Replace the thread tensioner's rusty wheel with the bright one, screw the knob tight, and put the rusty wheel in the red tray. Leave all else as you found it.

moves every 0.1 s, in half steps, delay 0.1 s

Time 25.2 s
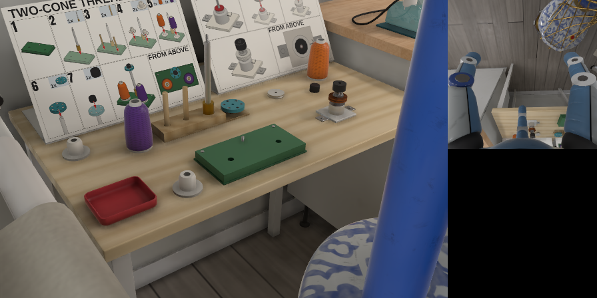C530 R638592428501600500400501498142t500418647i571541647m429541647e588489377

hold
B502500504
B507499514
B515498528
B522498542
B527498554
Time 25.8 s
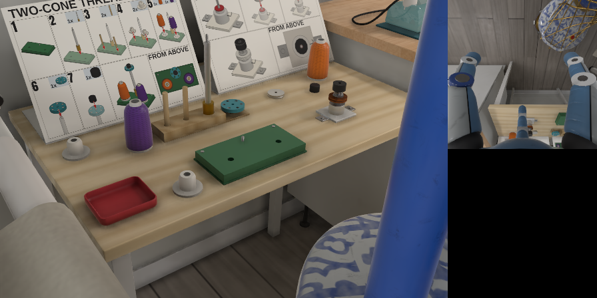C530 R633592437501600500400501492142t500418647i571541647m429541647e586489381

B532498563
B536498570
B538498574
B538498574
B536498571
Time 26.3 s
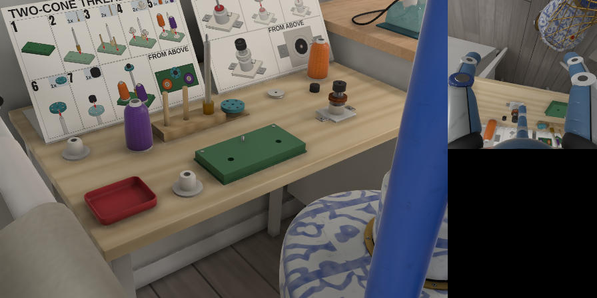C530 R608592469501600500406501467142t500418647i571541647m429541647e577489403

B534498566
B530498558
B524498548
B518498535
B511499520
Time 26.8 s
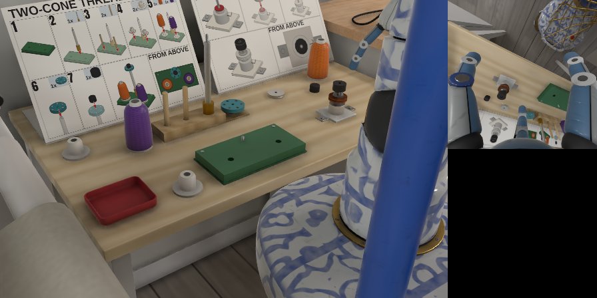C530 R579592491501600500415501447142t500418647i571541647m429541647e562489422

hold
hold
hold
hold
hold
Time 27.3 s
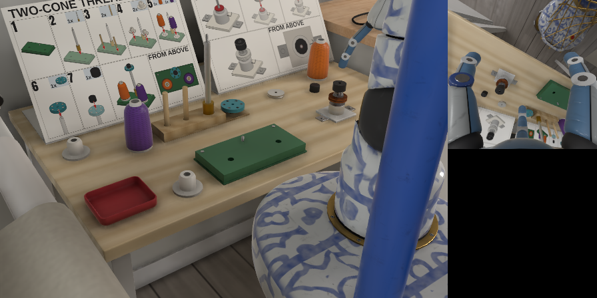C530 R577592493501600501416501446142t500418647i571541647m429541647e561489423

hold
R497500510500544500500t500504500i496498500m504498500
R493502517500588500500t500510500i492495500m508495500
R491504520498606499500t500512500i490494500m510494500
R489502520498606499500t500510500i491495500m509495500
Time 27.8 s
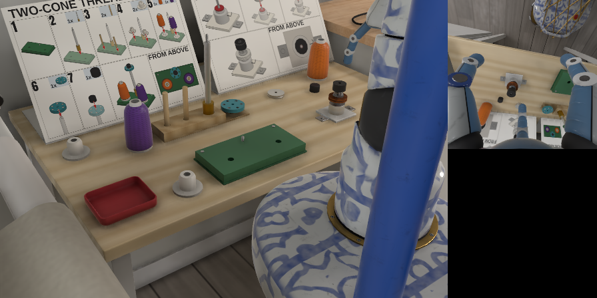C530 R576592495501600500400501494128t500428647i563536647m437536647e560490426

R489502520500606500500t500507500i491495500m509495500
R491502520500606500500t500505500i491495500m509495500
R492504518500606500500t500505500i491495500m509495500
R491502520500608500500t500506500i491495500m509495500
R492502518498608499500t500507500i491495500m509494500
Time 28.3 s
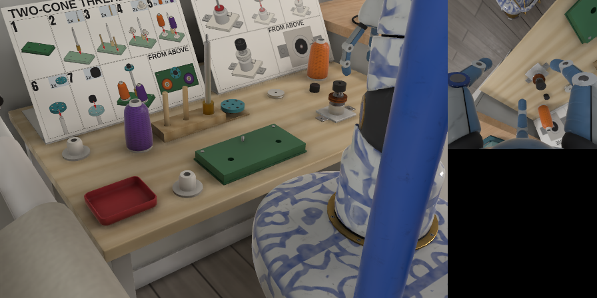C530 R573593501500600500441500581100t500438647i549528647m451528647e558492431

R491502520498606499500t500508500i490494500m509494500
R491504520501606498500t500508500i490494500m510494500
R492502518501606498500t500508500i490494500m510494500
R492502518500606500500t500508500i490494500m511494500
R491502520500606500500t500509500i490494500m510495500
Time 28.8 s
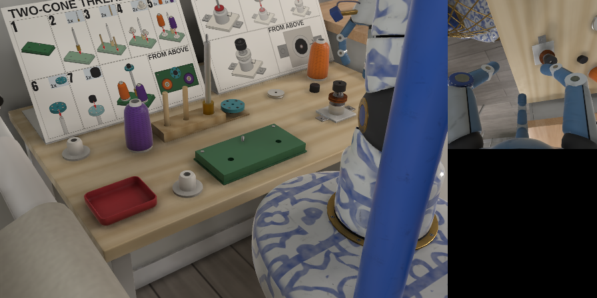C530 R571593505500600499527501596072t500450647i536521647m464520647e554494435

R491504520501606498500t500512499i495497499m505497499
R491504520501606498500t500512499i496498499m504498499
R490504518500606500500t500502499
R490504518500608500500t500507498i486492496m514492496
R491504520501608498500t500502500i499500500m501500500
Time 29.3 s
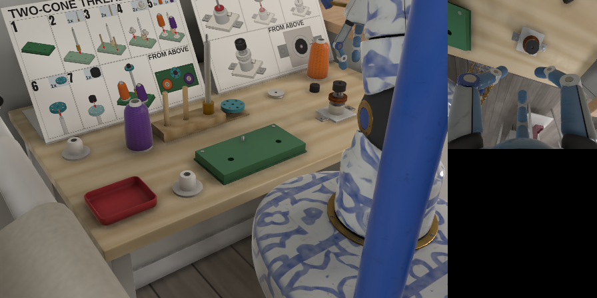C530 R569595511499600500598501520046t500463646i525514646m475514646e548497441

R491504520499606497500t500503501
R492504518498606499500t500502501
R492504518500606500500t500507498i492495497m508495497
R491506520501606498500t500501500i501500500m498500500
R490508518499608497500t500500501i503501501m497501501
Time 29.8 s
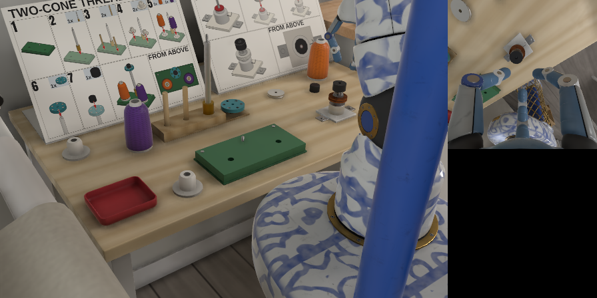C530 R566596517500600500570500428037t500470645i522513645m478513645e541501447

R492508518501608498500
R493510517501606498500e477518518
R494514513500600500500
R497514510500590500500
R498508506500556500500
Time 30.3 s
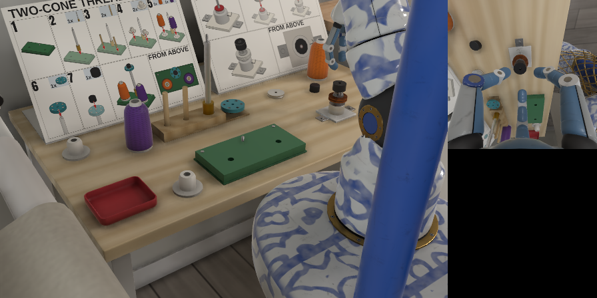C530 R565599521500600500483500401046t500469647i527515646m473515646e534506451

hold
R500500500500502500500
hold
hold
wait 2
R498510499
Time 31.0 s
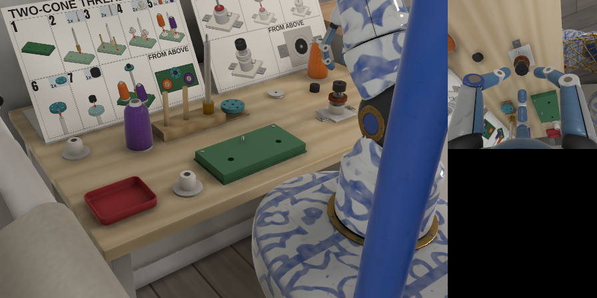C530 R564599521500600500474500403046t500469647i527515646m473515646e534507452

R496520501
R496532501
R498538499
R500540500
R500536500
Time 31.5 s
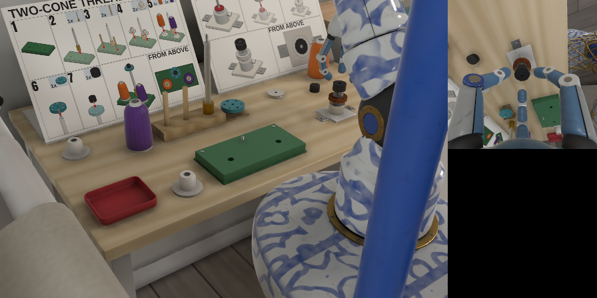C530 R564607521500600500475500403046t500469647i527515646m473515646e533509454

R500530500
R500522500
hold
hold
hold
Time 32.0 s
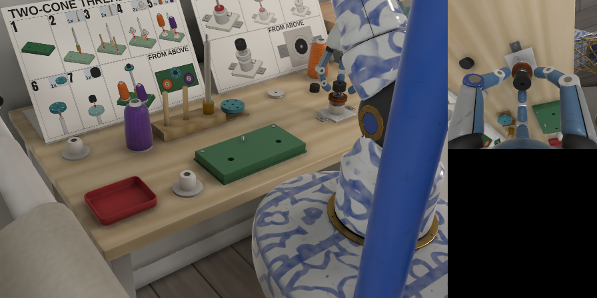C530 R564613521500600500475500403046t500469647i527515646m473515646e533512457

R500500500
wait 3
Rt500505500i496498500m504498500
hold
Rt500505500i496498500m504498500
Rt500505500i496498500m504498500
Rt500505500i496498500m504498500
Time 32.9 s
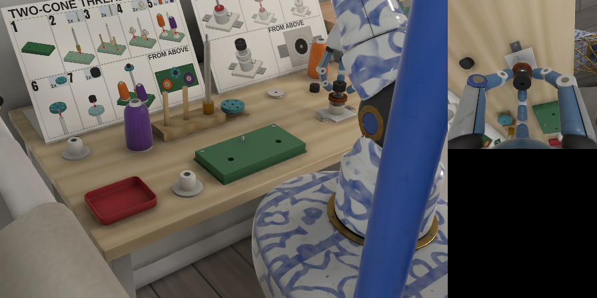C530 R564613521500600500475500403036t500474647i523513646m477513646e533512456

Rt500505500i496498500m504498500
Rt500505500i496498500m504498500
Rt500500499i496498500m500499500
Rt500502499i499500500m501499500
Rt500508497i494496497m508495497
Rt500512496i489493494m514492494
Rt500512495i488493494m514492493
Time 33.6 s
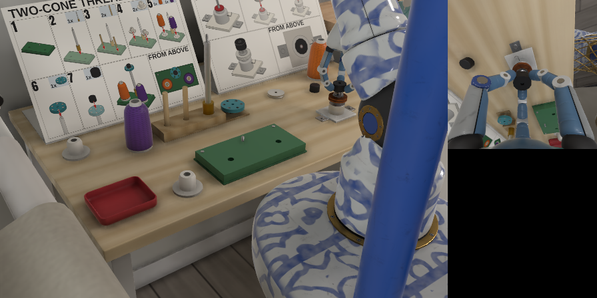C530 R564613521500600500475500403026t500479647i518510646m481511647e533512457

R500500500500490500500
R500500500500476500500
R501498498500458500500
R501498498500440500500i489491494m514493493
R498498499500420500500t500513495i489489493m518494492
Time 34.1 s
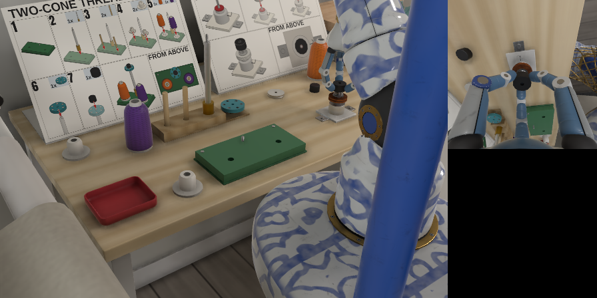C530 R564613521500600500497500400026t500480647i515512646m479508647e534511456

R496498499502402501500t500514494i490486493m522496491
R497498497501392503500t500515493i490484492m524497489
R499498497499388502500m523496490
R501498498500388500500i485488491m519493491
R502498501502390501500
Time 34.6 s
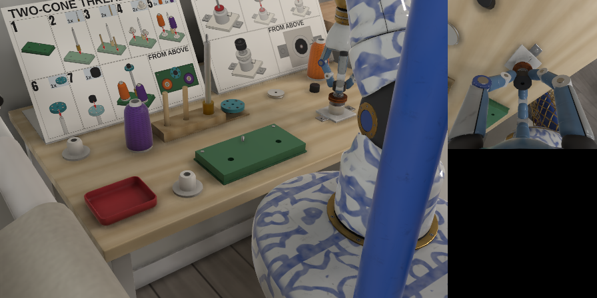C530 R563613521500600500579500438025t500480647i519509646m483511646e541509455

R502498501501390503500i482490491m516491492
R502498501499390502500
R502498501500390500500
R500498500502392501500
R500498500501392503500
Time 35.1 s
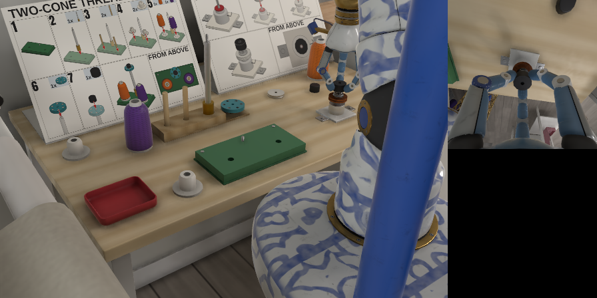C530 R563613521501600500594499535025t500480647i518510646m482511646e548507454

R502496501499390502500
R502496501499390502500
R500498500502392501500
R500496500502392501500
R500496500500390500500
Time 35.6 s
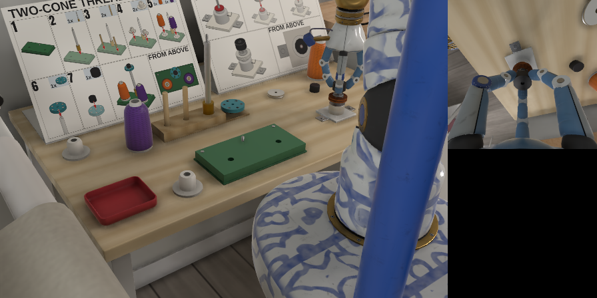C530 R564613521500600500509500600025t500480647i519510646m482511646e557506453

R500496500499390502500e537502497
R500496500499390502500
R500496500502390501500i483490490m517490491
R500496500502390501500
R500496500500392500500
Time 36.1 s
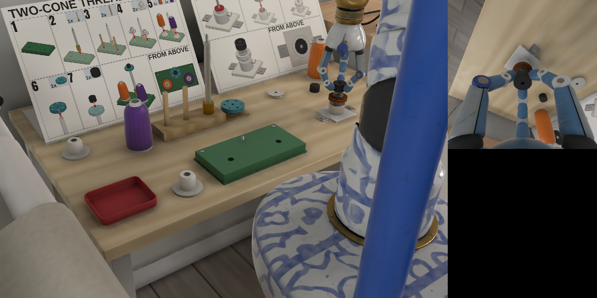C530 R564613521500600500419500559025t500480647i518510646m482511646e565506452

R500496500500392500500
R500496500499390502500
R500496500499390502500
R500494500502390501500
R498494499502392501500
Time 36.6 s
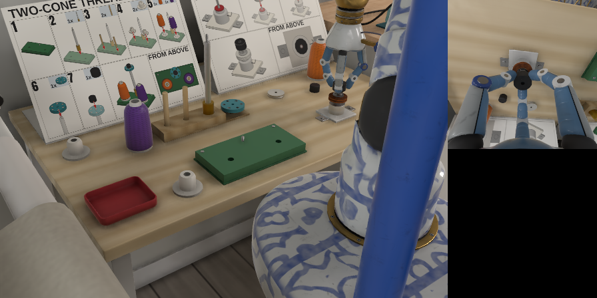C530 R564613521500600500404500471025t500480647i518510646m482511646e572508452

R500492500502392501500
R500492500501390503500
R500490500500390500500
R500490500502390501500e535514496
R498490499502416501500e531510495
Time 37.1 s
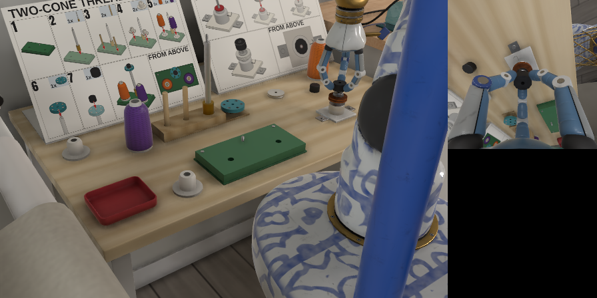C530 R564613521500600500475500403025t500480647i518511646m482511647e579511452

R501490498502460501500e514504496
R500490500500490500500
hold
hold
R501498498
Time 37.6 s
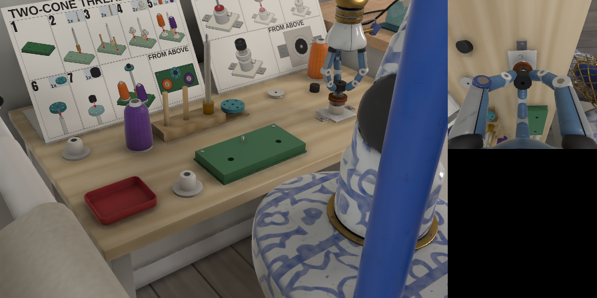C530 R564613521500600500503500400025t500480646i518511646m482511647e583513451

hold
hold
hold
R500500500
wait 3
R500492500500502500500t500510496i488492494m513493494
R498488499500504500500t500503499i496497499m504498499
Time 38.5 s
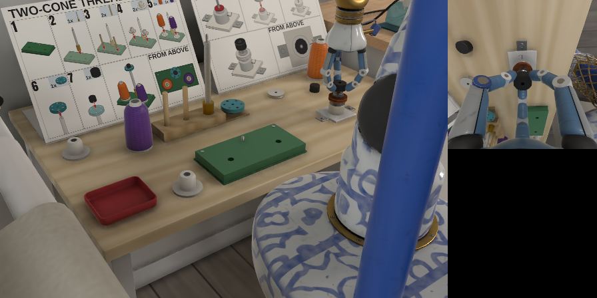C530 R564613521500600500502500400025t500480646i518511646m482511647e583513452

R498490499500508500500t500499500i501500500m499500500
R500492500500514500500i501501499m499500499
R500494500500530500500t500499499m498501499
R500498500500550500500t500498499i501501499
R499500497500578500500t500495500i504503500m496502500
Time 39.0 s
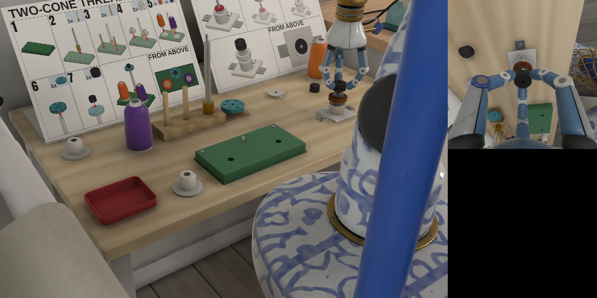C530 R564612521500600500489500401030t500478647i520512646m480512647e582512451

R499502497498600499500t500495500i504503500
R500500500498610499500i502501500
R502500501498612499500m499500500
R500500500498612499500
R500500500499610497500
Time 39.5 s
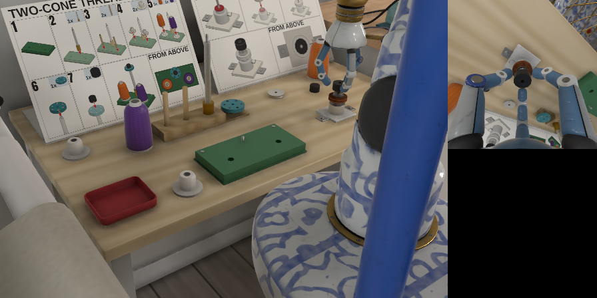C530 R564612521500600500415500447039t500473646i524514646m476514647e575509451

R500500500499612497500
R500500500500612500500
R500500500500612500500
R500500500498610499500
R500500500498610499500
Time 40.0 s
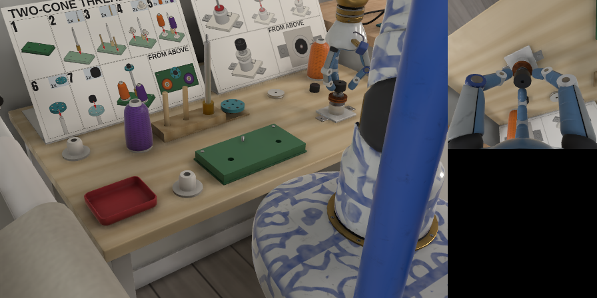C530 R564612521500600500412500547039t500473646i524514646m476514647e566506452

R500500500498612499500
R500500500498612499500e479498502
R500500500499612497500
R501502498499612497500
R498502499500612500500
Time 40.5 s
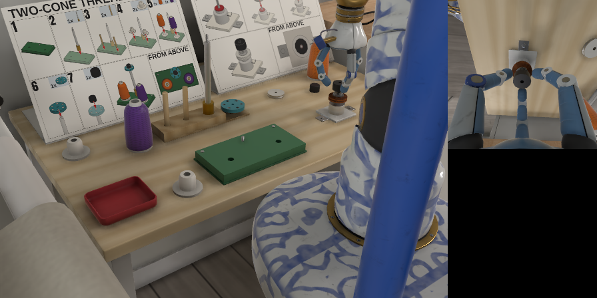C530 R564612521500600500496500600039t500473646i524514646m476514647e559506453

R500500500500612500500
R502500501498610499500
R500500500499610497500
R500500500499612497500
R501500498501612498500
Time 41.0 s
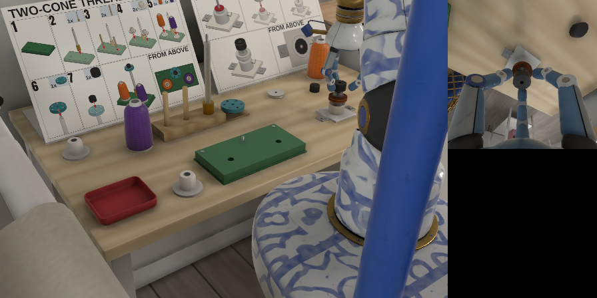C530 R564612521500600500584500554039t500473646i524514646m476514647e551506454

R500500500500612500500
R500500500500612500500
R500500500499610497500
R501502498499610497500
R500500500498612499500e476508503
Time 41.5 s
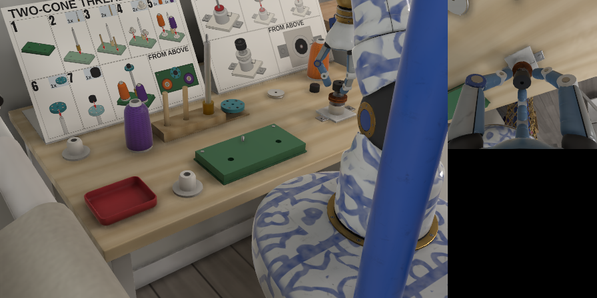C530 R564612521500600500588500453039t500473646i524514646m476514647e543508455

R500500500500612500500
R500500500499612497500
R500500500499612497500
R500500500500604500500
R500502500500564500500
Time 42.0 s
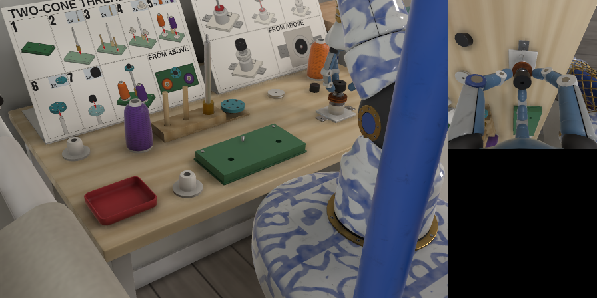C530 R563612521500600500504500400039t500473646i524514646m476514647e535511456

R502500501500524500500
hold
hold
R500500500498498499500t500502501i498499501m503499500
R500500500498496499500t500504501i496498501m505497500
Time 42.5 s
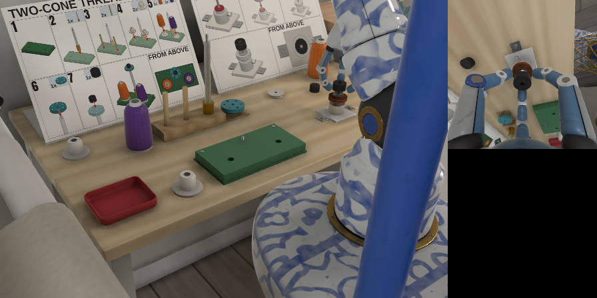C530 R564612521500600500475500403039t500473646i524514646m476514647e533512456

R500500500500496500500t500505500i496498500
R498500499500496500500t500506500i495497500m505497500
R500500500500494500500t500506500i495497500m501500500
R500500500500492500500t500501500i498499500
R500500500500490500500t500505498i494496497m508496497
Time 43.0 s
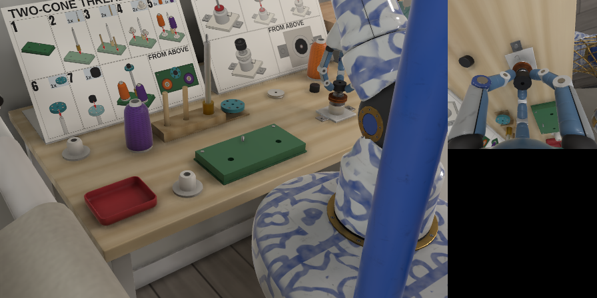C530 R564612521500600500478500402029t500478648i519511647m480512647e533512456

R498500499500484500500t500509496i489493494m514492494
R500500500502468501500t500510495
R500500500502450501500t500509496
R500498500500424500500
R500498500500400500500
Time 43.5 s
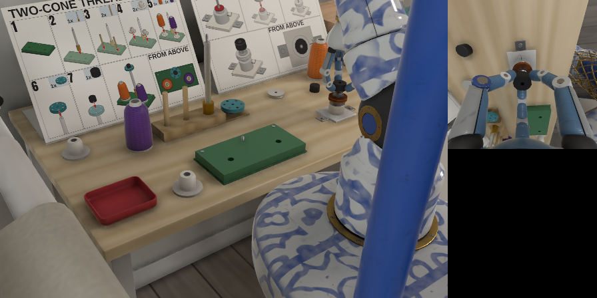C530 R564613521500600500510500401026t500479647i518511647m481510647e536510456

R500498500502390501500t500510495i489492494m514494493
R501498498501388503500t500511495i488491493m516493492
R501498498501388503500t500512495i487490493m517492492
R500496500502390501500
R500496500502390501500
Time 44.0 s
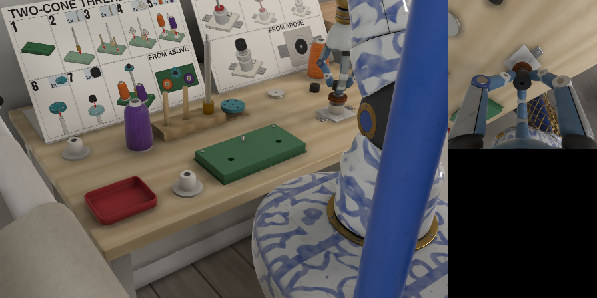C530 R564613521500600500585500448026t500479647i518511646m481510647e543508455

R500498500500388500500
R500496500499388502500
R500496500501390503500
R500496500501390503500
R500496500502388501500e535496496
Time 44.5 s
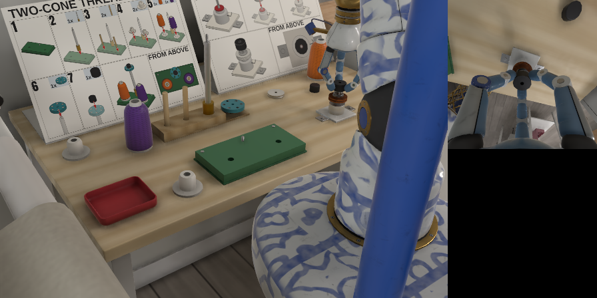C530 R564613521500600500583500556026t500479647i518511646m481510647e552506454

R500496500502388501500
R500496500499388502500
R500496500499388502500
R500496500502390501500
R500496500502390501500
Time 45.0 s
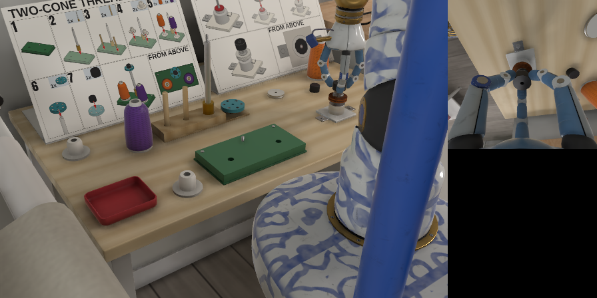C530 R564613521500600500493500600026t500479647i518510646m481510647e560506453

R500496500500388500500
R500496500499388502500
R500496500499388502500
R500496500501388503500
R500496500502390501500
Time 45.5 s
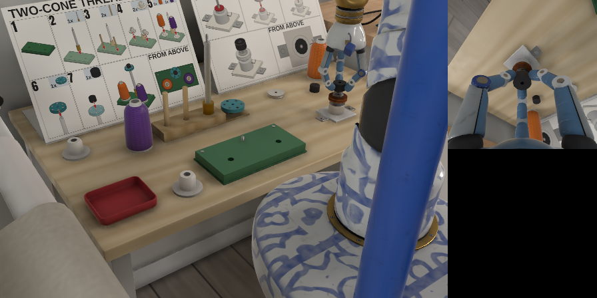C530 R564613521500600500410500544026t500479647i518510647m482510647e567507452

R500496500502390501500
R500494500500388500500
R500494500500388500500e537510497
R500494500502390501500
R500492500501390503500
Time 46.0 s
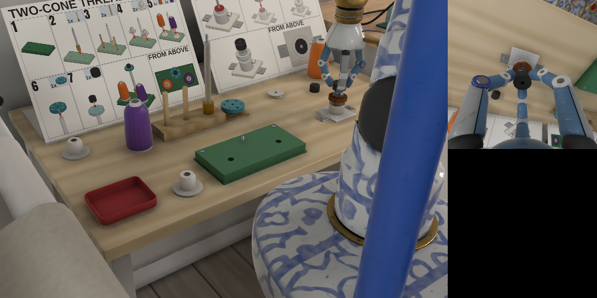C530 R564613521501600500411500454026t500479647i519510647m482510647e574509452

R498490499499388502500
R500490500502388501500t500513494i486490492m515492492
R500490500502396501500
R500490500502436501500
R500490500500478500500
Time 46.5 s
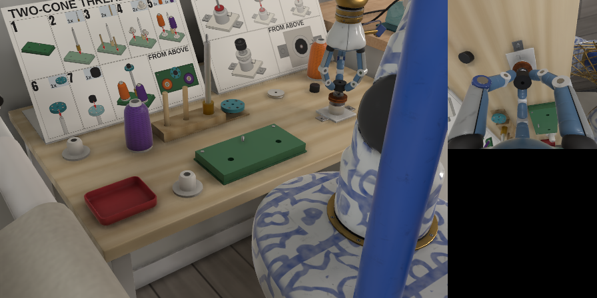C530 R564612521500600500493500400026t500479647i519511647m481511647e582512451

hold
hold
R501498498500500500500
hold
hold
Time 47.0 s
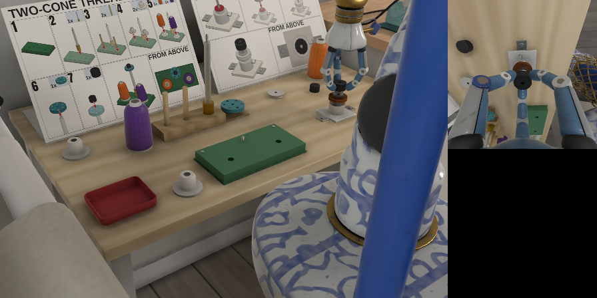C530 R564613521500600500503500400026t500480647i518511647m481511647e583513451

hold
R500500500
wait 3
R501498498t500511495
R500492500500502500500t500505498i493495497m507496497
R500488500500504500500t500501500i500501500m500501500
R500490500502508501500t500499500i501501500m499501500
R500492500502516501500i501501500m499500500
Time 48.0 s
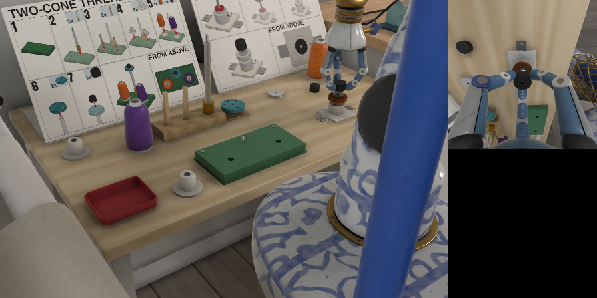C530 R564612521500600500501500400029t500478647i520512647m480512647e583512451

R500498500500532500500t500498499i501501499m499500499
R498500499498550499500t500497499i502501499m498501499
R499500497498578499500t500495500i503502500m496502500
R500500500500600500500m497502500
R500500500500610500500i502501500m498501500
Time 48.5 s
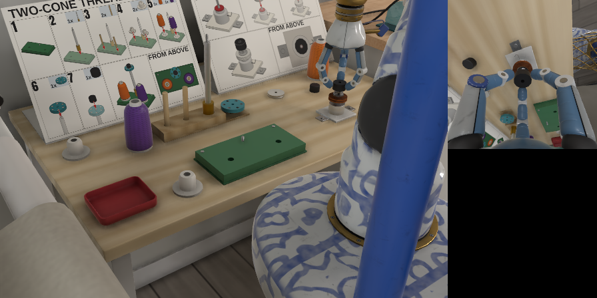C530 R563611521500600500462500407035t500474646i522513647m478513647e579510451

R500500500498612499500
R500500500498612499500
R500500500498610499500
R500500500498610499500
R500500500498612499500
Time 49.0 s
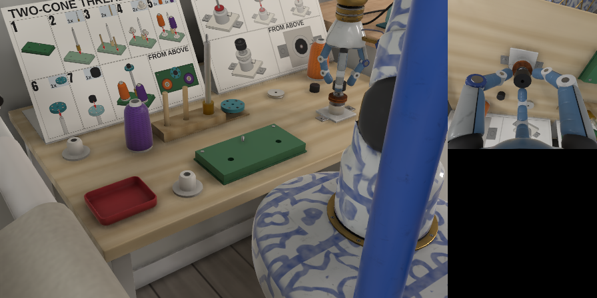C530 R563612521500600500400500496039t500473647i524514647m476514647e569507452

R500500500499612497500
R500500500499612497500
R500500500500612500500
R500500500500612500500
R501500498498610499500e479498502
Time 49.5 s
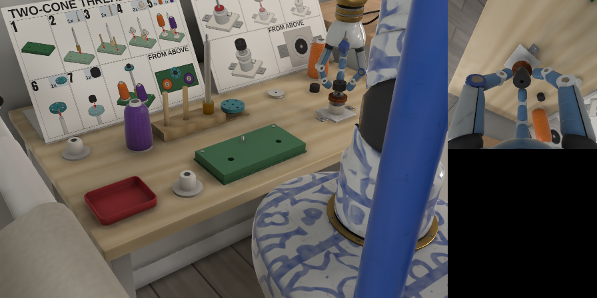C530 R563612521500600500438500579039t500473647i524514647m476514647e563506452

R500500500498610499500
R502502501498612499500
R500500500499612497500
R500500500499612497500
R501500498500612500500
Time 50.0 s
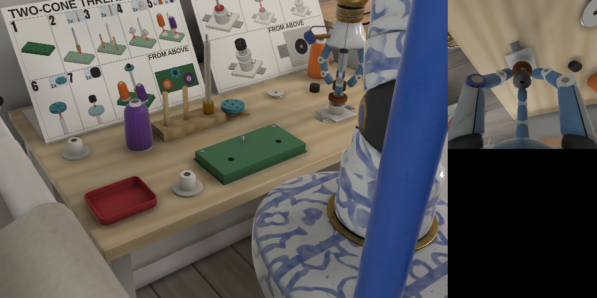C530 R564612521500600500537500593039t500473647i524514647m476514647e556506453

R501502498500612500500
R500500500499612497500
R498500499499610497500
R500500500500610500500
R502500501500612500500
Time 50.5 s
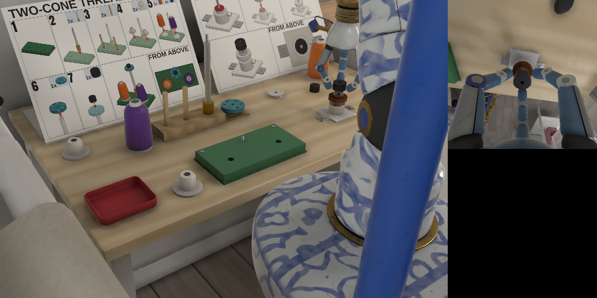C530 R563612521500600500600500504039t500473647i524514647m476514647e546507454

R500500500499612497500
R500500500499612497500e474506502
R500500500499612497500
R502500501498612499500
R500502500500612500500
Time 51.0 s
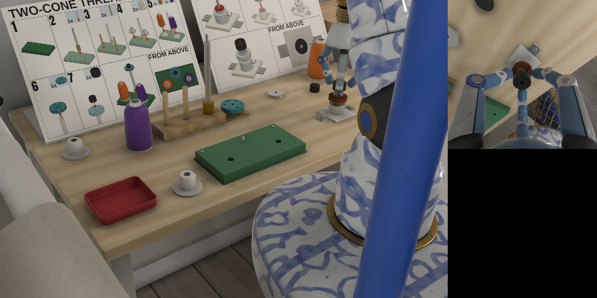C530 R564612521500600500562500421039t500473647i524514647m476514647e540509455

R500502500501612498500
R500500500499604497500
R500500500498564499500
R500500500500522500500
hold
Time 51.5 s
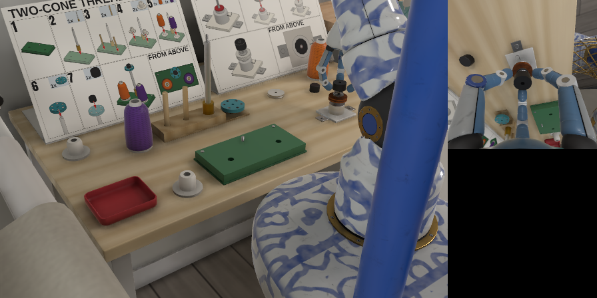C530 R564612521500600500475500403039t500473647i524514647m476514647e533512456

R500500500500500500500
Rt500503500i498498500m503498500
Rt500505500i496497500m504497500
R501498498500498500500t500505500m504497500
R500498500500496500500t500505500i495498500m505497500
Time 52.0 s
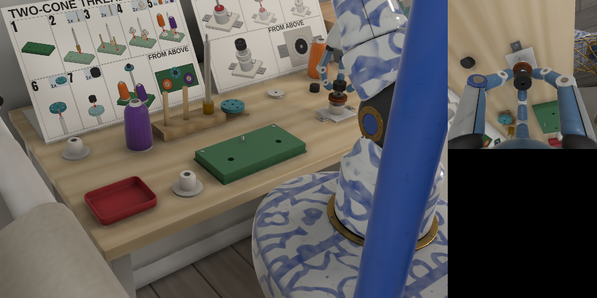C530 R564612521500600500475500403034t500475647i522513647m478513647e533512456

R500500500500494500500t500505500i495498500m505498500
R500500500500494500500t500499500i495498500m501500500
R500500500500494500500t500504498i495496497m506497497
R500500500500490500500t500509496i490493494m512493494
R500500500500484500500m513494494
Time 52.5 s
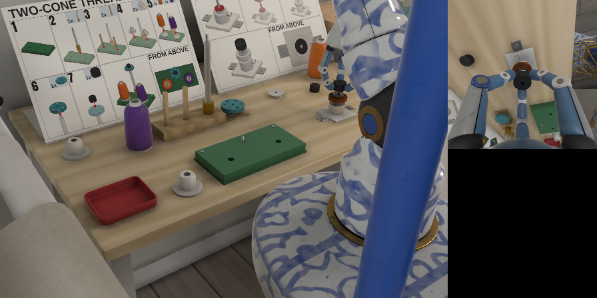C530 R564612521500600500480500402028t500478647i518511647m480511647e533512456

R500500500500468500500
R500498500500450500500
R500498500502422501500m511494495
R500498500502400501500t500509496i490494495m512494494
R500498500500392500500t500510496i488493494m514493494
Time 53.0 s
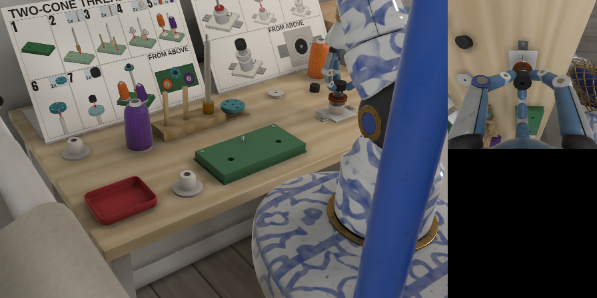C530 R564612521500600500520500402026t500479646i518510646m481511647e536510456

R500498500500388500500t500511495i487492493m515492493
R501498498501388503500t500512495i486491493m516492492
R501498498501388503500
R500498500501388503500
R500498500500390500500
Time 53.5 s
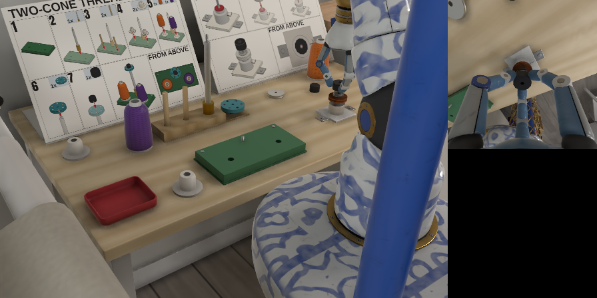C530 R563612521500600500594500467026t500479646i518510646m482510646e544507454

R500498500500390500500
R500498500501388503500
R500498500501388503500
R500496500502390501500e535496495
R500496500500390500500
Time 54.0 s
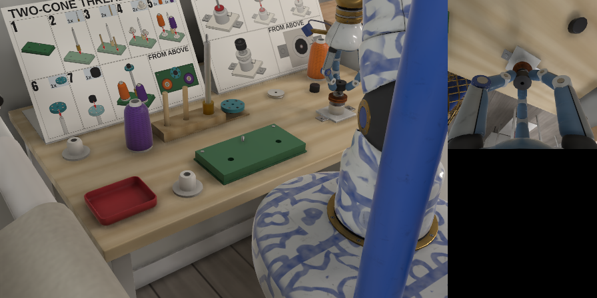C530 R563612521500600500576500565025t500479646i518510646m482510646e552506453

R500496500499388502500m515491493
R500498500499388502500
R500496500501390503500
R500496500502390501500
R500496500502388501500
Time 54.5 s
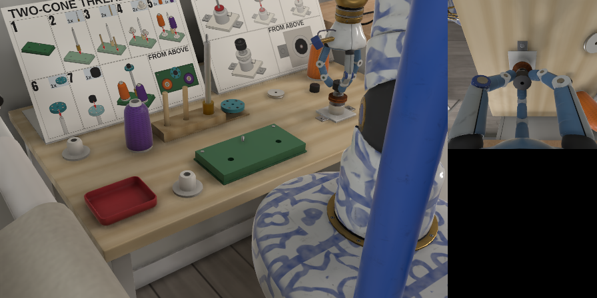C530 R564612521500600500473500596026t500479646i518510646m481510647e561506452

R500496500500388500500
R500496500499388502500
R500496500499388502500
R500496500502388501500
R500496500502390501500
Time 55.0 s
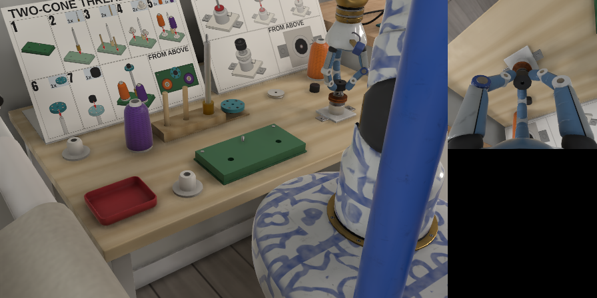C530 R564612521500600500406500535026t500479646i518510646m481510647e567507452

R500496500500390500500
R499496502499388502500
R500494500501388503500
R500492500502388501500e537510495
R498492499502388501500
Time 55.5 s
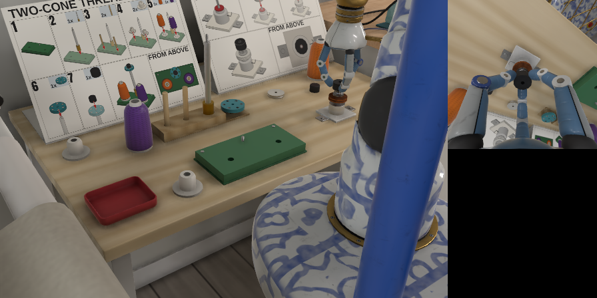C530 R564612521500600500423500437026t500479646i519510647m482510647e575509451

R500492500502390501500
R498490499502396501500
R500490500500434500500
hold
hold
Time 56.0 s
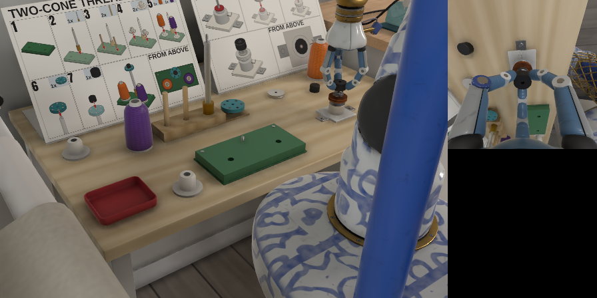C530 R564612521500600500503500400026t500480646i518510647m481510647e583512451

hold
R501498498500500500500
hold
hold
hold
R500498500
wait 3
R500494500500502500500t500508497i489494495m510493495
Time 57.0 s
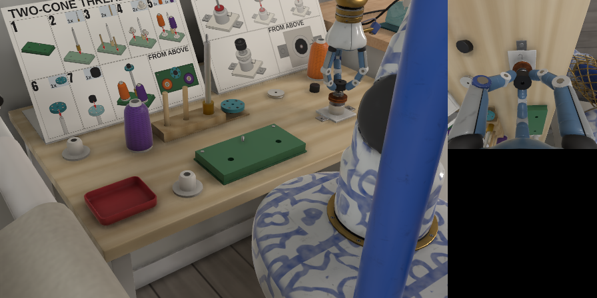C530 R564612521500600500503500400026t500480646i518510647m481510647e583513451

R498490499500504500500t500502499i497498499m503498499
R498490499502508501500t500499500i501500500m499500500
R500492500502516501500t500499500i501501500m499501500
R500496500500532500500t500498499i501501499m498501499
R500500500498550499500t500498499i501501499
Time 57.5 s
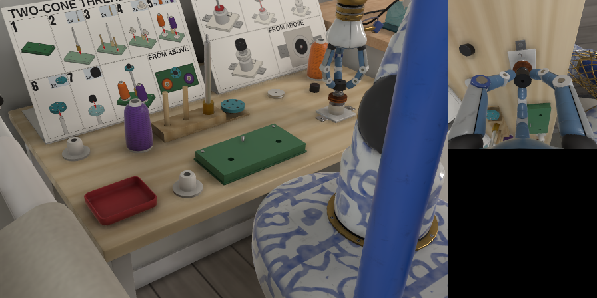C530 R564611521500600500493500400030t500478647i520511647m480512648e582512451

R500500500498578499500t500495500i504502500m496502500
R501500498500600500500i503502500
R501500498500608500500m498502500
R500500500498612499500
R497500501498612499500
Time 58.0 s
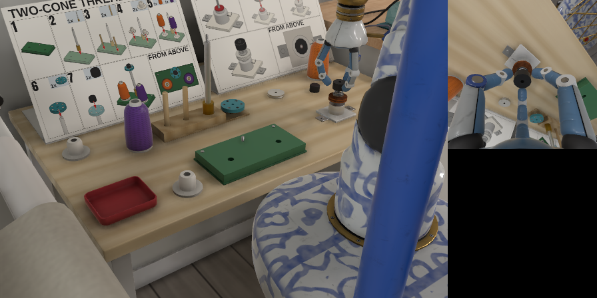C530 R564611521500600500422500438038t500473646i524513647m476514647e576509451

R500500500498612499500
R501500498498612499500
R500500500498612499500
R500500500499612497500
R500500500499612497500
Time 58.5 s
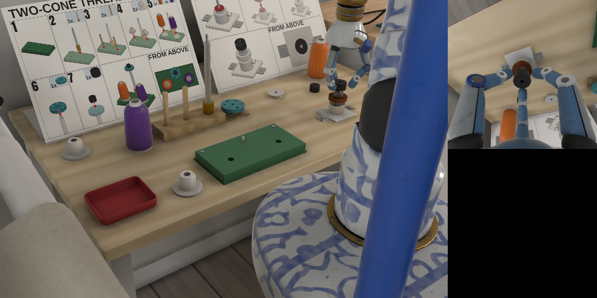C530 R564611521500600500407500537039t500473647i524514647m476514647e568507451

R500500500498612499500
R500500500500610500500
R500502500501610498500e479498502
R500500500498612499500
R500500500498612499500
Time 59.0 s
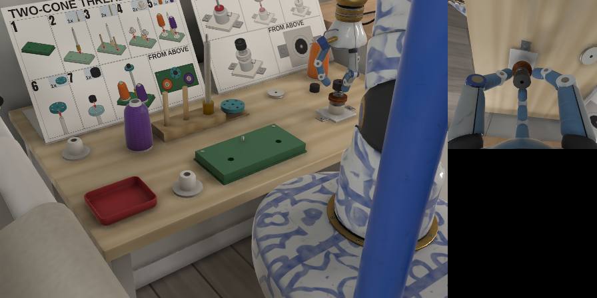C530 R563611521500600500485500599039t500473647i524514647m476514647e560506452

R500500500498612499500
R501500498501612498500
R501500498501612498500
R500500500498612499500
R500502500498610499500
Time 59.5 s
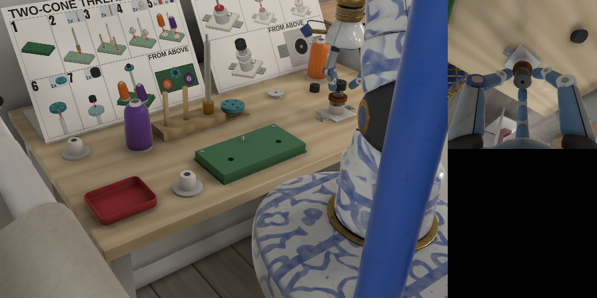C530 R563611521500600500579500562039t500473647i524514647m476514647e553506453

R500502500501610498500
R500500500501612498500
R500500500498612499500
R500500500498612499500
R500500500499612497500
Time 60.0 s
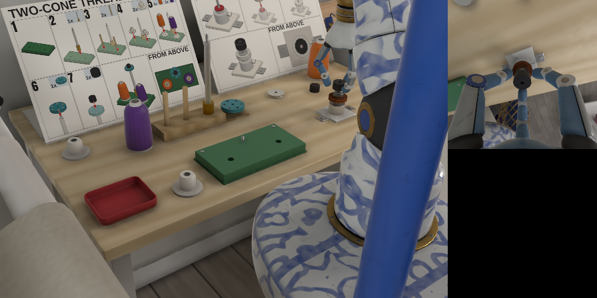C530 R564612521500600500589500454039t500473647i524514647m476514647e543508454

R500500500499612497500
R500500500501610498500
R500502500500612500500e476508503
R501500498498612499500
R502500501498604499500
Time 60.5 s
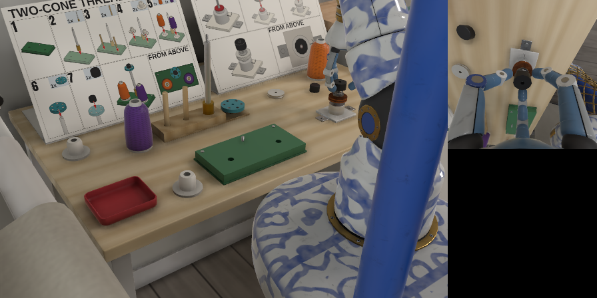C530 R564612521500600500504500400039t500473647i524514647m476514647e536510456

R500500500501564498500
R500500500501522498500
hold
R500500500500500500500
Rt500503500i497499500m503498500
Rt500505500i495497500m505497500
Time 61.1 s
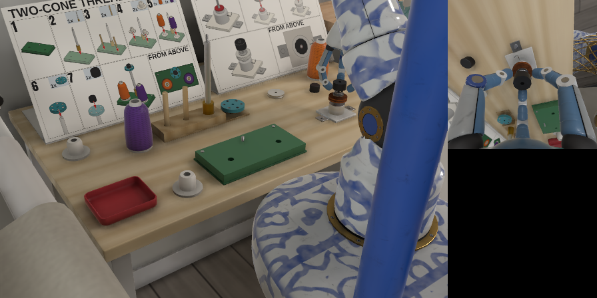C530 R564612521500600500475500403038t500473647i524513647m477514647e533511456

R500500500500498500500t500505500
R499500502500496500500t500505500i495497500m505497500
R500498500500494500500t500499500i495497500m501499500
R500500500500494500500t500502499i497498498m503497498
R500500500500494500500t500507497i492495495m509494495
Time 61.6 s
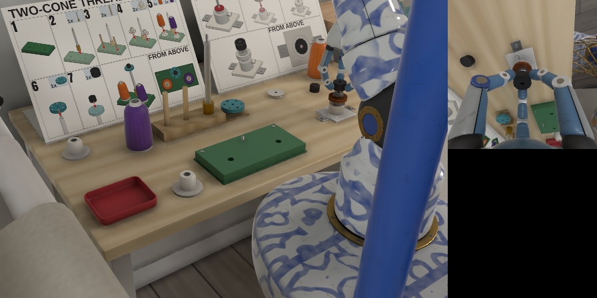C530 R564612521500600500478500402029t500477647i519511648m480512648e533511456

R500500500500490500500t500510496i489494494m513493494
R500498500500484500500m512494495
R500498500500468500500
R500498500500450500500t500508497
R500498500499424502500i490493495
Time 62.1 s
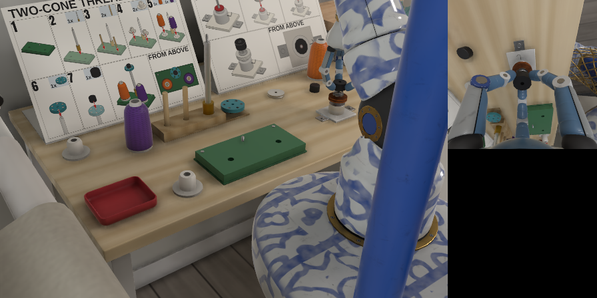C530 R564612521500600500503500400026t500479646i518511646m481511647e535511456

R500498500501404503500m512494495
R500498500502396501500t500510496i488492494m514493493
R500498500502394501500i487491493m516492492
R500498500500392500500t500511495i486490493
R500496500500392500500
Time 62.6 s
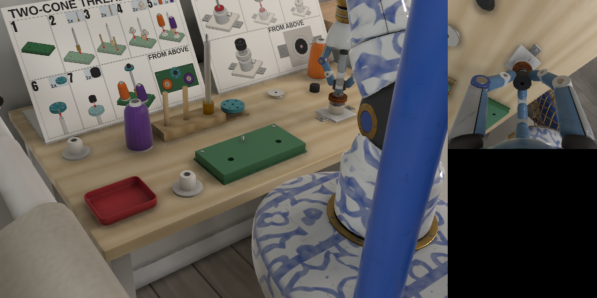C530 R564612521500600500577500437026t500479646i518510646m481510646e541508455

R500496500501394503500
R501496498501394503500
R501496498501394503500
R500496500500392500500
R500496500500392500500
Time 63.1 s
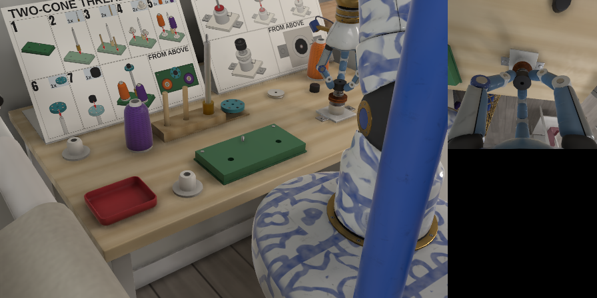C530 R564612521500600500591500541026t500479646i518510646m482510646e549506453

R500496500501394503500
R501496498501394503500
R500496500500394500500e535498496
R500496500500394500500
R500496500499392502500
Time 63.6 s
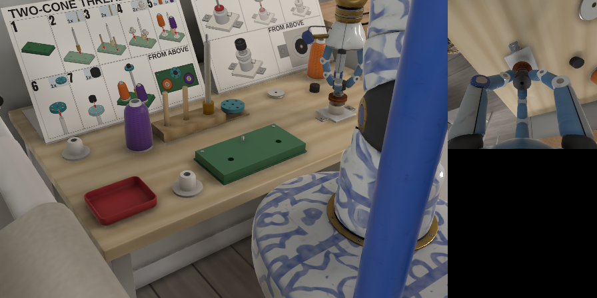C530 R563612521501600500516500599026t500479646i518510646m482510646e558506453

R500496500499392502500
R500496500501394503500
R500496500502394501500
R500496500502394501500
R500496500500392500500
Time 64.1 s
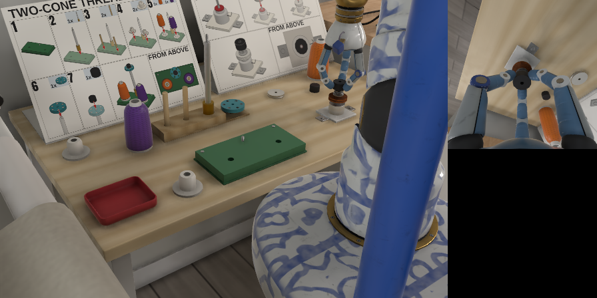C530 R563612521500600500432500573026t500478646i518510647m482510646e563506452

R500496500500392500500
R500494500500394500500
R500494500501394503500t500512495i486491492m515494493
R500496500501394503500
R500494500502392501500
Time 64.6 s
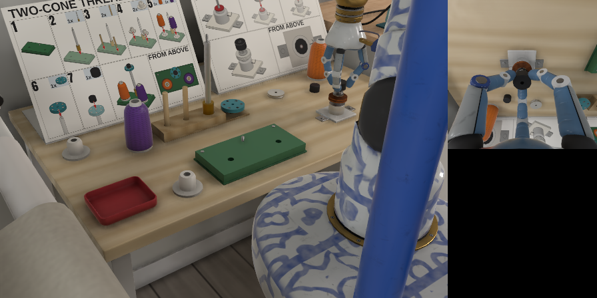C530 R564612521500600500402500483026t500479646i518510647m482511646e571507452

R500494500502392501500
R500492500500394500500
R500492500500394500500
R500496500502396501500
R500498500501410503500
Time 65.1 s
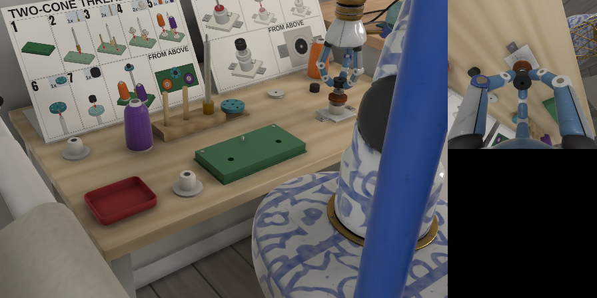C530 R564611521500600500461500408026t500479646i518510646m482511646e578510451

R500498500500430500500i485491492m514491493
R500498500500462500500
R500500500500488500500
Rt500509496i487492493m512493494
Rt500508497i490494495m510495496
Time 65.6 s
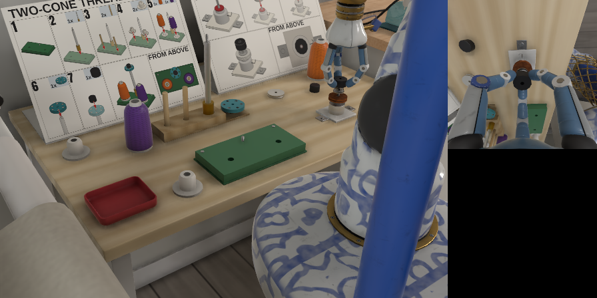C530 R564611521500600500503500400026t500479646i518510646m482511646e582512451

R500496500
R500482500
R498464499m510494495e502490488
R494448498500506500500
R484442499500514500500
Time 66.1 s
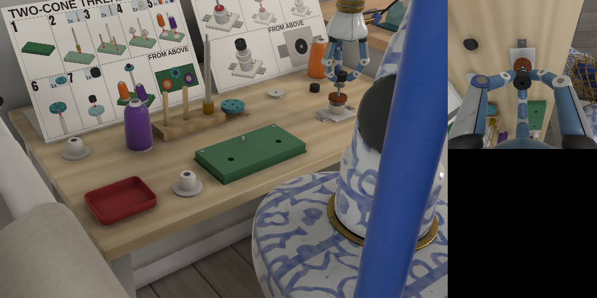C530 R563606521500600500502500400026t500479646i518510646m482511647e582510449

R451456497500524500500
R420478495498530499500
R404504497498532499500i489493495m511494495
R407528495499532502500t500510496i487493494m513493494
R426556495499532502500t500511495i486492492m514492493
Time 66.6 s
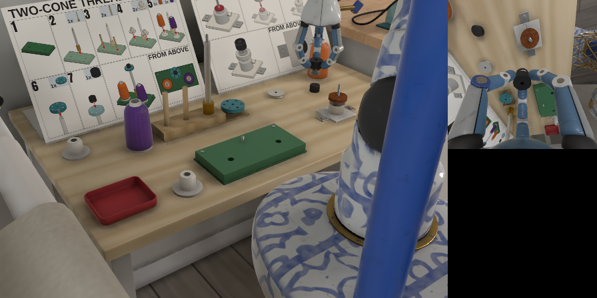C530 R543601520500600500475500403026t500479646i518510646m482511646e571507450

R446576497500530500500t500512495i485491492m515492493
R469580498500526500500
R484574497500524500500
R496558499502518501500
R500544500502510501500
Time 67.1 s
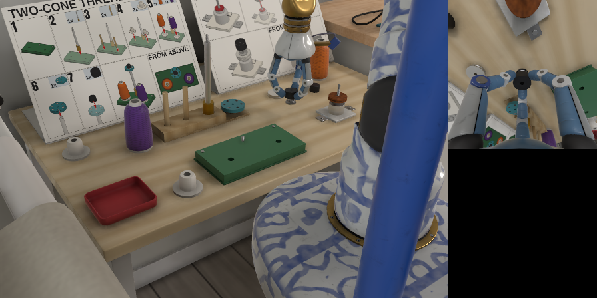C530 R535619520500600499454499411026t500479646i518510646m482511646e566512458

R500530500
R500520500500502500500t500510496i488493494m513493494
R500510500t500508497i490494496m510494496
R500502500
Rm511494495
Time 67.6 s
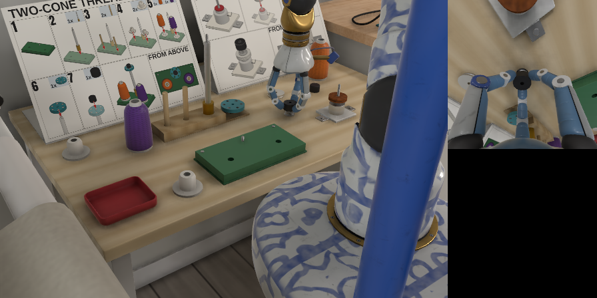C530 R535625520500600500451500413026t500479646i518510646m481511647e566515461

Ri490494495
hold
hold
Rt500504499i495497498m506497498
Rt500501500i500500501m501500500
Rt500499500i501501500m499500500
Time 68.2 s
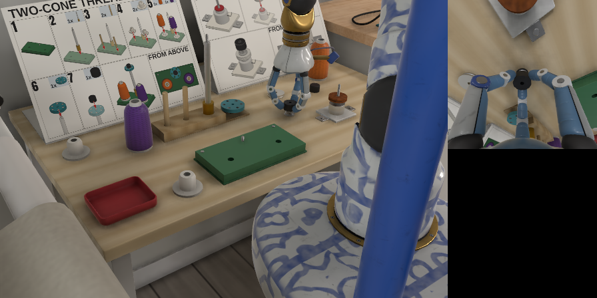C530 R535625520500600500451500413027t500478647i519510647m481511647e566515461

Rt500499500i501501500m499501500
Rt500498499i501501499m498501499
Rt500497499i502501499m498501499
Rt500492500i507504500m493504500
Rt500489500i511506500m490506500
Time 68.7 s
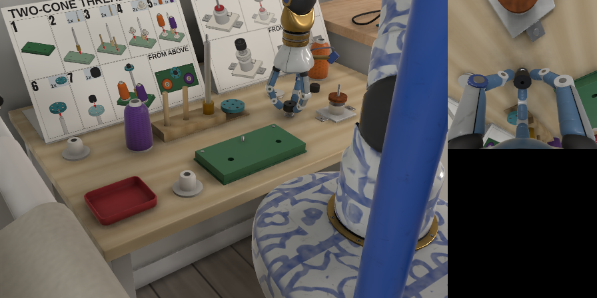C530 R535625520500600500451500413036t500473646i522513646m477513646e566515461

Ri509505500
hold
Rm498501500
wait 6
R500498500
R500490500
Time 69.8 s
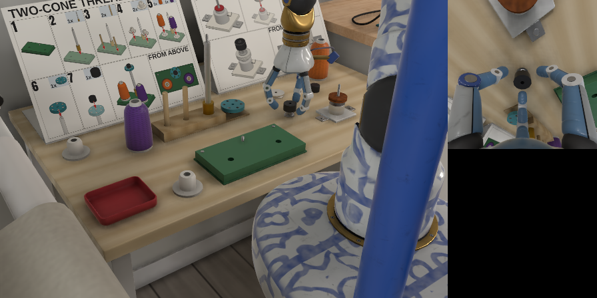C530 R535625520500600500451500413055t500465646i531518646m469518647e566515461

R500474500
R502454501
R504434499
R513420500500498500500
R525414502
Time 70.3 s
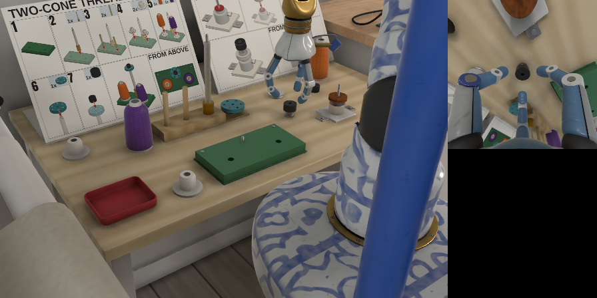C530 R536616520500600500451500413055t500465646i531518646m469518647e566511457

R545420504
R566436504
R583456503
R591474504
R580506505500498500500
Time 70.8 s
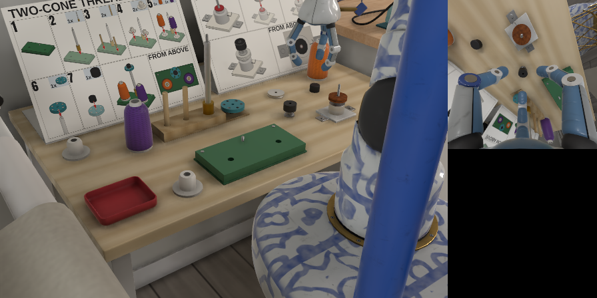C530 R550597521500600500451500413055t500465646i531518646m469518647e571504448

R560548504e534522511
R535574503e529530522
R515578500
R503568499
R500556500
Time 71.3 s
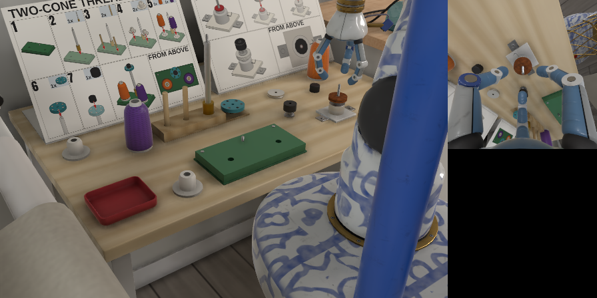C530 R563611521500600500452500412055t500465646i531518646m469518647e579511451

R500542500
R500530500
R501518498
hold
R500500500
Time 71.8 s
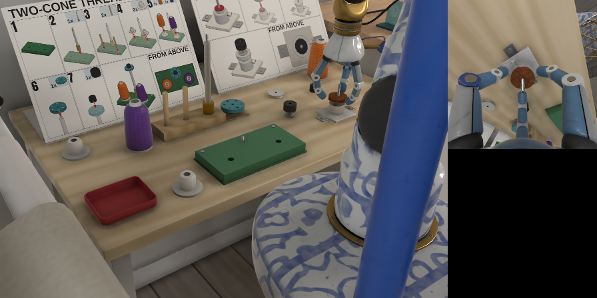C530 R563620521500600500452500412055t500465646i531518646m469518647e580514454

hold
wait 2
Rt500504500i496498500m504497500
R500502500
Rt500504500i496498500m504498500
Rt500504500i496498500m504498500
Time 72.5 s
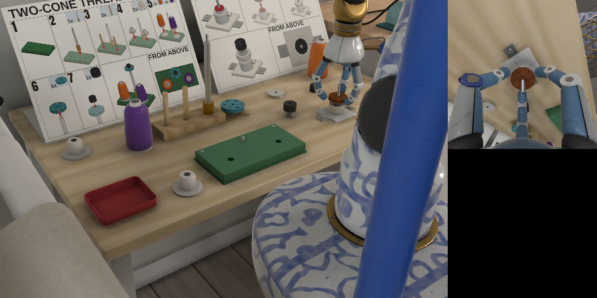C530 R564620521500600500452500412048t500468646i528516646m472516647e580514454

Ri496498500m504498500
Rt500504500i496498500m504498500
Rt500504500i500501500m501500500
Rt500501500i497498499m503498499
Rt500504498i492495497m508495497
Rt500507497i488492495m512493495
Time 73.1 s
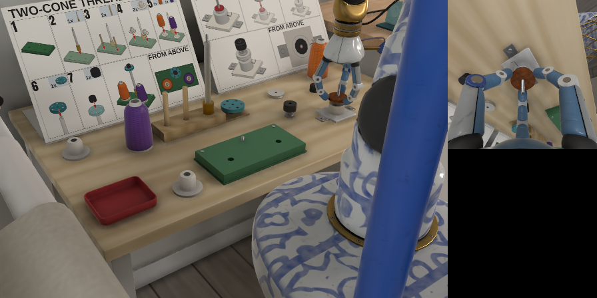C530 R564620521500600500452500412040t500472646i525514646m476514647e580514454

hold
Ri489495496m510494496
R500496500
R500480500
R500462500
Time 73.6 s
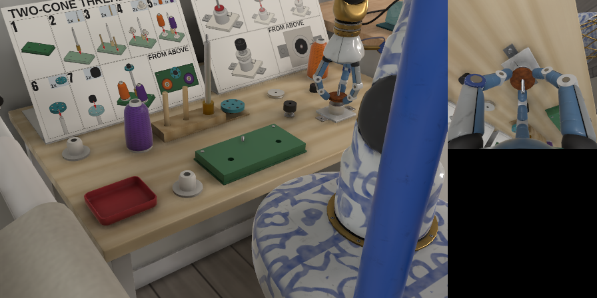C530 R563618521500600500452500412039t500472646i524514646m477513646e579513453

R500450500
R497446497
R473456479
R448470460
R427486447498498499500
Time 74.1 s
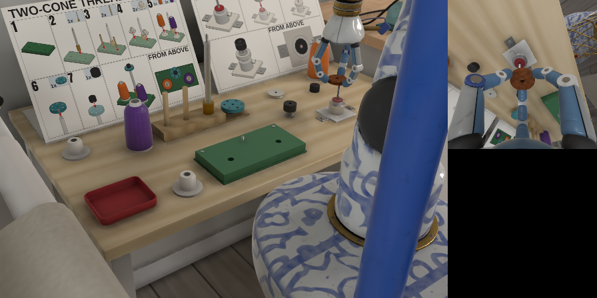C530 R560607518500600501452501412039t500472646i524514646m477513646e577508449

R417500438
R412506434
R412506434
R412506434
R412508434
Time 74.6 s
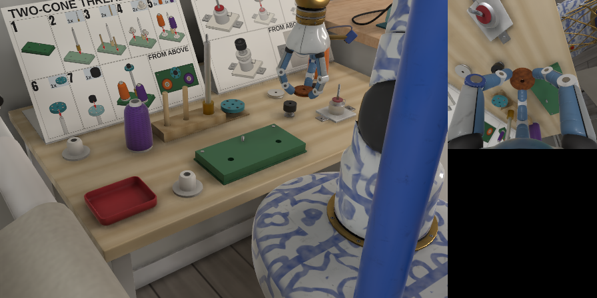C530 R534608500500600500453500412039t500472646i524514646m477513646e565498440

R411508436
R411506436
R414506435498498499500
R414506435
R411506436
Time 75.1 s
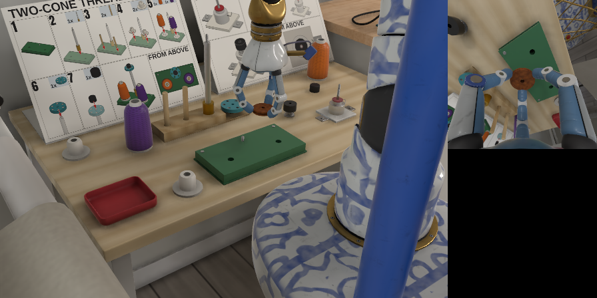C530 R510610483501600500454500411039t500472646i524514646m477513646e553495437

R412506434
R414506435
R413508436
R411508436e456510511
R411506436500498500500
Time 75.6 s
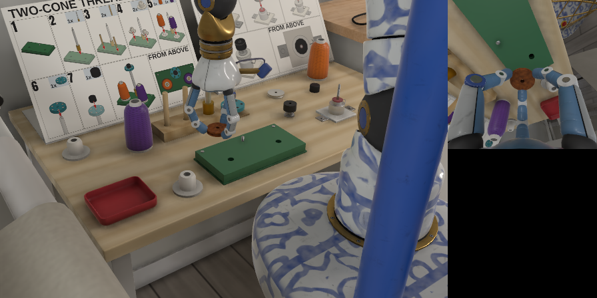C530 R488612467501600500454500411039t500472646i524514646m477513646e543496437

R413506436
R414506435
R412506434
R413508436
R416506440499498502500
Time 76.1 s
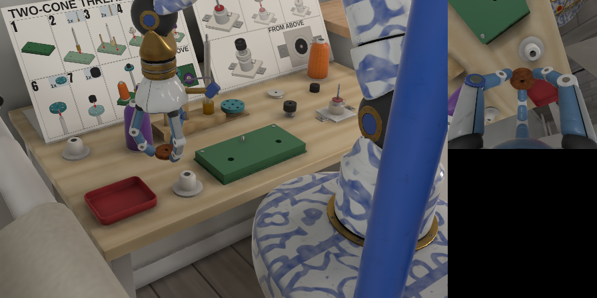C530 R462614448501600500454501411039t500472646i524514646m477513646e525501439

R423506444
R436510452
R451514463
R468516475
R483516488
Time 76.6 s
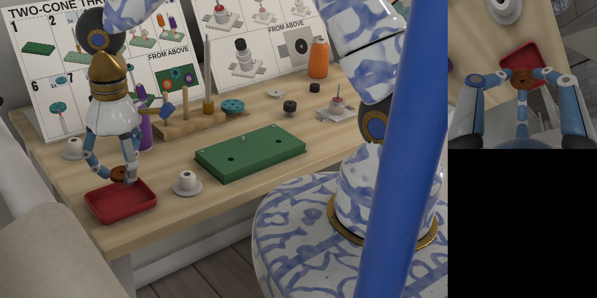C530 R447617437501600500455500411039t500472646i524514646m477513646e513506438

R493512496
hold
hold
hold
hold
R499514502
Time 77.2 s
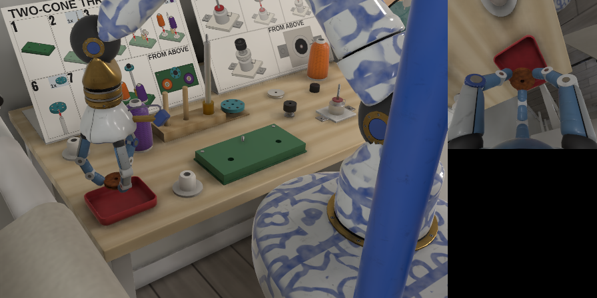C530 R445619436500600500455500411039t500472646i524514646m477513646e511508438

R499528504
R499534504
R499534502
R500528500
R500520500
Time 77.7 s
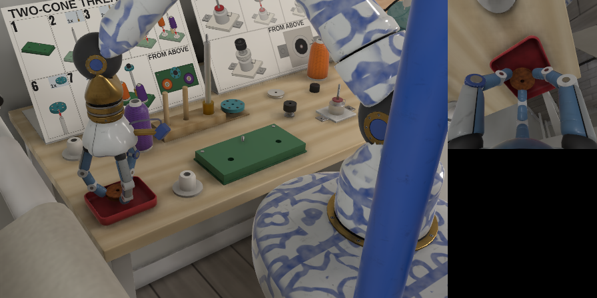C530 R445627436500600500455500411039t500472646i524514646m477513646e508511440

hold
hold
R500500500
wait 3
Rt500504499i495498499m505497499
Rt500501500i499500500m501500500
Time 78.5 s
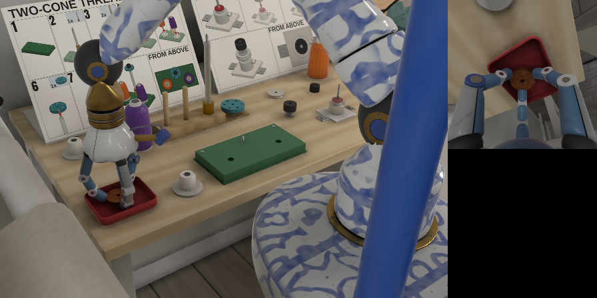C530 R445628436500600500455500411039t500472646i524514646m477513646e506513440

Rt500499500i501500500m499500500
Rt500498500i501501500m499501500
Rt500498500i502501500m498501500
Rt500497500
Ri503501500m496502500
Rt500498500i502501500
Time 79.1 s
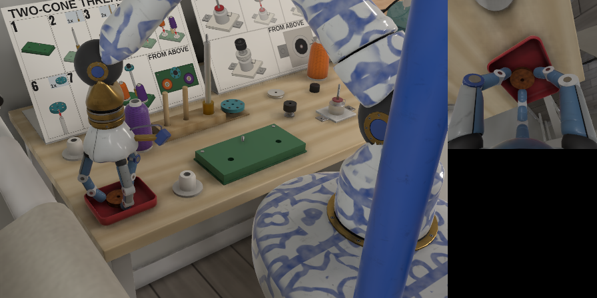C530 R445628436500600500455500411045t500469646i527515647m474515647e506512440

Rt500498500i502501500
Ri501501500
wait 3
R500498500
R500488500
R500472500
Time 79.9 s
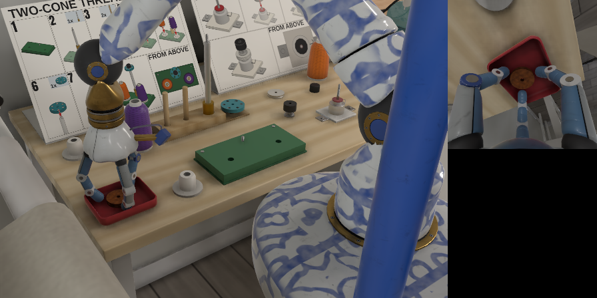C530 R445628436500600500455500411051t500466646i529517647m471517647e506512440

R513454506
R530440518
R557446539
R585468557
R602488568
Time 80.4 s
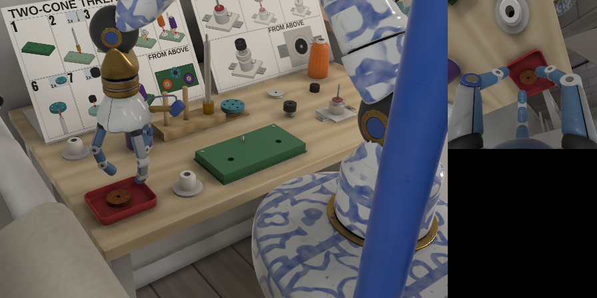C530 R456615444500600500455500411051t500466646i529517647m471517647e521503438

R607494572
R606496574
R606496574e572484504
R605496578
R600496582
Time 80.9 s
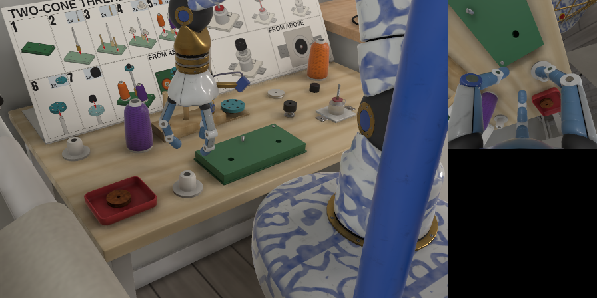C530 R483614462500600500455500411051t500466646i529517647m471517647e537497439

R591498588
R585496596
R578496603500500500500
R571496607
R563496612
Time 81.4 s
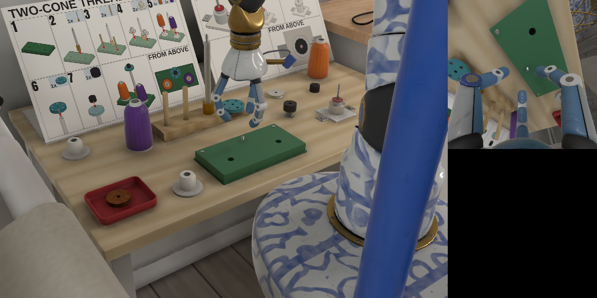C530 R507613487499600499455499411051t500466646i529517647m471517647e552499443

R555496618
R548496620
R541496622
R536498623
R534498622
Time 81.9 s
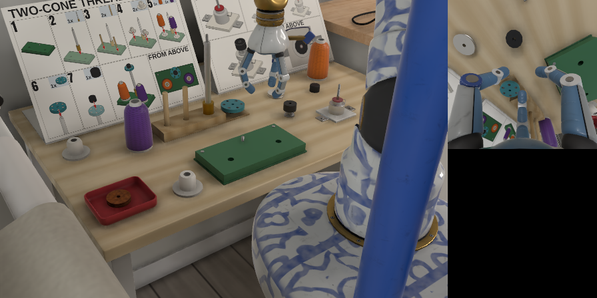C530 R522612522500600498455499411051t500466646i529517647m471517647e560514460

R531500613
R527504599504500501500
R521514580
R515526559
R507532536
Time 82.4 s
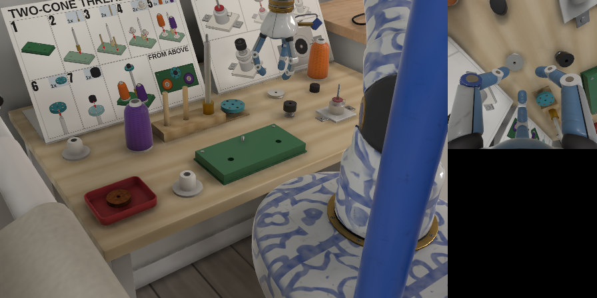C530 R529614545499600499455499411051t500466646i529517647m471517647e559529471

R501530517
R498520506
hold
hold
hold
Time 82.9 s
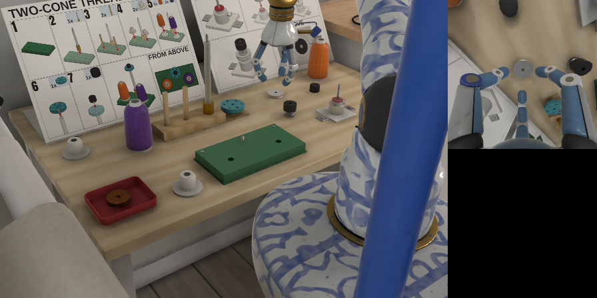C530 R530620548500600500455500411051t500466646i529517647m471517647e557536475

hold
hold
R498516499t500498500i502501500m498501500
R498532499
R498540499
R501538498
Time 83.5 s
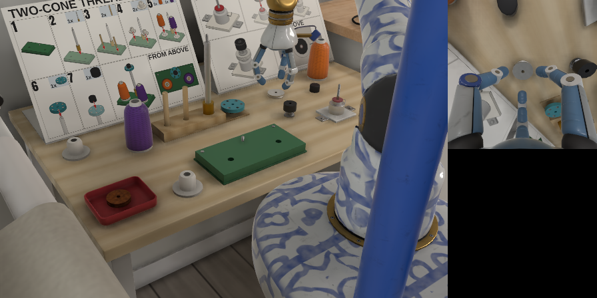C530 R530624548500600500455500411055t500464646i531517647m469517647e557538476

R501530498
R500522500
hold
R500504500
hold
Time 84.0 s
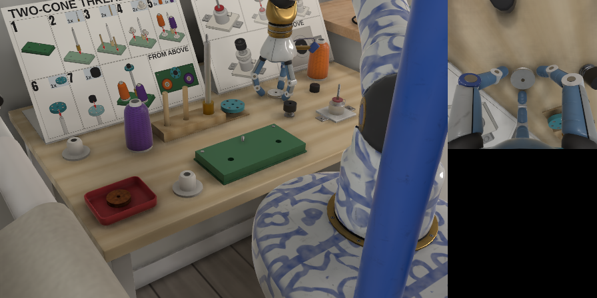C530 R530630548500600500455500411055t500464646i531518646m469518647e557540476

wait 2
Rt500504500i496498500m505498500
hold
Rt500504500m505498500
Rt500504500i496498500m504497500
Rt500504500i496498500m504497500
Rt500504500i496498500m504497500
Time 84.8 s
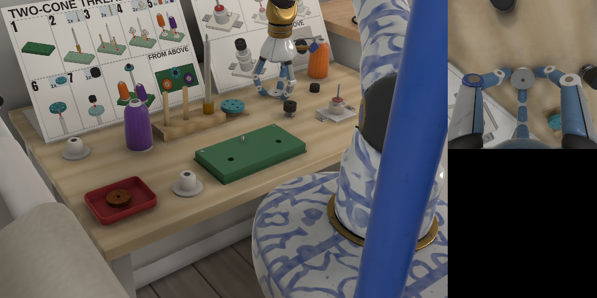C530 R530630548500600500455500411044t500470646i527515646m475515647e557540476

Rt500504500i496498500m505497500
Rt500504500i496498500
Rt500501500i498499500m502499499
Rt500504498i494497498m506496497
Rt500507497i490494496m511494495
Rt500508497i489493495m511494495
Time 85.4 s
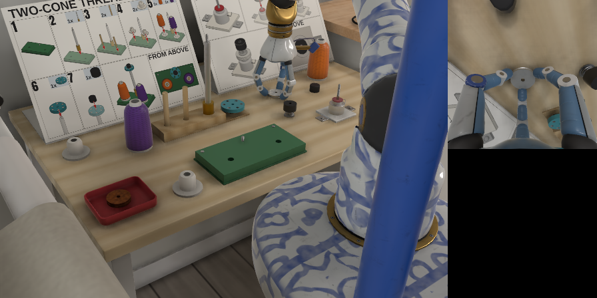C530 R530630548500600500455500411039t500473646i525514646m477513646e557540476

Ri489494496
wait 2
R500484500
R501464498
R514446488
R531436474
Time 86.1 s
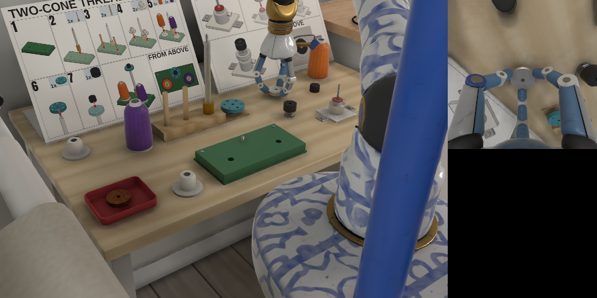C530 R530625548500600500455500411038t500473646i525514646m477513646e558535474

R553442458e550438461
R570454447
R578460441
R578464439
R573468442
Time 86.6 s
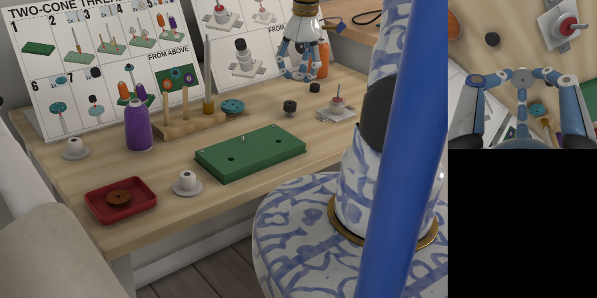C530 R544613537500600501455501411038t500473646i525514646m477513646e570521464

R568472446498498499500
R558478456
R547488465
R531500476
R519508485
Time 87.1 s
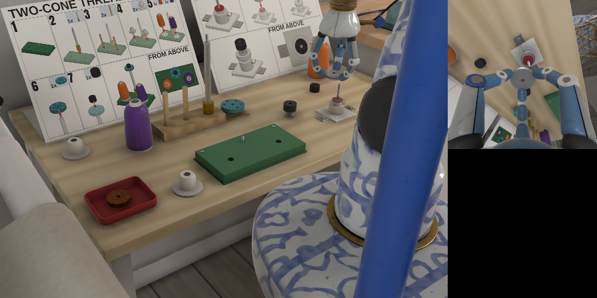C530 R561606523500600501456501410038t500473646i525514646m477513646e578510451

R508508494
hold
R500500500
hold
hold
Ri490493496m511495496
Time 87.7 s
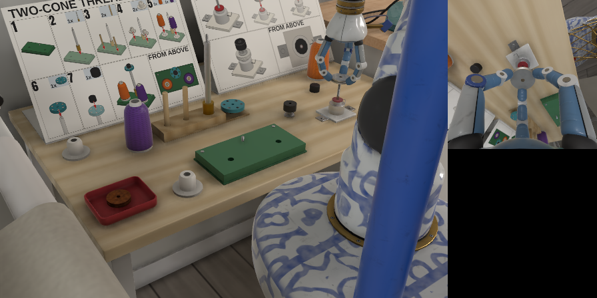C530 R564608521500600500456500410038t500473646i525514646m477513646e579509450

hold
hold
R500500500
R500504500
R500508500
R500508500
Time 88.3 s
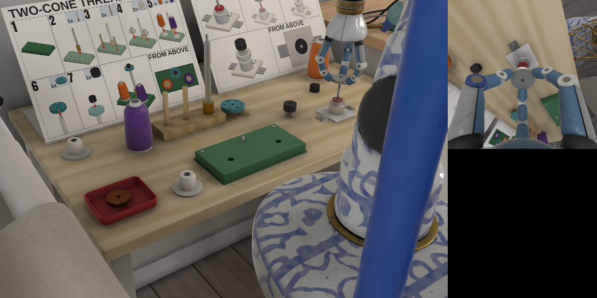C530 R564608521500600500456500410038t500473646i525513646m478513646e579510450

R498510499
R498510499
R500510500
R501510498
R501510498i489495496m510494496
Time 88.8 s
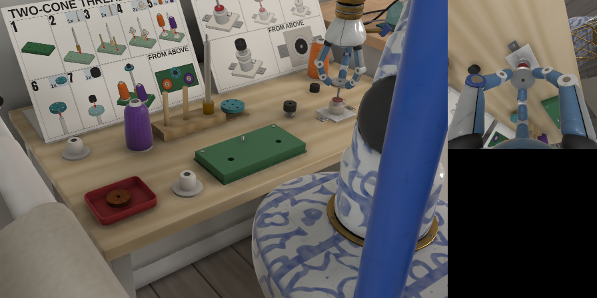C530 R563611522500600500456500410038t500473646i525513646m478513646e580511451

R500510500
R500510500
R500510500
R500510500
R500510500
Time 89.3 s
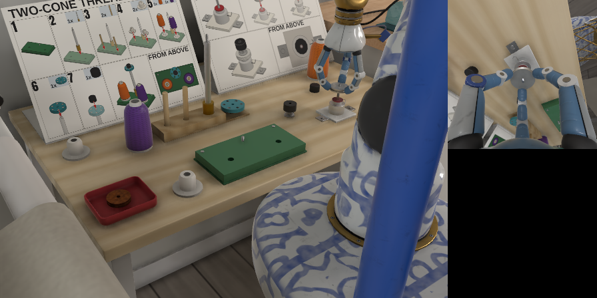C530 R563614521500600500456500410038t500473646i525514646m478513646e580512452

R500510500
R500510500
R500510500
R500510500
R500510500
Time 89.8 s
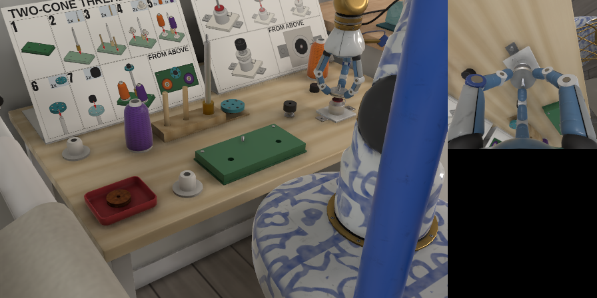C530 R563617521500600500456500410038t500473646i525514646m478513646e580513453

R500508500i490493496
R500508500
R500510500
R500508500
hold
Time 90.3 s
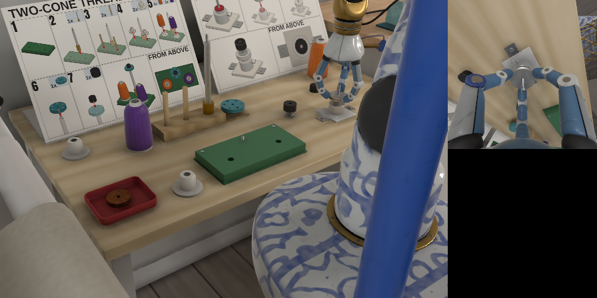C530 R563619521500600500456500410038t500473646i525514646m478513646e580514454

hold
Rt500506498i492496497m507496497
Rt500502499i497498499m503499499
Rt500499500i501500500m499500500
Rt500499500i501500500m499501500
Rt500498500i502501500m499501500
Rt500498500m499501500
hold
Rm498501500
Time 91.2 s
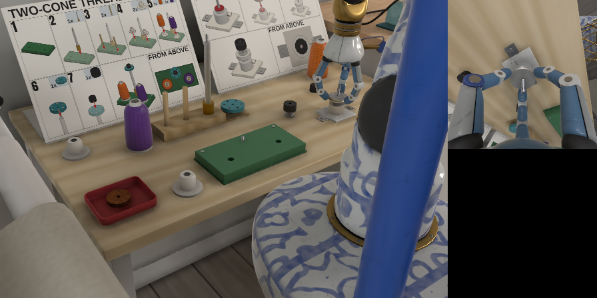C530 R563620521500600500456500410044t500470646i527515646m474515646e580514454

Rt500499500m498501500
Rm498501500
Rt500499500i500501500m498501500
hold
R500496500
R500484500
R500468500
R500452500
R494444500500498500500
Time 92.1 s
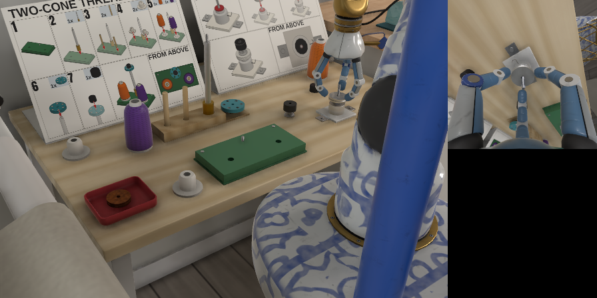C530 R564615521500600500456500410047t500469646i527516646m472516646e580511452

R471454499
R444472497498496499500
R422494494
R414510493500496500500
R418520495
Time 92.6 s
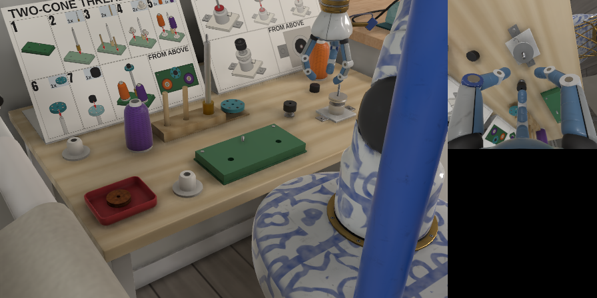C530 R550607521501600500458500409047t500469646i527516646m472516646e572509452

R430524496499496502500
R446528497
R463530499
R479528500
R492520499500498500500
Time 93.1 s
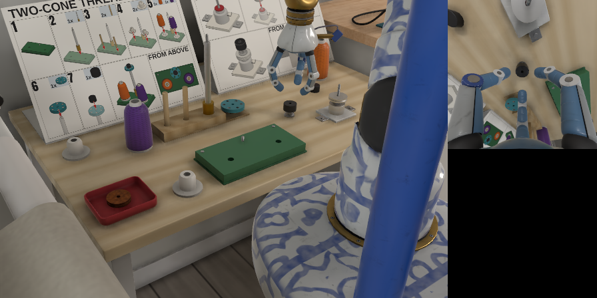C530 R536614520500600500461500408047t500469646i527516646m472516646e567511457

R498510499
hold
hold
hold
hold
R503514499e506508506
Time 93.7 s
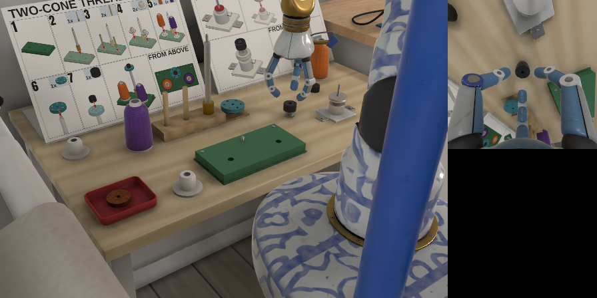C530 R535617520500600500461500408047t500469646i527516646m472516646e567513458

R503528499e507514511
R502534501e504514514
R500532500e500512513
R500526500e499510508
R500518500e501508504
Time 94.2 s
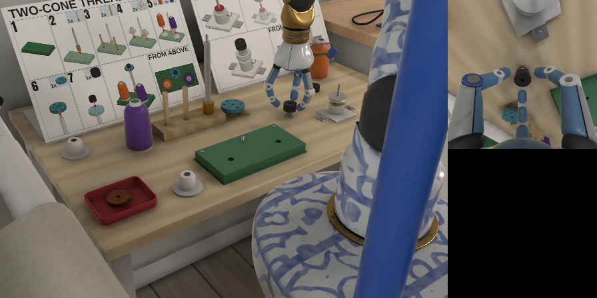C530 R535624520500600499461499408047t500469646i527516646m472516646e568516461

R500508500
hold
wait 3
Rt500504500i497498500m504498500
hold
Ri497498500m504498500
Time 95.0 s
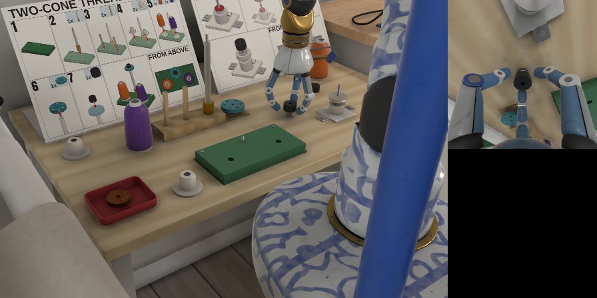C530 R535626520500600500461500408043t500471646i526515646m474515646e568517462

Rt500504500i497498500m504498500
Ri497498500m504498500
Rt500504500i497498500m504498500
Rt500504500i497498500m504498500
Ri497498500m504498500
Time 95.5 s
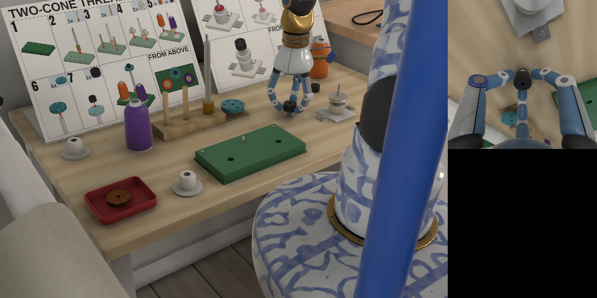C530 R535626520500600500461500408031t500477646i521512646m480512646e568517462

Rt500504500i497498500m504498500
Rt500499500i499500500m499500500
Rt500503498i495497498m505496497
Rt500508496i490494495m511493494
Rt500508497m511494495
Ri491495496
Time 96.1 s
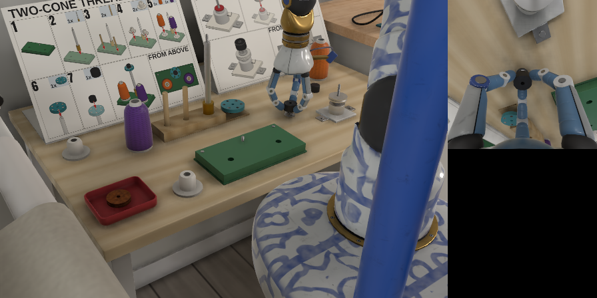C530 R535626520500600500461500408026t500479646i519511646m482510646e568517462

hold
hold
R500482500500498500500
R503460499500494500500
R504436499502486501500
R515424500500476500500
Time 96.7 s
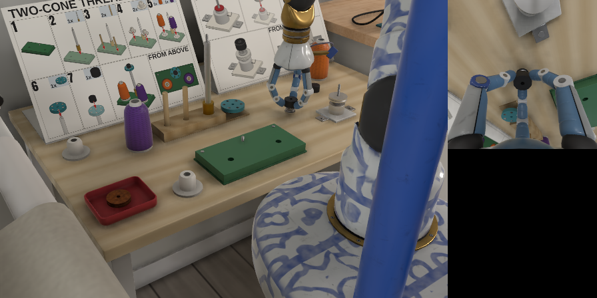C530 R535622520500600500463500407026t500479646i519511646m482510646e568515460

R547430503500472500500t500508497i490495496
R578446504500470500500t500509497i489494495m511493495
R589460505500472500500t500510496i487493494m513492494
R584470506498474499500t500510496
R572478504498478499500
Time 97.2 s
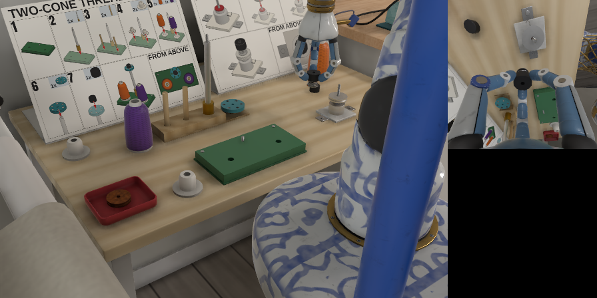C530 R550606521500600501487501401026t500479646i519511646m482510646e576509451

R560488502500482500500
R539500502500486500500t500508496i489494495m511493494
R523510501500492500500t500507497i492495496m509495496
R510510501
hold
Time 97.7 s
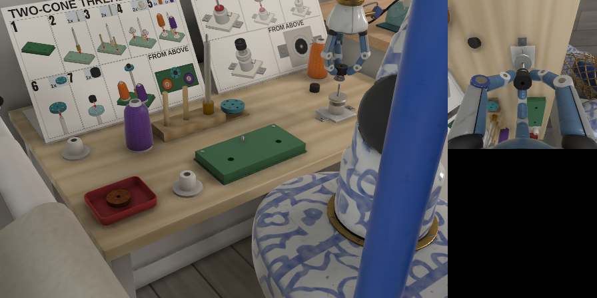C530 R563603521500600500502500400026t500479646i519511646m482510646e583510448

Ri491495496
hold
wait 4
R498504499
R498508499
R500510500
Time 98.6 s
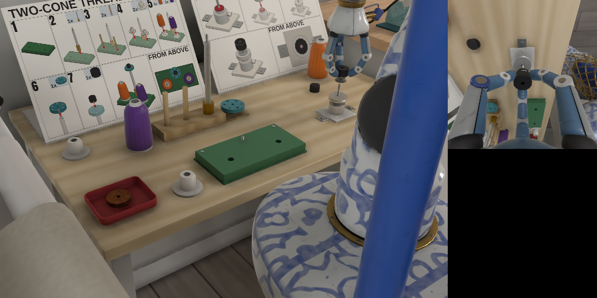C530 R564605521500600500502500400026t500479646i519511646m483510646e583510449

R500510500
R500510500
R500508500
R500508500
R500510500
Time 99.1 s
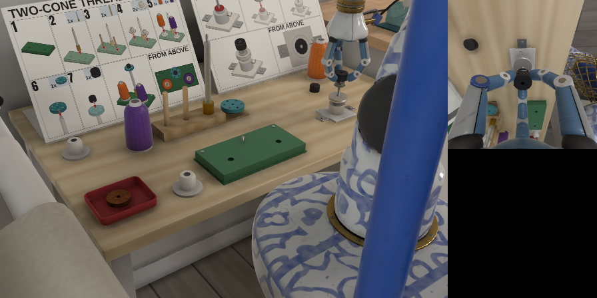C530 R564607521500600500502500400026t500479646i519511646m483510646e583511449

R500512500
R500510500
R500510500
R500510500
R500512500
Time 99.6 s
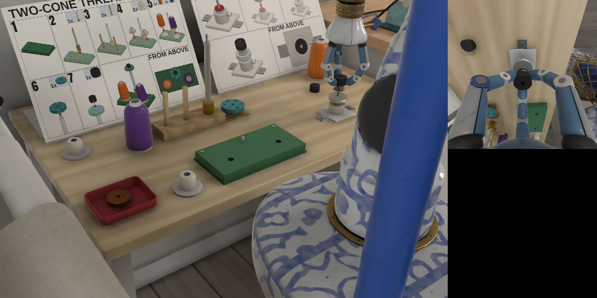C530 R563610521500600500502500400026t500479646i519511646m483510646e584512450

R500510500
R500510500
R500508500
hold
R500500500i490495496m509493496
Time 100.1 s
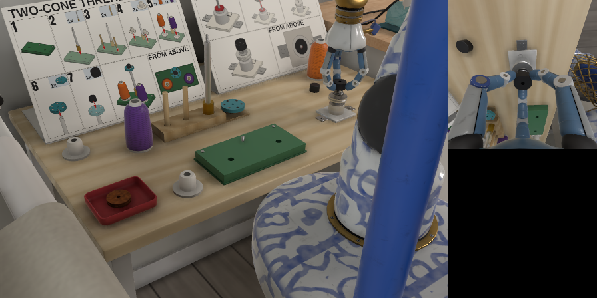C530 R563613521500600500502500400026t500479646i519511646m482511646e584513451

Rt500508497i489494495m510493495
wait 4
R500500500500522500500t500507497i491495496m509494496
R500500500500548500500
R500500500498576499500
R500502500498596499500i490495496m509493495
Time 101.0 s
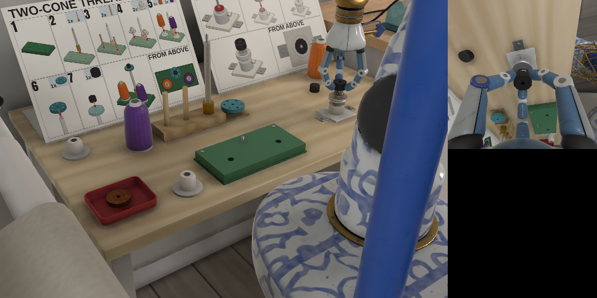C530 R563613521500600500470500405026t500479646i519510646m482510646e581512451

R500502500499604497500t500509496i488495495m511492494
R500500500499606497500t500510496i487494494m512491494
R500502500500606500500t500511496i486494494m513491494
R500502500500606500500
R500502500498606499500
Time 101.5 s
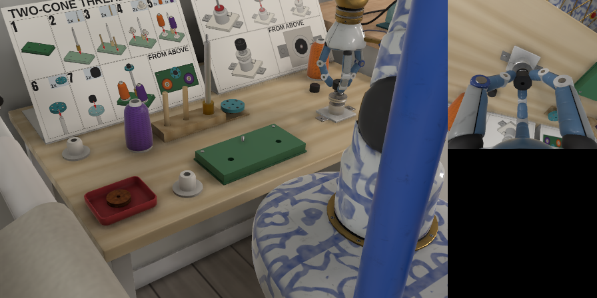C530 R564613521500600500407500463025t500479646i519511645m482510646e574509452

R500502500498606499500
R498502499498606499500
R498502499498606499500
R498502499498606499500
R498502499498606499500
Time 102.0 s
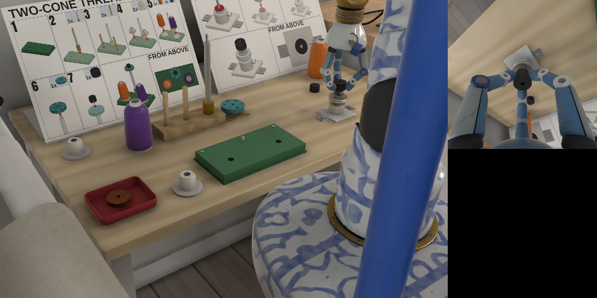C530 R564613521500600500419500558025t500479646i518511645m482510646e566507452

R498504499498606499500t500511495i488493494m514492493
R498504499498606499500e480500504
R498504499498606499500
R498504499501606498500
R497504501501606498500
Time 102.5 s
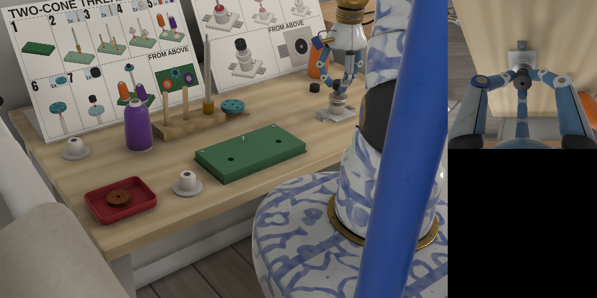C530 R564613521500600500504500600025t500479646i519510645m483510646e559506453

R497504501498604499500
R497504501498604499500
R497504501500606500500
R497504501500606500500
R499504502498606499500
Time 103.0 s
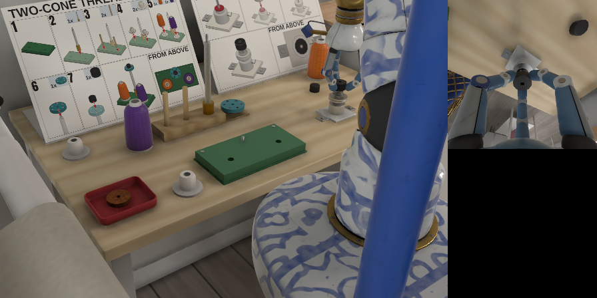C530 R564613521500600500590500543025t500479646i519510645m482510646e550506454

R499504502498606499500
R499504502500606500500
R499504502501606498500
R499504502499606497500
R499504502498606499500
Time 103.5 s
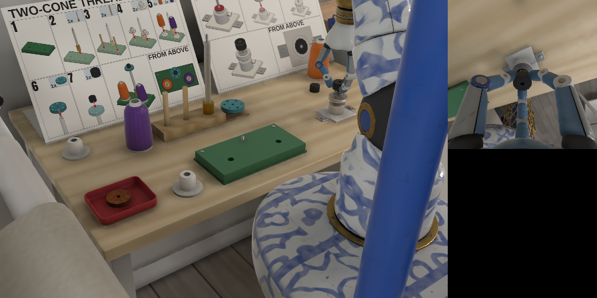C530 R563612521500600500590500456025t500479646i518510645m482510646e544508454

R499504502498606499500e477510505
R500506500498606499500
R502506501499606497500
R502506501499606497500
R502506501498598499500
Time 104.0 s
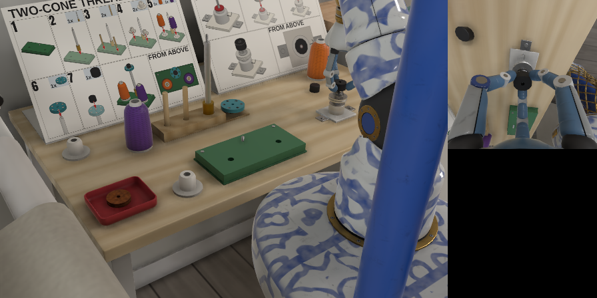C530 R563613521500600500503500400025t500480645i519511645m482510646e535511456

R502506501498562499500
hold
R500504500500504500500
R500504500500500500500
hold
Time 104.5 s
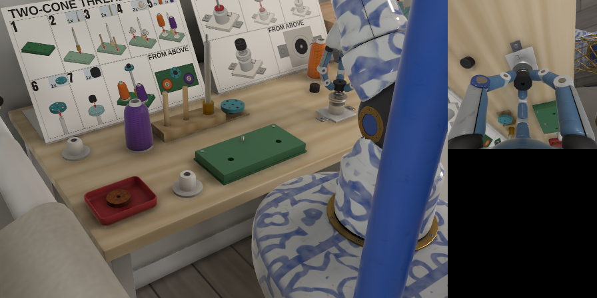C530 R563612521500600500474500403025t500480645i519511645m483511646e533512456

R500500500500500500500
hold
hold
hold
R502504501500496500500t500509496i489494495m511492494
R502506501500494500500t500504499i495497498m505497498
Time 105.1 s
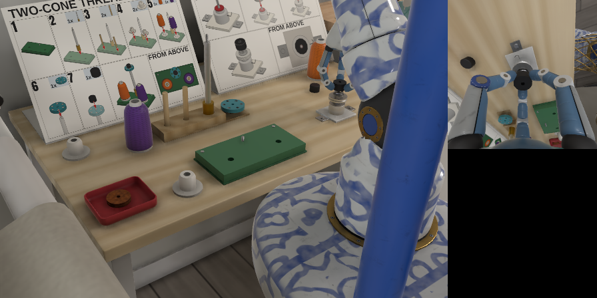C530 R563612521500600500474500403025t500480645i519511645m483511646e533512456

R502506501498490499500t500499500i501500500m500501500
R500504500498484499500i501500500m500501500
R501504498500468500500t500498500i502500500m499501500
R501502498502448501500t500498500i502500500m499501500
R500500500502422501500t500497500i502501500m498501500
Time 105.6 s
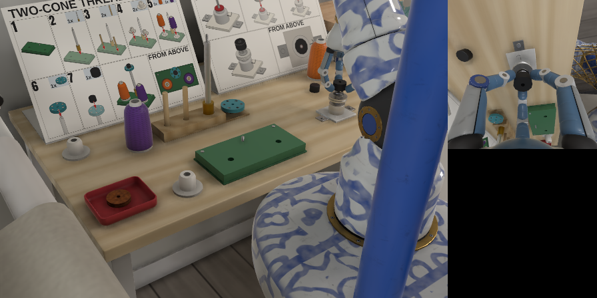C530 R563613521500600500494500400030t500477646i521512646m480512646e534512456

R500500500500400500500i501501500
R500500500500390500500m498501500
R500498500501388503500t500498501i501500501m498501500
R500498500501388503500i501501501m498501500
R502500501502388501500i501501501
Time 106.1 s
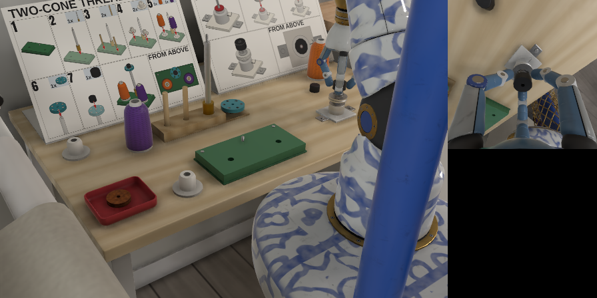C530 R563613521500600500584500446036t500474646i523513646m477513646e543508455

R500498500502388501500t500499500
R501498498500390500500i501500500
R500500500499388502500
R500500500499388502500
R500498500502388501500
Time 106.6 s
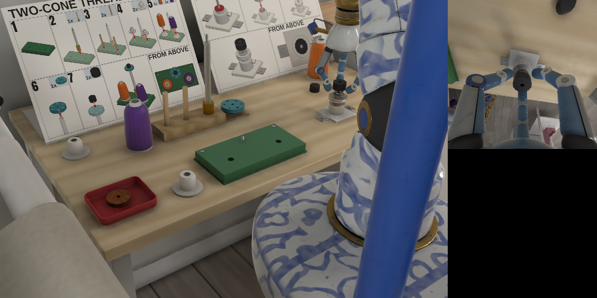C530 R564613521500600500593500536038t500473646i524513647m477514647e549507454

R500498500502390501500
R502498501499390502500
R502500501499388502500
R500500500501388503500
R498500499502388501500
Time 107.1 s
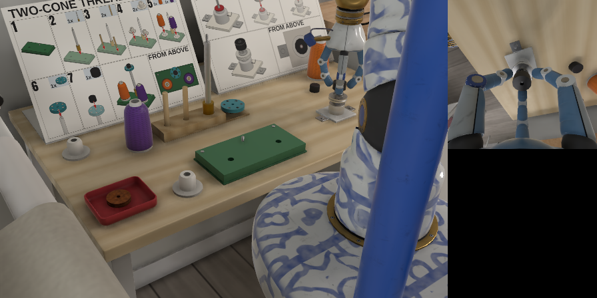C530 R564613521500600500516500599038t500473646i524513647m477514647e556506453

R500500500500388500500e535502496
R500498500500388500500
R502498501501390503500
R500500500501390503500
R500500500500388500500
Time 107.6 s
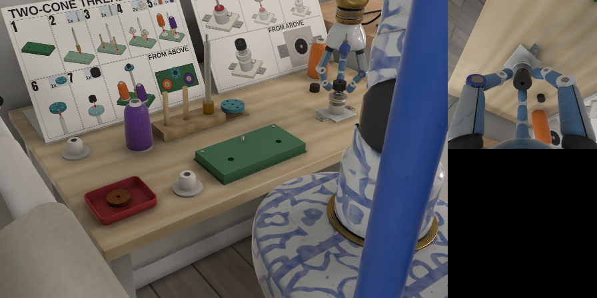C530 R564613521500600500422500563038t500473646i524513647m477514647e565507452

R500498500500388500500
R500498500500388500500
R500500500502388501500
R500500500501390503500
R501498498502388501500
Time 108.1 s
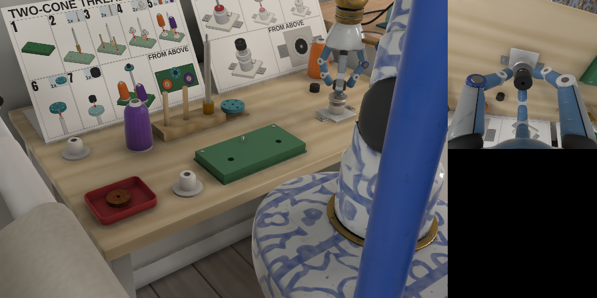C530 R564613521500600500407500464038t500473646i524513647m477514647e572509452

R500500500502388501500
R500500500500388500500
R502498501500388500500
R500498500500396500500
R500500500502436501500
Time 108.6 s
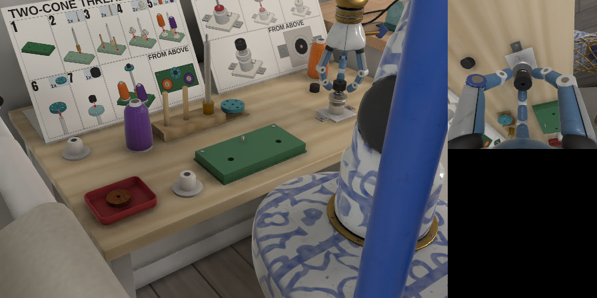C530 R564613521500600500484500401038t500473646i524513647m477514647e580512452

R500500500499478502500
hold
R500500500500500500500
Rt500502500i497499500m502499500
Rt500505500i495498500m504497500
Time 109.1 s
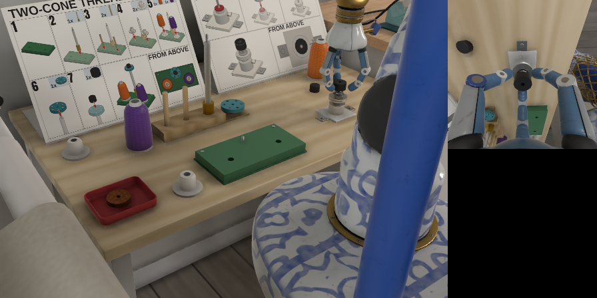C530 R564613521500600500503500400038t500473646i524513647m477514647e583513452

R500500500500502500500
R500500500500504500500t500505500i496497500m504497500
R500500500500506500500t500505500i496497500m500500499
R500500500500506500500t500502500i499500500m499500500
R500500500500508500500t500504498i494497497m507496497
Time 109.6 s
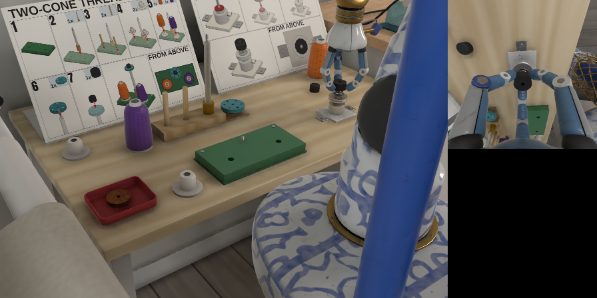C530 R564613521500600500500500400029t500479647i519511647m479512647e583513452

R500500500500510500500t500507496i489494494m513492495
R500500500500514500500t500506497i490495495m511493495
R500500500500532500500t500507497i488495495m511493495
R500500500500552500500e492496499
R500500500500576500500
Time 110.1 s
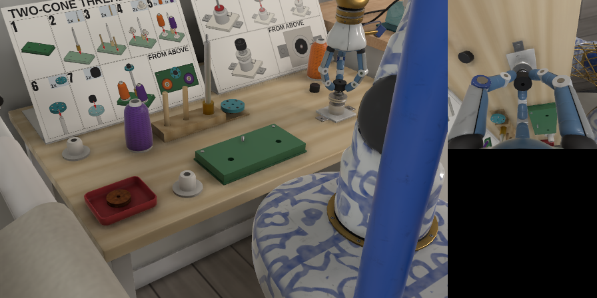C530 R564613521500600500480500402027t500480646i519510646m480511646e581512452

R500500500498598499500i487495495m512493495
R500500500498610499500t500509496i486495493m513492494
R500500500499612497500i484494492m514491493
R499500502499612497500t500510496i483493492m515491493
R497500501500612500500i483494492
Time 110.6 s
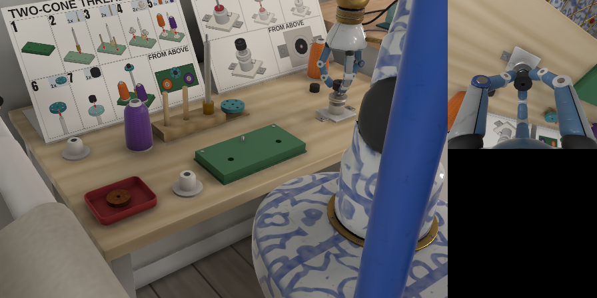C530 R564613521500600500405500468026t500480646i519510646m481511646e573509452

R499500502500610500500m514491493
R499500502498610499500
R499500502498612499500
R499500502499612497500
R499500502499612497500
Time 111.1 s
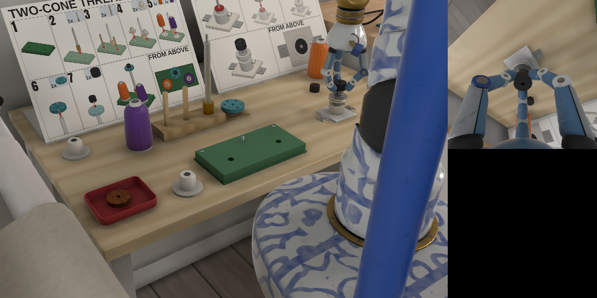C530 R564613521500600500424500566026t500480646i519509646m482511646e564507452

R501502503500612500500t500511495i482496492m513491494
R501502503500610500500
R501502503498612499500e478500503
R501502503499612497500
R501502503499612497500
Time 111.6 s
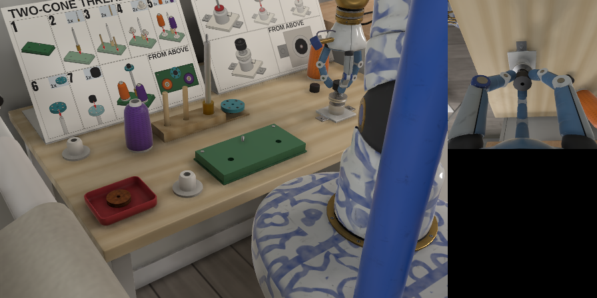C530 R564613521500600500509500600026t500479646i519510646m481511646e559506453

R501502503500610500500
R504502501500612500500
R504502501498612499500
R504502501499612497500
R502502501499610497500
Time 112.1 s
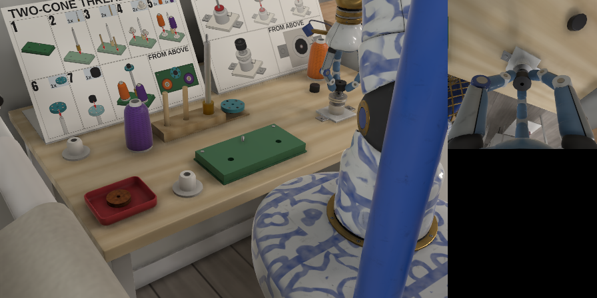C530 R563613521500600500590501543026t500479646i518510646m481510646e551507454

R502502501499610497500
R504502499500612500500
R503502499500612500500
R503504499499612497500
R502504501499610497500e475508505
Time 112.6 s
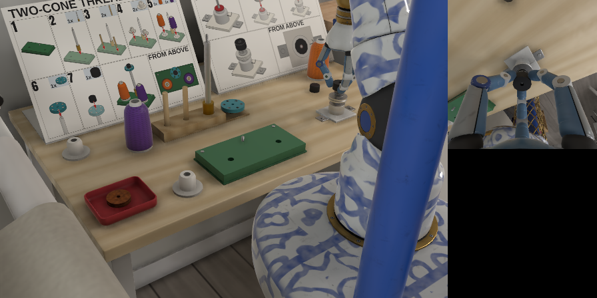C530 R564613521499600500583501444026t500479646i518510646m480510646e543508455

R503502499498610499500i484495493m516493493
R503504499498612499500
R500504500499612497500
R501504498499604497500
R501504498498564499500
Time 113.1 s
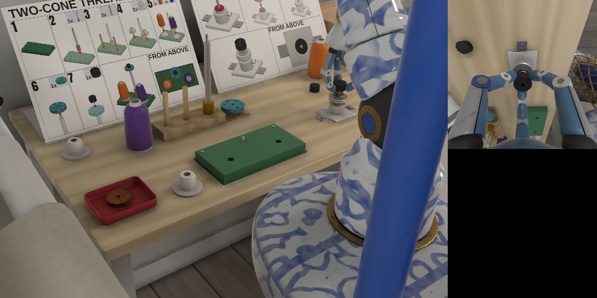C530 R564613522500600500494500400026t500480646i518511646m480511647e535511456

R500504500500524500500
hold
hold
R500504500498496499500t500507497i488496495m512494495
R500502500498492499500t500503499i496498499m504498499
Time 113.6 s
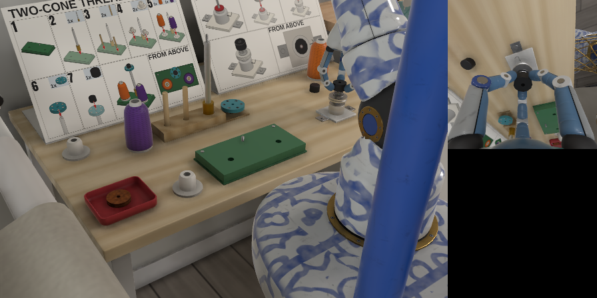C530 R564613521500600500474500403026t500481646i518511646m480511647e533512456

R500504500500490500500t500499500i501500500m499500500
R501504498500484500500i501500500m499500500
R501504498500466500500t500498500i501501500m499501500
R500502500500446500500t500498500i502501500m499502500
R500500500500422500500t500496500i503502500m498502500
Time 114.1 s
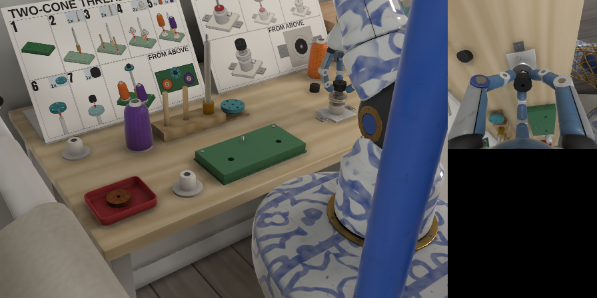C530 R564613522500600500500500400031t500478646i520512647m477513647e535511456

R498498499502400501500t500497500
R499500497501390503500t500497500i502501500
R501500498500388500500
R500498500500388500500t500498501i501500500
R500498500501388503500i501500500
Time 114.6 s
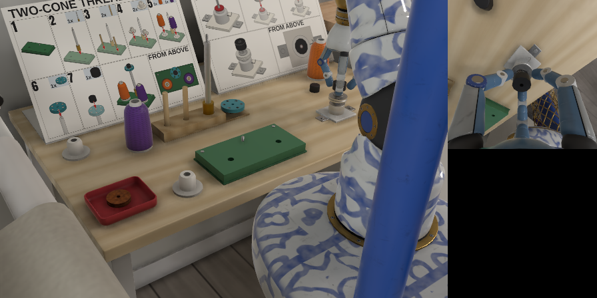C530 R564613521501600500578499437037t500474646i523514647m476514647e541509455

R500498500501388503500
R500500500502388501500
R500500500502388501500
R502500501499388502500
R500498500499390502500
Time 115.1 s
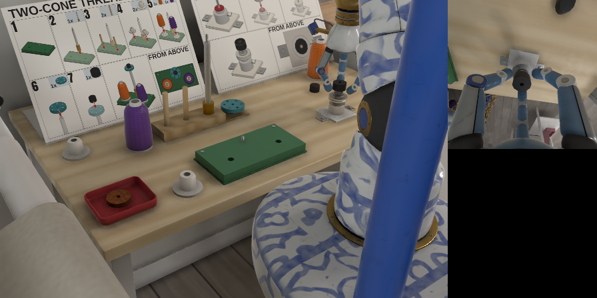C530 R564613521500600500589500546039t500473647i523514647m476514647e550507454

R500498500502390501500
R500498500502388501500
R500500500500388500500
R500500500499388502500
R500500500499388502500e537502497
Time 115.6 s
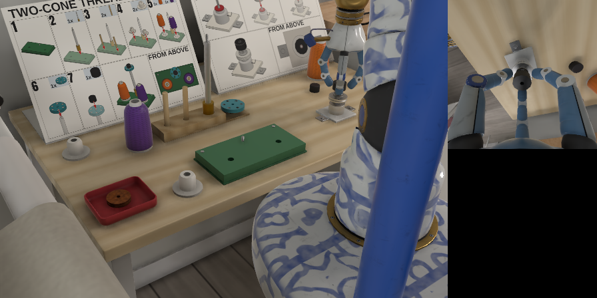C530 R564613521500600500516500599039t500473647i523514647m476514647e556506453

R500500500502388501500
R500500500502388501500
R498498499499388502500
R500500500499390502500
R500500500502390501500
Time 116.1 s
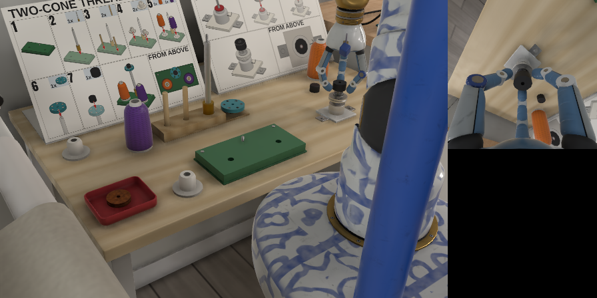C530 R564613521500600500416500555039t500473647i523514647m476514647e566507452

R500500500502388501500
R500498500500388500500
R500500500500388500500
R500500500502388501500
R500498500502388501500
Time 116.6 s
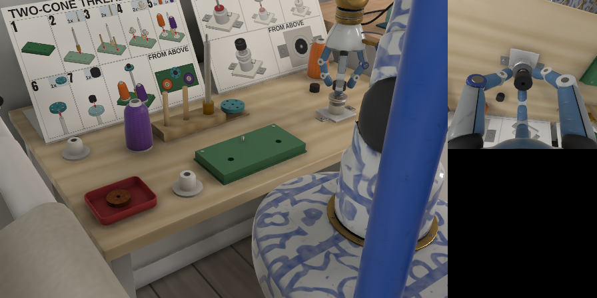C530 R564613521500600500411500454039t500473647i523514647m476514647e574509452

R500498500500390500500
R500500500500390500500e538516500
R500500500501388503500
R501500498501396503500
R500500500500434500500
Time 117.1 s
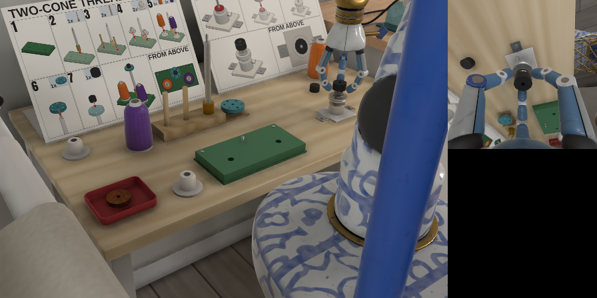C530 R564613521500600500492500400039t500473647i523514647m476514647e583513452

hold
hold
hold
Rt500506500i496497500m505497500
R500500500500502500500
R500500500500504500500t500506500i495498500m506497500
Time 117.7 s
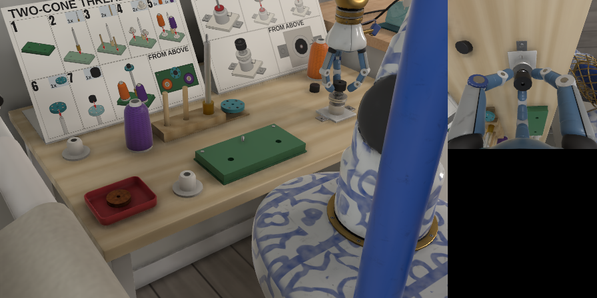C530 R564613521500600500502500400031t500477647i521512647m479512647e584513452

R500500500500504500500t500506500i495498500m506497500
R500500500500506500500t500503500i498499500m501499499
R500500500500508500500t500505497i494497497m507495496
R500500500500510500500t500509495i488493494m513492493
R500500500500516500500i489494494
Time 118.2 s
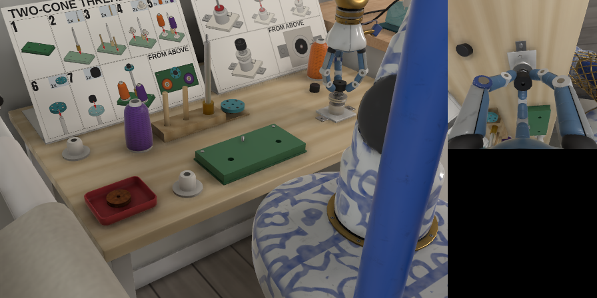C530 R564613521500600500497500400027t500480647i519511647m481512647e583513452

R500498500500530500500
R500498500500550500500
R500498500500578500500i489495495m511492495
R500498500500600500500i488495495m512492494
R500498500499610497500t500510496i486494494m513491493
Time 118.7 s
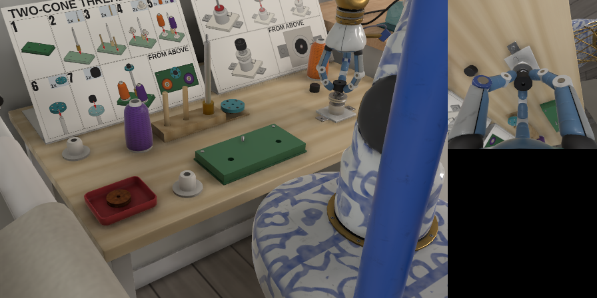C530 R564613521500600500442500419026t500480646i519510646m481511647e578511452

R500500500499612497500t500511495i485493493m515490492
R500500500500612500500i484492492
R500500500500610500500
R499500502498610499500i484493492
R499500502498610499500
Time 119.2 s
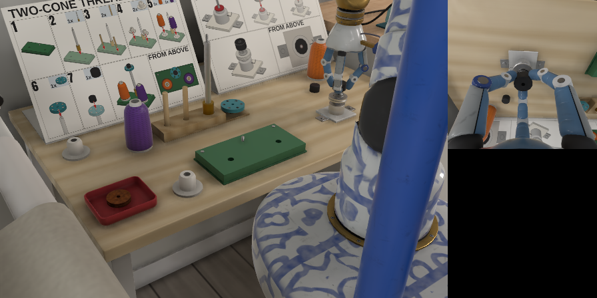C530 R564613521500600500400500509025t500480646i519510646m482511646e570508452

R499500502498612499500
R499500502498612499500
R499500502499612497500
R499500502501612498500t500512495i483494492m513490493
R499500502500612500500e479498502
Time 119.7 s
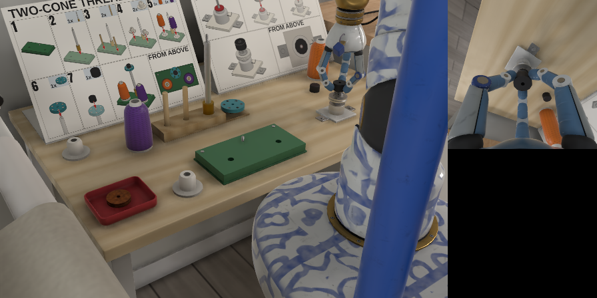C530 R564613521500600500449500586025t500480646i519509646m482511646e563507453

R501500503500610500500
R501500503498610499500
R501500503499612497500
R501502503499612497500
R502502501500612500500i484495493
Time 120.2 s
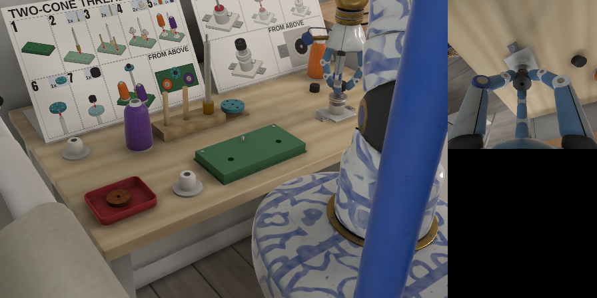C530 R564613521500600500548500588025t500479647i518509646m481509646e556507454

R502502501500610500500
R502502501499610497500
R502502501499612497500
R502502501499612497500
R502502501498612499500t500513494i486494494m516492493
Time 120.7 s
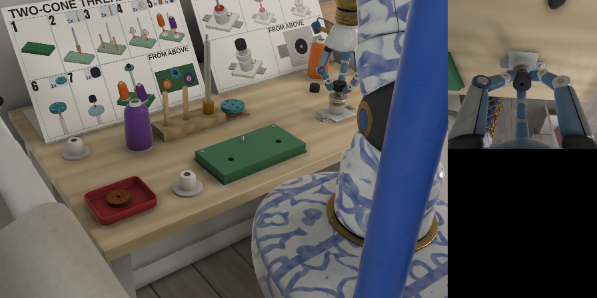C530 R564613521500600500600500492025t500479647i517510646m480509646e546508455

R502502501501610498500
R503502499501610498500e476506503
R503502499499612497500
R503502499498612499500i487492493
R502502501498612499500
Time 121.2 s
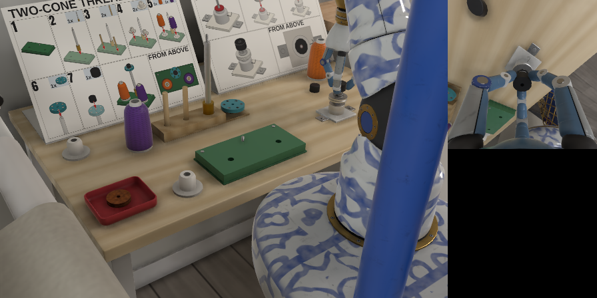C530 R564613521500600500544500410025t500480646i517510646m480510647e538510456

R502502501498612499500
R502502501499604497500
R502502501499564497500
hold
R503502499500504500500
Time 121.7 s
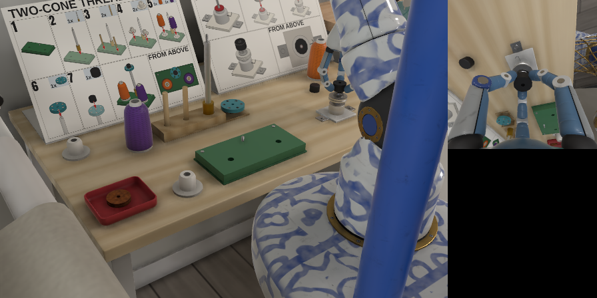C530 R564613522500600500475500403025t500481646i518511646m481511647e533513457

hold
hold
R500502500500496500500t500509496i489494495m512493494
R500502500500494500500t500503499i496498499m504497499
R500502500500490500500t500499500i501500500m499500500
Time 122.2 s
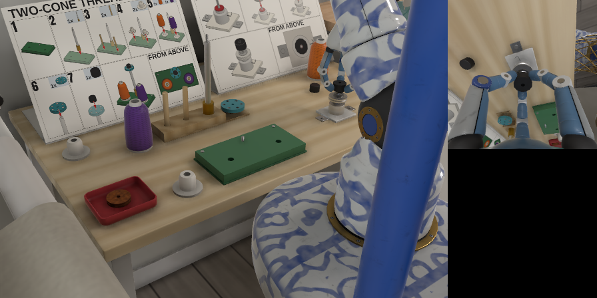C530 R564613521500600500475500403026t500481646i518511646m481511647e533513457

R500502500500484500500t500499500i501500500m499501500
R500502500500468500500t500498500i502500500m499501500
R500502500500448500500t500498500i502501500m499501500
R500500500500420500500t500495500i504502500m497503500
R501500498500398500500
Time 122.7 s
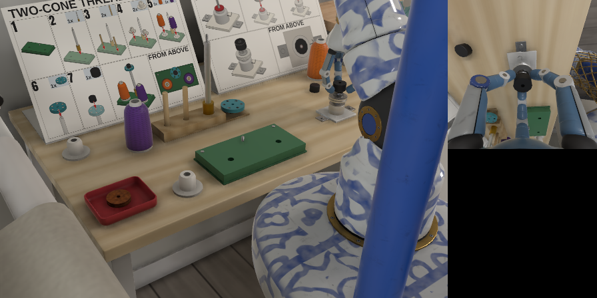C530 R564614522500600500516500401033t500476646i521513646m477513647e536511456

R501500498502390501500m499501499
R500500500502390501500t500498500
R500498500501388503500
R500498500499388502500
R500498500502388501500
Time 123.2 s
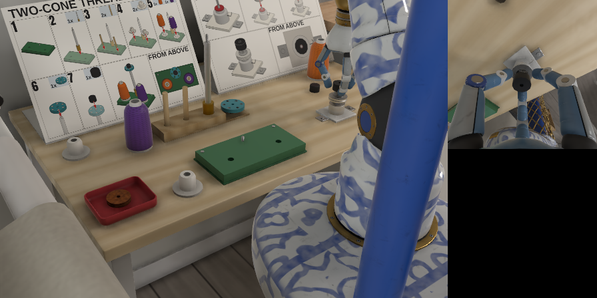C530 R564614521500600500593500464038t500473646i523514647m476514646e544508455

R500498500502388501500
R500500500499388502500
R500500500499388502500
R500500500502390501500e537494495
R500498500502390501500
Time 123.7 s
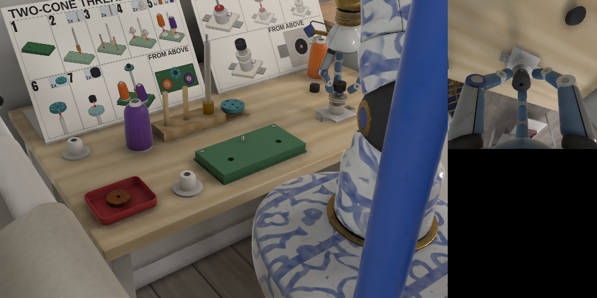C530 R564614521500600500578500563038t500473646i523514647m476514646e552507454

R500498500499390502500
R500500500499388502500
R500500500501388503500
R500500500502388501500
R500500500502388501500
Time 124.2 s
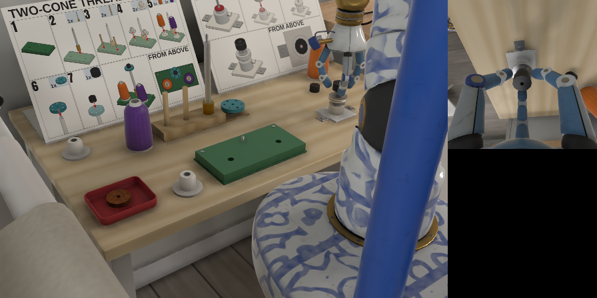C530 R564614521500600500495500600038t500473646i523514647m476514646e559507453

R500498500500388500500
R500498500500390500500
R500500500499388502500
R500500500499388502500
R500500500502388501500
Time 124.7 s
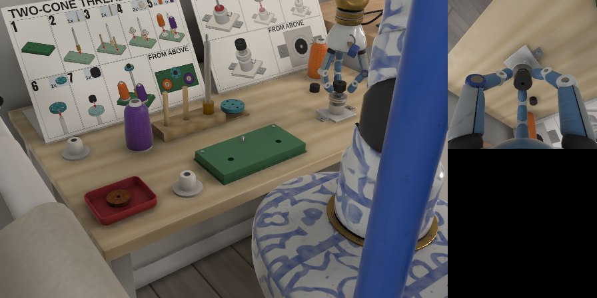C530 R564614521500600500411500545038t500473646i523514647m476514646e566507453

R498500499502388501500
R500498500500388500500
R502498501500390500500
R500500500501390503500
R499500497501388503500
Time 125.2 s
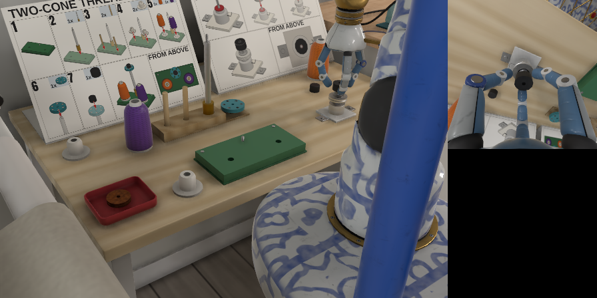C530 R564613522500600500416500446038t500473646i523514647m476514646e574509452

R500500500502388501500e539514498
R500500500502388501500
R502500501500396500500
R500500500500436500500
R500498500500478500500
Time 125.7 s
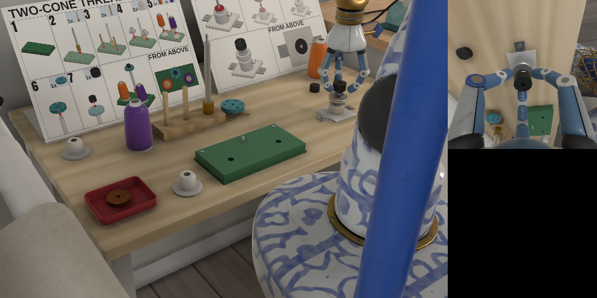C530 R564614521500600500499500400038t500473646i523514647m476514646e583513452

hold
hold
Rt500502500i498498500m502499500
R500500500500502500500t500504500i496497500m504498500
R500500500500504500500t500504500
R500500500500504500500t500504500i496498500m504498500
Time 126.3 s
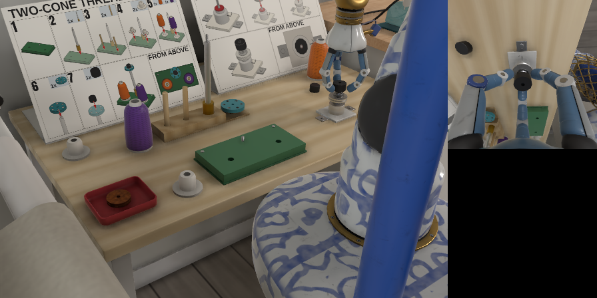C530 R564613521500600500502500400033t500475646i521512647m478512647e584513452

R500500500500506500500t500504500i496498500m499500500
R500500500500508500500t500504500i499500500m499500500
R500500500500510500500t500502501
R498500499500516500500t500504498i492496496m509495496
R498500499500530500500t500510495i484491492m516491493
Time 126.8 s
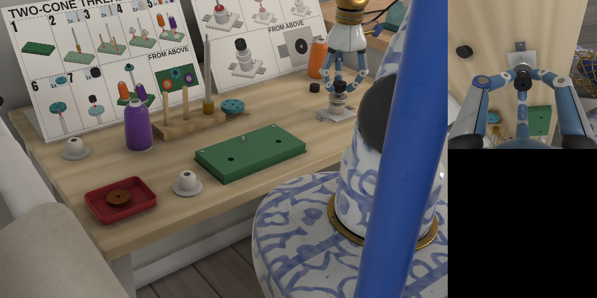C530 R564613522500600500494500400029t500479647i520511647m478513647e583513452

R500500500500550500500t500514493i479489489m520488490
R500500500500576500500t500511495i482492491m515491493
R500500500500598500500t500509496i484493493m513492495
R500500500498608499500t500511495i482493491m514491493
R500500500498610499500t500512494i480492490m516489492
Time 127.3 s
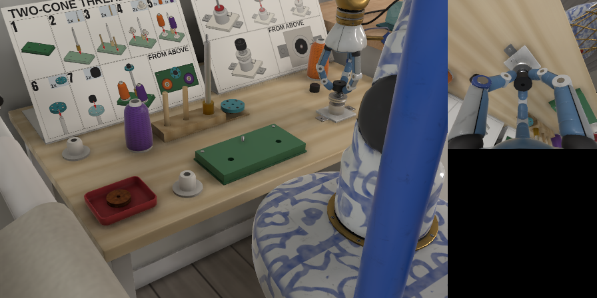C530 R564614521500600500434500425026t500480646i519509646m481512646e578511452

R499500502499610497500t500513494i479491490m517489491
R499500502499610497500i479491489
R499500502500610500500m516489491
R499500502500610500500
R499500502499610497500i479492490
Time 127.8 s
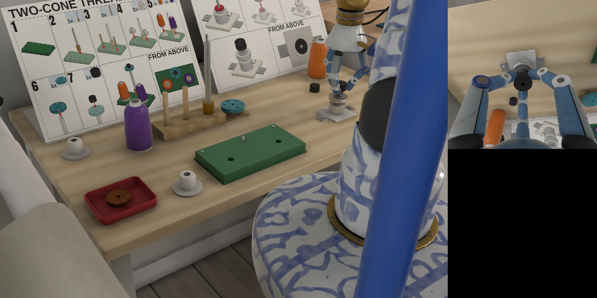C530 R564614521500600500404500528025t500481646i519509646m482512646e568507452

R499500502499610497500i478492489
R499500502500610500500e479498502
R501502503500610500500
R501502503498610499500
R501502503499610497500t501514493i478493489m514489492
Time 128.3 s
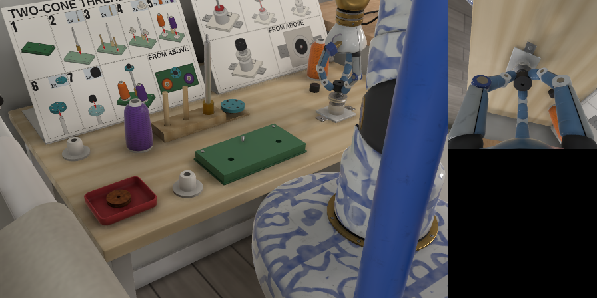C530 R564614521500600500474500597025t500480646i519509646m482511646e561507453

R501502503499610497500
R501502503501610498500
R503502503500608500500
R504502501498608499500
R504502501498610499500
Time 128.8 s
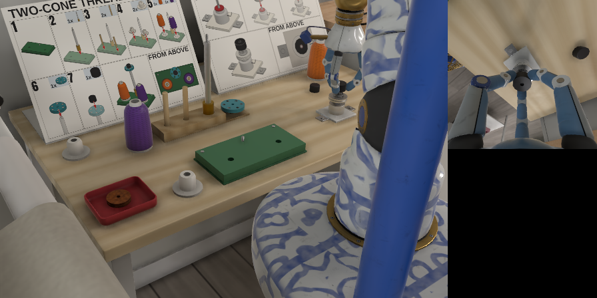C530 R563614521500600500569501573025t500479646i518509646m481510646e553507454

R502502501499610497500
R503502499499610497500t501515493i480493490m516491492
R503502499499610497500
R503502499499610497500
R503502499500610500500
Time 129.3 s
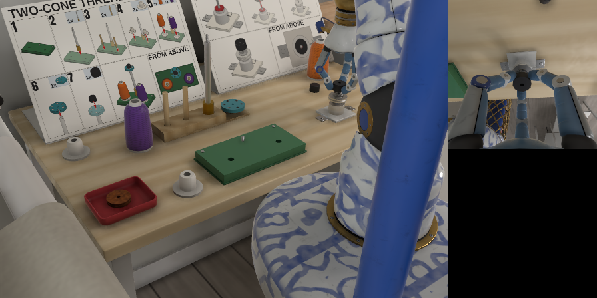C530 R564613521500600500598500478025t500480646i518509646m481510646e545508455

R503502499500610500500e478506503
R503502499498606499500
R502502501499594497500
R502502501499582497500
R503502499498570499500t501514493i479496490m513485492
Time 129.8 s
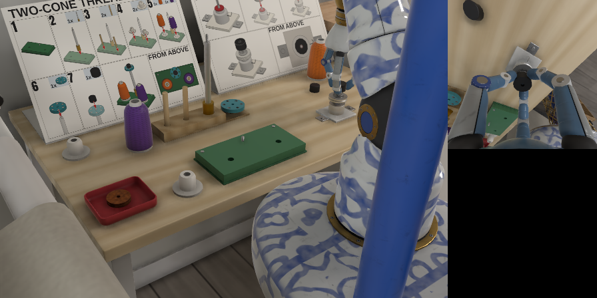C530 R563613521500600500542500409025t500480646i520506646m484514646e538510456

R504502499498558499500t501514493i477498490m512483492
R504502499500542500500
R500502500500528500500t501514493i479501492m512480491
R498502499501520498500t501514493i479503492m511478490
R498502499501520498500t501514493i479505492m510476490
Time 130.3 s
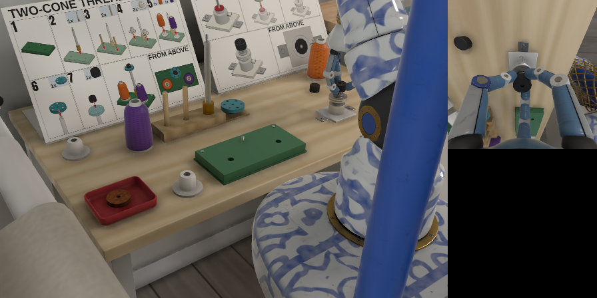C530 R564614522500600500510500400024t500481645i518503645m484517646e536511457

R498502499500520500500t501514493i478506492m509474490
R500500500500494500500t501514494i477507492
Rt501514494i477508492
Rt501514493
Rt501514493
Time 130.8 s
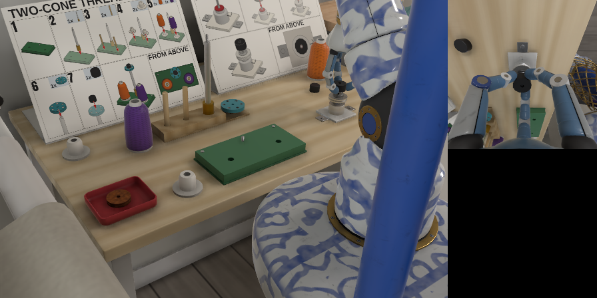C530 R564614522500600500508500400025t500481645i518503645m484517646e535511456

Rt501514493
Rt501508496i487501495m509486494
Rt500501500i498501500m501497500
Rt500499500i500501500m499500500
Rt500499500i500502500m498500500
Rt500498500i501502500m497500500
Rt500498500i501503500m497500500
Rt500492500i507508500m492501500
Rt500487501i514513501m487503501
R500498500t500483501i516515501m483504501
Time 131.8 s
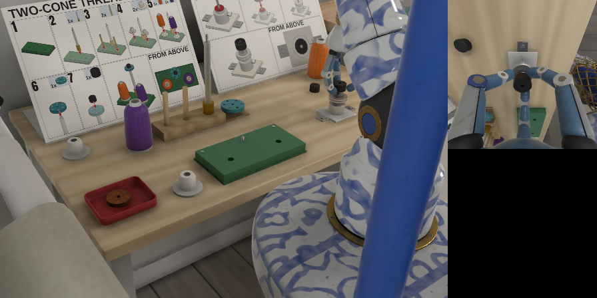C530 R564614522500600500507500400043t500471646i527510646m475519646e535511456

Rt500486501i511511501
Rt500492500m493501500
hold
hold
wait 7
R500492500
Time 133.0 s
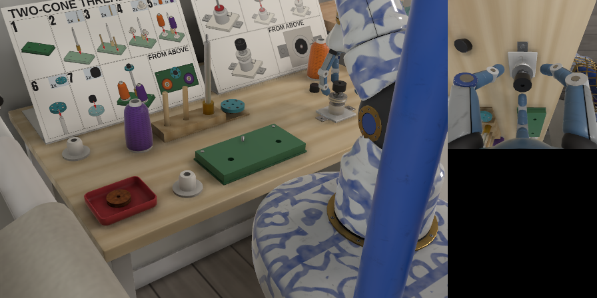C530 R564614522500600500507500400070t500457647i537521647m463522647e535511456

R500476500500498500500
R500460500500492500500
R500446500500478500500
R500436500500468500500
R500434500500466500500
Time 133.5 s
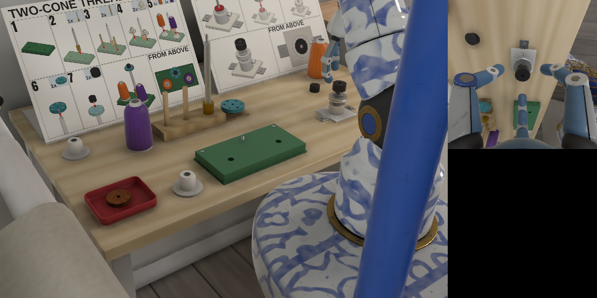C530 R564604522500600501518501402070t500457647i537521647m463522647e536508453

R499436496500466500500
R499442483500464500500
R498450466498464499500
R499462451498464499500
R497474442497466501500
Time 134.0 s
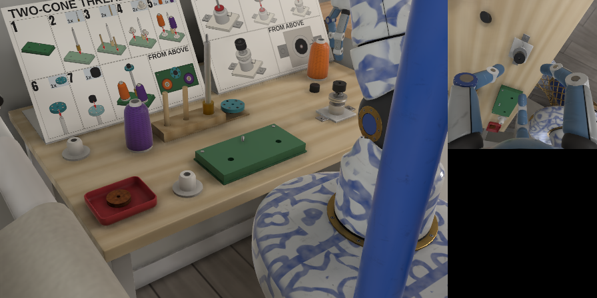C530 R564588515500600501552500415070t500457647i537521647m463522647e540498441

R497484442497470501500
R498494453500474500500
R499504470500480500500
R499510483498488499500
R500508494498494499500
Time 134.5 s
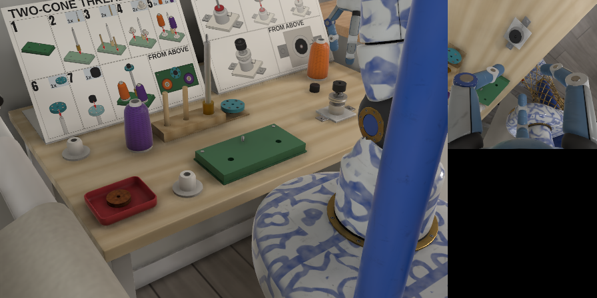C530 R563587504500600500569500428070t500457647i537521647m463522647e542493432

hold
hold
hold
hold
hold
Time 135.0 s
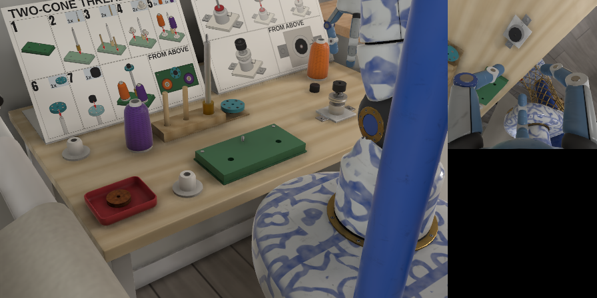C530 R563587504500600500570500428070t500457647i537521647m463522647e542493432

hold
hold
hold
hold
hold
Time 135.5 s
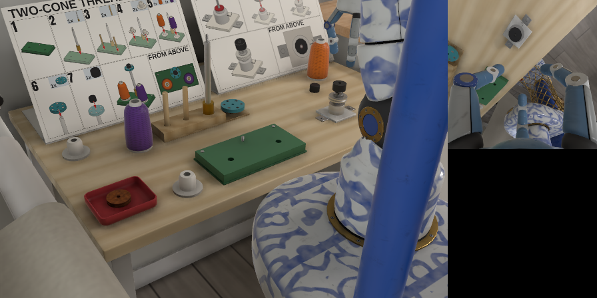C530 R563587504500600500570500428070t500457647i537521647m463522647e542493432

done
